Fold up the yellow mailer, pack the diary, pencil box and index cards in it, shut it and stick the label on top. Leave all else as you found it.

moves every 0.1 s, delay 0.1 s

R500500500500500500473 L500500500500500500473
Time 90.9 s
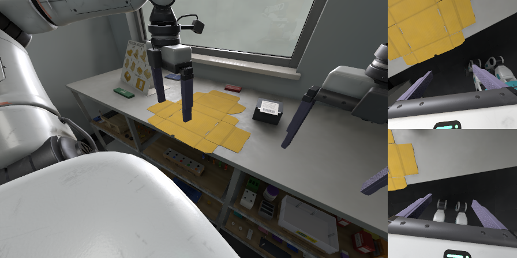C539 R569559293500600500564500423128e594510225 L488557343500600500564500423128e417501323 E550540

R505501489e507494488
R514503472500500500460e519492470 L500500500500500500460
R520505460500500500460e525496461 L500499499500500500460
R521505457500500500460e525502459 L501500500500500500460
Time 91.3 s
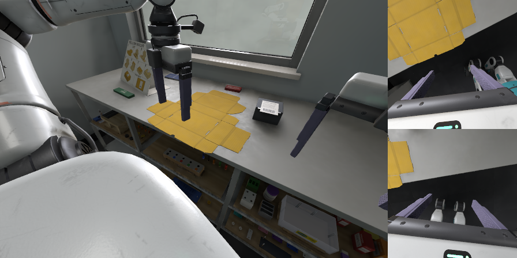C539 R573560286500600501564500423120e598508219 L488557343500600500564500423105e417501323 E550540

R520505457499500500460 L500500500500500500460
R521505458499500501460 L500500500500500500460
R521505457499500501460 L500500500500500500466
R521505457499500500460 L500500500500500500465
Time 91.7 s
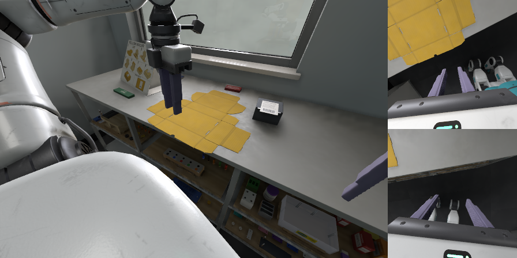C539 R582562267500600501564501423088e608511201 L488557343500600500563500423025e417502323 E550540

R520505458499500500460
R520505458499500500460
R521506458499500500460e504508456
R521506458499500500460e501508455
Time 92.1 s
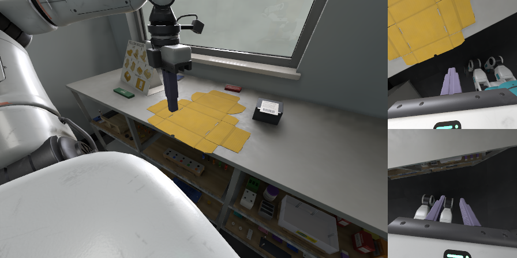C539 R590565248500600501564501423040e613515181 L488557342500600500563499423000e417502323 E550540

R515503469499500500471
R506501486
hold
hold
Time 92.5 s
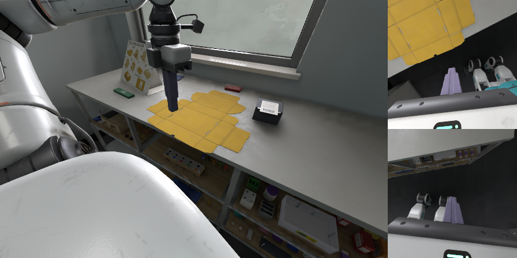C539 R595566238500600501564501423000e613518167 L488557342500600500564500423000e417502323 E550540

hold
hold
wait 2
L500500501501501500500
L501501501501503499500
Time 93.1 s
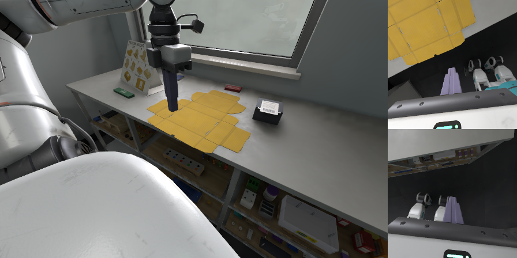C539 R595566238500600500564500423000e613518168 L488557343500600500563500423000e417501323 E550540

L501502502501505498500
L502502503502507498500e497503500
L502502503503509498500
L503503504503511497500e496506500
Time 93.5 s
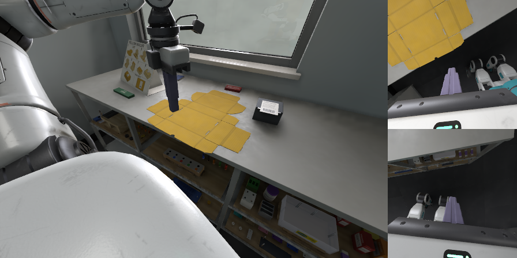C539 R595566238500600500564500423000e613518168 L489558344503600502556500417000e416503323 E550540

L504504505504513496500e494509500
L505504505505515496500e494510500
L507504505506517496500e494512501
L509503506507519496500e494514502
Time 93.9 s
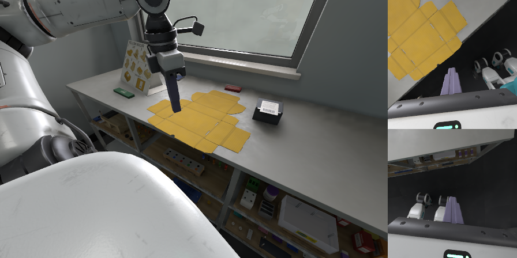C539 R595566238500600500564500423000e613518168 L491559346509599508538503408000e413507323 E550540

L510503505508521495500e494517503
L512503505509523495500e494517503
L515501504511526495500e496517503
L518500504513527496500e497518504
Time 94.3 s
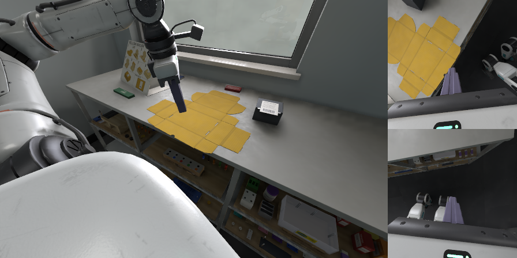C539 R595566238500600500564500423000e613518168 L496561348521597515506514401000e411514325 E550540

L521499503515529495500e499520505
L523497501516530496500e499520506
L526494499518532496500e503521508
L530492497521533496500e503521508
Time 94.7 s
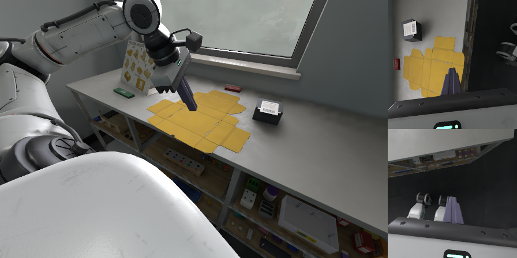C539 R595566238500600500564500423000e613518168 L505560349536590524465537414000e410522327 E550540

L533488495524534496500e506520509
L535484491526535497500e509519510
L536481487529536497500
L537477483532536497500e513517510
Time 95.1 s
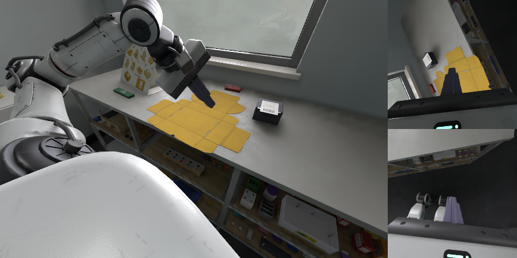C539 R595566238500600500564500423000e613518168 L520554346555577532433564461000e413531331 E550540

R500500500e499498500 L540473483533534495500e516515512
Re500501500 L546476498524522489500e513510509
L551481516515511483500e509508507
L549487523510506480500e505505504
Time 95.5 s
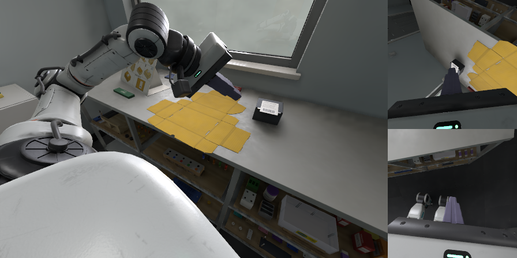C539 R595566238500600500564500423000e613518168 L538544343576555533437576518000e420538336 E550540

L543491520510507481500e502505501
L538495513511509483500e501507501
L534502505512511485500e503507501
L530508496513513486500e502508501
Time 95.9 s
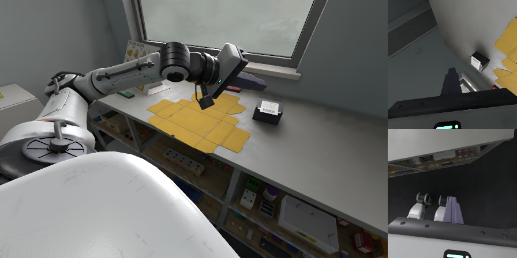C539 R595566238500600500564500423000e613518168 L557541349591528530462585537000e423541338 E550540

L522504491518515488500e500505500
L510490493529514490500e495497498
L501479492537514491500e492490497
L503468470539519488500
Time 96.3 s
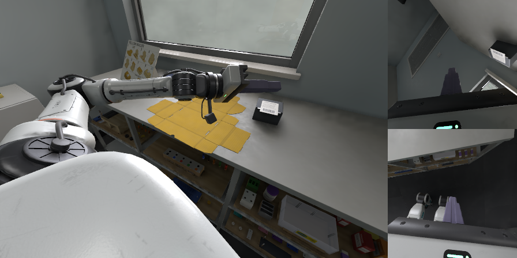C539 R595566238500600500564500423000e613518168 L565539346599504514487569571000e423543338 E550540

L508459441540526485500
L506461423540529484500
L498471419541530485500
L489489422541530487500
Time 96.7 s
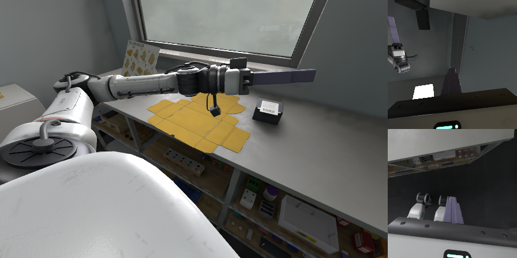C539 R595566238500600500564500423000e613518168 L566523320595486472530514594000e426542340 E550540

L483505427540529489500e521493510
L479519437540528491500e521489509
L476528448540527492500e521491507
Re500497499 L475537462539526495500e521489507
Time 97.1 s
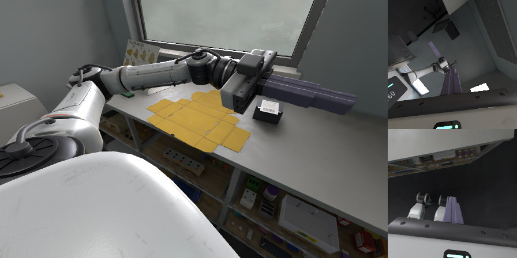C539 R595565238500600500564500423000e613518168 L559526290572504431563454563000e435538343 E550540

L474543476538524497500e520485505
L474545489537523499500e519483504
L475544502535521501500e518482503
L476541513534519503500e516482502
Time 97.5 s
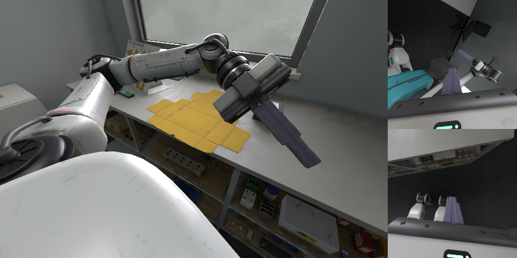C539 R595565238500600500564500423000e613517168 L547545281546544423573431504000e443533346 E550540

L478537522533517504500e515484502
L480532528531515505500e513484501
L481525533528513506500e512481499
L482518536526511506500e510482498
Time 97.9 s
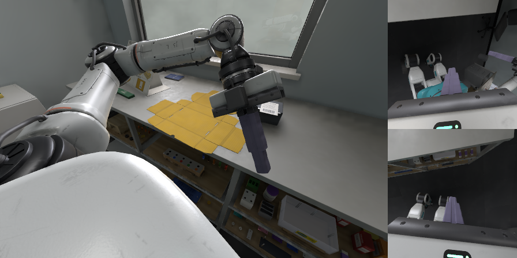C539 R595566238500600500564500423000e613518168 L538561292525579444571445456000e449527346 E550540

L484512537525510506500e509484498
L485508535523508507500e509485498
L487504533520506507500e508486498
L489500531517505506500e505488498
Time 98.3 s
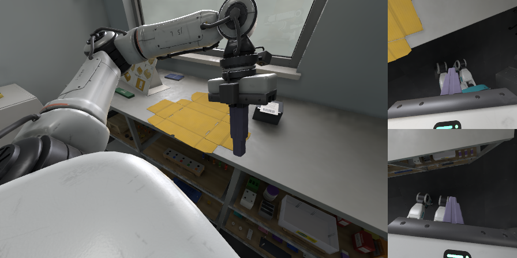C539 R595566238500600500564500423000e613518168 L531565308511596473567473431000e453519346 E550540

L490498528515504505500e504488497
L491496523513503505500
L492495518510502504500
L494497514508501503500
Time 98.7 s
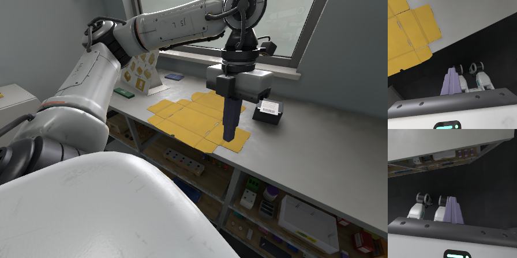C539 R595566238500600500564500423000e613518168 L527564319503600493564493424000e455515345 E550540

L496498510506501502500
L498499505
L500499501501500501500
L500500500
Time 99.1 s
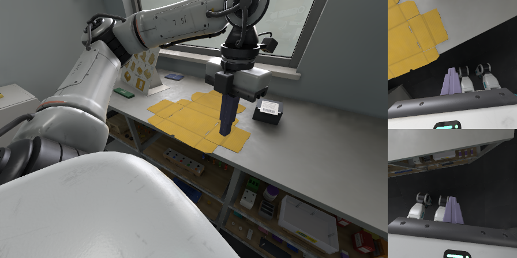C539 R595566238500600500564500423000e613518168 L525563323500600500564500423000e455513344 E550540

hold
hold
hold
B500500504
B500500511
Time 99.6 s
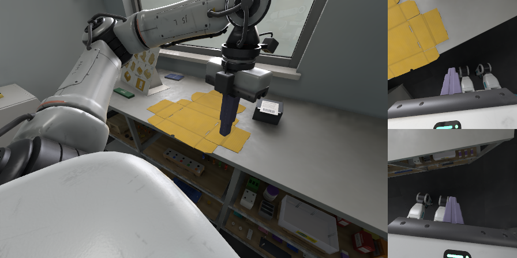C539 R595566238500600500564500423000e613518167 L525563323500600500564500423000e456513344 E550540

B500500519
B500500526
L499500500 B500500532
R500500501 B500500539
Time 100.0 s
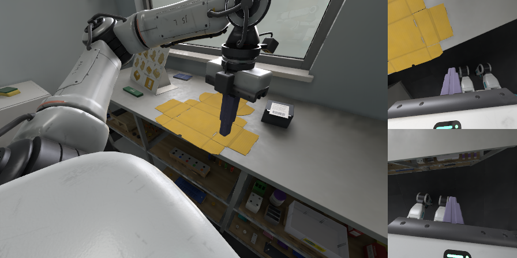C539 R595566238500600500564500423000e612518166 L525563323500600500564500423000e457513345 E550540

B500500545
B500500552
B500500557
B500500562
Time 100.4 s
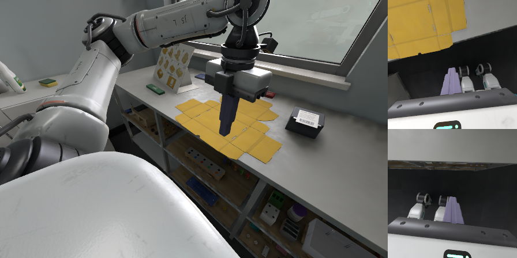C539 R595566238500600500564500423000e612518165 L525563323500600500564500423000e458513345 E550540

L499500501 B500500567
B500500571
B500500575
B500500578
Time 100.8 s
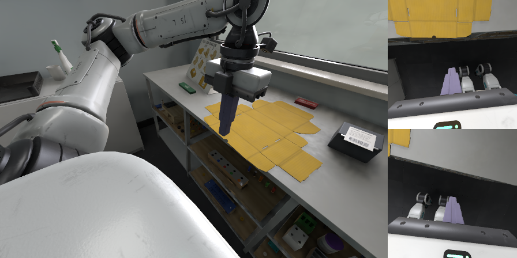C539 R595566238500600500564500423000e612518164 L525563323500600500564500423000e459513345 E550540

R500500501 B500500580
B500500581
B500500583
B500500584
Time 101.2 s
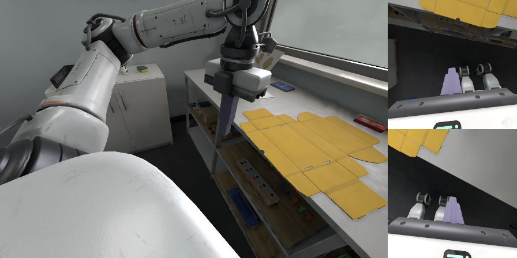C539 R595566238500600500564500423000e611518164 L525563323500600500564500423000e459513345 E550540

B500500583
B500500582
B500500581
B500500579
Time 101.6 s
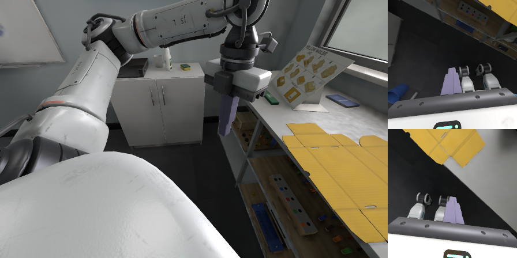C539 R595566238500600500564500423000e611518164 L525563323500600500564500423000e459513345 E550540

B500500576
B500500573
B500500569
B500500564
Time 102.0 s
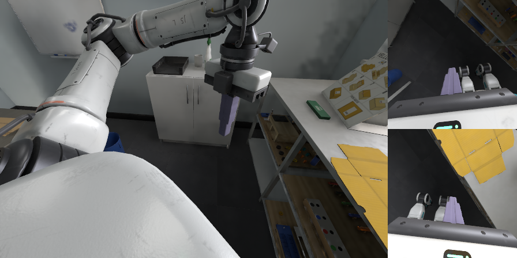C539 R595566238500600500564500423000e612518165 L525563323500600500564500423000e458513345 E550540

R500500499 B500500559
B500500554
B500500549
L501500499 B500500543
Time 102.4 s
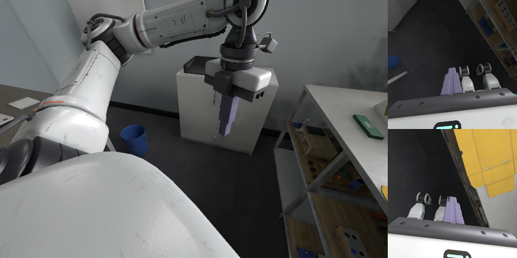C539 R595566238500600500564500423000e612518166 L525563323500600500564500423000e457513345 E550540

B500500536
B500500529
B500500522
R500500499 B500500514
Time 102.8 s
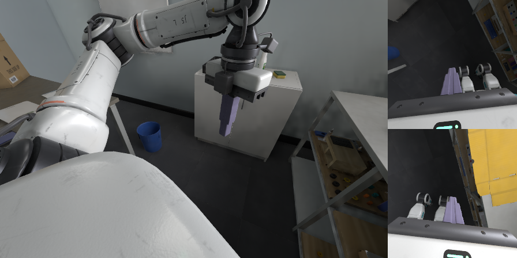C539 R595566238500600500564500423000e613518167 L525563323500600500564500423000e456513344 E550540

L501500500 B500500507
B503500502
B510500500
B521500499
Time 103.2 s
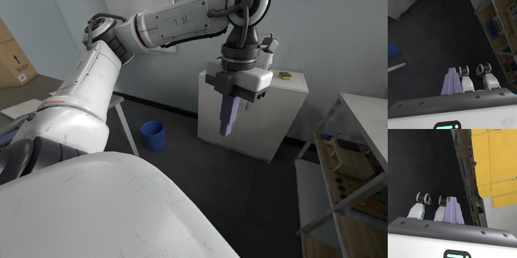C539 R596566238500600500564500423000e613518168 L526563323500600500564500423000e455513344 E550540

B531500500
B540500500
B548500500
B555500500
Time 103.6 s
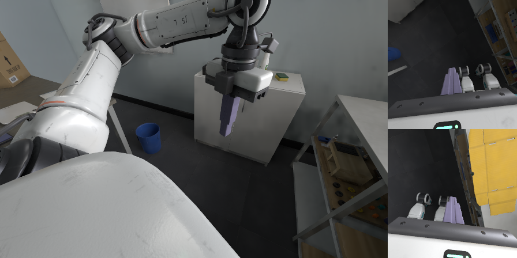C539 R596566238500600500564500423000e611518166 L526563323500600500564500423000e454513343 E550540

B561500500
B565500500
B566500499
B567500499
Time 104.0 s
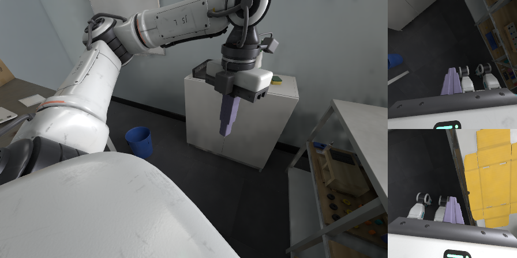C539 R595566238500600500564500423000e610518165 L525563323500600500564500423000e453513342 E550540

B566500500
B564500500
B559500500
B553500500
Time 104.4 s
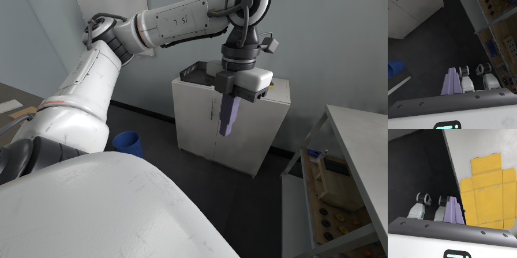C539 R595566238500600500564500423000e610518165 L525563323500600500564500423000e453513342 E550540

B546500500
B539500499
B530500500
B520500500
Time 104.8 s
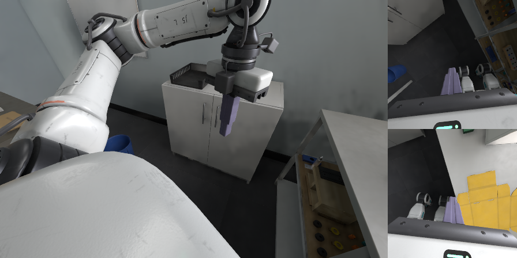C539 R595566238500600500564500423000e612518166 L525563323500600500564500423000e454513343 E550540

B509500500
B502500497
B499500491
B499500482
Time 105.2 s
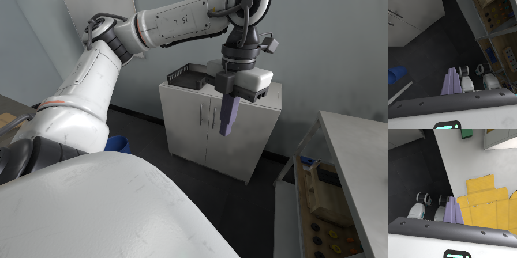C539 R595566238500600500564500423000e613518168 L525563323500600500564500423000e455513344 E550540

B500500473
R501500499 B501500465
L501500500 B501500458
B500500451
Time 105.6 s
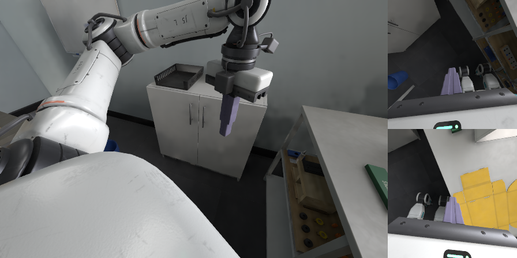C539 R596566238500600500564500423000e614518169 L525563323500600500564500423000e453513344 E550540

B500500444
B500500438
R500500499 B500500433
B500500428
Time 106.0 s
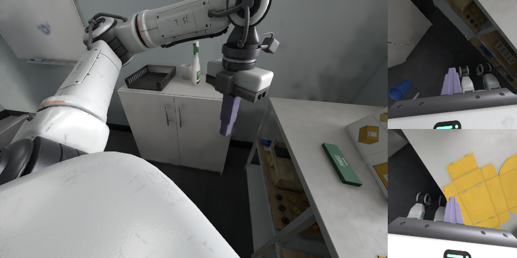C539 R596566238500600500564500423000e614518170 L526563323500600500564500423000e453513343 E550540

L500499499 B500500424
L501500499 B500500421
B500500420
L500500500 B500500419
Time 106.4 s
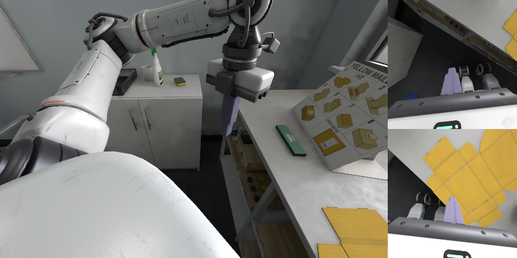C539 R596566238500600500564500423000e614518171 L526563322500600500564500423000e452513343 E550540

B500500418
B500500418
B500500420
B500500423
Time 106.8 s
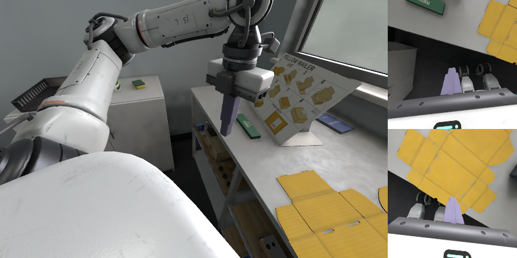C539 R596566238500600500564500423000e614518171 L526563323500600500564500423000e452513343 E550540

B500500426
B500500430
B500500436
B500500442
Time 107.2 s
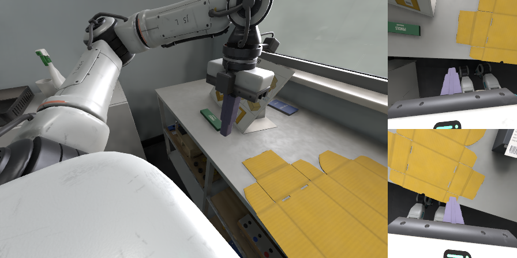C539 R596566238500600500564500423000e614518170 L526563323500600500564500423000e453513343 E550540

B500500447
B500500454
R500500501 B500500462
L499500501 B500500470
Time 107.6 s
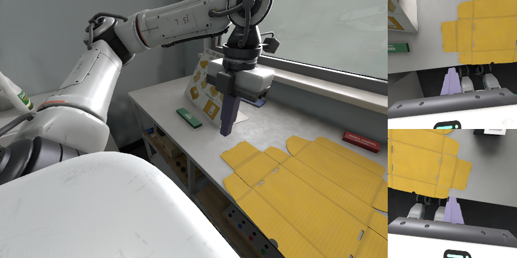C539 R596566238500600500564500423000e614518169 L526563323500600500564500423000e454513344 E550540

B500500477
B500500486
R499500501 L499500500
hold
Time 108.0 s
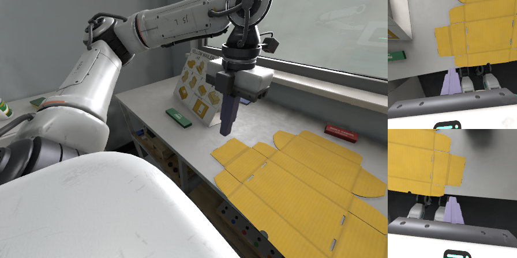C539 R596566238500600500564500423000e613518168 L526563323500600500564500423000e456513344 E550540

hold
hold
hold
E492501
E469503
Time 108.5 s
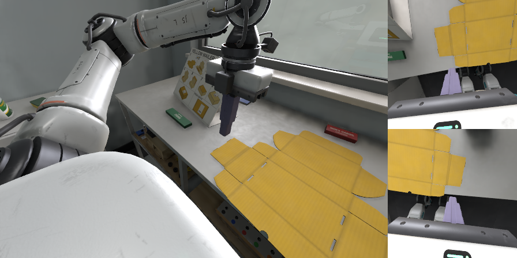C539 R595566238500600500564500423000e613518168 L525563323500600500564500423000e456513344 E550540

E436505
E404508
E381510
E375511
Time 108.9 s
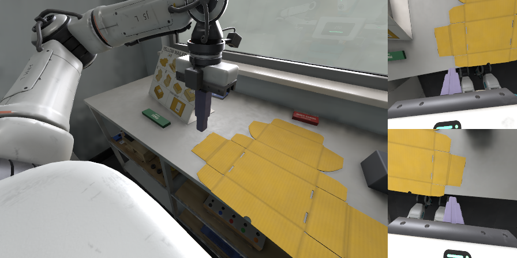C540 R591565258500600500579500439000e623517193 L504563325500600500579500439000e431513331 E538541

E385510
E411507
E447504
hold
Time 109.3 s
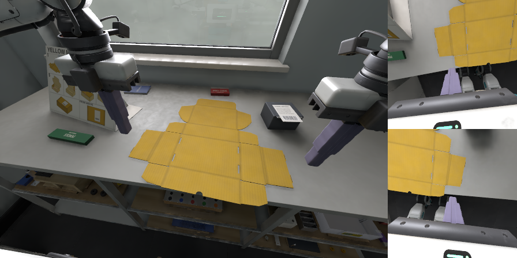C543 R565564297500600500599500484000e625516256 L457562314500600500599500485000e390512284 E509543

hold
hold
hold
hold
hold
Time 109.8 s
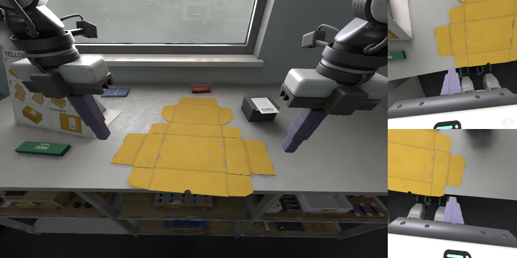C543 R559564302500600500600500493000e622516266 L449562309500600500600500493000e386512274 E504543

R500509518501500500500 L500510519501500500500
R500518536503500500500 L501519537503500500500
R500522544503500500500 L502524545503501500500
R500521544504501499500 L502523544504501499500
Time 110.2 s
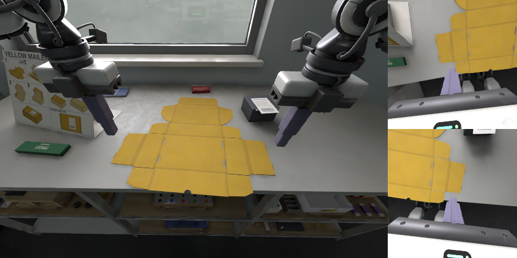C543 R559569312500600502600500493000e621518269 L450567320500600502600500493000e388513276 E504543

R500520543505501499500 L501522544505500499500e511505513
R500521543505500500500 L501523545505500500500
R501521544504500500500 L501522545505501500500
R500521544504500500500e485507514 L501523545505501500500
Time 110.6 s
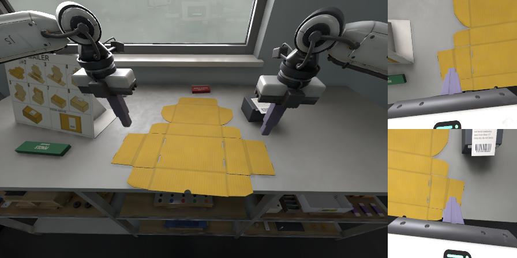C543 R559578330500600507600500492000e615522276 L450577339500600507600500492000e393516283 E504543

R499523542505501500500e485506513 L501525544505500500500
R500526539505501499500 L502527541504500499500
R500532533 L502533535503501499500
R499536526502500500500 L502538528503501500500
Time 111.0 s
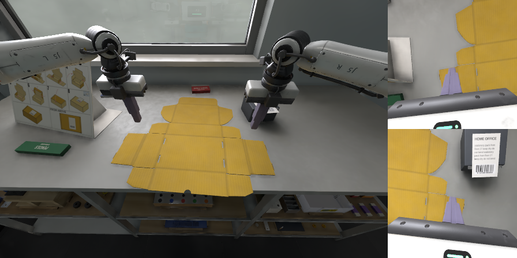C543 R559589348501599512600500491000e608526282 L451589357501599512600500492000e401521291 E504543

R499535515 L502536516
R499530506502500500500 L502530507
R499519501 L501520502
R500510500 L500511500
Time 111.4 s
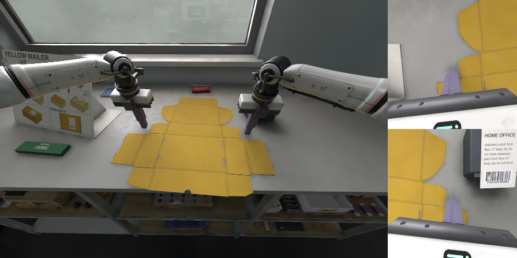C543 R559603353501599513600500491000e604533285 L452603363501599513600500491000e405529294 E504543

R500505500 L500505500
R500503500 L500503500
R500504500
hold
hold
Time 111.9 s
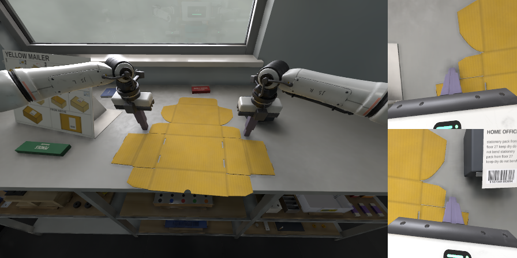C543 R559605354501599514600500491000e604534285 L452605363501599514600500491000e405530295 E504543

R495503500 L505502499
R490502500 L510501499
R488502501 L512501499
R490501501 L508500499
R494497501 L505497499
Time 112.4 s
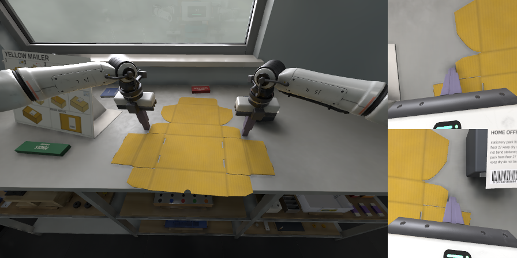C543 R556604354503599514600499491000e602534286 L454605363501599514600501491000e406530295 E504543

R495493500500500502500 L503492500500500499500
R495486500500500505500 L504486500500500495500
R493482500501500509500 L506482500499500491500
R490481501501500512500 L509481499499500488500
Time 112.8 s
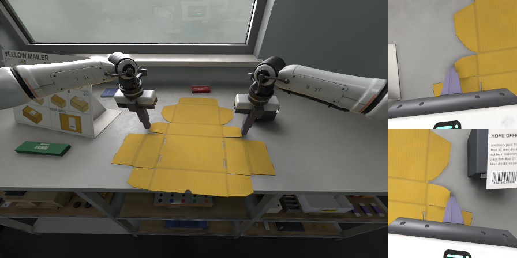C543 R555602354500599514600501491000e602533286 L455602362503599514600498491000e406529295 E504543

R487481501501499514500 L512481499499500487500
R485483501501499514500 L515483499499500487500
R485487501501500513500 L515487499499500487500
R488493500501500510500 L511493500499500490500
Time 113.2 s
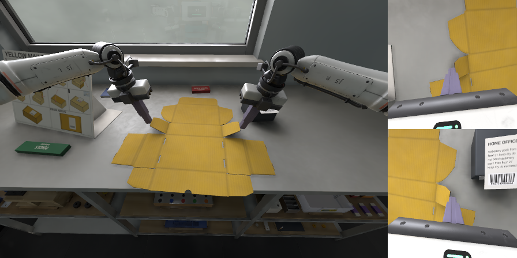C543 R552594354482597516598519491000e607533283 L459594362520597512598481492000e402529293 E504543

R495501500500500507500 L504501500499500493500
R511516499500500505500 L488516501500499495500e488508492
R524530498501500505500 L475530502500498495500e485514491
R519528498501500504500 L480528502499498496500e489513492
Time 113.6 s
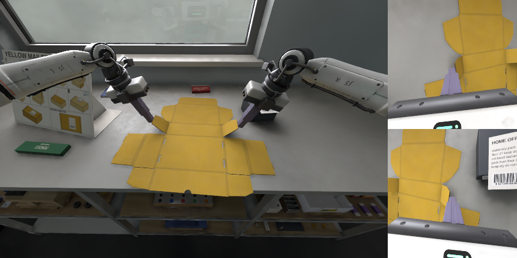C543 R551595354471594516595530492000e611536280 L459595362531595511595470492000e399531291 E504543

R506517500 L494517501499499497500
R494507501500500501500 L506507500500501499500
R488502501 L513501499501502499500
R487494501500500502500 L514493499501502498500
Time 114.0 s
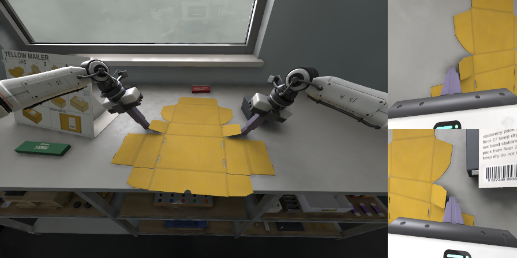C543 R555603354468593517594534492000e614541277 L455603362535593511594466494000e396535289 E504543

R488486501500500503500 L512487499500501497500
R484483501500500503500 L516484498
R481484501 L519484498
R479484502 L520484499
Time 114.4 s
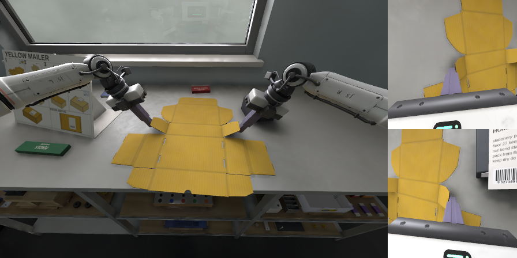C543 R549598354465592517593537492000e612540279 L461599362538592510593463492000e398534290 E504543

R477486502 L523486498
R477491502 L523491498
R476496502 L523496498
R476502502 L524501498
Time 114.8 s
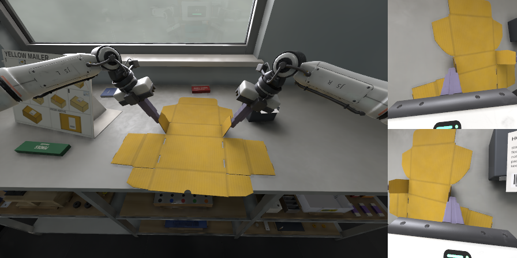C543 R540593355465592517592537492000e607537283 L471593361538592510593463492000e402532293 E504543

R476507502 L525506498
R477512502e487502507 L523512498
R480516502e487504507 L520516498
R485518502e490506505 L515518498
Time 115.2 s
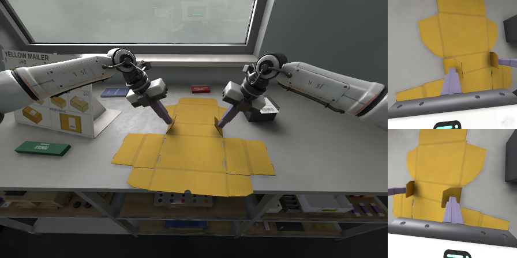C543 R529595356464592517592537492000e601537287 L481595360538592510593463492000e407532296 E504543

R489518501500500499500 L511518499500500500500
R492515500500500494500 L507516500501500506500
R494512500499500489500 L505512500501500512500
R496509500499500491500 L504509500501500509500
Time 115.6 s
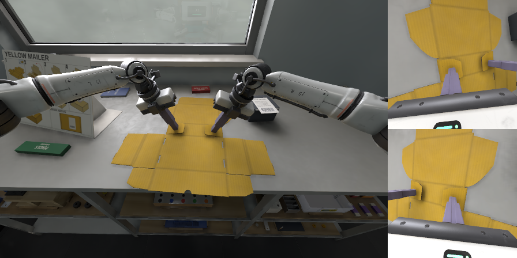C543 R524602356468593517594533492000e596539289 L486602360534593511594466492000e411535298 E504543

R496511500 L503510500
R496512500 L503512500
R496513500 L503513500
R496514500 L503514500
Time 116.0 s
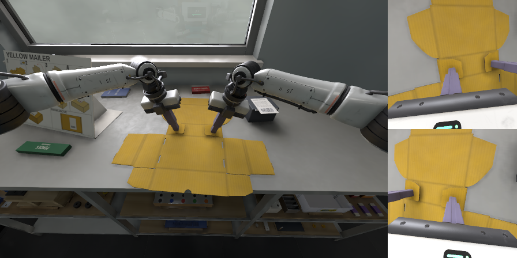C543 R524603357477596517596525491000e591537292 L486603360526596513596475491000e415533300 E504543

R498512500 L501512500
R508496499499499504500 L492496501498500497500
R520479498500500505500 L479479502498500495500
R535472498501500500500 L465472504500500499500e477486488
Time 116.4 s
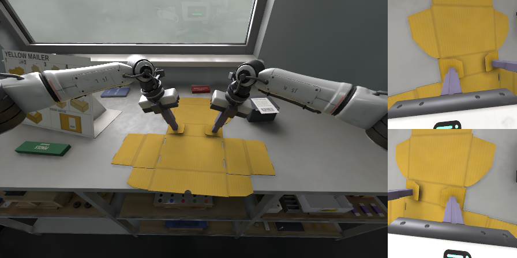C543 R527601356473595516596528492000e593537290 L484601360529595511596472492000e413533298 E504543

R538477493499500495500 L459477501501500506500
R529490483496499497500 L453490491498500511500
R516497472494498500500 L450497480495501513500
R510500465493498501500 L449498474494501513500
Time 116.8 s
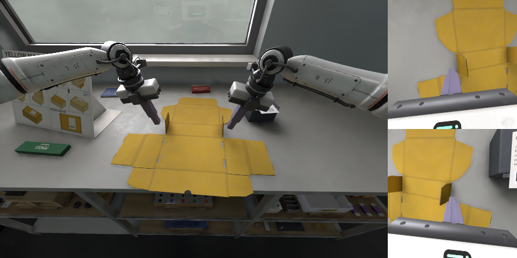C543 R540593351476596513596525492000e603533285 L465593358519598509598481492000e405527294 E504543

R508502464492498501500 L450499473493501513500
R507506466494499501500 L450501474494501511500
R506511469496499501500 L451503475496501508500
R504518473497499500500 L455510475498500505500e473501476
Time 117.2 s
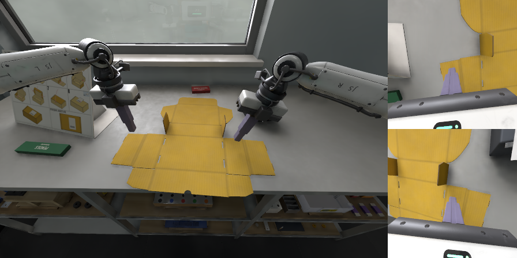C543 R543595336474597504596526491000e612534280 L443593346503600501600497491000e396525288 E504543

R502523478 L462520477e474505475
R500522486 L475528483
R499518492 L487529489499500500500
R500511497 L495519495
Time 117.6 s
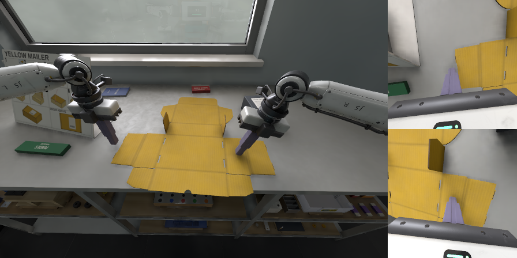C543 R544603327474597502596526492000e617538276 L429602338500600501600500491000e385527278 E504543

hold
hold
hold
hold
L506501499
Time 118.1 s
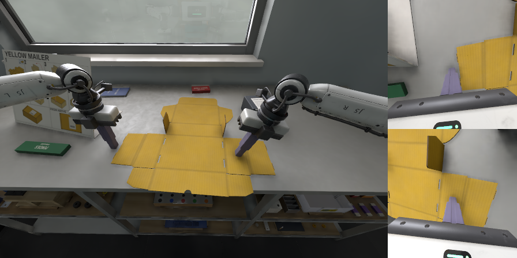C543 R544604327474597503596526492000e617538275 L429605337500600500600500491000e384529277 E504543

L511501498
L513501498
L509500500
L506497500
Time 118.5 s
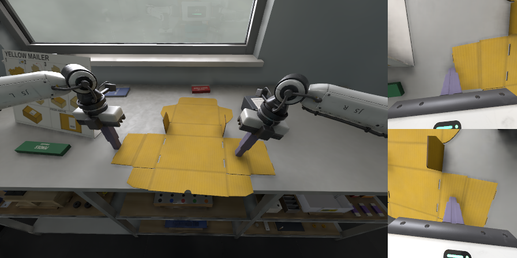C543 R544604327474597503596526492000e617538275 L432605336499600500600501492000e385529278 E504543

L506493500500500498500
L506488500500500495500
L507485501499500491500
L509484501499501487500
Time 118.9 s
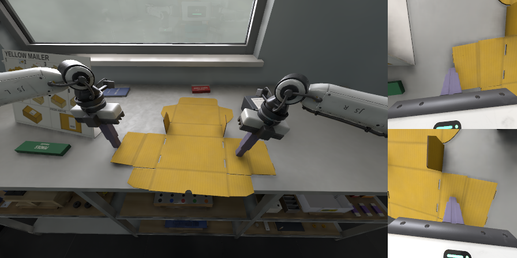C543 R544604327475597503596525492000e617538275 L432601336503600500600497492000e385528278 E504543

L512483500499501484500
L515483499499500482500
L517484499499500482500
L519485499499500485500
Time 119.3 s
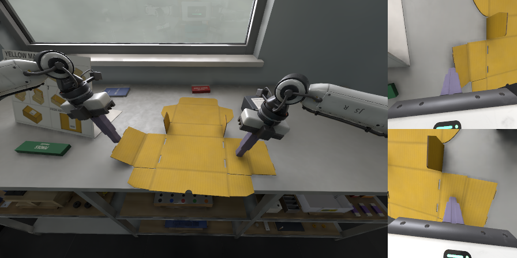C543 R544604327475597503596525492000e617538275 L436594336524597498597475492000e381529274 E504543

L517488499499501490500
L498497501500500501500
R499503497 L480504499501500511500e501494501
R503491487499500497500 L489503484501500513500e497490494
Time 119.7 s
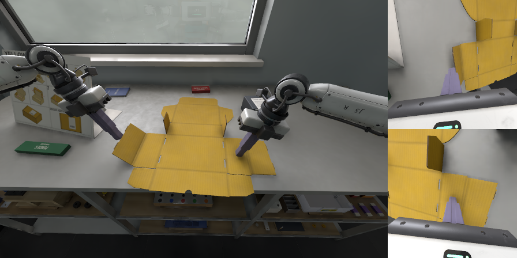C543 R544604327475597503596525492000e617538275 L437591336530595498595470492000e380530272 E504543

R509478475499500493500 L507500466501500511500e494493490
R514477466500500491500 L517500456501500510500
R517489459499500490500e512485487 L519504456501500509500
R518502456498500490500 L518515460500500508500
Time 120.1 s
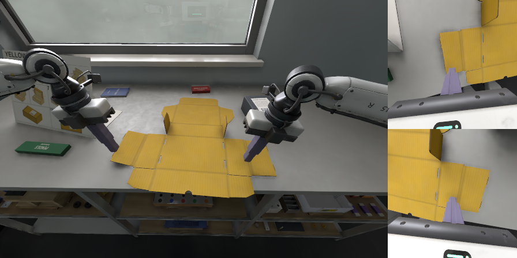C543 R548597315485599502598515491000e620534273 L440592321513599500599487492000e378527269 E504543

R516511458498500491500 L516524466500500508500
R510520469499500492500 L513529477500500507500
R503523481499500493500 L509528487499500506500
R495516492 L509518494
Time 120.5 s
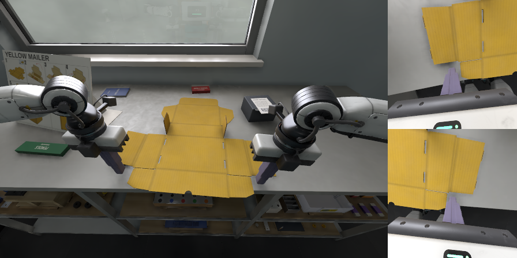C543 R554603300498600501600502491000e624533268 L446602308502600500600499492000e379528271 E504543

R490506498 L510507498
R490501500 L510501499
R492501501 L507500500
R496496501 L504496500
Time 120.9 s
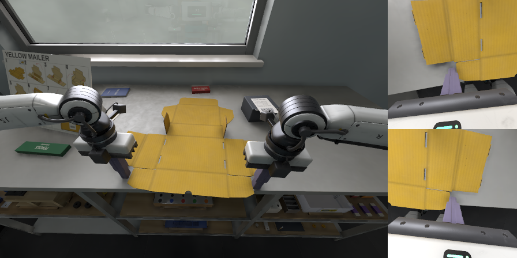C543 R551605299500600500600500491000e621534271 L450605307500600500600500492000e383529275 E504543

R497491501 L502491500
R495485501500499505500 L504485500500500495500
R493482501501499509500 L506482500500500491500
R490481501501500512500 L509480500500501488500
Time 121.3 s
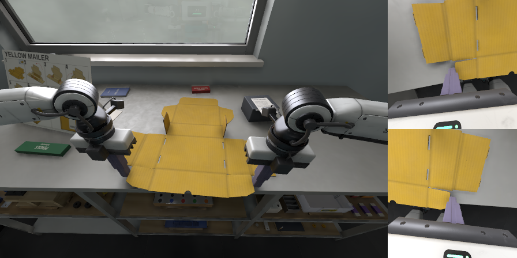C543 R550601299497600500600503492000e621533271 L451601307503600500600497492000e382528274 E504543

R488481502501500514500 L512481499499501486500e490497484
R486484502501500514500 L514484499499500486500
R486487502501500513500 L514487499499500487500
R488492501501500510500 L511493500499500490500
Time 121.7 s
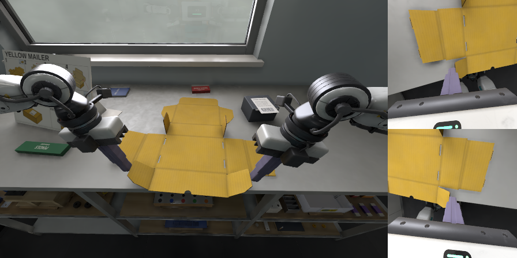C543 R546593299479598502597521491000e626533265 L455593307521598499597479492000e378527268 E504543

R495500501501500507500 L503501500499500493500
R511518499501499506500e513507479 L489517501499500495500
R523532498500500505500 L477532502499500495500
R518529499500500504500 L482530502500500496500
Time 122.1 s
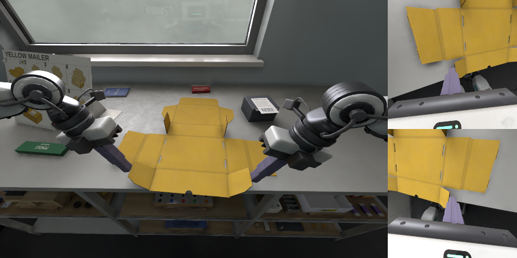C543 R548597299469595503595531492000e631535258 L453597307531595497595469492000e375530263 E504543

R506518500501500503500 L493518501501500497500
R495509501 L505508500
R488501501 L512501499
R486492501500500502500 L514493499499500499500
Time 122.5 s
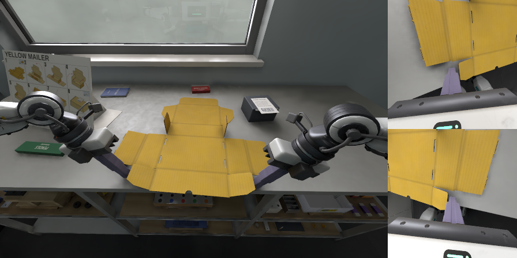C543 R549604299466594503594534492000e634538252 L452604307534594497593465492000e372533259 E504543

R488485501500500504500 L512486499499500497500
R485483501 L515482499
R482483502 L518483499
R480484502 L521485499500499499500
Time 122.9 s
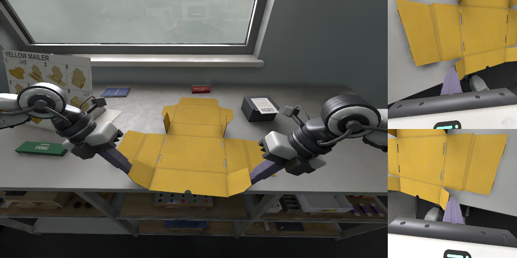C543 R544598299463593503592537492000e632538256 L457598307537593496593463492000e374532261 E504543

R477487502 L523487498
R476491502 L523491498
R477496502e486496520 L523496498
R477502502e486496518 L524501498
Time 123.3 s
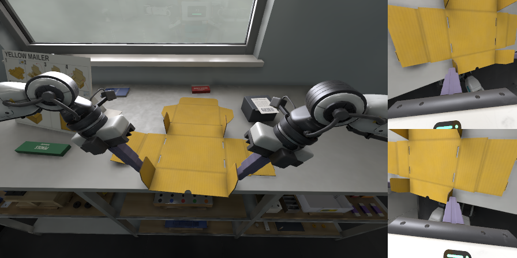C543 R534593300463593503593537492000e627536264 L467593306537593497593463492000e377530268 E504543

R476506502 L525506498e513496518
R477511502 L523512498
R479516502 L520515499
R484518501 L515517499
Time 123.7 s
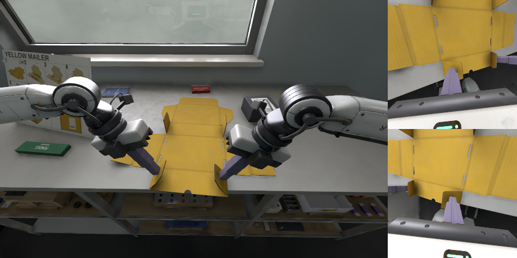C543 R524596301463593503593537492000e620535272 L477596305537593497592463492000e383529276 E504543

R489518501500500499500 L510518499500500501500
R493516500500500494500 L507516499501500507500
R495513501499500489500 L505514500501500512500
R497510501499500491500 L503510500501500508500
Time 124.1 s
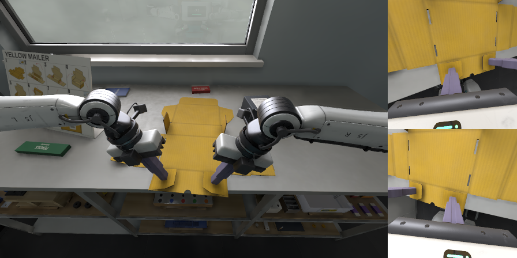C543 R519603302469595503595531492000e614538278 L481603305530595497595470492000e389530282 E504543

R497511500 L503510500
R497512500 L503512500
R497513500 L503513500
R497514500 L503514500
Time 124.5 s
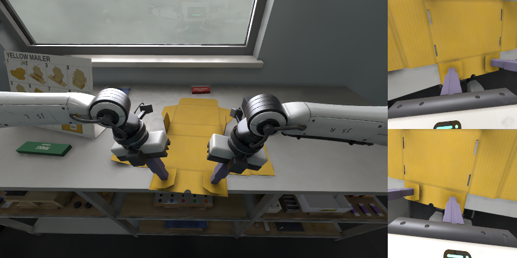C543 R519603302475597503596525492000e609536283 L482603305525597499596475492000e393529287 E504543

R499512500 L501511500
R509495499499500504500 L491495501499501497500
R522478498500500505500 L479477502499501495500e476493475
R534471498501500500500 L466471503500500499500
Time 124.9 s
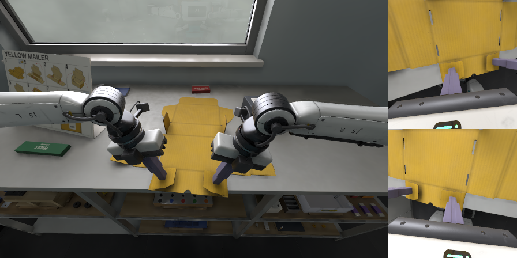C543 R522601301472596502596528491000e611536280 L479601304528596497596472492000e391529283 E504543

R537478496500499495500 L463478502501500505500
R525490498 L475490502500500505500
R510497500499500498500 L491497501
hold
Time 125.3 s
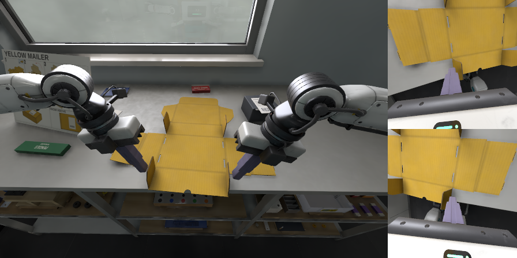C543 R534593300475597502596525492000e621532271 L467593306525597498597475492000e382526274 E504543

hold
hold
hold
hold
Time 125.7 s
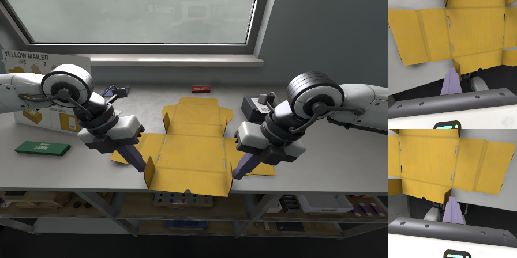C543 R534593300476597502597524492000e620532272 L467593306524597498597476492000e383526275 E504543

R506485510499504499510e501490499 L498482499
R512471520498509499539e498484500 L498464497501500501500
R512470524496517498500e495483503 L508462493502500502500
R509477524494525496540 L521471489502500504500
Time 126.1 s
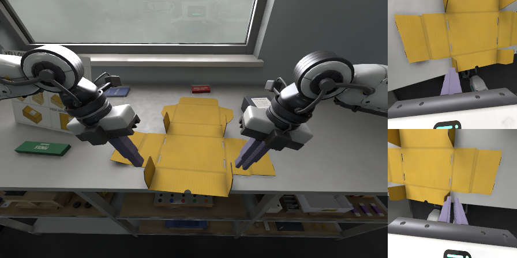C543 R538585306477597502596523482020e620528272 L467583305523597499597477492000e382523274 E504543

R505483527494528496536 L531483487503500505500
R502487528495528496540 L538494485503500505500
R500491530495529496528 L541500485503500505500e541478528
R498494532496529496500 L541501485503500505500e544477525
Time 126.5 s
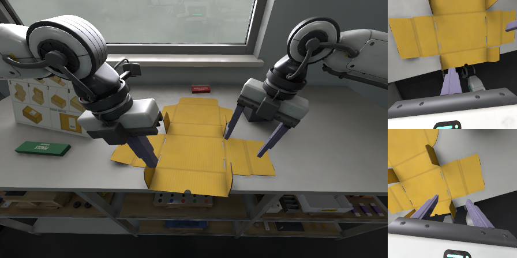C543 R540578318484599501581514442096e614523276 L481577299516599504598485491000e393514283 E504543

R496496532497529495500 L540501485503500504500
R495498532497529495500 L540502485503500504500
R495499533497528496500 L540502485503500504500
R495499533498528496500 L541502485504500504500
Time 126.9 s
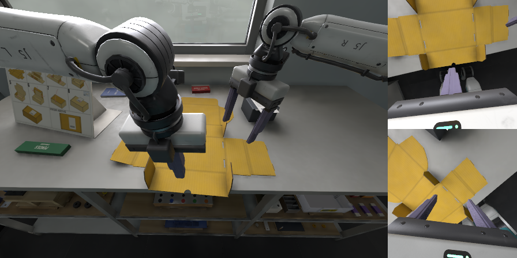C543 R538576332491600500548504413095e603519284 L498578292508599508599493491000e415505293 E504543

R495499532499529496500 L541502485504500504500e556485505
R495500532500529495500 L540504486503500504500e555488501
R495506532500527496500 L539510487e550497500
R495515531501522496500 L536518490e543505501
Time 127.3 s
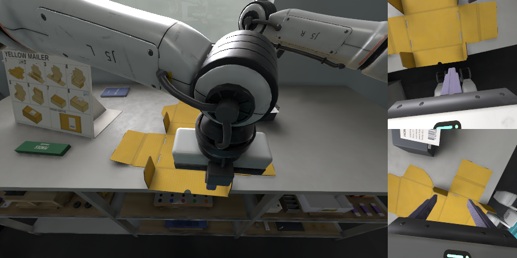C543 R536576346497600499507500400095e589517290 L516579286501599513600500491000e441499296 E504543

R496530526501513498500 L527528495
R497541519 L518534500
R499541511501500500500 L510531503
R499530503501499500494 L504523505
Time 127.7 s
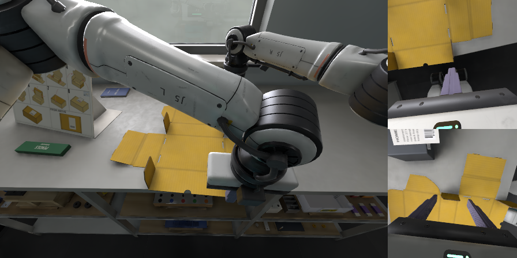C543 R534590355500600499490499400095e578523294 L527592284501599513600500491000e456503297 E504543

R499516495 L501512510
R499505490501500500492 L501503513501500500500
R499498491 L501497511502500500500
R500494492 L501494508503500500500
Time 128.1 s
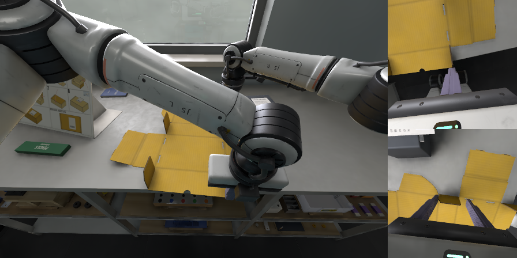C543 R534595354500600501490501400088e580527294 L528596288501599514600500491000e457507298 E504543

R499490489498500500497 L501489512506500499500
R498486485498500500489 L501486517508500499500
R497485481 L501485523510500499500
R497489479498499500488e510489495 L502486527511500499500
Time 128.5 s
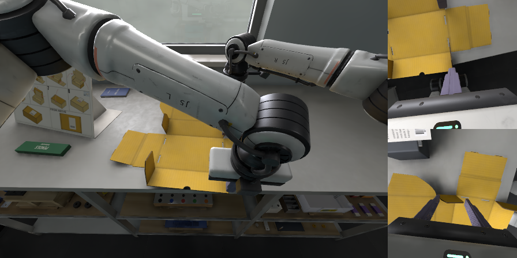C543 R534590350500600502490502401079e583524293 L528591292502598521599500490000e457504297 E504543

R498492479 L502490530512499499500
R498496478497499500495 L502494531512499499500
R498500477 L502498530511500500500
R498503478 L501500528510500500500
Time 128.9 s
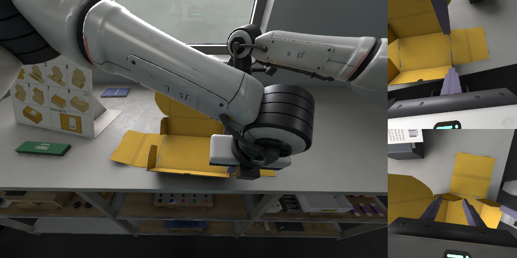C543 R533585343500600503490503401065e588519291 L529586303504593537600500490000e457500295 E504543

R498506479 L501501524509500499500e504495496
R498508481 L501503522508499499500
R498509484 L500505516506500500500
R499510487 L500505511504500501500
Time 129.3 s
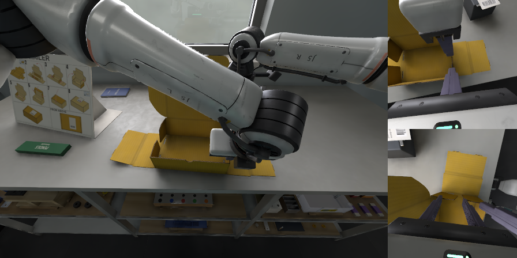C543 R532585335500600503491503400064e592518289 L530585313505588548600499490000e458498294 E504543

R499510489497500500500 L499505506
R500511492
R501512495 L499505502
R501513498
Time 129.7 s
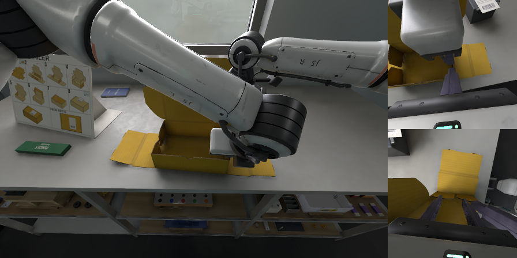C543 R531587331500600502490502401063e594519289 L530585314505586550600500490000e459498294 E504543

R501513500
hold
L499505502499500500500
hold
L497502501
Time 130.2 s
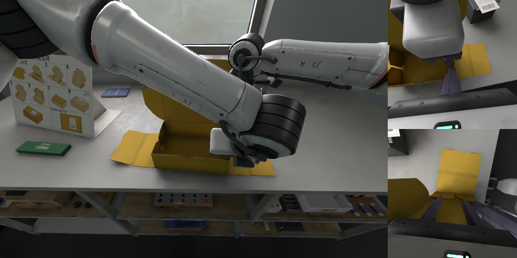C543 R531587331500600503490503401062e594519289 L530585315505586550600500490000e459498294 E504543

L486490494
L472477488
L459477491
L450486497
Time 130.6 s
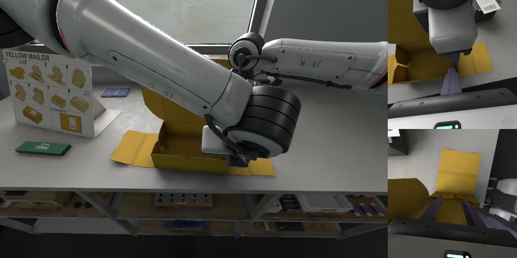C543 R531587330500600502490502401063e594519289 L524580312505586550600500490000e453494293 E504543

L446492501496500500500
L445496503493500500500
L445497504491500500500e435508487
L445498504490500501500e437511482
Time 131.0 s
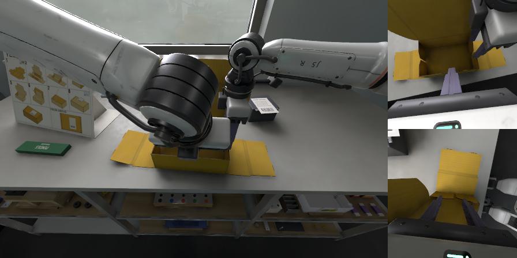C543 R531587330500600502490502401063e594519289 L502575311506588546599498490000e427493291 E504543

L446500506491500501500e441517480
L446503508491500500500e444522477
L447506511490500500500e450524475
L448508514491500500500e458525475
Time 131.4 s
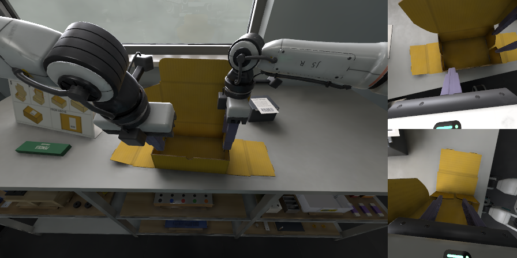C543 R531587330500600502490502401063e594519289 L478575313507594534599496489000e400501282 E504543

L449510518491500500500e466525477
L451513520491500500500e475522481
L453516521491501501500e482519486
L454518523492501501500e488516491
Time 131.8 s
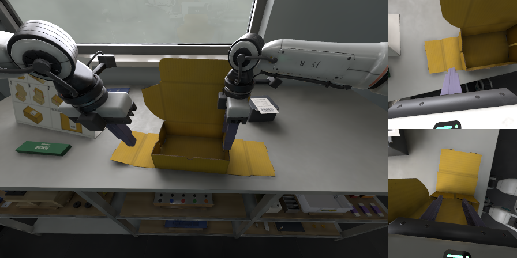C543 R531587330500600502490502401063e594519289 L456579320508597521599494490000e384511271 E504543

L456522524492500501500
L460526525492500500500
L467533524492500500500
L475539521492500500500
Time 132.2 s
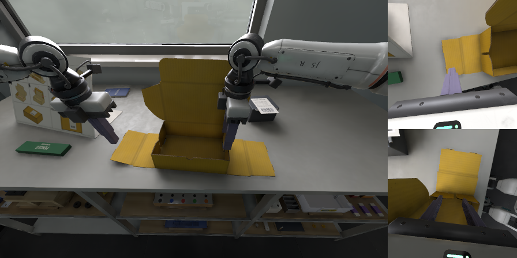C543 R531587330500600502490502401063e594519289 L437588329509599508599492489000e380518269 E504543

L488537516495500501500
L499529511498500501500
L508516506499501499500
L512505502500500496500
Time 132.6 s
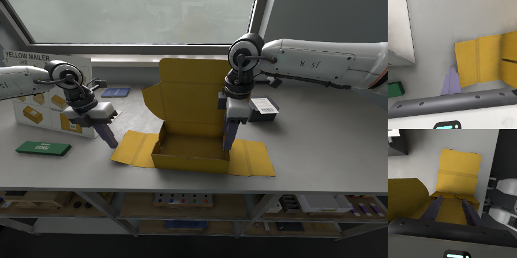C543 R531587330500600502490502401063e594519289 L431603336509600499599491490000e383523275 E504543

L512500501500500492500e497500496
L511498500499500488500
L515492500498500485500
L520484500498500484540
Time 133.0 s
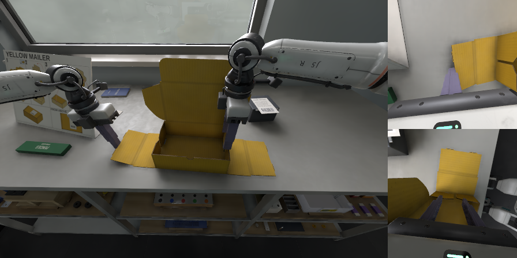C543 R532587331500600502490502401063e594519289 L434603336519598498598480490000e383524274 E504543

L524473499499501486540
L526465498499501490540
L529465498499500493540
L530470498499500495540
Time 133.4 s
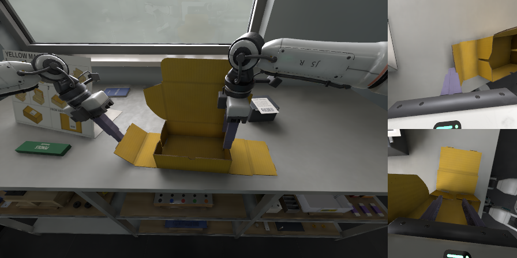C543 R531587331500600502490502401062e594519289 L442592335538593496592462490001e381525272 E504543

L520482499500500497540
L508494500500500499537
L502500500
L503500500500501499500
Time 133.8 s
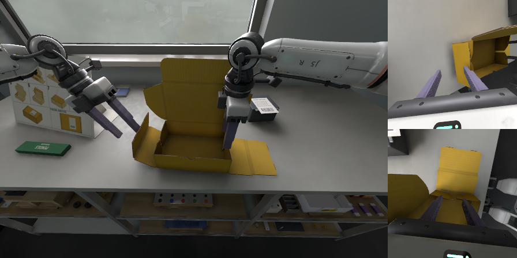C543 R531587331500600502490502401062e594519289 L450584334542591496590458491077e382522273 E504543

L510498499499501496500
L520496498499500493500e501499501
L528497498499500492500
L531499498499501493491
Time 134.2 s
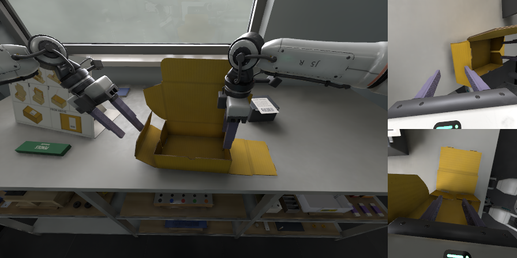C543 R531587331500600502490502401062e594519289 L454582334547588496588453491077e382523274 E504543

L531503498499501494500
L530506498499500495480
L528507498
L525507498500500501496
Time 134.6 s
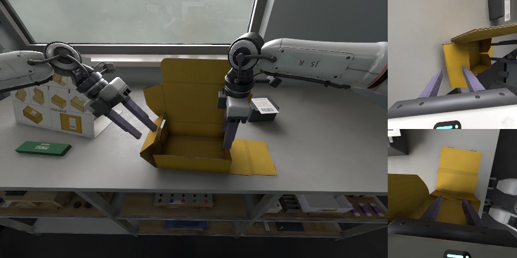C543 R531587331500600502490502401062e594519289 L467583333555583495583445491057e385524277 E504543

L520506499500500504500e513491512
L515507499500500507500
L512513499500501512500
L509518499501501517500
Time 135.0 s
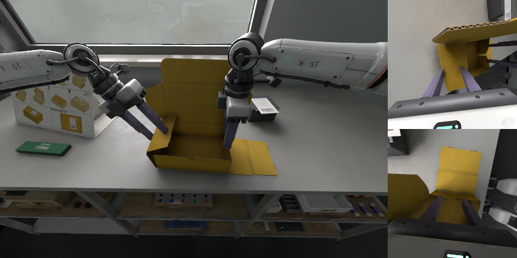C543 R531587331500600502490502401062e594519289 L476583332551586496585449491053e389521282 E504543

L506516501502500521500
L502515501502500523494
L499518501502500523500
L497520501502500522489e539485516
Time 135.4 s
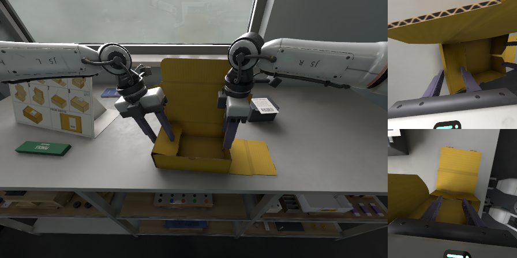C543 R531587331500600502490502400062e594519289 L479590331524597497597476490053e403513290 E504543

L497521502502500515500e530492512
L497520502501500508493
L497518501
L498515501500500501487
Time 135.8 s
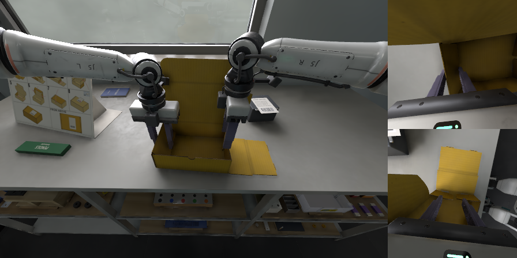C543 R531587331500600502490502400062e594519289 L478598332501600500599499490039e415510295 E504543

L495509502
L494505502500501500490
L492503502499500500488
L492500502499500500490
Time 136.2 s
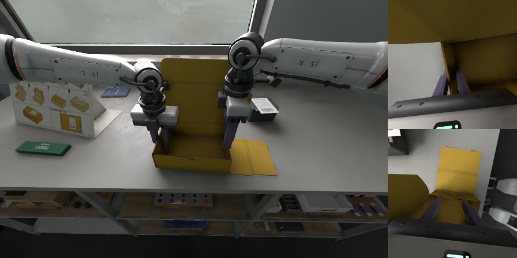C543 R531587331500600502490502400062e594519289 L476601332500600501599500490020e414511296 E504543

L492499502500500500491
L494498501500500501493
L495499501500500501495
L496499501499500501495
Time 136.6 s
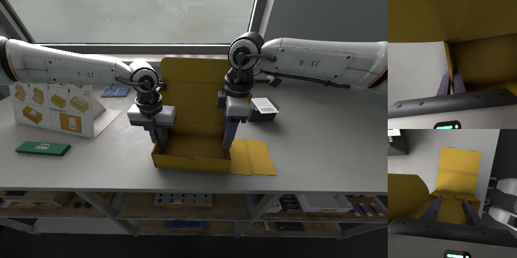C543 R531587331500600502490502400062e594519289 L475601332500600500599500490009e413511295 E504543

hold
hold
hold
hold
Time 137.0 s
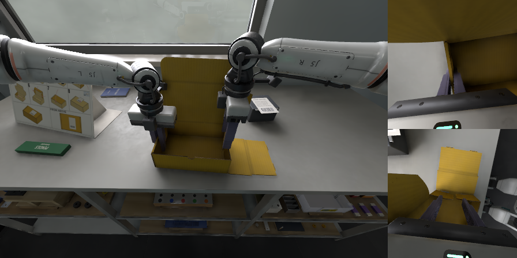C543 R531587331500600502490502400062e594519289 L474601332499600501599501490008e413511295 E504543

hold
hold
hold
R501509499
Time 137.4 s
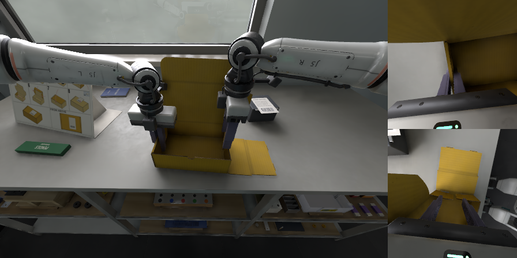C543 R531587331500600502490502400062e594519289 L474601332499600501599501490008e413511295 E504543

R499505499498500500460
R498494500498500500460
R498482499499500500460 L499499500499500499500
R487473493500497501460
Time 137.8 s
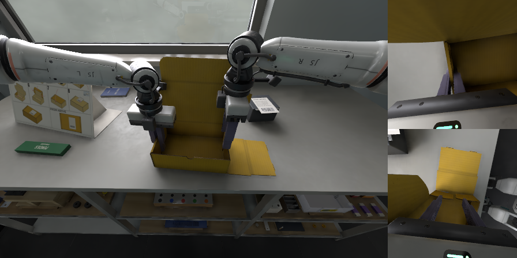C543 R531586330500600500490500400064e593518289 L474601332499600500599501490008e413511294 E504543

R476475485502492502460 L501499500
R474485485506481505468
R479494488510470508500
R482498490512465508500
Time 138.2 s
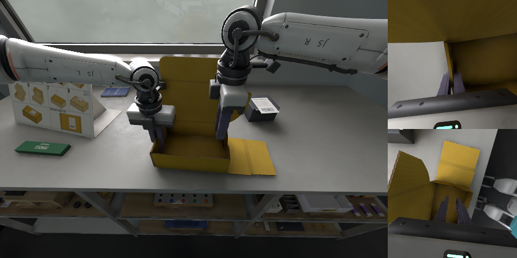C543 R523576326496600505505505400024e592514288 L474601332499600500599501490008e413511294 E504543

R481499491513465507500e516505494
R480499492515466506500
R480499493517466505500
R479499494518467504500
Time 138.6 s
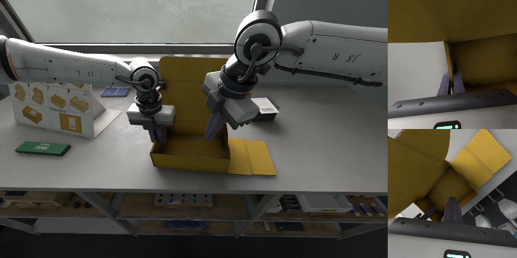C543 R514576322479596519552527419000e599517285 L474601332500600500599500490008e413511294 E504543

R479500495519468502500
R478500497521469501500
R479500498522469500500
R479501499524470499500
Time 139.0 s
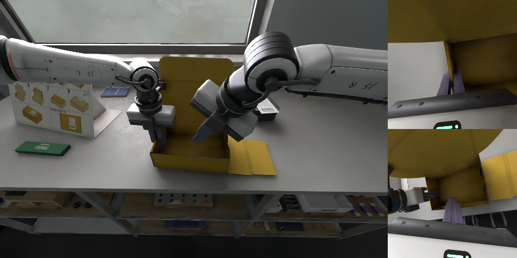C543 R505575320463587532581547465000e603521284 L474601332499600500599501490008e413511294 E504543

R478501500525472498500e504505499
R478501500526473497500
R479501500527474496500
R479502501529475495500
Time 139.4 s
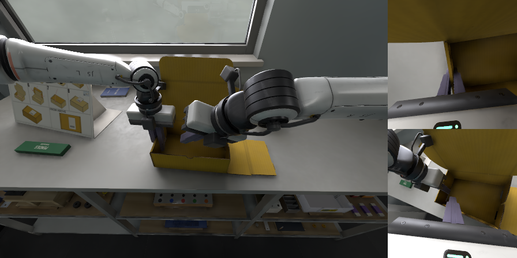C543 R495575320449574544586547521000e604524284 L474601332499600500599501490008e413511294 E504543

R478502502529478494500
R472503503523483495500
R466505504517488496500
R467508506509494498500
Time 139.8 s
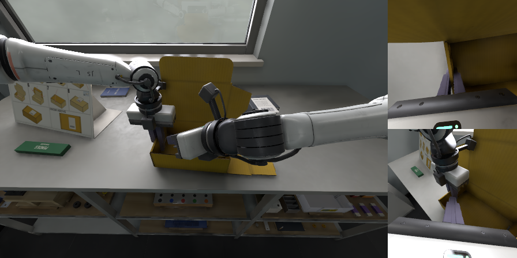C543 R485576320439559552575522562000e601528287 L474601332499600500599501490008e413511294 E504543

R474511507
R486512505
R496513501
R501513500
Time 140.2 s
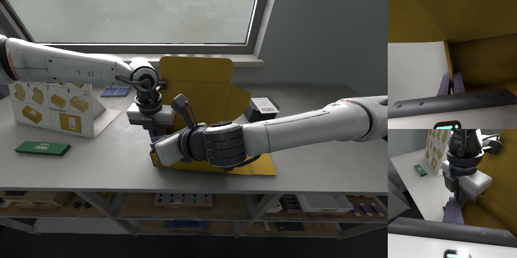C543 R474581323437556553572516568000e590533292 L474601332499600500599501490008e413511294 E504543

R502515500
R504517500
R505520500
R505522500
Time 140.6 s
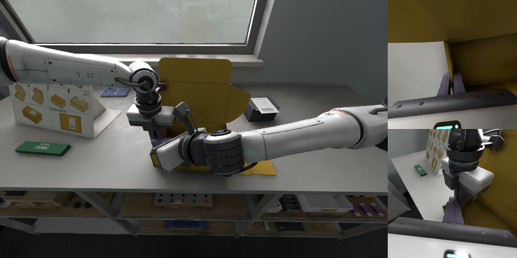C543 R473583323435554554571516569000e591537292 L474602332500600501599500490008e412512295 E504543

R505523500 L500496500499500500510
R505524500 L500496500499500500505
hold
hold
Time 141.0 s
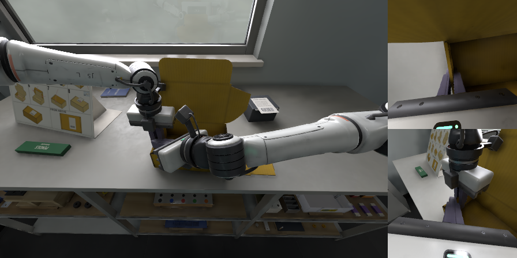C543 R473583323434551555570517569000e592539291 L474602332500600501599500490008e412512295 E504543

hold
hold
hold
hold
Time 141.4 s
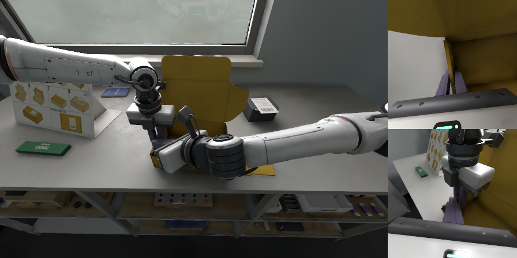C543 R473584323434551555570517569000e592539291 L474601332500600500599500490013e412511295 E504543

L499502501
L499503502
hold
hold
hold
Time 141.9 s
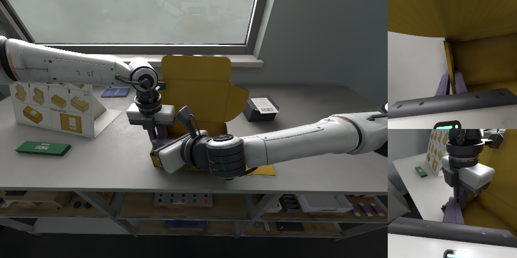C543 R473584323434551555570517569000e592539291 L474601332500600500599500490014e412512295 E504543

R505525500
R505527500
R506529500
R506531500
hold
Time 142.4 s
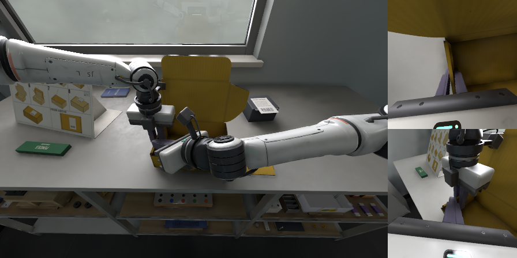C543 R473584323433550555570517569000e592540291 L474601332500600500599500490014e412512295 E504543

hold
hold
R505526500 L500501501
R504521500 L501501501
R503516500
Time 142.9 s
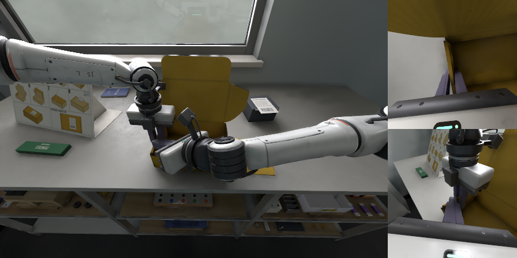C543 R474584323433550555570517569000e593540291 L474601332500600500600500490014e412512295 E504543

R503513500e494490503 L501501501
R503515500e495495502
R503518500e495499502
R504522500 Le500500499
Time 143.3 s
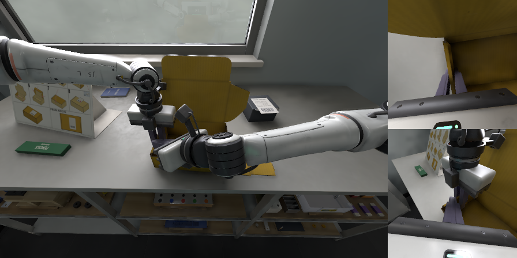C543 R474584323435553554571516569000e592538291 L474602332500600500599500490013e413512295 E504543

R505524500
hold
hold
hold
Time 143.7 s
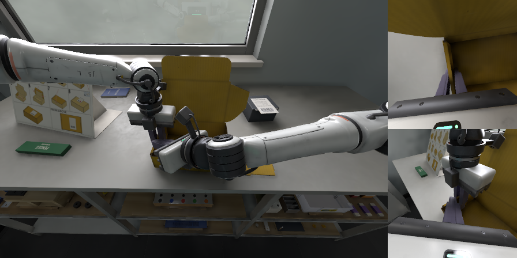C543 R474584323434551555570516569000e592538292 L474601332500600500599500490013e413511295 E504543

hold
L499486502500500500504
L498471502
L498459502500499500500
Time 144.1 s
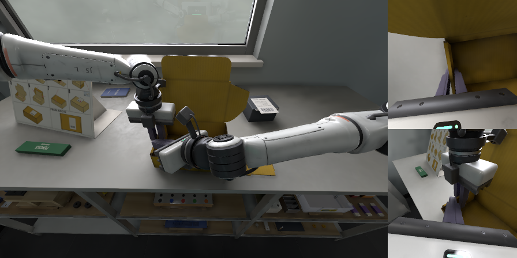C543 R474584323434551555570517569000e592538291 L474597332500600500599500490013e413510295 E504543

L499458502
L500473501
L500492501
hold
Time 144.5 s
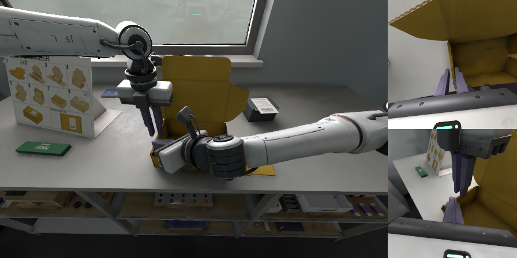C543 R474584323434551555570516569000e592538292 L473583332500600500600500491017e411505292 E504543

L500502502499500500483
hold
hold
hold
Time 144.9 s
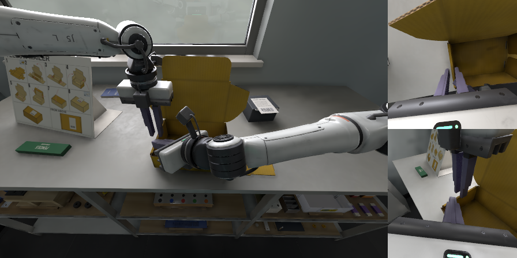C543 R474584323434551555570516569000e592538291 L474583332500600500600500491009e412505292 E504543

hold
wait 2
L500506501
L500511501e500501500
R504524500 L499513502e501501501
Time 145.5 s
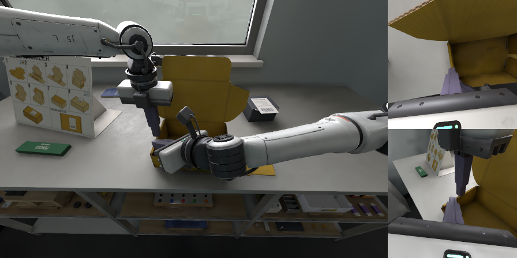C543 R474584323434551555570516569000e592538292 L474583332500600500600500491000e412505292 E504543

L499512502
L499513502500500500500
L499515502
hold
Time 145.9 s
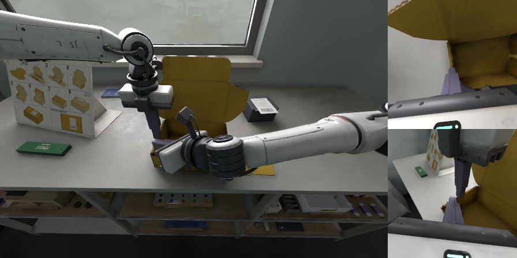C543 R474584324434551555570516569000e592539292 L474586333500600501600500491000e412505292 E504543

hold
R500510500
R497496500
R496484500
R500476500
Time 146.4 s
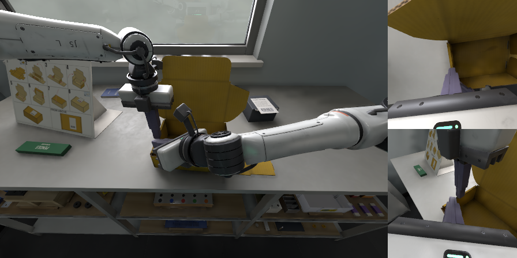C543 R474583323436555554572516568000e590535292 L474585332500600500600500491000e412505292 E504543

R520484497497501500500
R538494494493504501510
R537499495483512503500
R527500498474519505526
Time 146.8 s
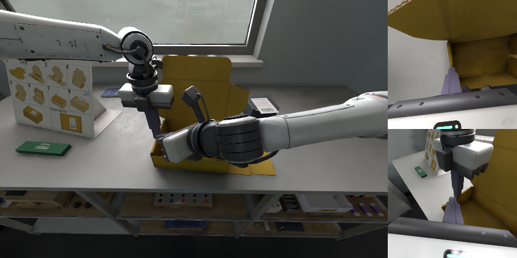C543 R481576321438557553573519565000e598528289 L474585332500600500600500491000e412505292 E504543

R522500500471523506500
R522500501470525506539e504490496
R522500500471526504500
R522499501473527503517
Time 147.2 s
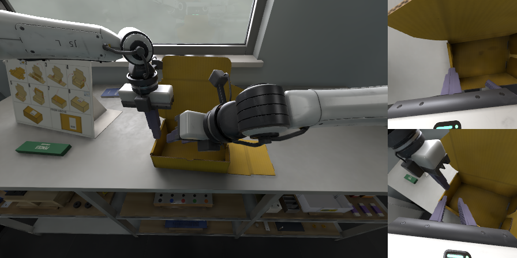C543 R492575320448573545585546525042e602525286 L474585332500600500600500491000e412505292 E504543

R522500501475528502500
R523501502476530501517
R522501503477531500500
R522501504478531499514
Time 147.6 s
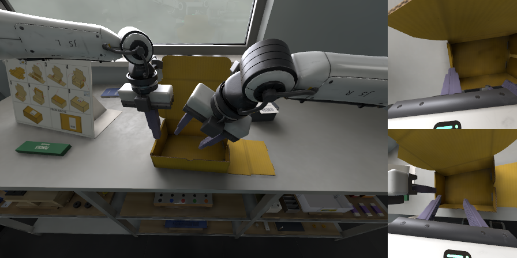C543 R502574319462586533582548469077e602521286 L474585332500600500600500491000e412505292 E504543

R522501505480532498500e492490502
R522502506481533496500e491488502
R521503506483533495500
R521503507484534494500
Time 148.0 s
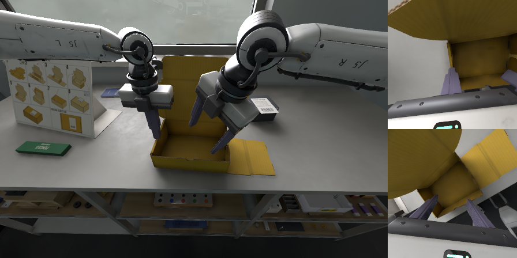C543 R512574321477595520555529422091e598517286 L474585332500600500600500491000e412505292 E504543

R521503509486535493500
R522504510488534492500
R526508512491527492500
R529513514494520494500
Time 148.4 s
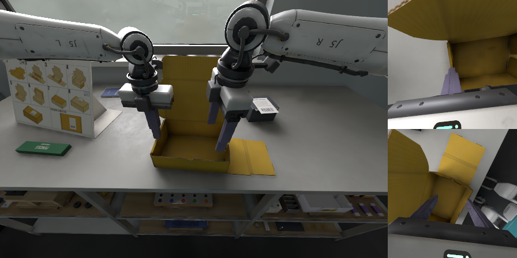C543 R521575324494600506509506401091e593514288 L474585332500600500600500491000e412505292 E504543

R523521512497511497500
R514526508499503499495
R507523504
R502516503500499500487
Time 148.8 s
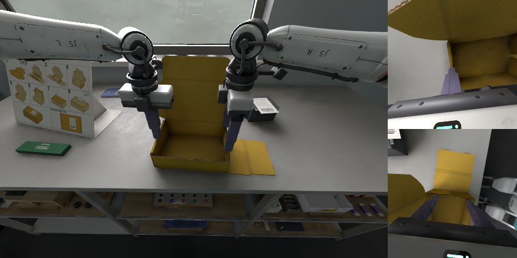C543 R531582328500600500490500400091e595518288 L474585332500600500600500491000e412505292 E504543

R500511502
R500510501500500499495
R500512501
R500514501499500500500
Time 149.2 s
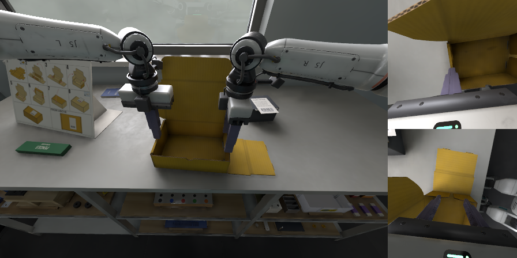C543 R531586328500600501491501400072e595520289 L474585332500600500600500491000e412505292 E504543

R500515501
hold
L499516502
L499518502
L499519502
L499520502
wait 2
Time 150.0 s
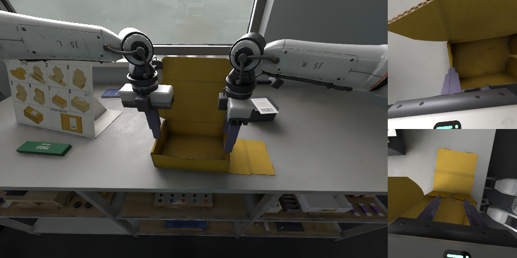C543 R531587329500600501490501400071e595520289 L474585333500600500600500491000e412505293 E504543

hold
R497512501
R495508501499500500460
R495496501499500500460e496493500
R495484501499498501460
R486479500501489506460
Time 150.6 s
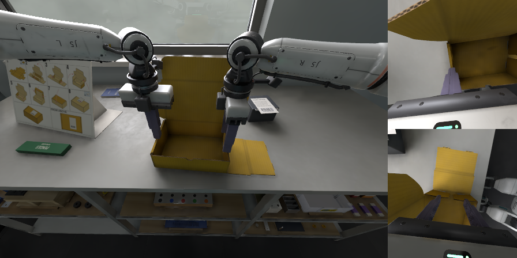C543 R530586328500600500491500400067e594519289 L474585332500600500600500491000e412505292 E504543

R475484497502478511460
R471492498504471514468
R471498500506468516500
R472502502509467517500
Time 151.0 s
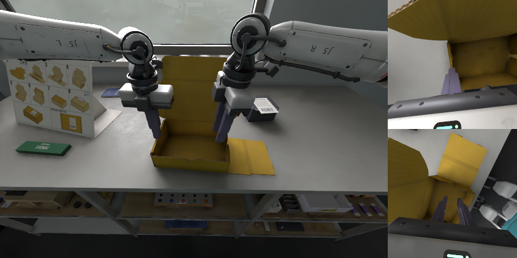C543 R521578327486599502519505402029e595519289 L474585333500600500600500491000e412505292 E504543

R472505504511467517500
R472507505513467516500
R472509505515468515500
R473511505517469515500
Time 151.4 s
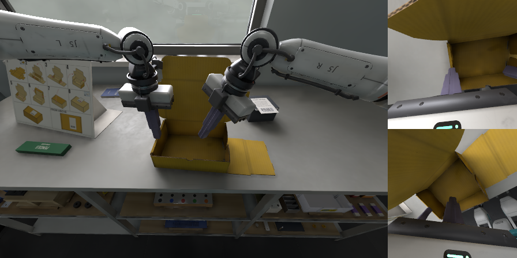C543 R509579327461592505560529425000e600529288 L474585332500600500600500491000e412505292 E504543

R474513505519470516500
R475515506521472516500e508530494
R475517506521475515500
R470523506516483510500
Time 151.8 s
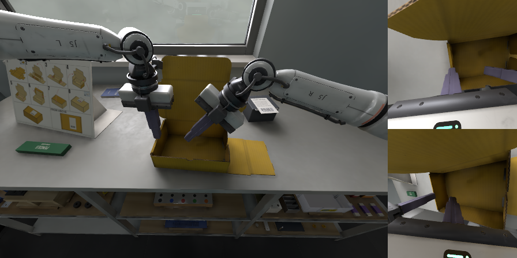C543 R497584329438578507574561470000e603541286 L474585332500600500600500491000e412505292 E504543

R465529507509491505500
R467530507 L499518502
R474526506 L499517502
R482516505500500500500 L499515502
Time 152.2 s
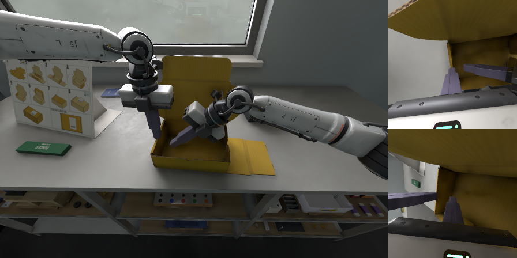C543 R484595331430571507571571493000e596552288 L474585332500600500600500491000e412505292 E504543

R487508503 L499513502
R491504502
R494504502
R496503502 L499514502
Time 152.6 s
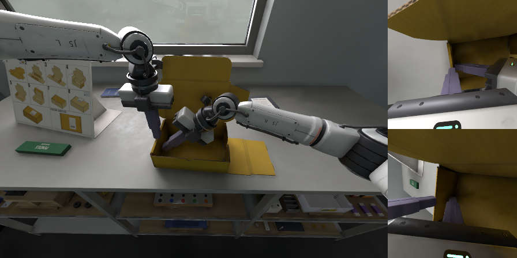C543 R477599331430571507571571493000e590554290 L474585332500600500600500491000e412505292 E504543

R496504502 L499515502
R495505502 L499517502
R496506502 L499520502
R497506502 L499521502
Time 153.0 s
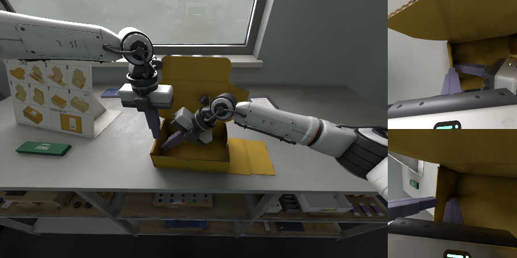C543 R477599332430571507571571493000e589554291 L473585333500600500600500491000e412505292 E504543

R499506502 L499522502
R501506501
R502506501
R502504502
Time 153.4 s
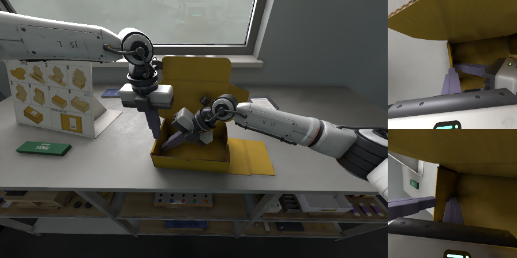C543 R477600332430571507570571494000e590554290 L474585333500600500600500491000e412505292 E504543

hold
hold
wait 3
R499503503
R499504504
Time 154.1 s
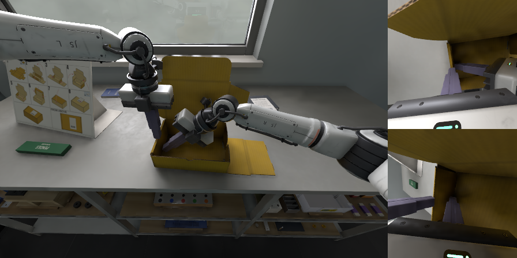C543 R478600332430571507571571493000e590554290 L474585333500600500600500491000e412505292 E504543

R500503503
hold
hold
R499502502 L499521502
R498502502 L499518502
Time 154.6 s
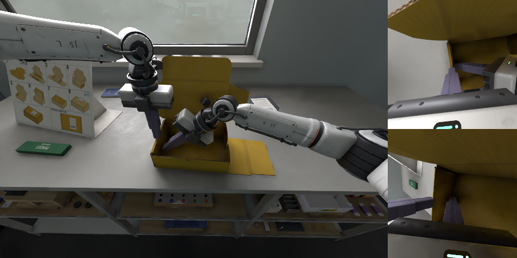C543 R478601332430571507571571494000e590555290 L474585333500600500600500491000e412505292 E504543

R496502502 L499514502
R495502503 L499512502
R494502503 L499510502
R494502503
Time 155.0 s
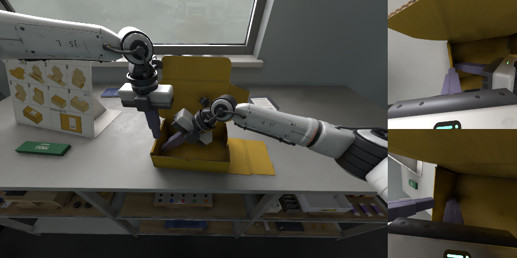C543 R477601332430571507571570493000e589554290 L474585332500600500600500491000e412505292 E504543

R494502502
R494502501
L500511500
L500514500
R495503501 L500517500
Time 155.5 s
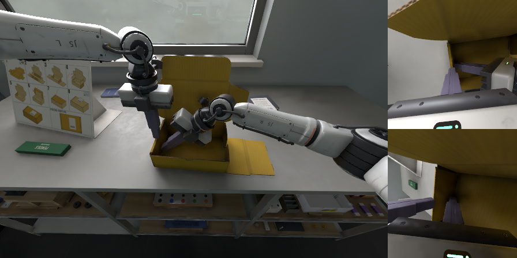C543 R476601332430571507571570493000e588554290 L473585333499600500600501491000e412505292 E504543

R496504501 L500519500
R496505501 L500521500
L500522500
hold
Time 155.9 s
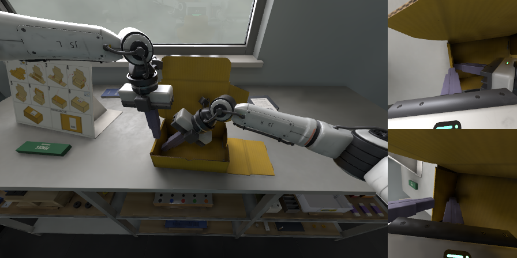C543 R476601333430571507571571493000e588555291 L473585333500600501600500491000e412506292 E504543

hold
R496503501 L500518500
R496502501 L500513500
R495500501 L500510500
R494499501 L500508500
R493498501
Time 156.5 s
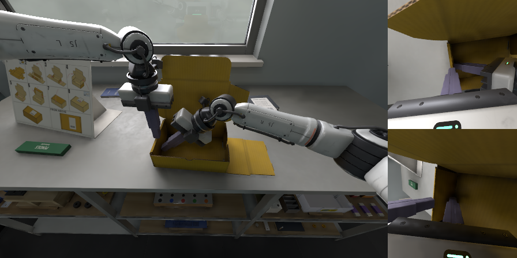C543 R476600332430571507571570493000e588554290 L473585333499600500600501491000e412505292 E504543

R492497501 L500507500
R492497501
R493497501
hold
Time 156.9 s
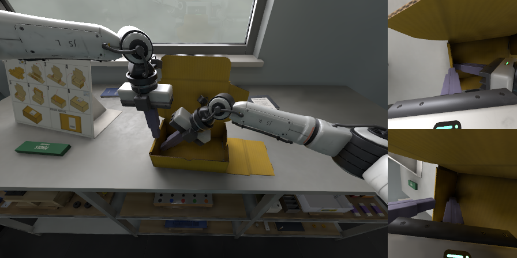C543 R476600332431572507571570493000e587554291 L473585332499600500600501491000e412505292 E504543

L502508499
R495499500 L502511499
R495501500 L502515499
R496503500 L502518499
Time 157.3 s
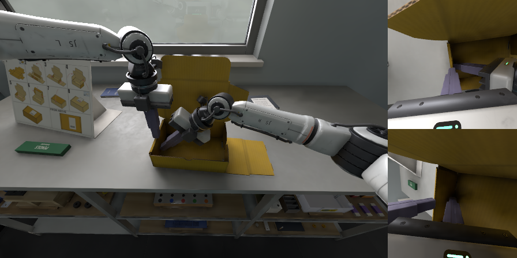C543 R476600333431572507572569493000e587554291 L473585333499600500600501491000e412505292 E504543

R496504500 L502521499e501505503
R496505500
L501521499
hold
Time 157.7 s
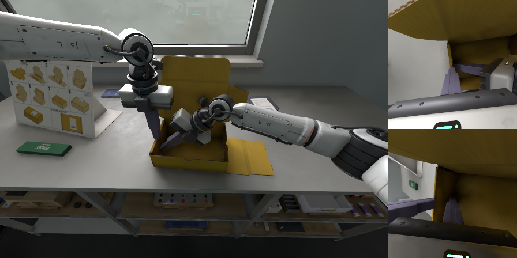C543 R476601333430571508571570493000e587555291 L473586333499600501600501491000e412505292 E504543

hold
hold
hold
hold
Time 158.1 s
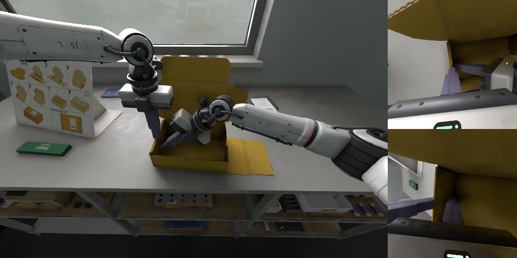C543 R476601333430571508571571493000e588555291 L473586333499600501600501491000e412505292 E504543

hold
R505498499 L500507501499501499500
R515491498 L498496503499501499530
R527477496 L498492504
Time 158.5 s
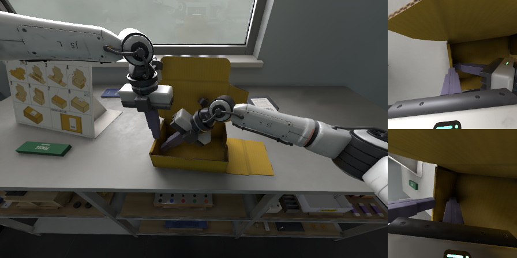C543 R476601332430571507571571493000e589555290 L473586333499600500600500490000e412505292 E504543

R536466492 L500492502
R541464491499500497500 L500496500
R544467491499500493500
R548473490498500488500
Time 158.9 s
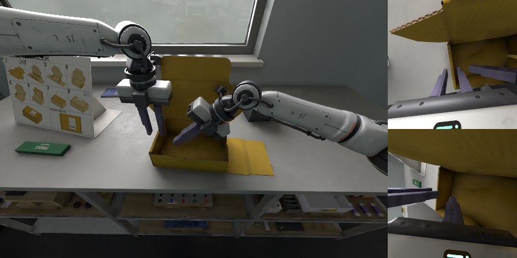C543 R491588329431572507572570493000e601548286 L473583333500600500599500490030e411505291 E504543

R553481490498499484500e520468490
R556488491498499483500 L500502501
R559494491497500483500 L500506501
R560497490497500482500 L501520500e501505504
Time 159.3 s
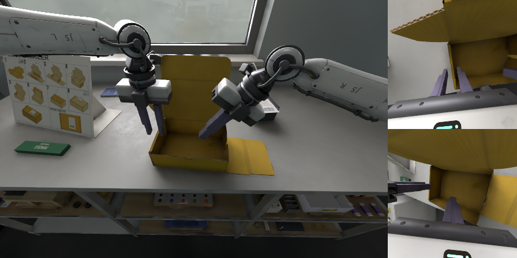C543 R513578325447585506584553492000e611535281 L473583333500600500599500490030e411504291 E504543

R560499490497500482500 L500534499500501500496e502510506
R560501492498500482500 L499539499
R561503494498500482500 L500534500500500500482
R561507499497500482500 L501522501
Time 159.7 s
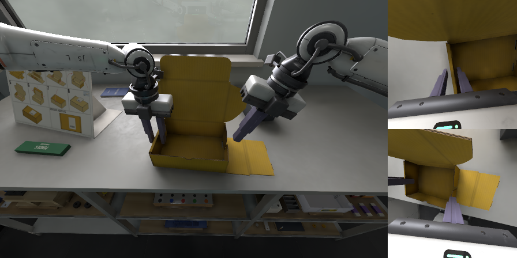C543 R539577321470595504595530490000e618529274 L473595333500600500599500489030e412509293 E504543

R560514503497500482500 L500512500500500500478
R556522506498500484500
R550530508499500488500e508505492 L500505500
R537540507499500493500e508511492
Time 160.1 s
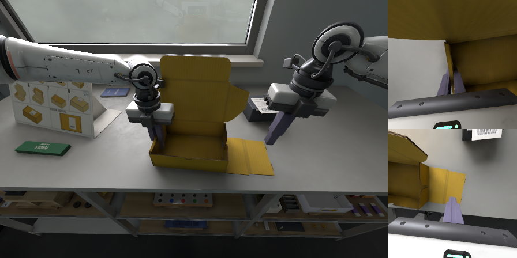C543 R564582322494600501599506489000e621528270 L473600334500600500599500489009e412512295 E504543

R524547505e507517493
R513544503e505517495
R505534501e502511498
R496519501
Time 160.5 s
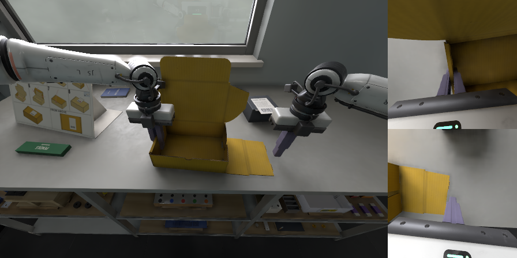C543 R576601324500600500599500489000e624535267 L473601334500600500599500489009e412512295 E504543

R490507501
R486503502
R487503502 L500505500
R491499501
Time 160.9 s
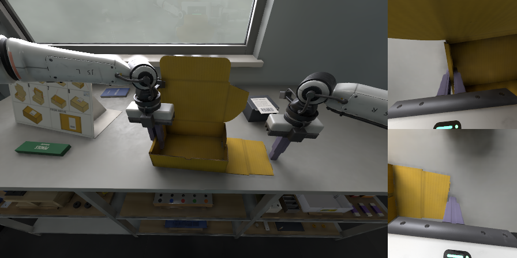C543 R574605325501600500599499489000e623536269 L473601334500600500599500489009e413512295 E504543

R494495501
R494489501500500505500
R492485501501500509500
R491484501502499514500
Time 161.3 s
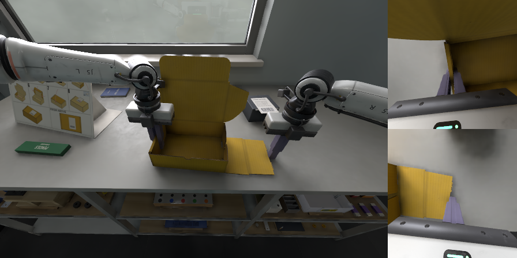C543 R573603325499600500599501489000e623535269 L473600334499600500599501489009e412512295 E504543

R488483501502499516500
R485483501501500517500
R482483502501500517500
R479485502501500515500
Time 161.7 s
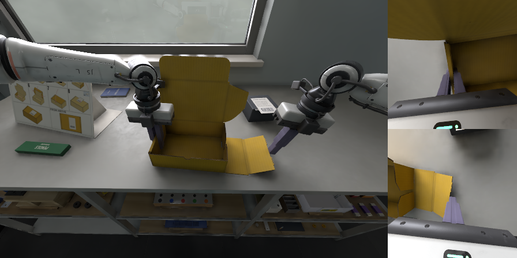C543 R570596325479598502597521489000e628536263 L472600334499600500599501489009e412512295 E504543

R481489502501500511500
R501497500500499500500
R521509497499499488500
R524528495498500482500
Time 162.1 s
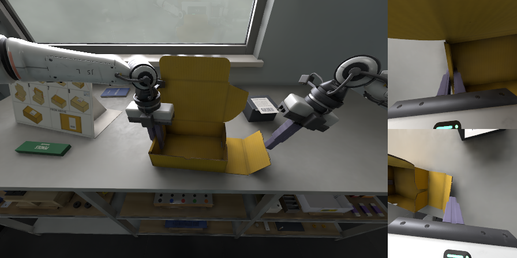C543 R567591325468595504594532490000e629536261 L472600334499600500599501489009e413512295 E504543

R518543495498500481500
R509532496499500488500
R503511499
hold
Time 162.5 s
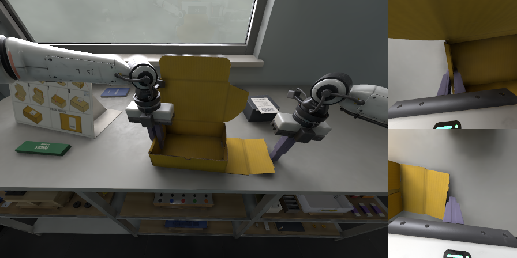C543 R574604323491600501599509490000e627538264 L473600334499600500599501489009e413511294 E504543

hold
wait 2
R500499499
hold
hold
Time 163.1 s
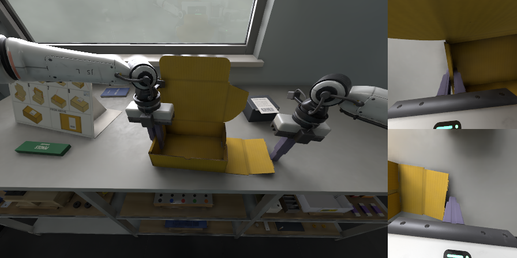C543 R575604323491600501599509490000e627538263 L472600334499600500599501489009e413512295 E504543

hold
R492500501500500502500e498497503
R486500501500500504500
R487499501500500508500
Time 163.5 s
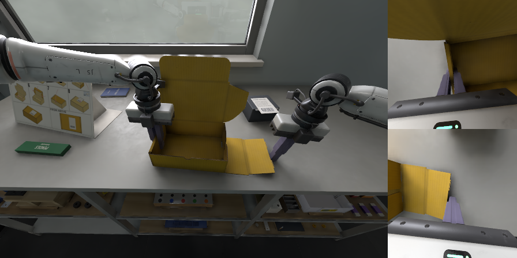C543 R572604323489599501599511490000e627537264 L473601334499600500599501489009e413512295 E504543

R489498502501500512500
R485492502502500516500
R480484502502500517540
R475473502501500514540
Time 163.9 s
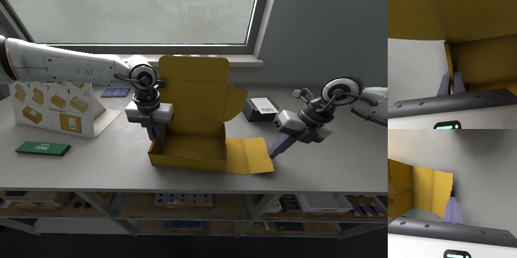C543 R569601323472596503595528489000e629538260 L472601334499600500599501489009e412512295 E504543

R471466503501500510540
R470466504501500506540
R472470504501500505540
R481483502500500504540
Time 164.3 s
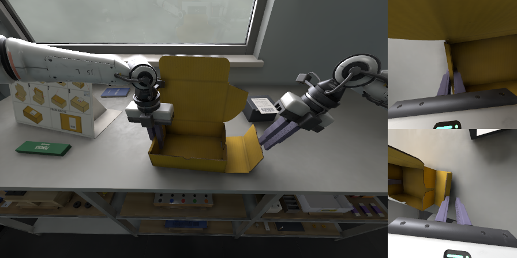C543 R558587324460592505591540490031e629537261 L472601334499600500599501489009e412512295 E504543

R493494501500500502538
hold
hold
hold
R498501500
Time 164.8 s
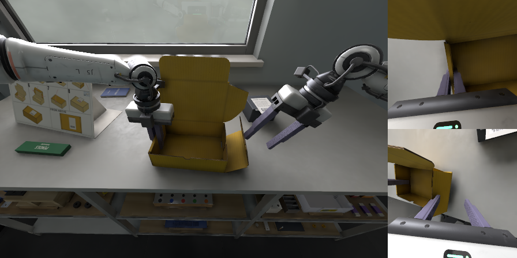C543 R555584325458591505590542490077e628536263 L472601334499600500599501489009e412512295 E504543

R490498501500500504500
R480495503500500507500
R473496504501500508500e496501506
R470499504501500507490e494501508
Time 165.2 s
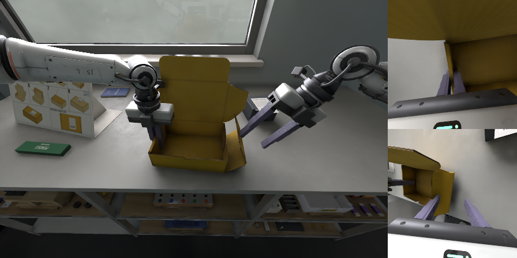C543 R549582325452587505587549490077e627536264 L472601334499600500599501489009e412512295 E504543

R469503503501500506500
R470506503501500505479
R473507503500500502500
R476506503499499498475
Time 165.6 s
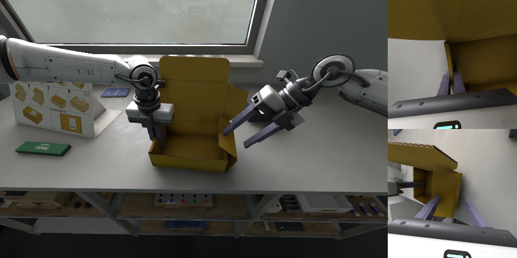C543 R536583327444583507582556491078e624538267 L472601334499600500599501489009e413512295 E504543

R480506503499499496500
R484506502499500494474
R490509502499500488500
R493511501498500483500
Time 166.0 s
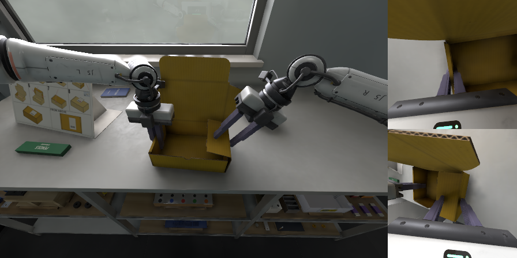C543 R527585328451587505586550490052e618538275 L472601334499600500599501489009e413512295 E504543

R496514501498500479500
R499515501498500477495e462480525
R500517501498500477500
R501521500498500478495
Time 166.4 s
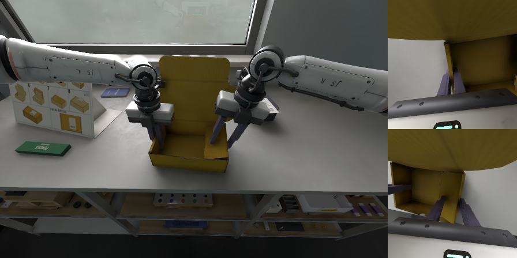C543 R526590328480598503597520489047e604530285 L472601334499600500599501489009e413512295 E504543

R502523500498500485500
R501522500499500493494
R502520500500500498495
R501517500500500500490 L502505499500500499515
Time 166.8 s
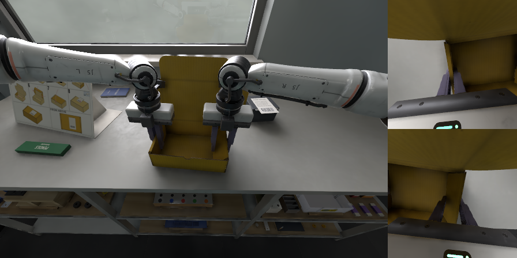C543 R527599328501600500599499489037e592528291 L472601334499600500599501489009e412512295 E504543

R503511500500500501488
R506504500500500501476
R508499500
R508498500500500500472
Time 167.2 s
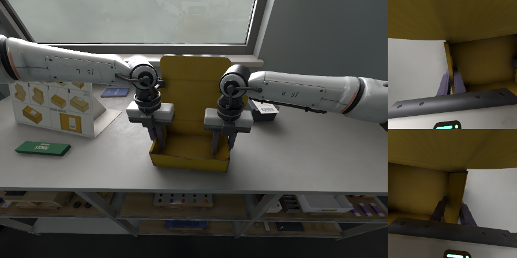C543 R529602327500600500599500489028e593530291 L473601333500600499599500489021e413512295 E504543

R505496500
R502497499500500500495
R500498500500500500495
R500499500
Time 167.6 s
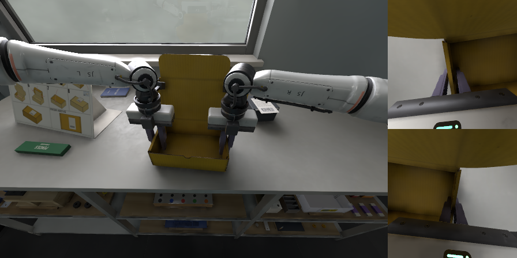C543 R531601327501600500599499489008e595530290 L473602333500600500599500489024e412512294 E504543

hold
R500500500500500501500
hold
hold
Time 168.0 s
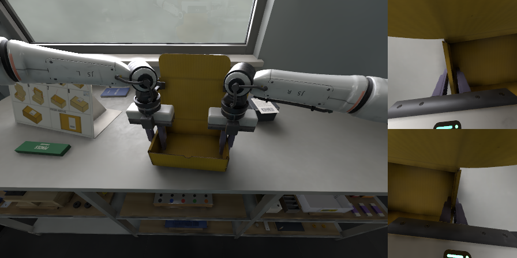C543 R531601327500600500599500489008e595530289 L473602333500600500599500489024e412512294 E504543

hold
hold
L500499499
hold
hold
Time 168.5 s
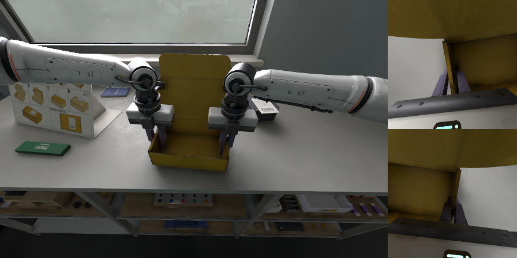C543 R531601327500600500599500489008e595530289 L473602333500600500599500489024e412512294 E504543

hold
R500500500500500500507 L500487500
L500472500
L501460500
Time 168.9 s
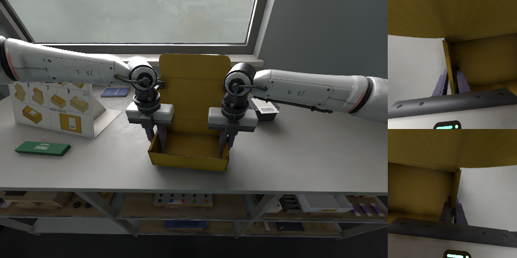C543 R531601327500600500599500489008e595530289 L473599333500600500599500489024e412511294 E504543

L502455499500500500493e501479491
L512459493501501499500
L524468487503504496483
L532481483508511488500
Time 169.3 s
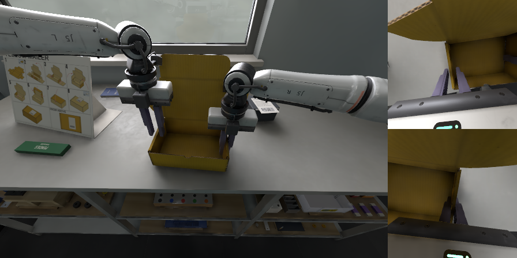C543 R531601327501600500599499489008e595530290 L475581332501600501599499489024e412503290 E504543

L536491482513518481482
L537496483517522478500
L539498486520522478500e470515487
L541500489522521479500e476515490
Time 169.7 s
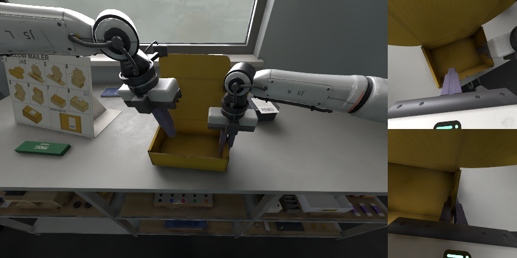C543 R531601327500600500599500489008e595530290 L490576325526595515591481464000e403504286 E504543

L541501490523519480500
L539501492524517482500
L537502493524515484500
L539504494520512487500e502539515
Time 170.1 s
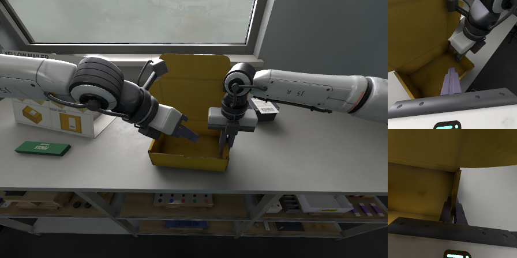C543 R531601327500600500599500489008e595530290 L507576320558574533569476432000e396511284 E504543

L543506495514508491500e516542524
L541508497509504494500e526533525
L533509500
L519511502
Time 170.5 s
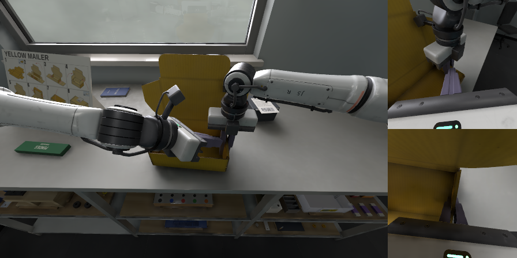C543 R531601327501600500599499489008e595530289 L525578318572557539557484419000e402526292 E504543

L507514501
L500514501
L498515500
L497518500
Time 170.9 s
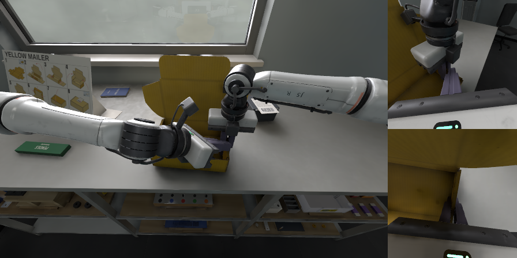C543 R531602327501600500599499489008e595530289 L530582318573555540556484419000e407532295 E504543

L496521501
R499496499 L495524501
R499497499 L496524501
R499498500 L496524500
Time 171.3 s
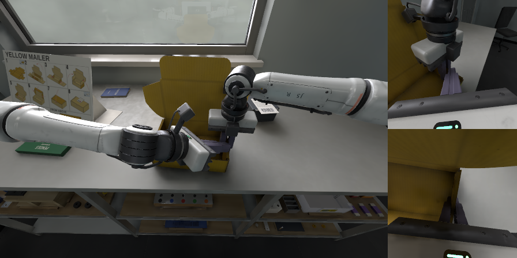C543 R531603328500600500599500489009e595531290 L530584319575552540555484418000e405536295 E504543

R499499500 L497524500
R499501499 L497524500
R499502499
R499503499
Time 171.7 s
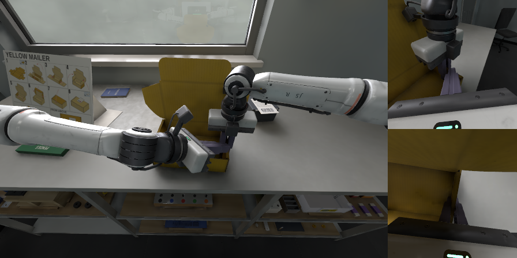C543 R531603328500600500599500489009e595531290 L530584319576551541555484418000e405537295 E504543

R499504499
hold
hold
hold
R500501501
hold
hold
hold
R500501501500500500515
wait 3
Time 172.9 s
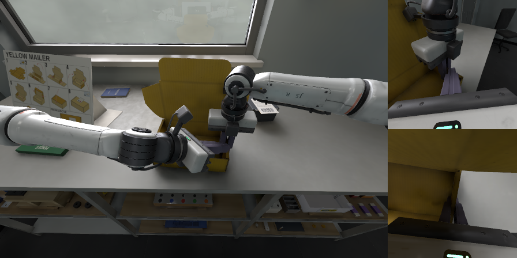C543 R531603328500600500599500489009e595531290 L530584319576551541555484418000e404537295 E504543

hold
hold
R501500502 L497522500
R500487501 L499510499
R499471500 L501496498
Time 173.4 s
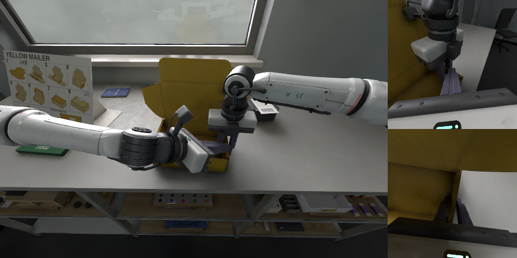C543 R531603328500600500599500489024e595531290 L530584319576551541555484418000e405537295 E504543

R499458499 L502483498
R502454497 L500474498
R515465488501500500500 L482481494497499502500
R530481476 L461493489492496503510
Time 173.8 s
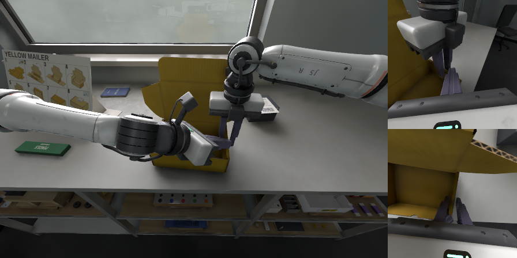C543 R531586327500600500599500489024e595523289 L530578318573555540556484419000e406529295 E504543

R538488469502499500500 L450499486484491505508e466474471
R539489469503499500504 L448499486477486508513e473471472
R540489469504499499500 L447499485475482510500e479476474
R539489468503499499506 L447500484474481511511e482483476
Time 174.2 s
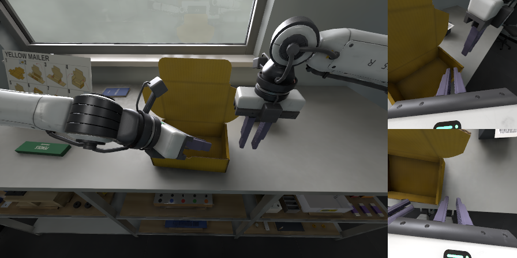C543 R546579315500600505599501490024e612521278 L510576313564569535568472432010e393519284 E504543

R539489468503499499500 L446500484475479512500e485487479
R539489469503499499500 L446499484477478513503e489488482
R540489469503499499500 L446499484479477514500
R539489468503499499500 L445499484480476515500
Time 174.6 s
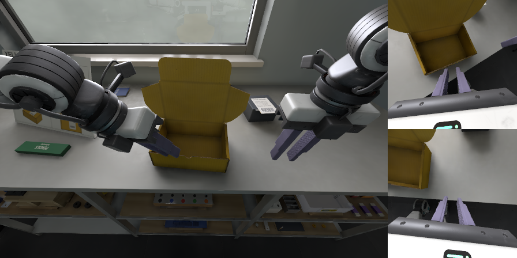C543 R563573302500599511600501491030e628521260 L487575306541588523589467468024e386513274 E504543

R539489468503499499500 L445499484481474516500
R539488468503499499500 L445499484483474517500e497491491
R540488468 L445500485487476516500e494495488
R538489469 L445499485490480514500e490502484
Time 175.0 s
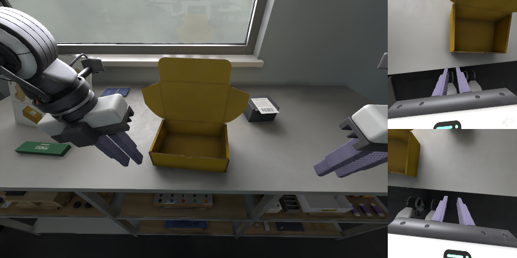C543 R579568288501598517600500493030e638525237 L464574299515599508598484510024e383510269 E504543

R524494480 L447499485494488510500e481511475
R509498493 L451499486498495505500
L468501492
L487501497
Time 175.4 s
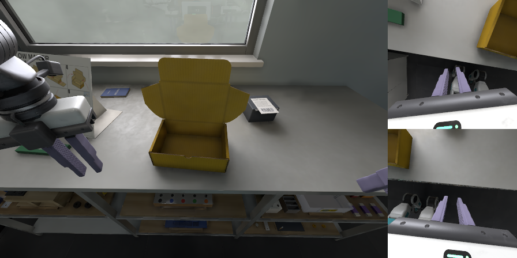C543 R590565279501598518600500493030e641530223 L441574293501600501595499530024e375515257 E504543

R501501500500500500500 L498501500499500501500
hold
hold
L500500500 B501500494
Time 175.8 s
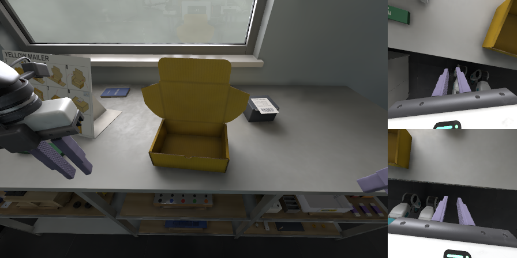C543 R590565279501598517600500493030e641530223 L438574292500600500595500530024e373517255 E504543

B503500481
B506500467
R501501500 B508500454
L501500501 B509499444
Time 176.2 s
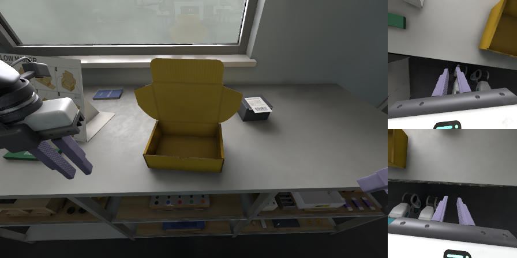C543 R590565279501598517600500493030e641530223 L438574292500600500595500530024e373517255 E504543

B511499436
R501500499 B512499430
B512499427
R500500500500501500500 B512499427
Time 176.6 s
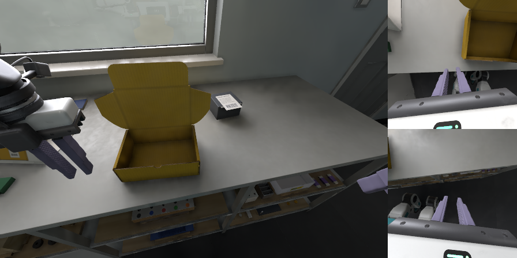C543 R590565279501598517600500493030e641530223 L438574292500600500595500530024e374517256 E504543

B511500430
B510500436
B509499445
B508499456
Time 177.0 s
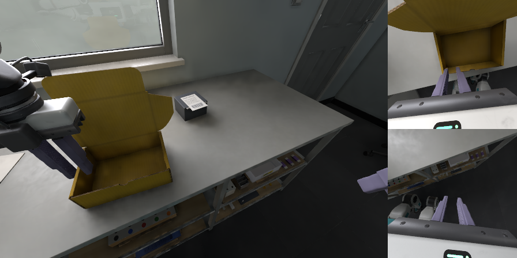C543 R590565279501598518600500492030e641530223 L438574292500600500595500530024e374517256 E504543

B506500469
R499500500 B503500483
R499500501500499500500 L498500499
L499500499
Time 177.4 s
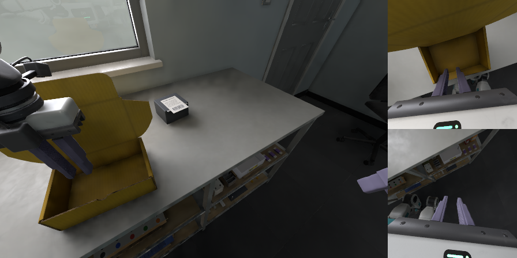C543 R590565279501598517600500492030e641530223 L438574292500600500595500530024e374517256 E504543

hold
hold
hold
L480502489501497500500
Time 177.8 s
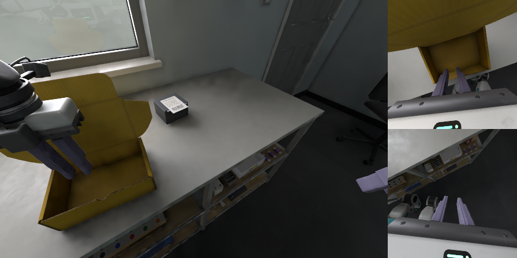C543 R590565279501598517600500493030e641530223 L438574292500600500595500530024e373517255 E504543

L460505478501493501500
L452506473502491501500
L453506474501492501500
L459505478501493501500
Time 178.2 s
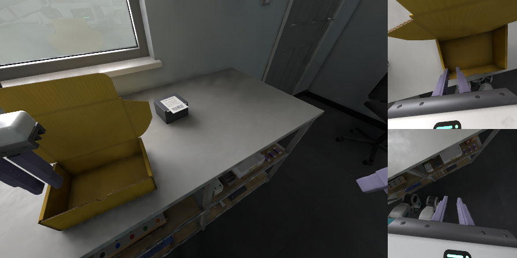C543 R590565279501598517600500493030e641530223 L422576283500600502592499540024e367530240 E504543

L465504481500494501500
L466504483500494502500e502518462
L458505486501493502500e505509454
L450505488501492502500e508505454
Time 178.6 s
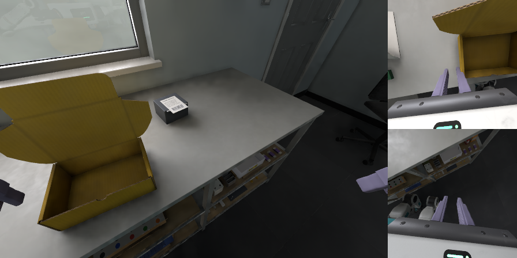C543 R590565279501598517600500493030e641530223 L406578275499600504588499548024e366545222 E504543

L447505498500492502500e506496464
L448505509500492502500e503485479
L453505523501492502500e499476497
L458504534502491502500e495476511
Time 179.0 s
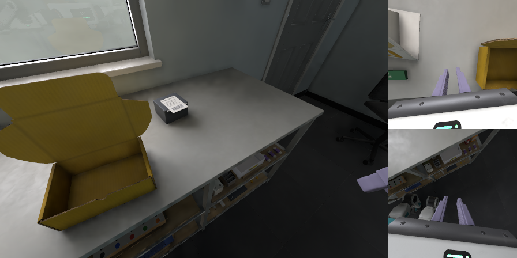C543 R590565279501598518600500493030e641530223 L384580276498600504581500558024e369543206 E504543

L464503542504490504500
L469503547506489506500
L472502548508488508500
L472502548508488509500
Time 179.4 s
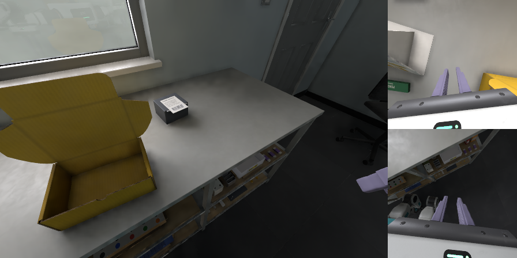C543 R590565279501598518600500493030e641530223 L369581294491599509571500570024e367536214 E504543

L469502546508488510500
L466503544509488511500
L462503540510488513500
L458503536510488514500
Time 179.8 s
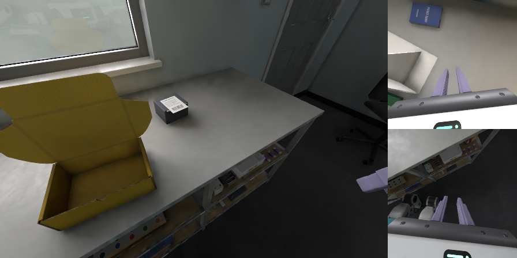C543 R590565279501598518600500493030e641530223 L354582312474595517557501582024e366534227 E504543

L455504531510488515500
L452504526509488516500
L449504521508488516500
L448505516508489517500
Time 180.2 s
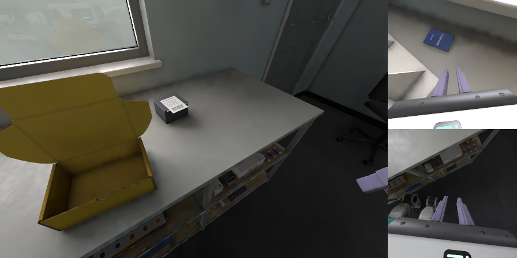C543 R590565279501598518600500493030e641530223 L334584324451585521541501591024e366534234 E504543

L448506514507489517500
L448507513506488517500
L448510513505488516500
Re500501500 L450512512504489514500e508505533
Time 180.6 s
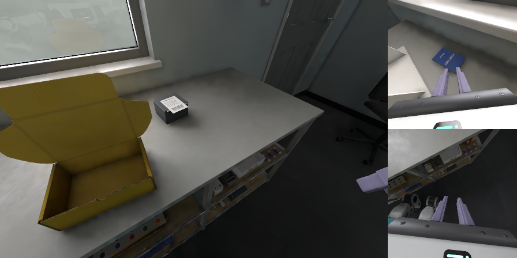C543 R590565279501598518600500493030e641530223 L311587330429568517524501597024e367536242 E504543

L459511510502491509500
L470506509502493504500
L485505505
hold
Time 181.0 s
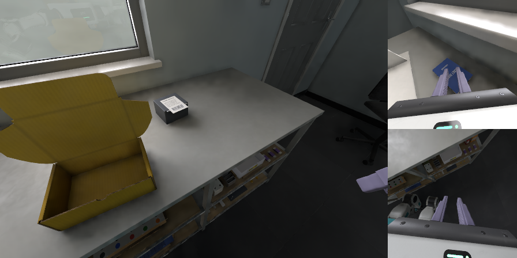C543 R590565279501598518600500493030e641530223 L295592333421561509511500599024e371539255 E504543

hold
hold
L500500501
hold
L499505501
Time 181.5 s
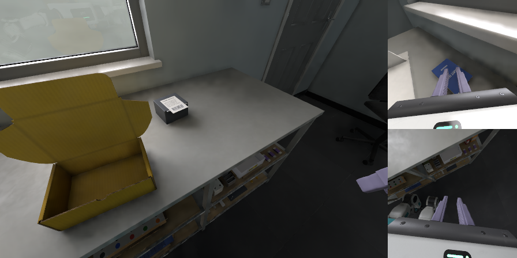C543 R590565279501598517600500493030e641530223 L295592333421560509511500599024e372539256 E504543

L497513501
L497518501
L498516501
L500513501
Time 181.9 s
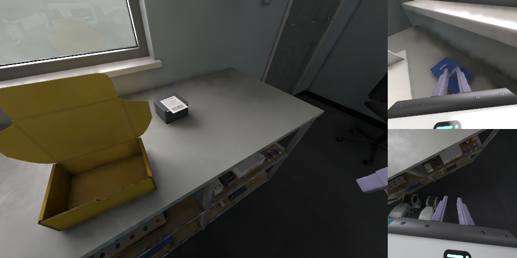C543 R590565279501598517600500493030e641530223 L294596333421560509511500599024e372540258 E504543

L500510500
L500507500
hold
L506506502499502497500
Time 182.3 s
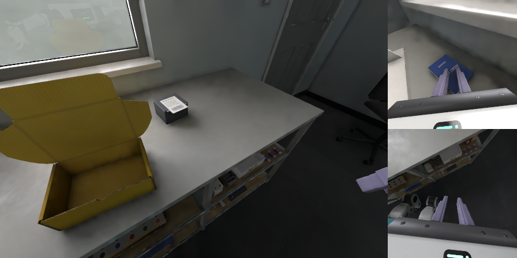C543 R590565279501598518600500493030e641530223 L293600334420560509511499599024e373542259 E504543

L516506504499504493500
L523507505498506491500
L526507505498507490500
L527507504498507489500
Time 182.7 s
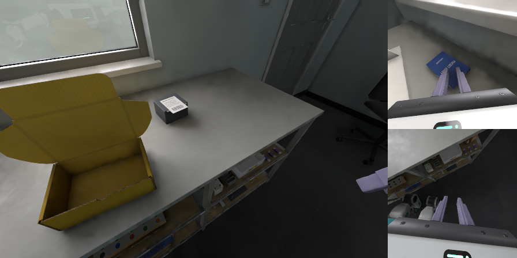C543 R590566279501598518600500493030e641530223 L299600335425565513517500599024e371540257 E504543

L529507504497508488500
L533507504496509488500
L538507504496510487500
L539506503496510487500
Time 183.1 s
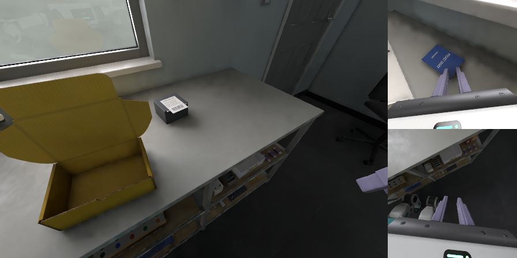C543 R590565279501598518600500493030e641530223 L311600337437575518528500596024e370539252 E504543

L540506502495509487500
L541506501495509487500
L540506499495510487500
L539506497495509488500
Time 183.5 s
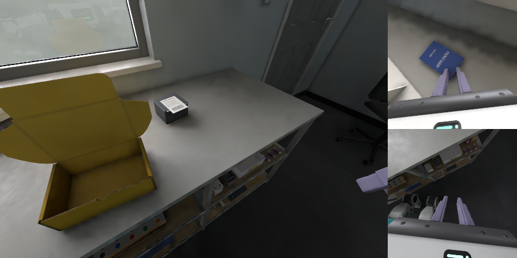C543 R590565279501598518600500493030e641530223 L327601338453586520541501591024e369537249 E504543

L537506497494508489500
L535506496494508490500
L532506496495508490500
L527505496495506492500
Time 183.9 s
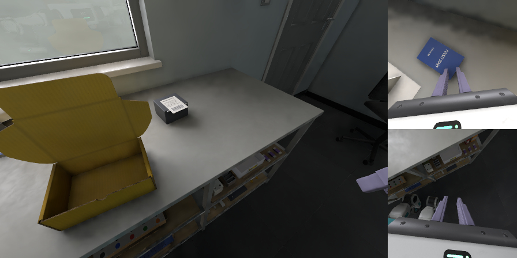C543 R590565279501598518600500493030e641530223 L343601336469593519552500585024e369537249 E504543

L523505496496505494500
L518505497497504495500
L512505498498502496500
L507498499498501497500
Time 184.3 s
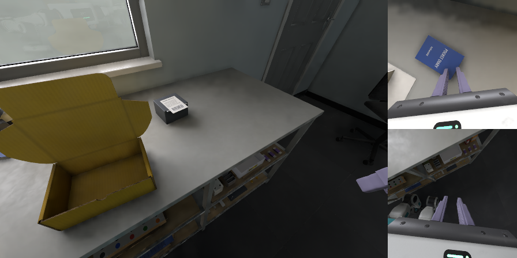C543 R590565279501598518600500493030e641530223 L352601335478596516558500581024e369537249 E504543

L505486499499501498500
L500479500500495497540
L497485499500486494540
Re500501500 L496494500499479492540e504495512
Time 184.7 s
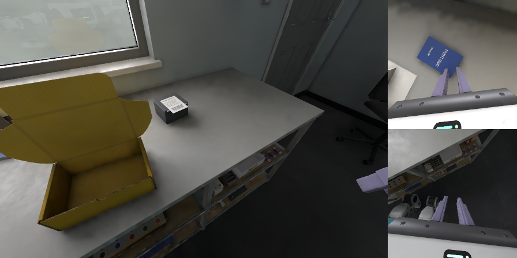C543 R590565279501598517600500493030e641530223 L353596334481597514557499582024e369536250 E504543

L496497500498477491540
L496495501498477491540
L496496500497477492540
L496496499497477493538
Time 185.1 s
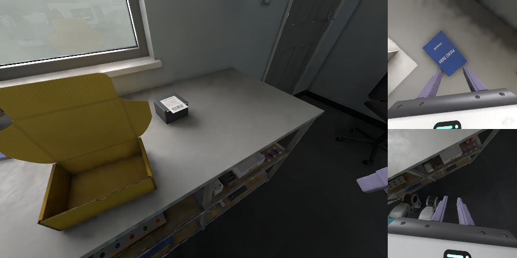C543 R590565279501598518600500493030e641530223 L352594334491599507527496596078e371535256 E504543

L496497499497477493500
L497497500497483495500
L499499501498492498500
hold
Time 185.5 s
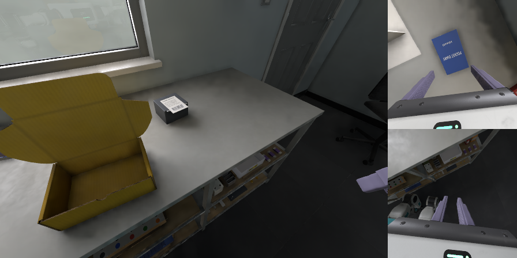C543 R590565279501598518600500493030e641530223 L350592334500600500495500600116e375534263 E504543

L499500499
hold
L494501501499498505500
L484504502498493513500
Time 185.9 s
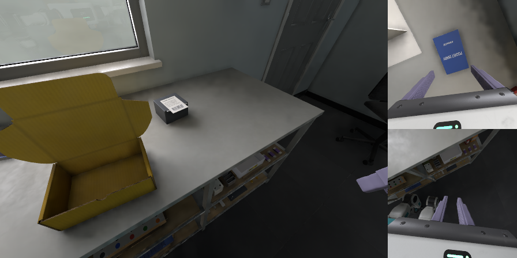C543 R590565279501598518600500493030e641530223 L350592334500600500493500600116e375534264 E504543

L478506503497489519500
L476507503497488521500
L481511502498491516500
L488518500499496508500
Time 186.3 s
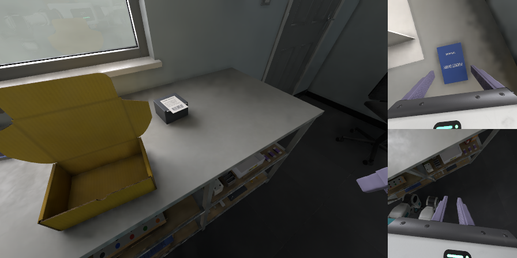C543 R590565279501598518600500493030e641530223 L342595335476597494478501598116e376534266 E504543

L493521499
L496517499
L498511499500500499460
L499504500500500500460
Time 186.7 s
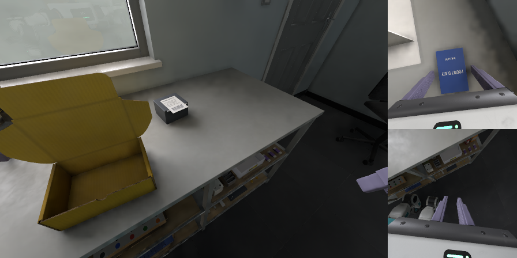C543 R590565279501598517600500493030e641530223 L338602335470595492475500597116e377537267 E504543

L501501500500500500460
L501500500500500500460
L500500500500500500479
hold
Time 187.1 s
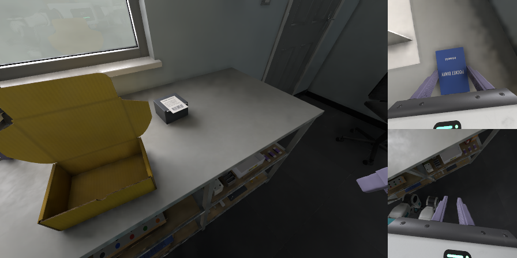C543 R590565279501598518600500493030e641530223 L338603335470595492475500597089e377537267 E504543

hold
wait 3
L500493500
L502484499
L512471495
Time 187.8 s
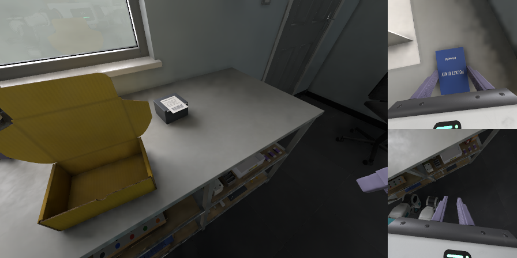C543 R590565279501598517600500493030e641530223 L338602335470595492475500597089e377537267 E504543

L524462490501500499500
L530462482501500495500
L532468473502500490500
L532477464503500486500
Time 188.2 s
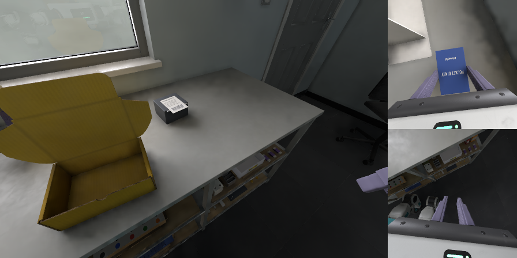C543 R590565279501598517600500493030e641530223 L348587329474596494475499597089e373533261 E504543

L531485458503500484500
L530491455502499486500
L528494453501499490500
L527496452500500494500
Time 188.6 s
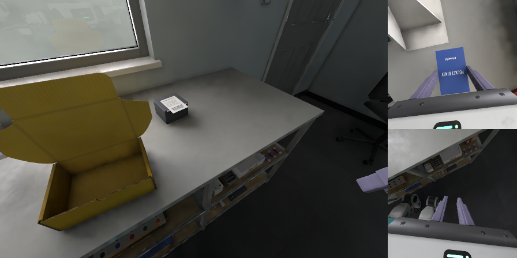C543 R590565279501598517600500493030e641530223 L361581311493600499475499597089e367534242 E504543

L526497451
Re500499500 L526498451e501508457
L526498451e503508459
L528499453e505500459
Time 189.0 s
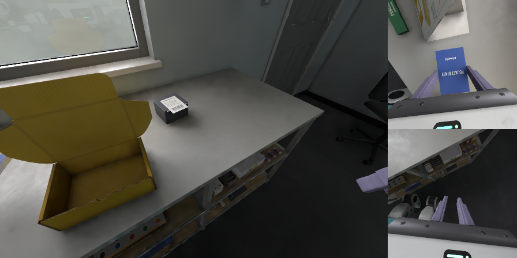C543 R590565279501598517600500493030e641530223 L372579290495600500475499597089e366536222 E504543

L532499456e506495462
L541498467498497501500e504498480
L548499481498494503500e499499504
L551500498497494505500e494497533
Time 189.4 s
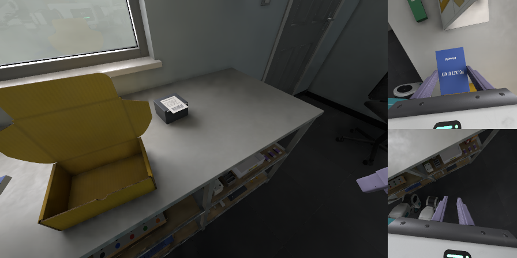C543 R590565279501598517600500493030e641530223 L387579274493600499472499596089e368536207 E504543

L549500510497494506500
L537500513497495505500
L524500511498497503500
L517500509499498501500
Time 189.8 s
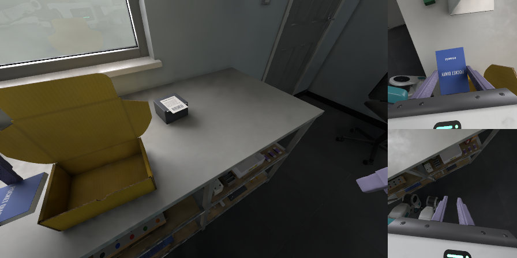C543 R590565279501598517600500493030e641530223 L405579277485599494465500593089e366534226 E504543

L516500509499498501500
L517501510499498502500
Re500501500 L519500511499498503500e506492533
L528500517498496505500e514481549
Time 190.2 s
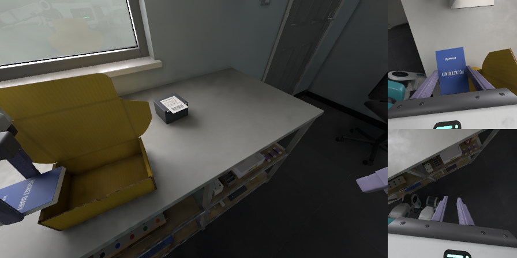C543 R590565279501598518600500493030e641530223 L413579281482598492462500592089e367533240 E504543

Re500499498 L539500525498495507500e525476565
L545501528497497507500e534475569
L546502527497500505500e539472559
L541502526e537471542
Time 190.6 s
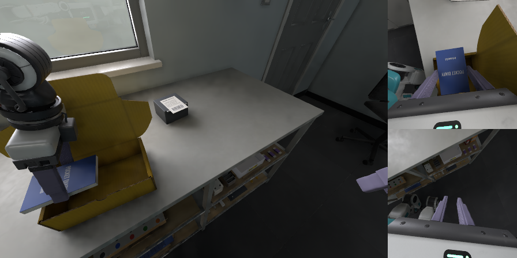C543 R590565279501598518600500493030e641530223 L429580292473595487457500590089e377524266 E504543

L534505523e531474527
L520520513501500499500e518488515
L507536504e506506508
L500542500e500516505
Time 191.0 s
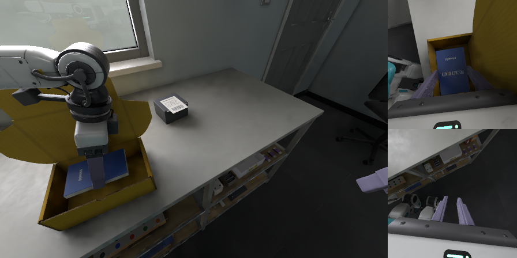C543 R590566279501598518600500493030e641530223 L441586299471595487457500590089e391514280 E504543

L499540500e500517505
L500531500
L500522499500500500512
L500512499
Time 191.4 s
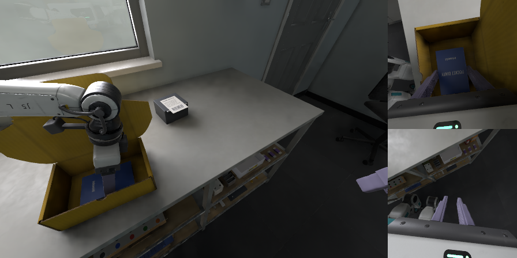C543 R590565279501598518600500493030e641530223 L441601299472595487457500590089e391520283 E504543

hold
hold
hold
hold
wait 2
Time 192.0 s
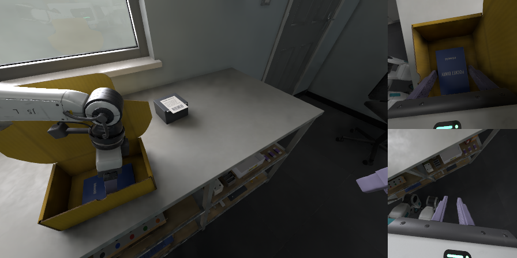C543 R590565279501598517600500493030e641530223 L441603299472595487457500590101e391522283 E504543

L500480501
L500460501
L500452500
L501453497500500500484e500479492
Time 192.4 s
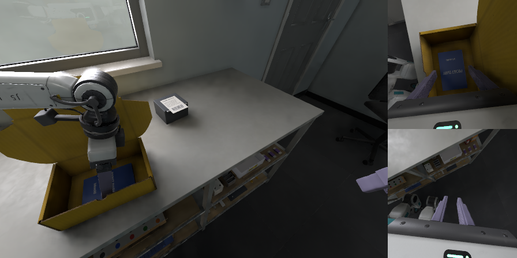C543 R590565279501598518600500493030e641530223 L441592300472595487457500590101e391519282 E504543

L506455488e502478493
L510461479e505476494
L508477483e504483496
Le502493499
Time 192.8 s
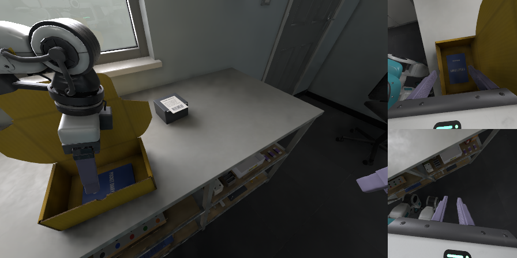C543 R590565279501598518600500493030e641530223 L444574294472595488457499590096e391509278 E504543

hold
hold
hold
hold
hold
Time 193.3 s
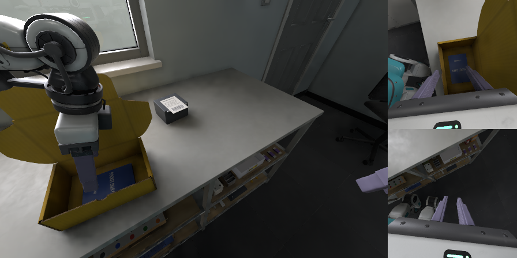C543 R590566279501598517600500493030e641530223 L444574293472595487457500590085e392507278 E504543

B500500501
B500500505
B500500512
B500500520
L499500500 B500500529
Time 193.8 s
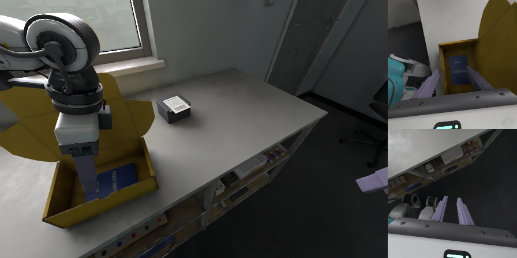C543 R590566279501598518600500493030e641530222 L444574293472595487457500590085e392507279 E504543

B500500538
R499500501 B500500545
L500500499 B500500552
B500500559
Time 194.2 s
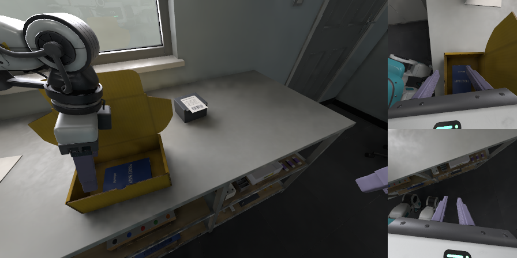C543 R590566279501598517600500493030e641530220 L444574293472595487457500590085e393508280 E504543

B500500565
L499500500 B500500569
B500500573
L500500500500499500500 B500500577
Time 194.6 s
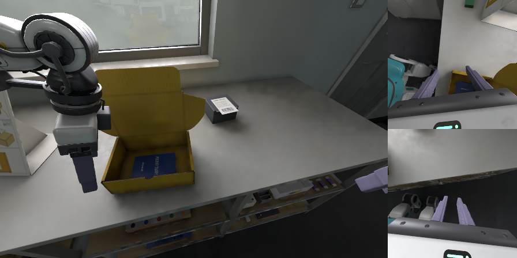C543 R590566280501598517600500493030e641530219 L444574293472595487457500590085e393508281 E504543

L500500500 B500500580
B500500581
B500500582
B500500581
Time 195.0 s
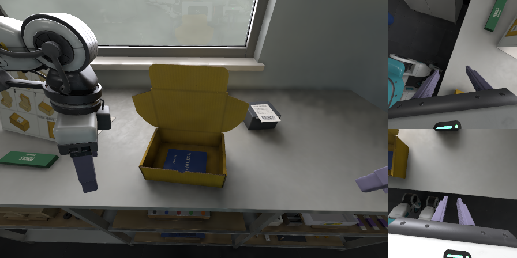C543 R590566280501598517600500493030e641530219 L444574293472595487456500590085e393508281 E504543

B500500580
B500500578
B500500575
B500500571
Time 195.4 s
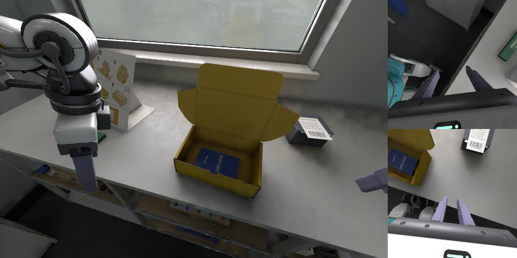C543 R590566279501599517600500493030e641530219 L444574293472595487456500590085e393508281 E504543

B500500567
B500500561
B500500555
B500500548
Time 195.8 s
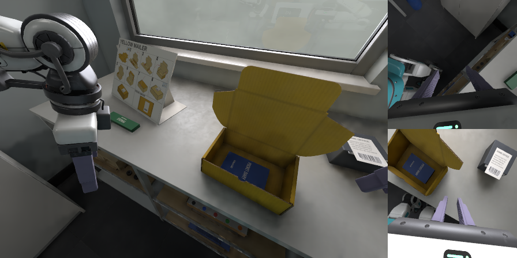C543 R590566279501598517600500493030e641530220 L444574293472595487456500590085e393508280 E504543

B500500540
B500500532
L501500500 B500500524
B500500516
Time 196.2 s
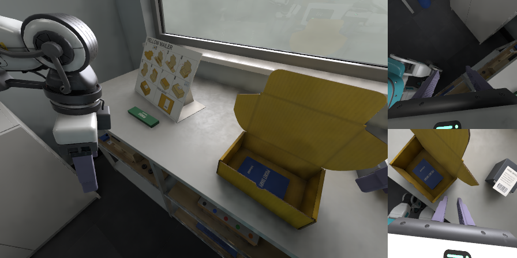C543 R590566279501598517600500493030e641530222 L444574293472595487456500590085e392508279 E504543

R501500499 L501500501500501500500
hold
hold
hold
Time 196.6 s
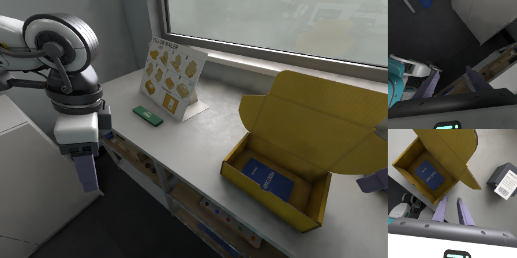C543 R590566279501598517600500493030e641530223 L444574293472595487457500590085e391508278 E504543

hold
L502504520503495501500
L504508539506489502497
L504510544511481503500
L504509542516473504500
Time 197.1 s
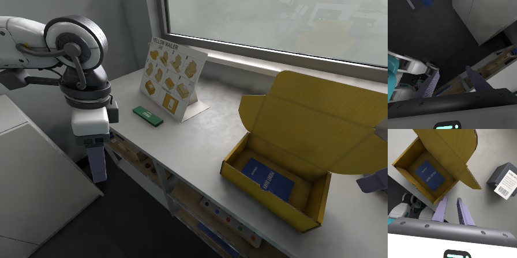C543 R590566279501598518600500493030e641530223 L445576301472595488450496587085e394508281 E504543

L504508540519470504500e515494509
L504509540519469504492
L504508541520469502500
L503509540520469501497
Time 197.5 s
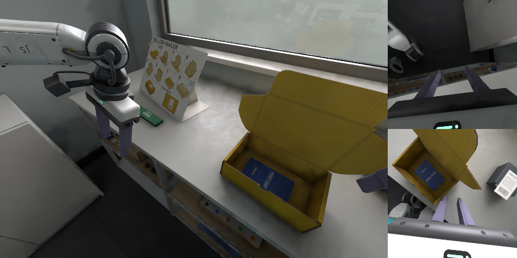C543 R590565279501598518600500493030e641530223 L447579319468595499420474554076e401507286 E504543

L503509540520470500500
L504508541520470499500
L504508540520470497500
L504509540521470496500
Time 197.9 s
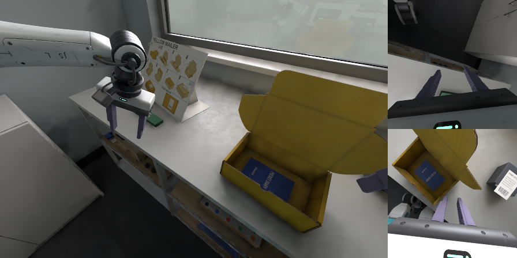C543 R590565279501598518600500493030e641530223 L448583336465593511406465503073e408508291 E504543

L504509540521470496500e516503509
L504508540521471495500
L504508540521471494500
L504509541520473493500
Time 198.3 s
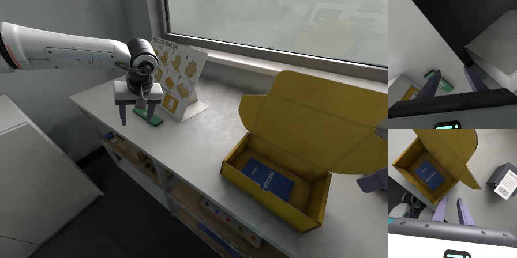C543 R590565279501598518600500493030e641530223 L450587354463590523415478453073e415510295 E504543

L504509543516479494500
L504509544511487496500
L504508539506494498500
L503507530
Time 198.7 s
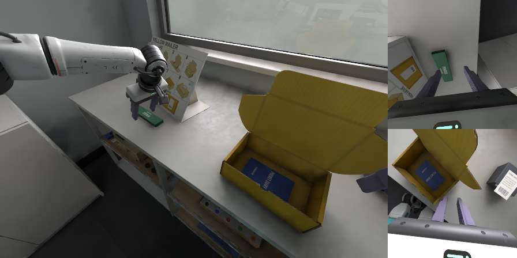C543 R590565279501598518600500493030e641530223 L452591372462587531434498425073e424516300 E504543

L502503517
L501501506
hold
hold
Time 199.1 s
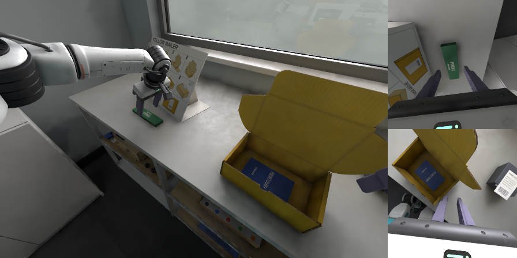C543 R590565279501598518600500493030e641530223 L453592380462587532435500424073e431520302 E504543

hold
hold
R500500499
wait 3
L497514502
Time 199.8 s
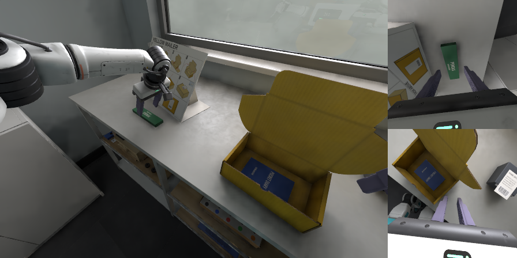C543 R590566279501598517600500493030e641530223 L453592380462587533435500424073e430519302 E504543

L494527504
L493528506
L494519505
L497510503
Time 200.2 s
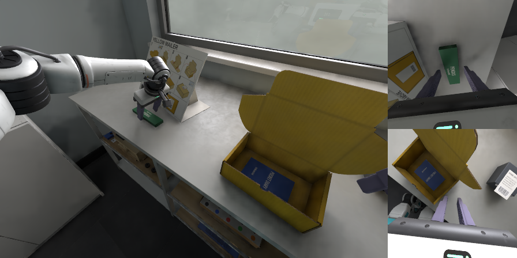C543 R590565279501598517600500493030e641530223 L450601382462587532435500424073e431524303 E504543

hold
hold
L500499500500500500460
L500499500500500500460
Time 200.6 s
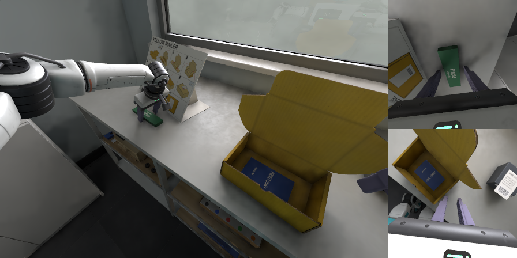C543 R590565279501598518600500493030e641530223 L450603383462587532435500424073e431526303 E504543

L500500500500500500460
hold
L500500500500500500460
L500500500500500500480
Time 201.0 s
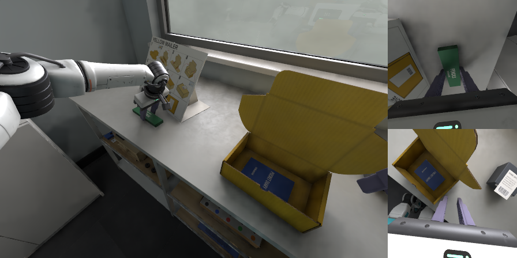C543 R590566279501598517600500493030e641530223 L450603383462587532435500424045e431526303 E504543

hold
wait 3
L500493500
L500484500
L501467500
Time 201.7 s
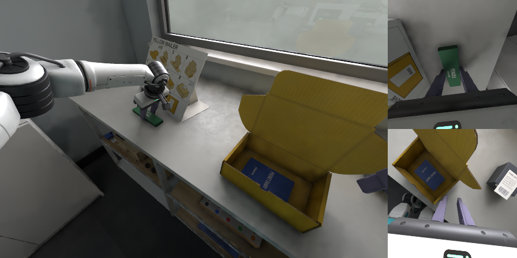C543 R590566279501598517600500493030e641530223 L450602383462587532435500424044e431525303 E504543

L502454498499502500500
L507450494492512501500
R504502499 L514455490485523502500
R519513493 L524465484482530501500
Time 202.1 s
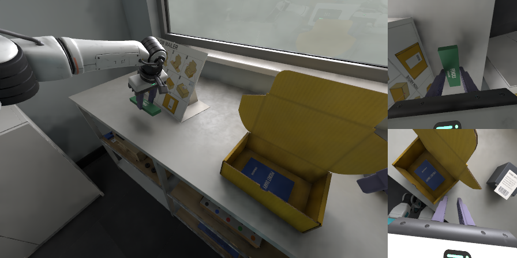C543 R590565279501598517600500493030e641530223 L451585382464588531429496430044e429517301 E504543

R536524488 L531475478482532500500
R545525493 L536484474483533499500
R548520503 L538493472484534499500e508493499
R548514516 L538499472485535498500
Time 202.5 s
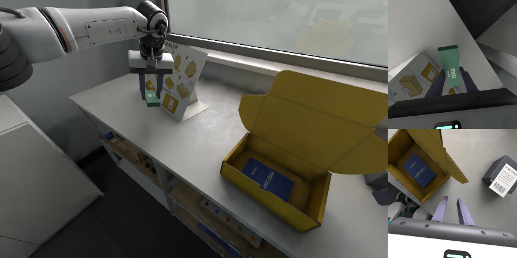C543 R603574276500598518600501493030e640536206 L464573373476595521405482473044e432512300 E504543

R546508526 L539500472485535496500
R543503535501502498500 L539501472486535495500
R540501541503504497500 L539501472488535494500
R533501547506506496500 L539500472490535493500
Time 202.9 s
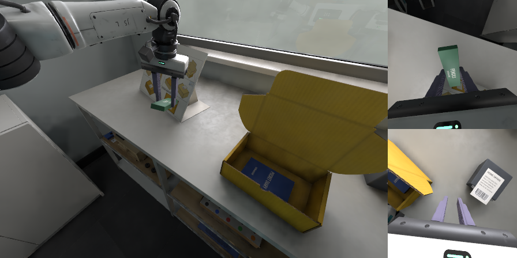C543 R623578286501598517600500492030e640536206 L481573360489599509405487528044e435511301 E504543

R527501552507507495500 L539500471491535492500
R519502556507508495500 L539500471492535491500
R511502558508509495517 L539500472493535490500
R503503558509509495500e496495539 L539500472494535489500
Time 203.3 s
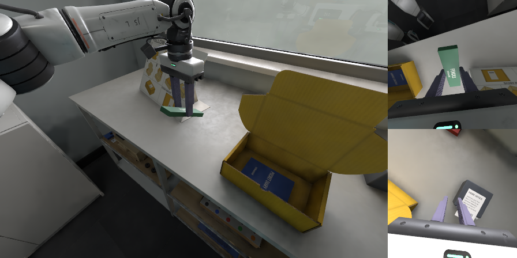C543 R636579307508597524598496482030e641534219 L498573348502600498433503574044e438514302 E504543

R498503559509508495540e494493540 L539500472495535487500
R495503559509508496540 L539500472497535486500
R493503559509508496540 L539500472498535486500
R492504559509508496535 L539499472499534485500
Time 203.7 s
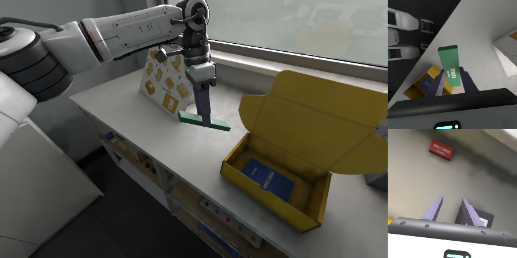C543 R637581332518593533595493469069e639532237 L515573335516598486482517597044e443518303 E504543

R492504559509507497540 L539500472500534483500
R491505559509507497540 L538500472502533482500
R492506558510508497540 L539500471503532482500
R493510557510507497533 L539500471503528483500
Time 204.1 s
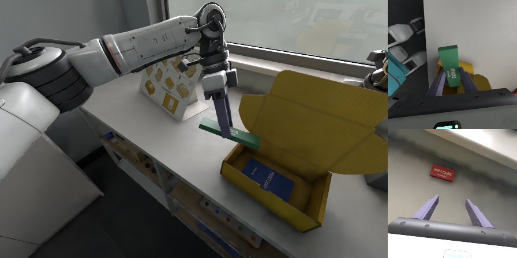C543 R634583356527587541590492458095e632532256 L532573323529592474536514592044e448525304 E504543

R495514554509506498500 L541500471503523485500
R497516544506504499500 L542502470502513491500
R498516531 L541506470
R498510517 L533514476
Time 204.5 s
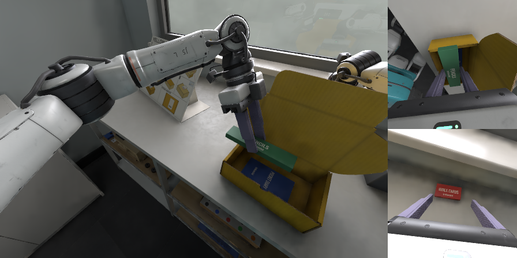C543 R634589378533582547586494449127e620535272 L550573310537587467566500575044e457530303 E504543

R497503507 L523523484500500500500
L511531492
L504536497
L500537500
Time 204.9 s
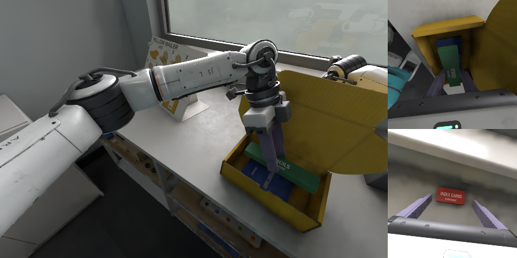C543 R633592382533581548586495449128e617536275 L560583302537587467567500574044e464534302 E504543

L499533500
L499526501
L500519500500500500512
L500510500
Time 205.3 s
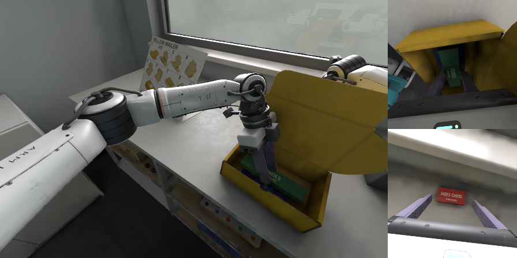C543 R633592382533581548586495449128e617536275 L560597302537587467567500575044e463542302 E504543

R500500500
hold
hold
hold
Re501493499 L500500500
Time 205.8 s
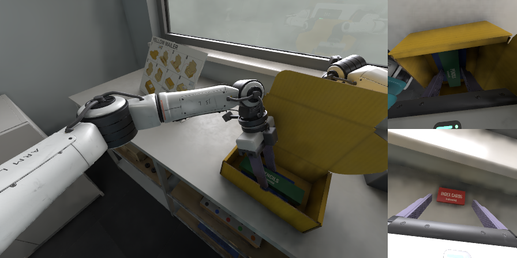C543 R633592382533581548586495449128e617536275 L560599302537587467567500575056e463543302 E504543

Re500488500 Le500500500
Re499484500
Re498485501
Re498487502 Le500496501
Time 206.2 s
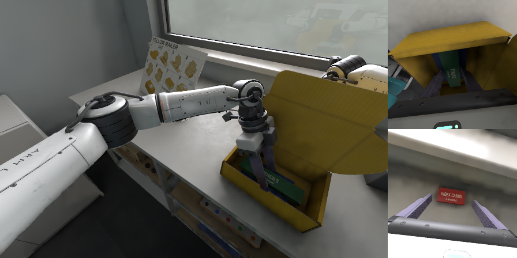C543 R633592382533581548586495449128e617533275 L560600302537587467567500575056e463544302 E504543

Re497487502
Re497487501
hold
hold
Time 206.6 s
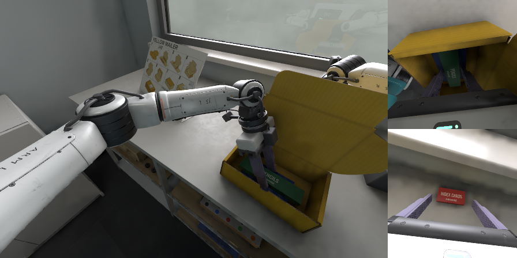C543 R633592382533581548586495449128e616527276 L560600302537587467567500575056e463542302 E504543

R501510502 L500484500
R502519504 L500466500
R503521506 L500459500
R504517507 L500463500
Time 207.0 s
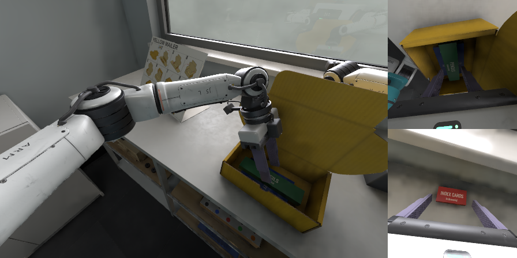C543 R634597384533581548586495449128e615529277 L560590302537587467566500575056e463539302 E504543

R504513506 L500477500
R504509505
R502505503
hold
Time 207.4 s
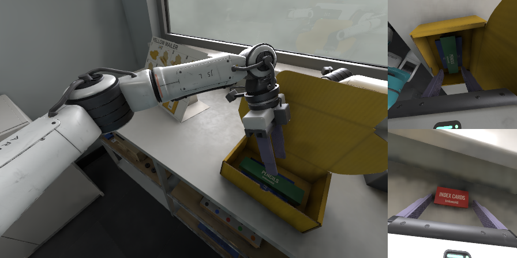C543 R636602386533581548586495449128e612533280 L560582302537587467567500575056e464533302 E504543

hold
R501500500500500499460
R501500500500500499460
R500500500501500500460
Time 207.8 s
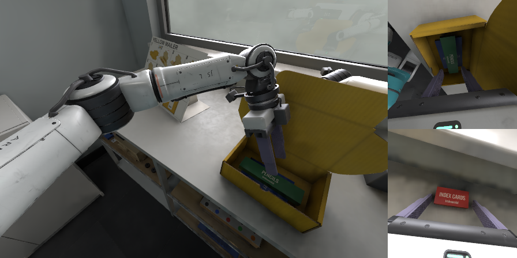C543 R636602386534581548586494449128e611533280 L560582302537587467567500575056e464533302 E504543

hold
R500500500500500500462
hold
hold
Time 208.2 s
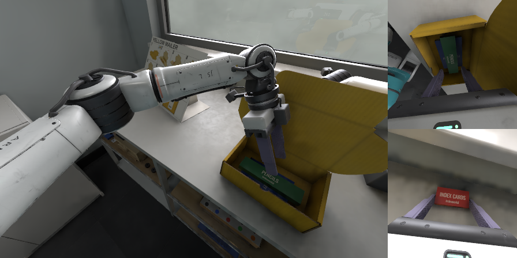C543 R636602386534581549586495449106e612533280 L560582302537587467567500575056e464533302 E504543

hold
R500493500 L477497505501499501500
R499484499 L453494509501499502497
R494466497 L443491511502498505500
R488454493 L443492511504497508500
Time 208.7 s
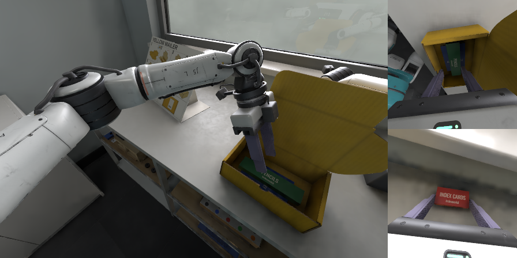C543 R635599386534581549586495449106e612532279 L551581304537587468566500575056e454533304 E504543

R482451488500501500500 L443492511505496510494
R475454484500502500500 L441493511505496510491
R471457482499502500500e503473490 L441493511505496510500
R468458481499502501500e500473491 L442493511505495509495
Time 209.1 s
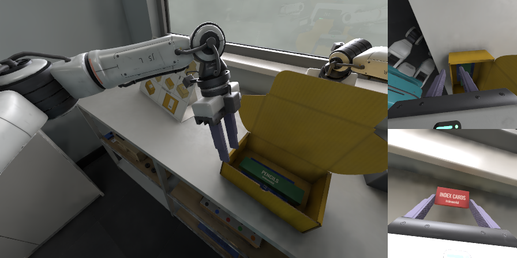C543 R628579381535580549585495448106e616521275 L526578309528593477561502579044e436527304 E504543

R467459480499502501500 L443492511505495509500
R468460480500502500500 L442492511505496509500
R468460481500502500500 L442493511506496510500
R467460481499502500500 L443493511506495509500e466488484
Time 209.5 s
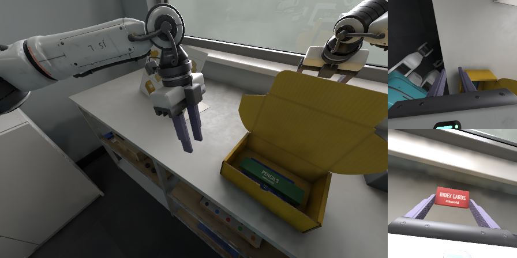C543 R614561373536580548584495446106e616510271 L501574314517598486555502584039e419523300 E504543

R466459480499502500500 L443493511506495509500
R467459480500502500500 L442493511506495509500
R467460481500502501500 L443493511505496507500
R467460480499502501500 L444492511504497505500
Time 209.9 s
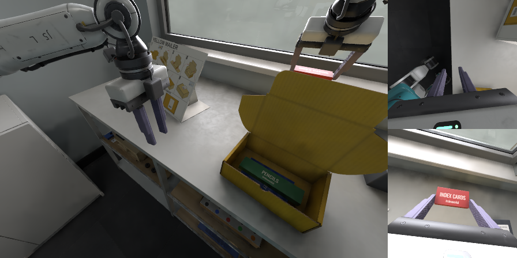C543 R600543364537580546582495444106e612501269 L476571319505600496548501588039e404519292 E504543

R468460478499502500500 L445493511
R473461474 L449494510500500502500
R486467466500502500500e498481484 L469496506
R499474458e510485476 L490498502e496497495
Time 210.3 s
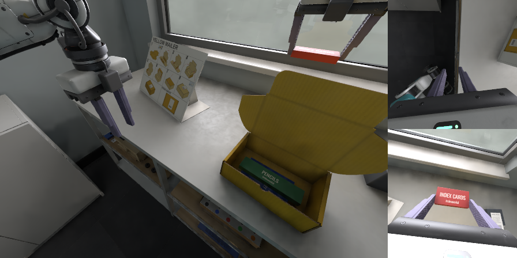C543 R586526354538581545581495441106e606492268 L452568323501600500546500589039e391521283 E504543

R506486451500502500500
R504496449499502500500e520494470
R491500450499502500500e510489473
R477501452499502501500e500487481
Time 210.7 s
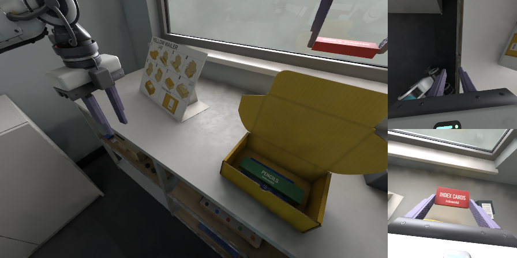C543 R586519334539580545579495439106e612487256 L449568324500600500546500589039e390520282 E504543

R467501456499503500500e492486490
R463503460e486485496
R462508462499502501500e484486498
R464517463499502501500e484488500
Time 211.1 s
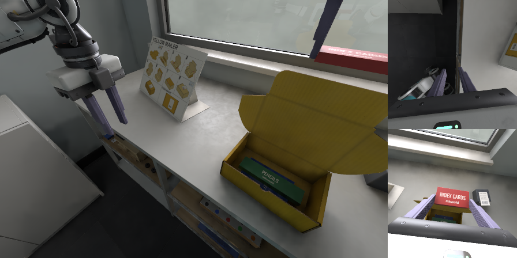C543 R574519315541580544577495437106e610481250 L449568324500600500546500589039e390520282 E504543

R470531470e487492504
R478543479499502501500e490497509
R488552489499502501500e494504514
R495555496e497508517
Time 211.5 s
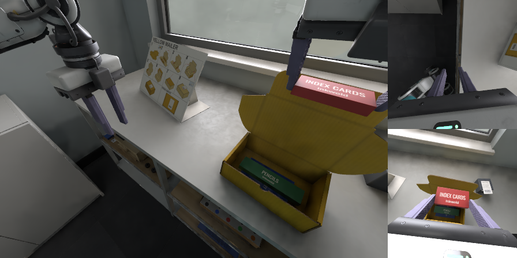C543 R561531302542580542576495435106e604477251 L449568324500600500546500589039e390520282 E504543

R498556499499501501500e497510519
R499555499e495512521
R500555499e493514523
R500554500e491515525
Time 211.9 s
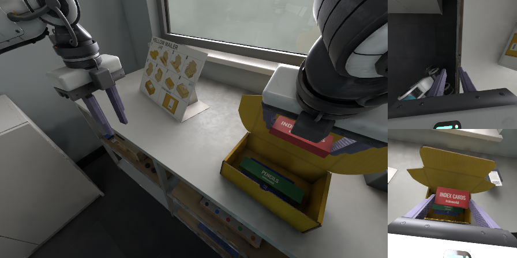C543 R560556301543581541574495433106e602481260 L449568324500600500546500589039e390520282 E504543

R500549500e491519527
R499543499e493521526
R499538499
R499534500
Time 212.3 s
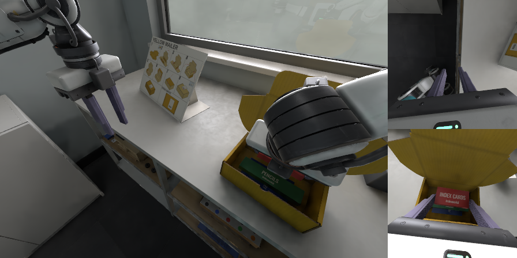C543 R560578301543581541574495433106e598489271 L449568324500600500546500589039e390520282 E504543

R500528500
R500524500
R500519500
R500514500500500500512
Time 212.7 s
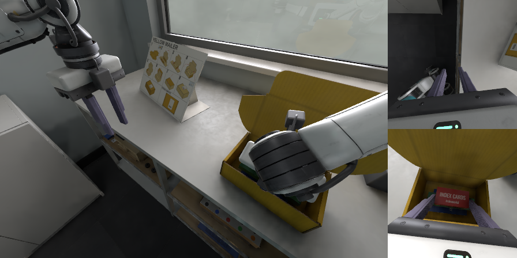C543 R560591301542581541574495433106e594496279 L449568324500600500546500589039e390520282 E504543

R500508499
hold
R500500500
hold
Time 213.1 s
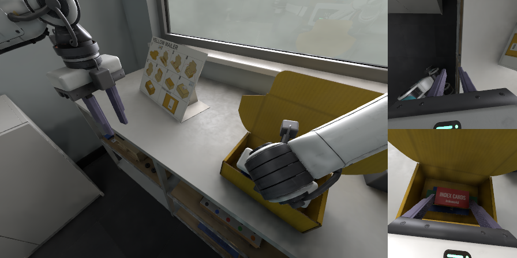C543 R559595301542581541574495433118e593499281 L449568324500600500546500589039e390520282 E504543

hold
hold
R500487500
R500474500
R500468500
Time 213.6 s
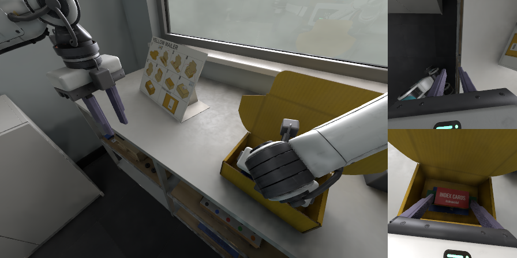C543 R560593301542581541574495433118e594498280 L449568324500600500546500589039e390520282 E504543

R500469500500500500482e508482482
R500468500
R500469500
R500481500
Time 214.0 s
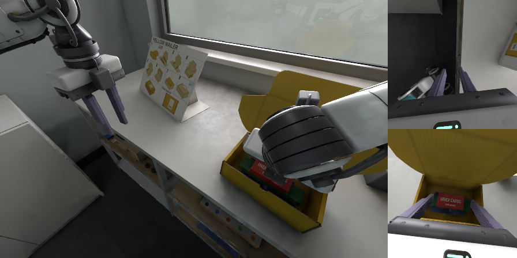C543 R559579301542581541575495433118e598490272 L449568324500600500546500589039e390520282 E504543

R500494500
hold
hold
hold
hold
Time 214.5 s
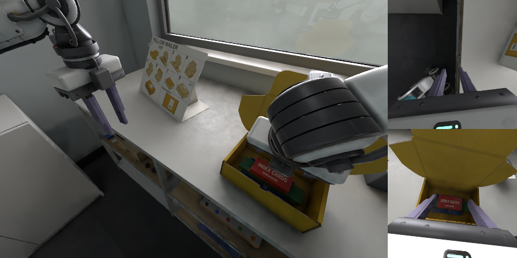C543 R559574301542581541574495433100e599488269 L449568324500600500546500589039e390520282 E504543

B500500497
B500500487
B500500474
R501500500 L501500500 B500500461
B500500450
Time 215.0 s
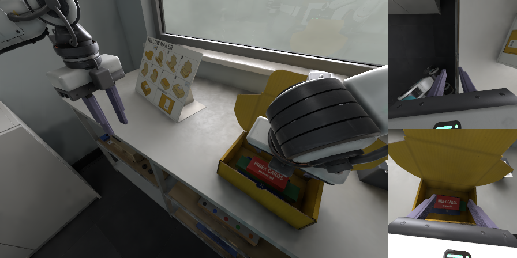C543 R559574301542581541574495433100e599488269 L449568324500600500546500589039e390520282 E504543

R501500500 L501500500 B500500440
B500500433
R501500499 L501500501 B500500428
B500500426
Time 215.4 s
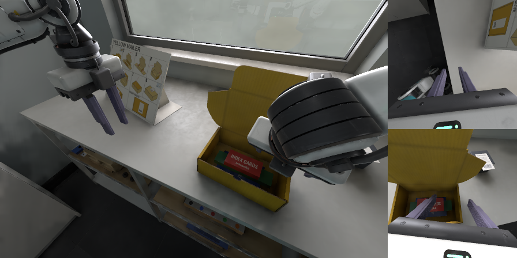C543 R560574301542581541574495433100e600488269 L450568324500600500546500589039e390520282 E504543

B500500427
R500500500 B500500430
B500500436
B500500444
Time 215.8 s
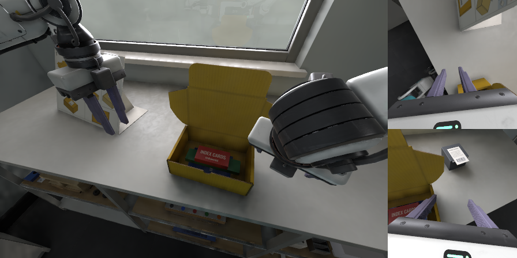C543 R560574300542581541574495433100e600488269 L450568324500600500546500589039e391520282 E504543

B500500454
L499500499 B500500466
R499500501 B500500480
B498500492
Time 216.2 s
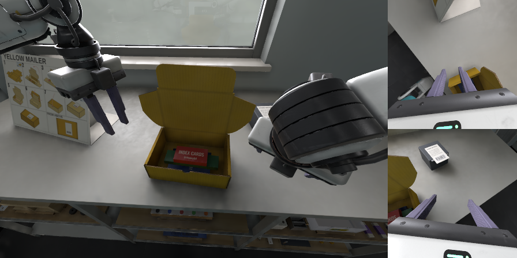C543 R560574300542581541574495433100e600488269 L450568324500600500546500589039e390520282 E504543

L499500500 B489500498
B474500497
B462500495
B460500495
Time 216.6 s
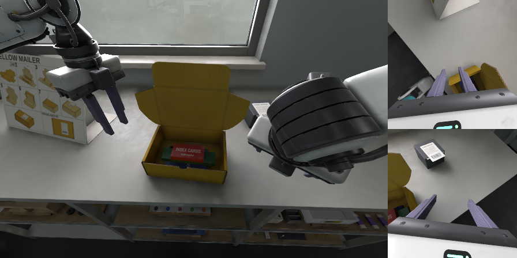C543 R560574301542581540574494433100e599488269 L449568324500600499546501589039e390520281 E504544

B470500496
B487500498
hold
hold
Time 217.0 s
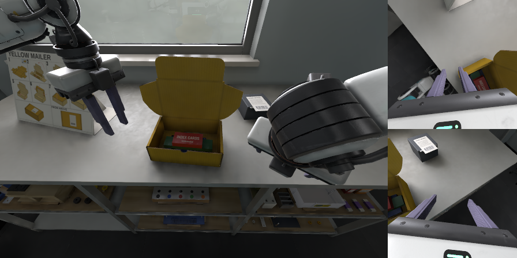C543 R560573301542581541574495433100e599489270 L450568324500600500546500589039e390520282 E504543

hold
hold
hold
hold
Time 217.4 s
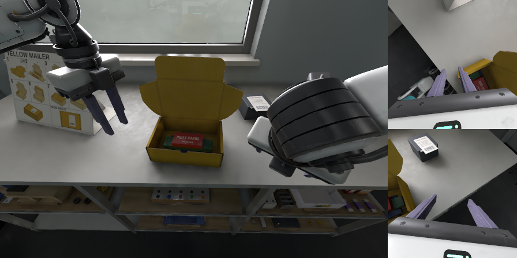C543 R560574301542581541574495433100e599488269 L449568324500600500546500589039e390520282 E504543

R502494518500506505495 L488495515500496501500
R504488536499513510469 L476490530500492503500
R504486543498520515500 L477488539501489504500e513484507
R501486542497524517460 L484488541501488505500e520481511
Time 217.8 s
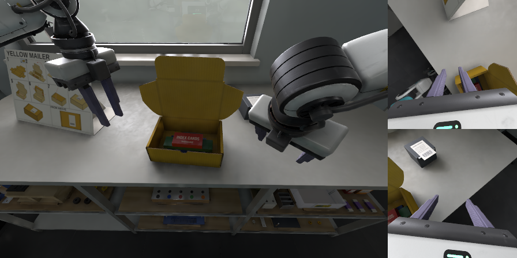C543 R561570311539586534565501424077e603491269 L443565332498600499539502592039e391519283 E504543

R498486541497527517473 L495486542502487506500e531477517
R494486542497528516491 L505488543503486506500e540479521
R491486542496528514500 L515488542503487506500
R488486541495528513500 L522489537503489505500
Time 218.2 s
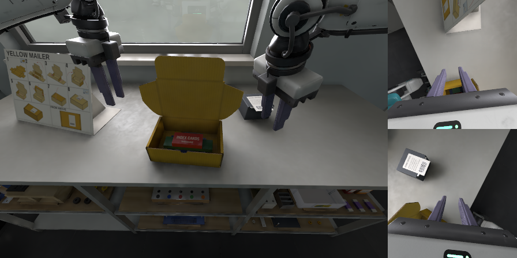C543 R559564329526595515527507404039e602494272 L442560351490599500519502598039e404510289 E504543

R486487538495526510500 L521492528502494503500
R485488536495522508500 L517494521
R484489532497514505500 L510497513
R486491526
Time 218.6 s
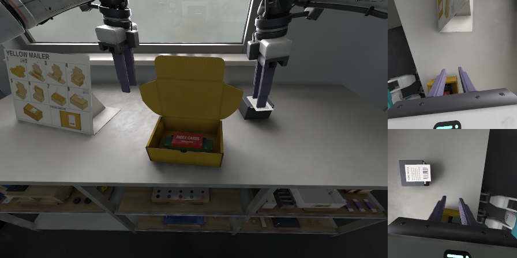C543 R553558345514599498491499400039e587499283 L451556362486599500512501599039e424508297 E504543

R491493516
L500499500
hold
R501500501
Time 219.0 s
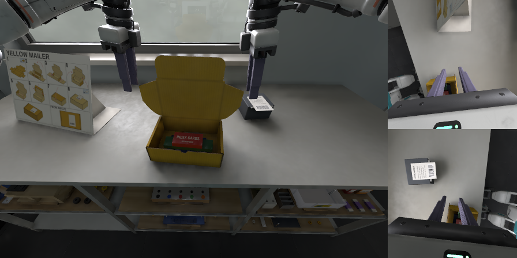C543 R550556351514599498489499401039e577501287 L451556362486599501512501599039e425508298 E504543

hold
R499500500500500500494 L500500500500500500495
R490503501 L510503499
R476507503500500500480 L524507497500499500480
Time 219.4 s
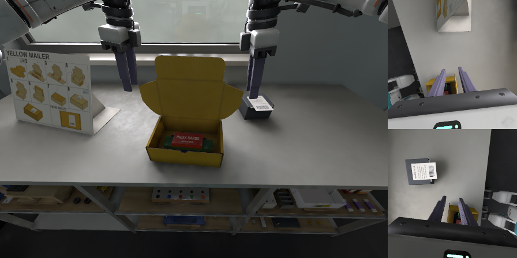C543 R550556351514599498489500401039e577501287 L451556362486599501512501599039e425508298 E504543

R472508503 L528508497
R477506503500500500480 L523506497500500500481
R487503502 L514503498
R493502500
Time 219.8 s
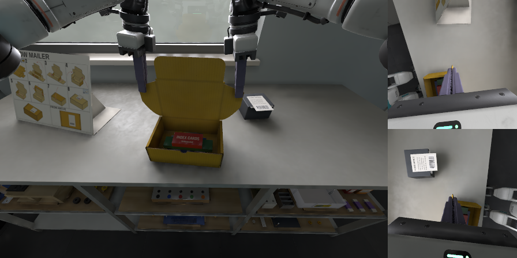C543 R541559352514599498488500401002e568503289 L461559361486599501510500599002e430509299 E504543

R492502497500506501500 L507501497500494499500
R491502493500516501500 L507501493500485499500
R490502490500524501500 L508501490500476499500
R488502489500530501500e497496498 L509501488500470499500
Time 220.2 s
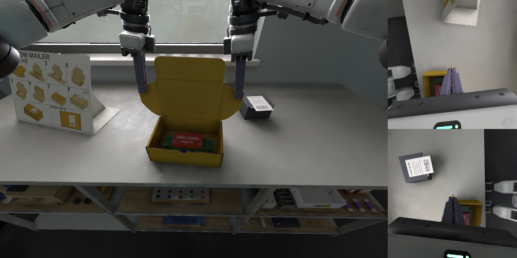C543 R540559350514599496471500404001e568503290 L461559359485599499494500600002e430509299 E504543

R486502489500534501500 L511501487500466499500
R485502490500536501500 L512501487500464499500
R484502491501536501500 L513501488500464499500e502492498
R483502492501536501500 L514501490500464499500e503491497
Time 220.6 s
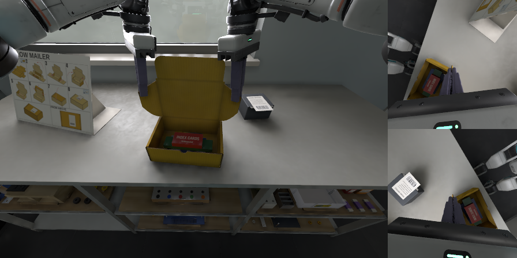C543 R537559346510599489427500431001e568502289 L463559354487599492445500583002e430509299 E504543

R483502494501536501500 L515501491500464499500e502495499
R483502495500536501500 L516501492500464499500
R483502497501535501500 L515501493500465499500
R485502497502534500500 L514502494501467499500
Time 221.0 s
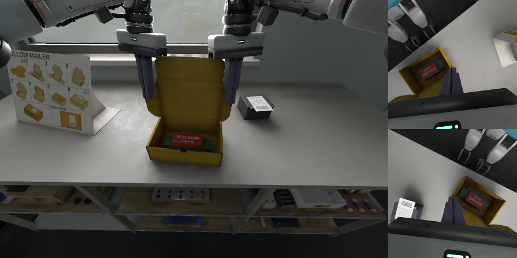C543 R531559343503599486402500479001e567501289 L468559350494599487409500542002e430506298 E504543

R487504496506529500500 L511503493505472498500
R490506493511522500500 L508505490510477498500
R493509489516514500500e530473479 L504508487515485497500
R496511485519507499500 L500511484518493497500
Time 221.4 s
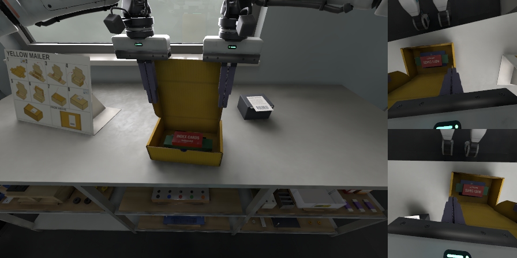C543 R525561340499600497401499517001e573497286 L473561346500600498400500505002e423504295 E504543

R498513483521503498500 L498512483520497497500
R499515483524502497500 L497515483522498497500
R499518482525501497500 L497518482524499497500
R499520483524501497500 L496520483523499497500
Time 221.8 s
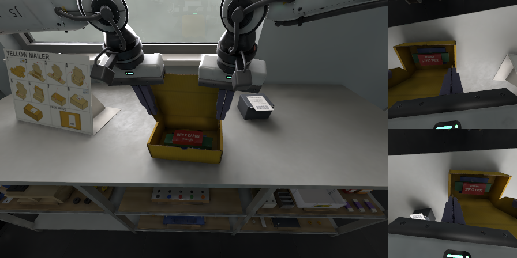C543 R524567333502595532402495520001e583484274 L472567339505595532400504502002e403503286 E504543

R500519486521501497500 L497519486520500498500
R501516489516500498500 L498516491515500498500
R501512493511500499500e486495497 L499512494510499498512
R500507497e494500502 L499507497
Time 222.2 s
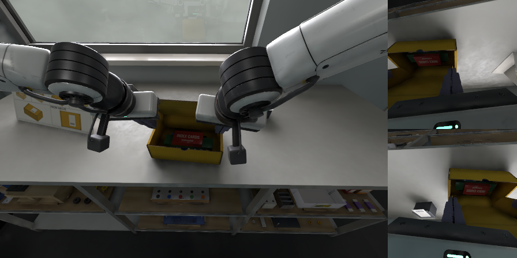C543 R524574327505582558402493518001e577474265 L472574333509581558400507505002e394507280 E504543

Re500501502 L499502499500499500500
R501500500500501501500
L500500500
hold
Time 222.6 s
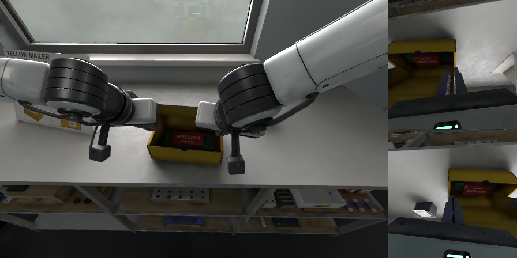C543 R524575327505580559402492518001e576474266 L471575333508580560400507504014e393508279 E504543

L500499499
L499493493
L497487487
L495485485
L491487487
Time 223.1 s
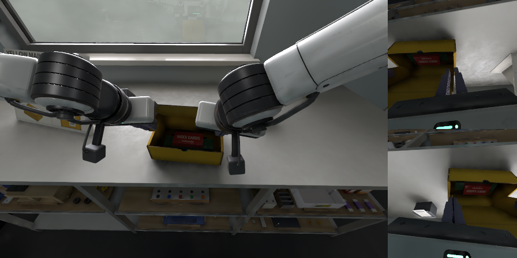C543 R524575327505580559402492518001e576475266 L471572330508580560400508504014e392507278 E504543

L480491494
L470496499499500498504
L477496500492498485500
L490493499485496471508
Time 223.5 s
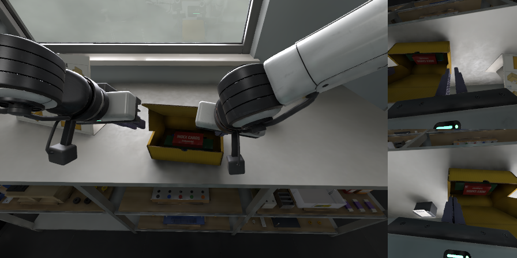C543 R524575327505581559402492518001e576475266 L463568327509580559400509504014e383510269 E504543

L495490499481495466500
L496490499478495466512
L497490499475495468500
L497489499473495470504
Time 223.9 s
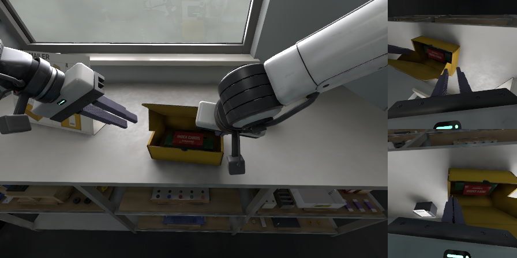C543 R524575327505580559402492518001e576475266 L459564326544581538415552488026e372523254 E504543

L497489498471497472500
L498489498470499473500e503502509
L504488497474503470500e504504512
L510486496481505467503
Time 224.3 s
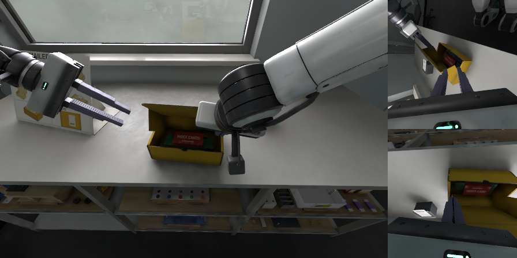C543 R524575327505580559402492518001e576475266 L457560326575565509444571457030e371527254 E504543

L512486496483506466500
L513484497483508467500
L513484497483510467500
L511486497485510469500
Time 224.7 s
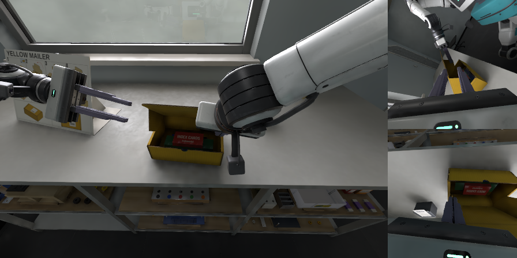C543 R524575327505580559402492518001e576475266 L462554324597521488476576439033e374532261 E504543

L506491498490506480500
hold
hold
L501500500
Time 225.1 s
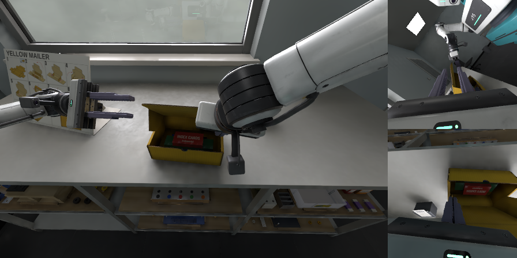C543 R524575327505580559402492519001e576475266 L465550324597489478492571430033e378538269 E504543

hold
hold
R499499501
L501500500
R500499501
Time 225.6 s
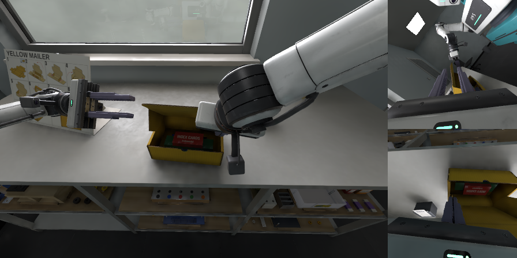C543 R524575327505580559402492519001e575475266 L465550324597489478492571430033e378538269 E504543

hold
hold
L513500503500500500495
L525500506500500500483e508498512
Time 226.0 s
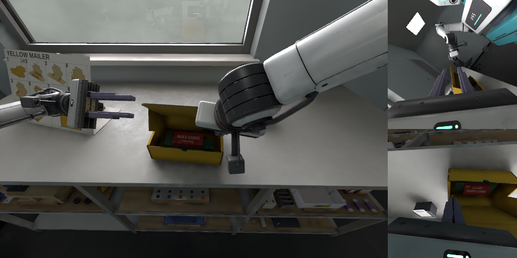C543 R524575327505581559402492518001e576475266 L466550324597489478492571430033e378538269 E504543

L526500504
L518500500500500500467
L509500499
L504500499
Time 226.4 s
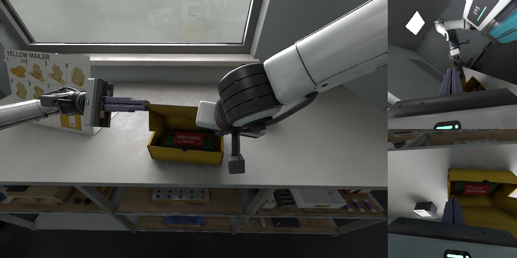C543 R524575327505581559402492519001e576475266 L475550325597489478492571430002e381538273 E504543

R498499500501500499500
R498499500501500499512
hold
hold
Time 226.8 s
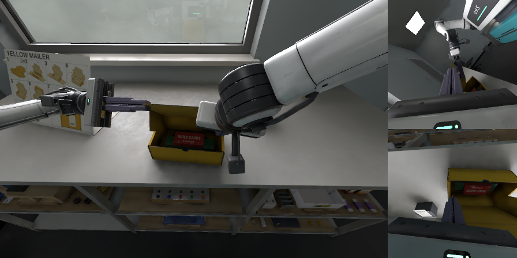C543 R524575327505581559402492519003e576475266 L475550325597489478492571430002e381538273 E504543

R499500500
R500499500
R501494498
R502487495
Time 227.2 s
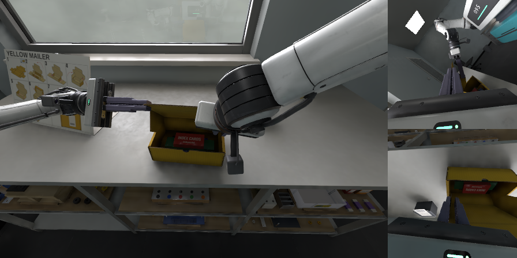C543 R524575327506580560402493519014e575474266 L476550325597489478492571430002e381538273 E504543

R503484491
R506486488e517499491
R517491489e530505494
R528494492500498499500e541511496 L500501499502500500500
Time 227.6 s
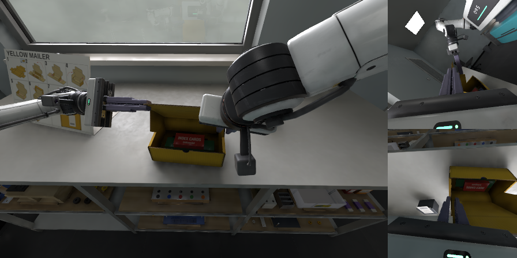C543 R526568323505580560402493519013e580473262 L476550325597489478492571430002e381538274 E504543

R522487496499490493500e536511495 L500505496512500499500
R509479499497481485500 L499511492524500497500
R501474501496477482500 L498517490535500496500
R498473501497476482515 L498520491542500495500
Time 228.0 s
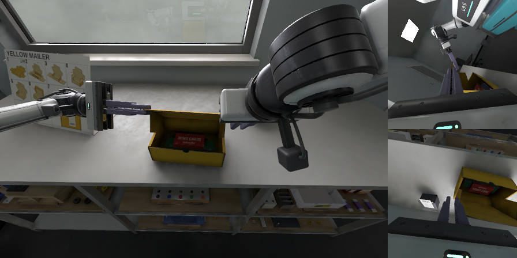C543 R533562321505581559400507499013e594476259 L476553323597492475494586449002e381539273 E504543

R494475501497476482500 L499523493545500495500e499506498
R488478502497476482528 L499524496546500495500e499504498
R481485502496475482500 L500523501547499495500e499505498
R476491502496475483535 L500522505546499495500e500508499
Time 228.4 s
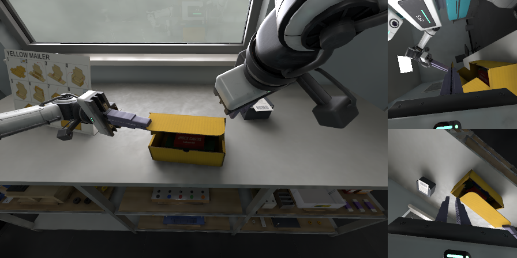C543 R530551322506582557413532463030e594475257 L475563320596502473502599514002e380542272 E504543

R474497503497475483500 L500520508544500495500e501508500
R473500503497475483500 L501517511542500495500e501506500
R472502503497475484500 L501513512537499496500
R473502502497475484500 L501510511531499496500
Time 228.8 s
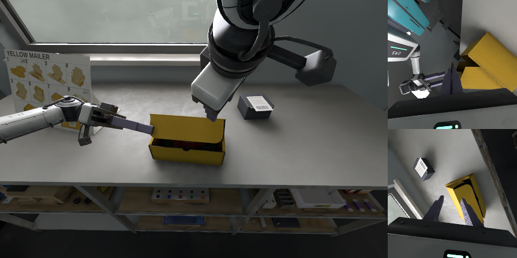C543 R518550323506583555443548433054e584474262 L476570323597511477509570571002e381545272 E504543

R473503502497475484500 L501506508520499497500
R472504503497476485500 L500502504507499499500
R468510504497482489500 L500497498490499501500
R466517506499489493500 L499494492477500502500
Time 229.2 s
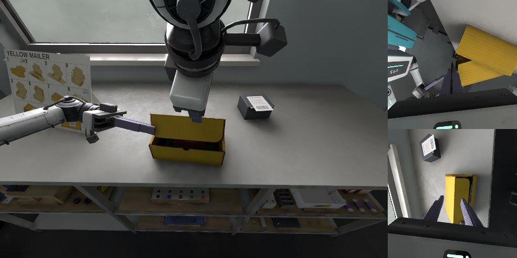C543 R506551324506585553482553417054e574476269 L476572326597514480509553584002e381546272 E504543

R476523506500495497500e473507510 L499491490470500502500
R489525505e486506507 L499490491471500503500
R497519504 L499493494482500502500
R499513501 L500497497494500500512
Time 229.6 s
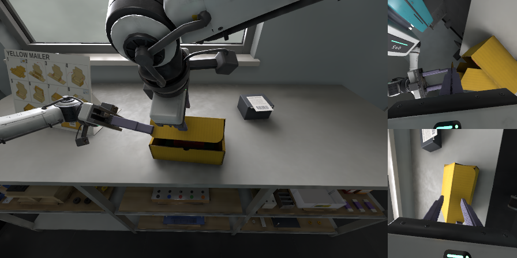C543 R497561326507585552490553416054e562480273 L475569322597509476506583556002e380545271 E504543

R500505500 L500499499
hold
hold
L498500500
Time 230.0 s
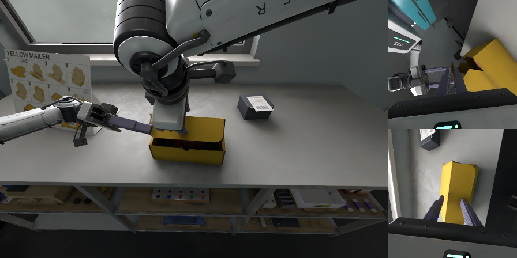C543 R497563326506585553490553416054e562481274 L475568321597509476506584554014e380545271 E504543

L487500501
L477499503
L475493503
L478488506502501502495
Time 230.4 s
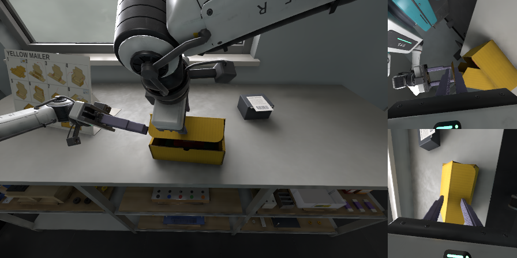C543 R497563326506585553490553416054e562481274 L469568322597509476506584554014e379544270 E504543

L478488521512502510500
L479492538523503518486e513478521
L483496548528505522500e523474532
L489500551528508523500e533474538
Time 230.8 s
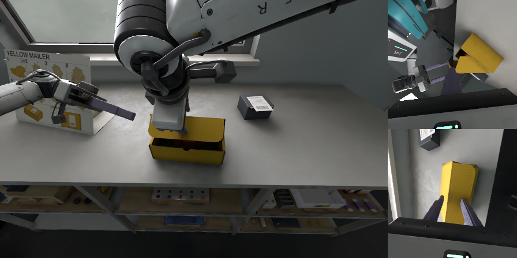C543 R497563326506585553490553416054e562481274 L459563334592531478494569572000e381539273 E504543

L501505551527510524500
L512510549526511525500
L522514546524513525500
L528517542523515525500
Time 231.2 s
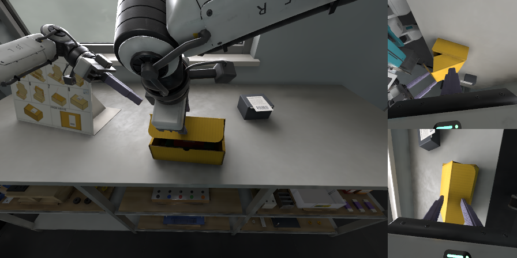C543 R497563326506585553490553416054e562481274 L461566355572568484490533594000e398529290 E504543

L534520534521517525500
L537523526518517524500
L541526516513512518500
R500501501 L544528506508507511500
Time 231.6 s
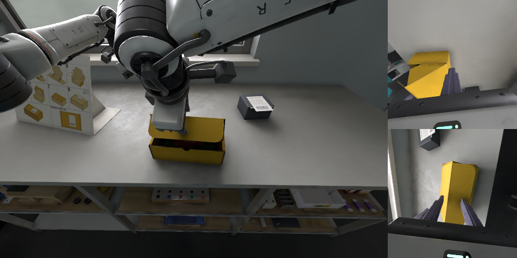C543 R497563326506585553490553416054e562481274 L475575368541591493507505600000e423522301 E504543

L544530498504503506500
L543529494
L535523494
L525517496
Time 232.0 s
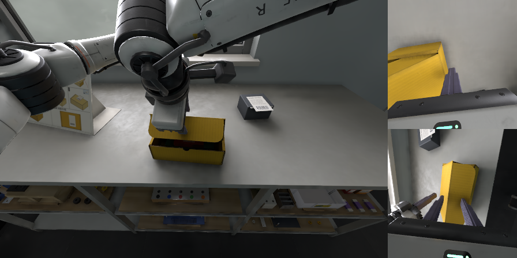C543 R497563326506585552490553416054e562481275 L494587367533594496511501599000e434524304 E504543

L514508498
L505503499
L500500500
hold
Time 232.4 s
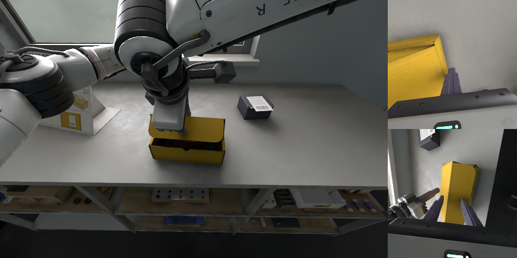C543 R497563326506585552490553416054e562481275 L499590366533594496511500599000e438526304 E504543

L500500499
R503501501500499500500 L502502494e493495498
R505502502 L504504489
R505507503 L503503491
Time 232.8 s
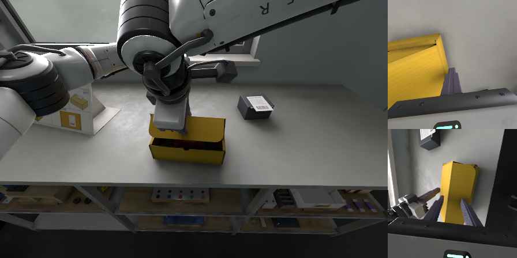C543 R498563326506585552491553416054e563481275 L499590364534594496511500599000e436525304 E504543

R502512503 L501501497
R502516505
R502516506
R502515506 L500501498
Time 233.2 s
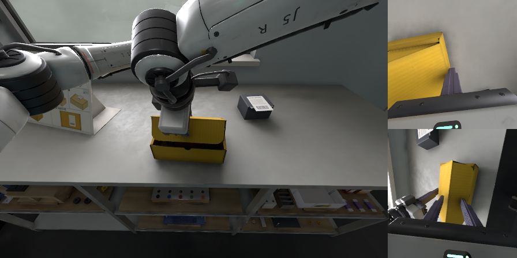C543 R499568328505585552491553415054e563483276 L500591363534594497511500599000e434525304 E504543

R502514506
R502512505
R501510503 L500501498499500500500
R500511501
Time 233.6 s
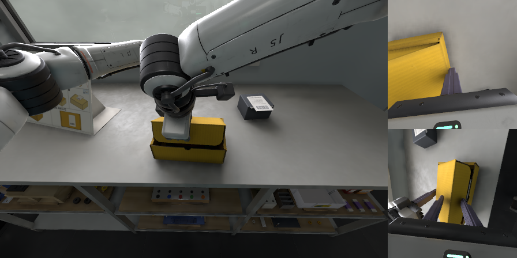C543 R499573329505585552491552415055e562485278 L500591363534594497511500599000e434525304 E504543

R500512498501500500497
R500514497500500500496
R500515495500500500510
R499512493500500500507
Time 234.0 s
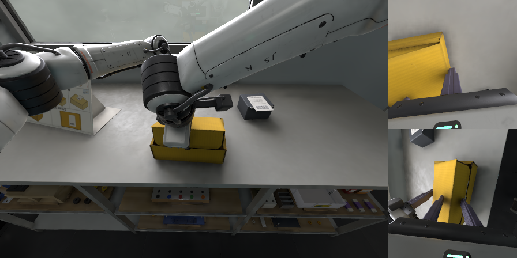C543 R499578328506585553491553416052e561486279 L500591363534594497510500599000e434525304 E504543

R499508491 L500500499
R499509491e495499499
R499510495e494500500
R499514495
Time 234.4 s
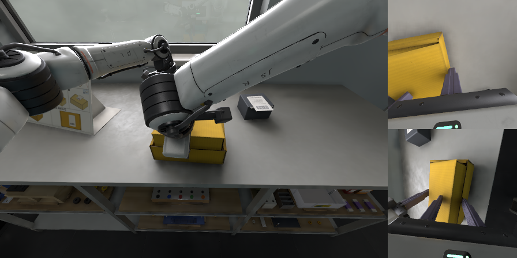C543 R499582325506584553491554416062e559487279 L500591363534594496511500599000e434525304 E504543

R499516496
R499517497
R499515498
R499514499
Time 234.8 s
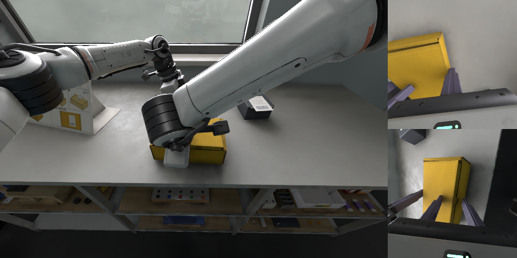C543 R499589324506585553491553416062e556489280 L500591363534594496511500599000e434525304 E504543

R500512500
R500508500
L500501500
hold
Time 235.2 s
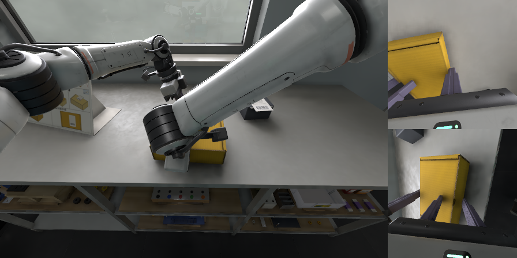C543 R498592324506584554491554417062e555490282 L500591363534594496511500599000e434525304 E504543

hold
R502497501498498500500 L499497506500498500500
R504486502498497500500 L498492511500497500500
R504474505 L494480510
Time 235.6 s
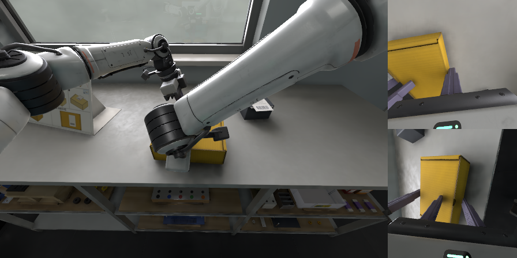C543 R499590324505584554493554416061e555490281 L500590364534594497509500600000e435525303 E504543

R506471504499499500500 L488471504500499501510
R522480499e526487490 L475475492501500508507
R541491493500500500497e538487487 L463483480501500515509
R551496490e545490486 L458487473501500520500
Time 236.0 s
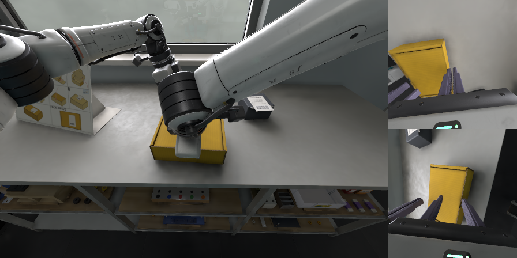C543 R506581324504585553494553416061e564485278 L492580363527596498508500600010e434519302 E504543

R552498492500500500494e547493485 L458488472501500522500
R552498498e547498484 L466490477501500516500
R552499506500500499497e547503483 L475493483500500508500
R549499515504499500500e547510483 L485497491
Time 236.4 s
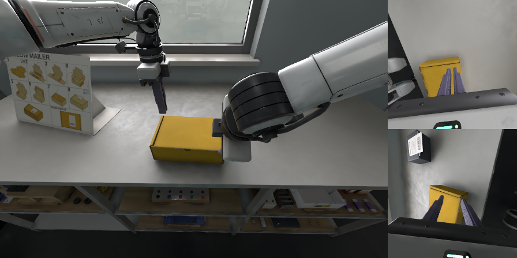C543 R529580322503584553494554416052e585482271 L476575353502600501507499600008e424508298 E504543

R546499523509497500497e553524488
R542500531512495500500e556540492 L500500499499500501500
R539501536512495500500e553549492
R537500539512496500500e547552489
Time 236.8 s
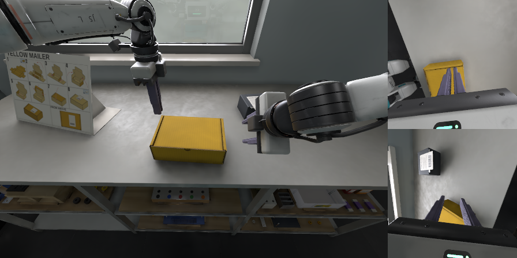C543 R548579333499577564498564423049e609492265 L473574351500600500508500600008e421507296 E504543

R536499540513496500500e538550486
R536500540513496500500e530541483
R536500539513496500500e523536483
R536501539512496499500e517530486
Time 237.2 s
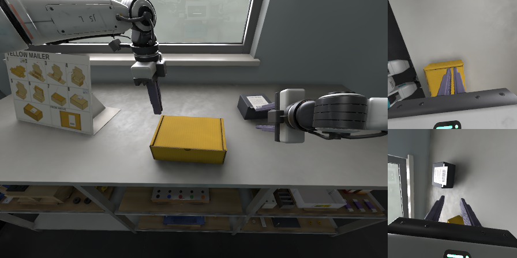C543 R564579350495564577503577436049e626513259 L473574351500600500507500600008e422507296 E504543

R534504537509497500500e510520491
R526509529505498500500e505516497
R516512519e503515500
R507508509
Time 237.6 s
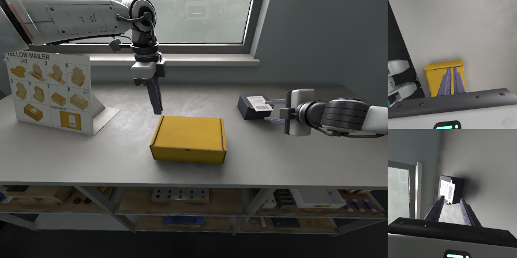C543 R578582364492555583506583445049e631523255 L473574351500600500507500600008e422507296 E504543

R502503503
hold
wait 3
R499500500
hold
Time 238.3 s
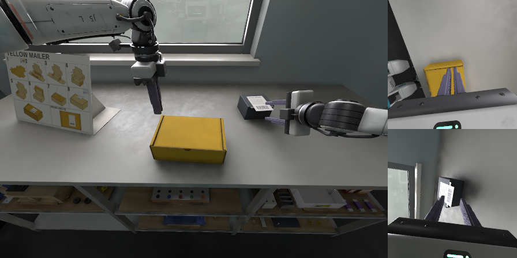C543 R579584366492555583506584445049e631525256 L473574351500600500507500600008e422507296 E504543

R499500500
L499500500
hold
hold
R499500508500501500495
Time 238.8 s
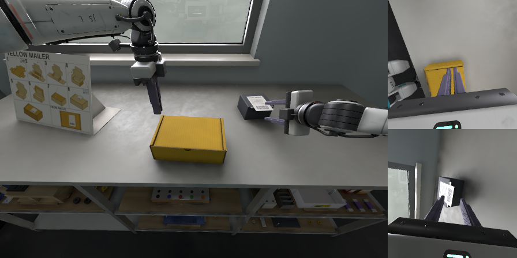C543 R578584366492555583506584445049e631525256 L473574351500600500507500600008e422507296 E504543

R498500517500501500490
R498500520
R499500518
R499499511501501500500
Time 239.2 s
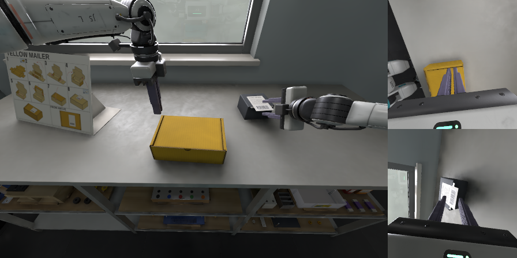C543 R578584373493555583505584445039e629525260 L473574351500600500507500600008e422507296 E504543

R500499504
hold
R500500500500500501460
hold
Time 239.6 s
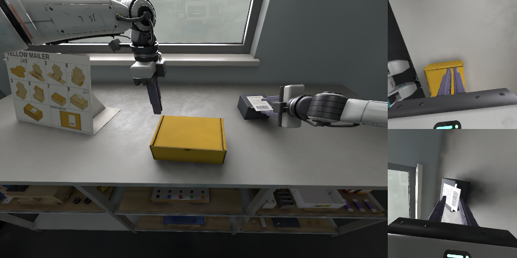C543 R578584375493554584505584446039e627525262 L473574351500600500507500600008e422507296 E504543

R500500500500500500500
hold
R500501501
hold
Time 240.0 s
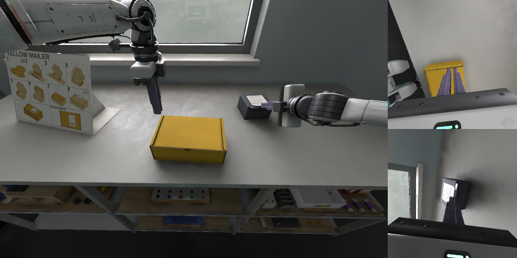C543 R578583375493554584504584446000e627525262 L473574351500600500507500600008e422507296 E504543

hold
R501500499
R501495499
R501487499
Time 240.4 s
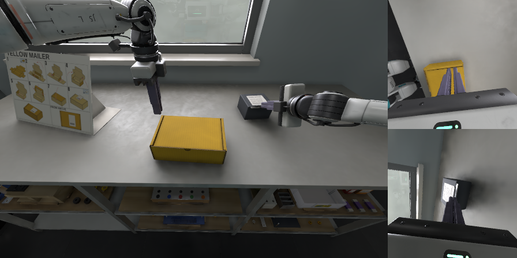C543 R578582375493554584504584446000e627525262 L473574351500600500507500600008e422507296 E504543

R500478499e499485497
R499473500
R499472500
R500482500
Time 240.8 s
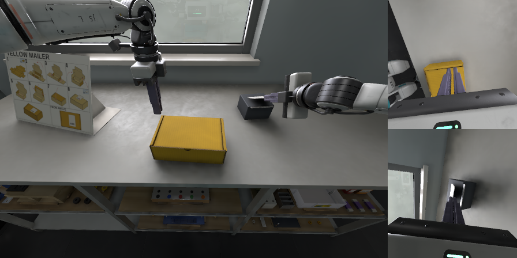C543 R578573375493554584504584446000e627520261 L473574351500600500507500600008e422507296 E504543

hold
R500500500
hold
R498497499
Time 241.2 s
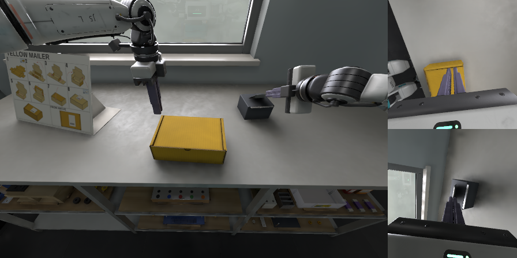C543 R578570374493554584504584446000e627518260 L473574351500600500507500600008e422507296 E504543

R493482496
R484468492
R471474486500501500500e491483505 L500500500
R460489481500503500500e486485513
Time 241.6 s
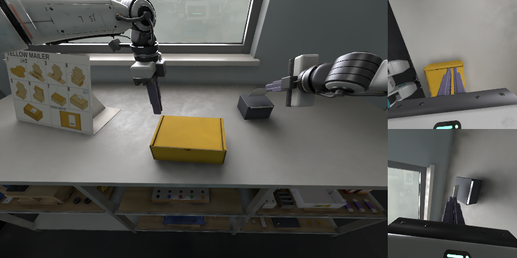C543 R573561372493554584504584446000e627515259 L473574351500600500507500600008e422507296 E504543

R456499479500504500500e482488518
R455502478500503500500
R455502478500503500500
R455503478499503500500
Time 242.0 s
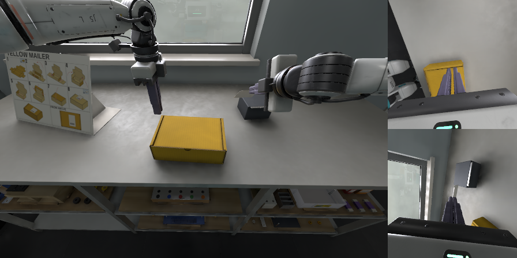C543 R553560362497554584501584446000e619509266 L473574351500600500507500600008e422507296 E504543

R455503478500503500500
R456503478500503500500e462488524
R456503478500503500500
R455502478500503500500
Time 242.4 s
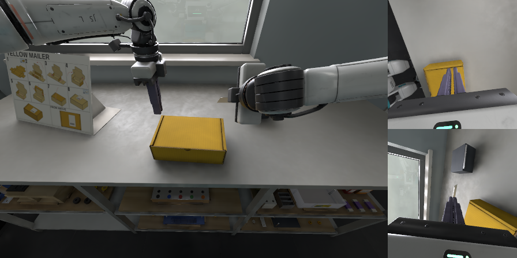C543 R534561353502554584499584446000e605505277 L473574351500600500507500600008e422507296 E504543

R455503477500503500500
R455503478500503500500
R456503478500503500500e447495513
R458503479500502500500
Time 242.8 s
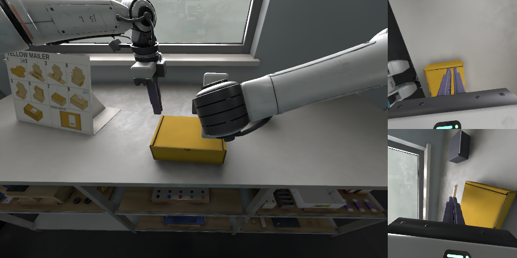C543 R514563343506554584496584446000e585503286 L473574351500600500507500600008e422507296 E504543

R465502483500501500500
R475504487
R486511493
R495519497 L503500500
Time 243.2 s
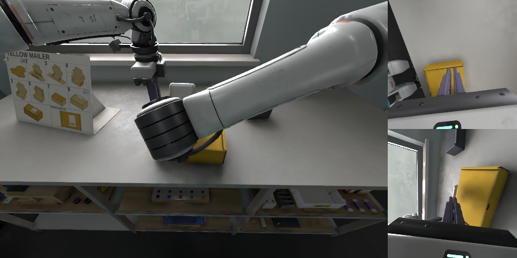C543 R501564336507554584495584446000e567502289 L473574351500600500507500600008e422507296 E504543

R500520496 L516501499
R500516492 L530503497
R499516490 L537503496
R499517491 L537504497500501500500
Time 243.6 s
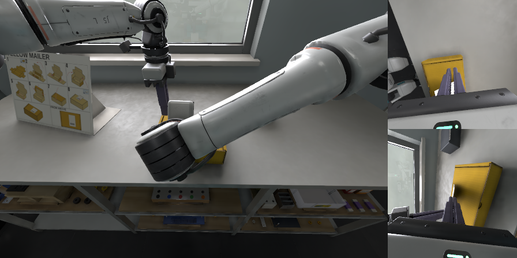C543 R500572334507554584495584446000e563506291 L482575350500600499508501600008e426507298 E504543

R500518493 L537505497
R500518494 L535508496
R500516496 L529516497
R499514497 L522523498
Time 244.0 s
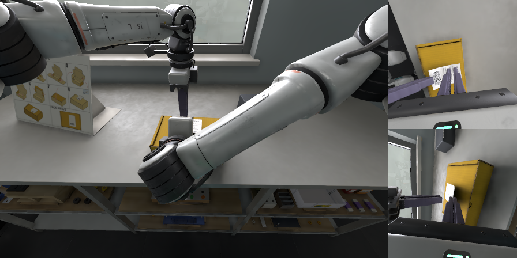C543 R500580331507554584495584446000e560510292 L497578349500600499508501600008e439509300 E504543

R499508498 L512523499
L503517500e501504501
R500501499 L500512500
L500509500
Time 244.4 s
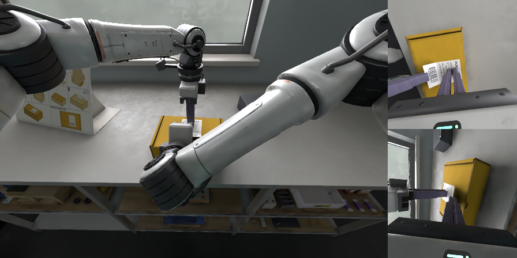C543 R500583330507554584496584446000e559512293 L502586349500600500508500600008e444513302 E504543

R500499500
R500498500499500500510
R500498500499500500509
hold
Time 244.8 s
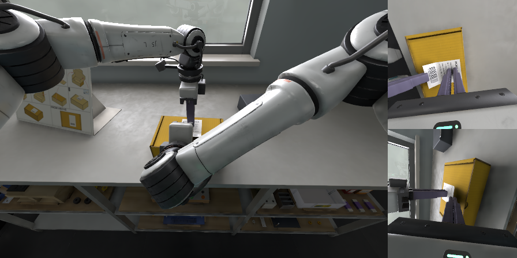C543 R500583330507554584496584446000e559512293 L502587349500600500508500600007e443513302 E504543

hold
hold
hold
R500500500
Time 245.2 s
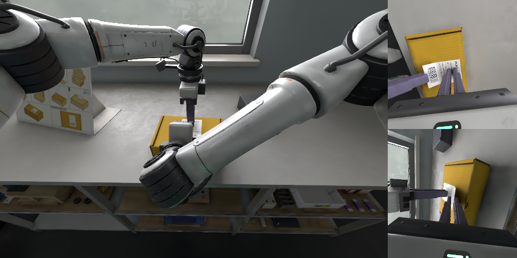C543 R500582330507555583496584446008e559512293 L502587349500600501508499600008e443513302 E504543

R499500495
R499500489
R499500483
R501498478 L500508500
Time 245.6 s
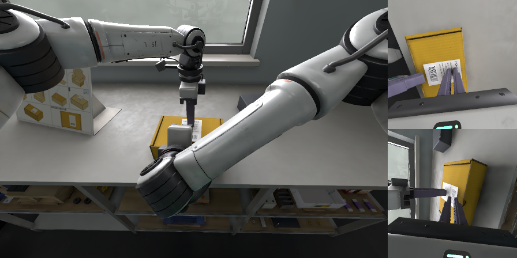C543 R499582327507555584496584446008e558512293 L502587349500600501508499600008e443513302 E504543

R511490476e500482494 L500501498
R524482478499500500520e513469489 L500494494
R537482485492501501500e543473490 L499491483
R546487492485501501540e570484489 L498494475
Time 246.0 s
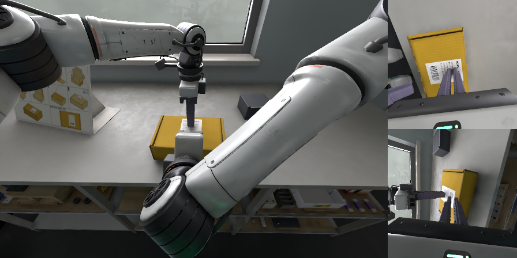C543 R506577316506556582496583444008e559505290 L502585346500600500508500600008e443512301 E504543

R550490496482501501540e581492483 L498505481
R551491497481500501540e581498474 L499513490
R550491497481500502540 L499512497
R550491497482501502540 L500508499
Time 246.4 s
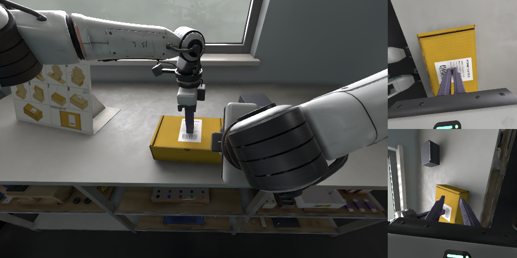C543 R528572314505576565494565424058e592501282 L501586340500600500508500600008e438510300 E504543

R549491497482501501540
R545492498483500501539 L499507499
R529495499489500500500 L499500497
L499492494
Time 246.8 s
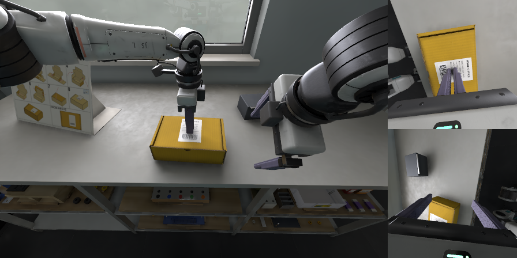C543 R547568313502590544492544410127e617506267 L501587340500600501508499600008e437510300 E504543

L498490483
L498495475
L499506480
R500500501500500500500 L499513491500500500500
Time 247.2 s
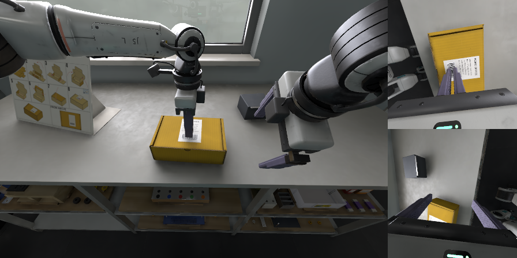C543 R548568313503591542492542410127e619507266 L500584332500600500508500600008e434507299 E504543

L499512497
R500500500 L500507499
hold
hold
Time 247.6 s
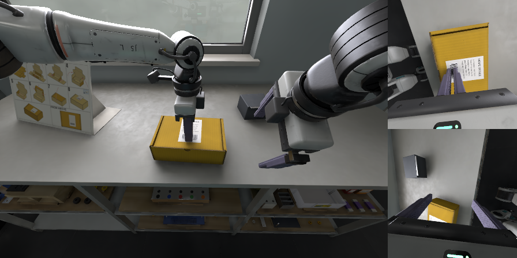C543 R548568313503591542492542410127e619507266 L500587331500600501508499600008e433507299 E504543

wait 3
R501501502
hold
R501500501
hold
hold
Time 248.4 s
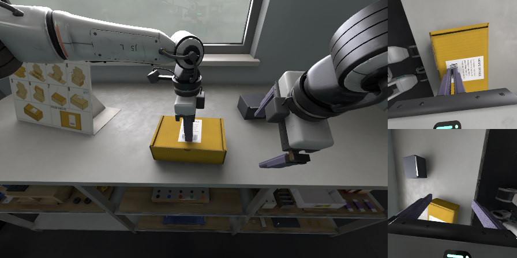C543 R549568313503591542492542410127e619507266 L500587331500600501508499600008e433507299 E504543

L498483499
L494461499499500500520e496481491
L482451499
L468459498499500500540
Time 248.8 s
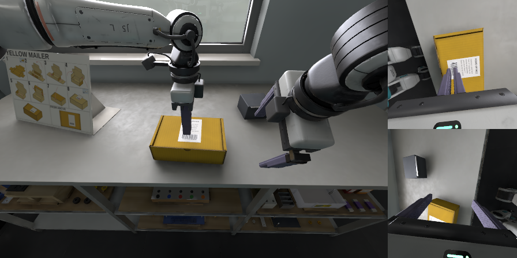C543 R549568313503591542492542410127e619507265 L498576330500600501508499600008e432503297 E504543

L456473498499500500540
L449485498500500500540
L445491497500500500540
L444494497499500501540e459502480
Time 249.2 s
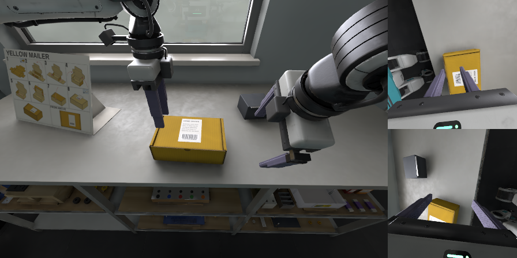C543 R549568313503591542492542410127e619507265 L478565330501600501508499600048e416499290 E504543

L445495497499500501540e462503478
L449495497499500501540e466506479
L468497498500500501540
L489499500500500501525
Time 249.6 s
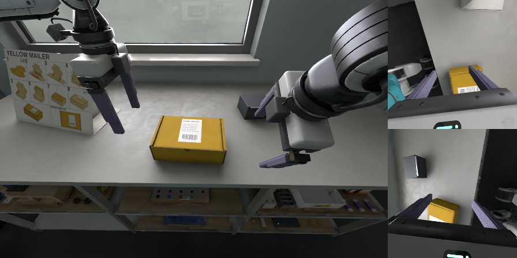C543 R549568313503591542492542410127e619507265 L456563328501600500508500600113e399502281 E504543

hold
hold
hold
hold
hold
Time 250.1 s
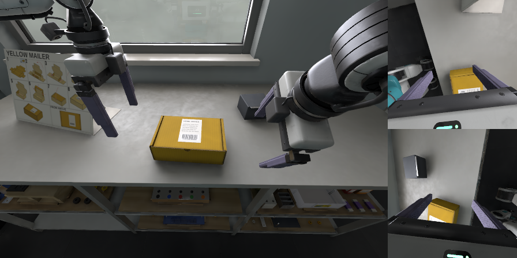C543 R549568313503591542492542410127e619507265 L455563328500600500508500600128e397502280 E504543

R500500499
hold
hold
hold
hold
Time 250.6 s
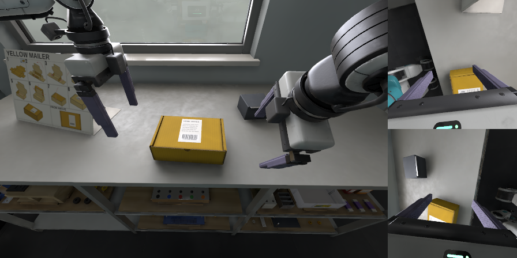C543 R549568313503591542492542410127e619507265 L455563328500600500508500600128e397502280 E504543

hold
hold
hold
hold
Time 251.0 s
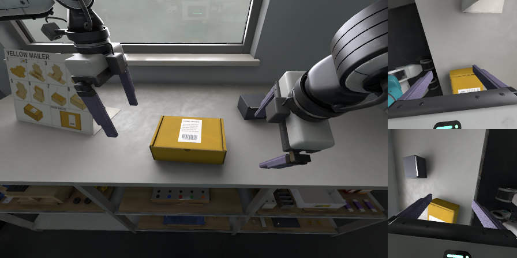C543 R549568313503591542492542410127e619507265 L455563328500600500508500600128e397502280 E504543

hold
hold
hold
hold
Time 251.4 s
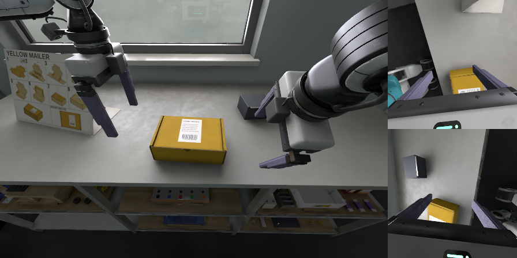C543 R549568313503591542492542410127e619507265 L455563328500600500508500600128e397502280 E504543

done
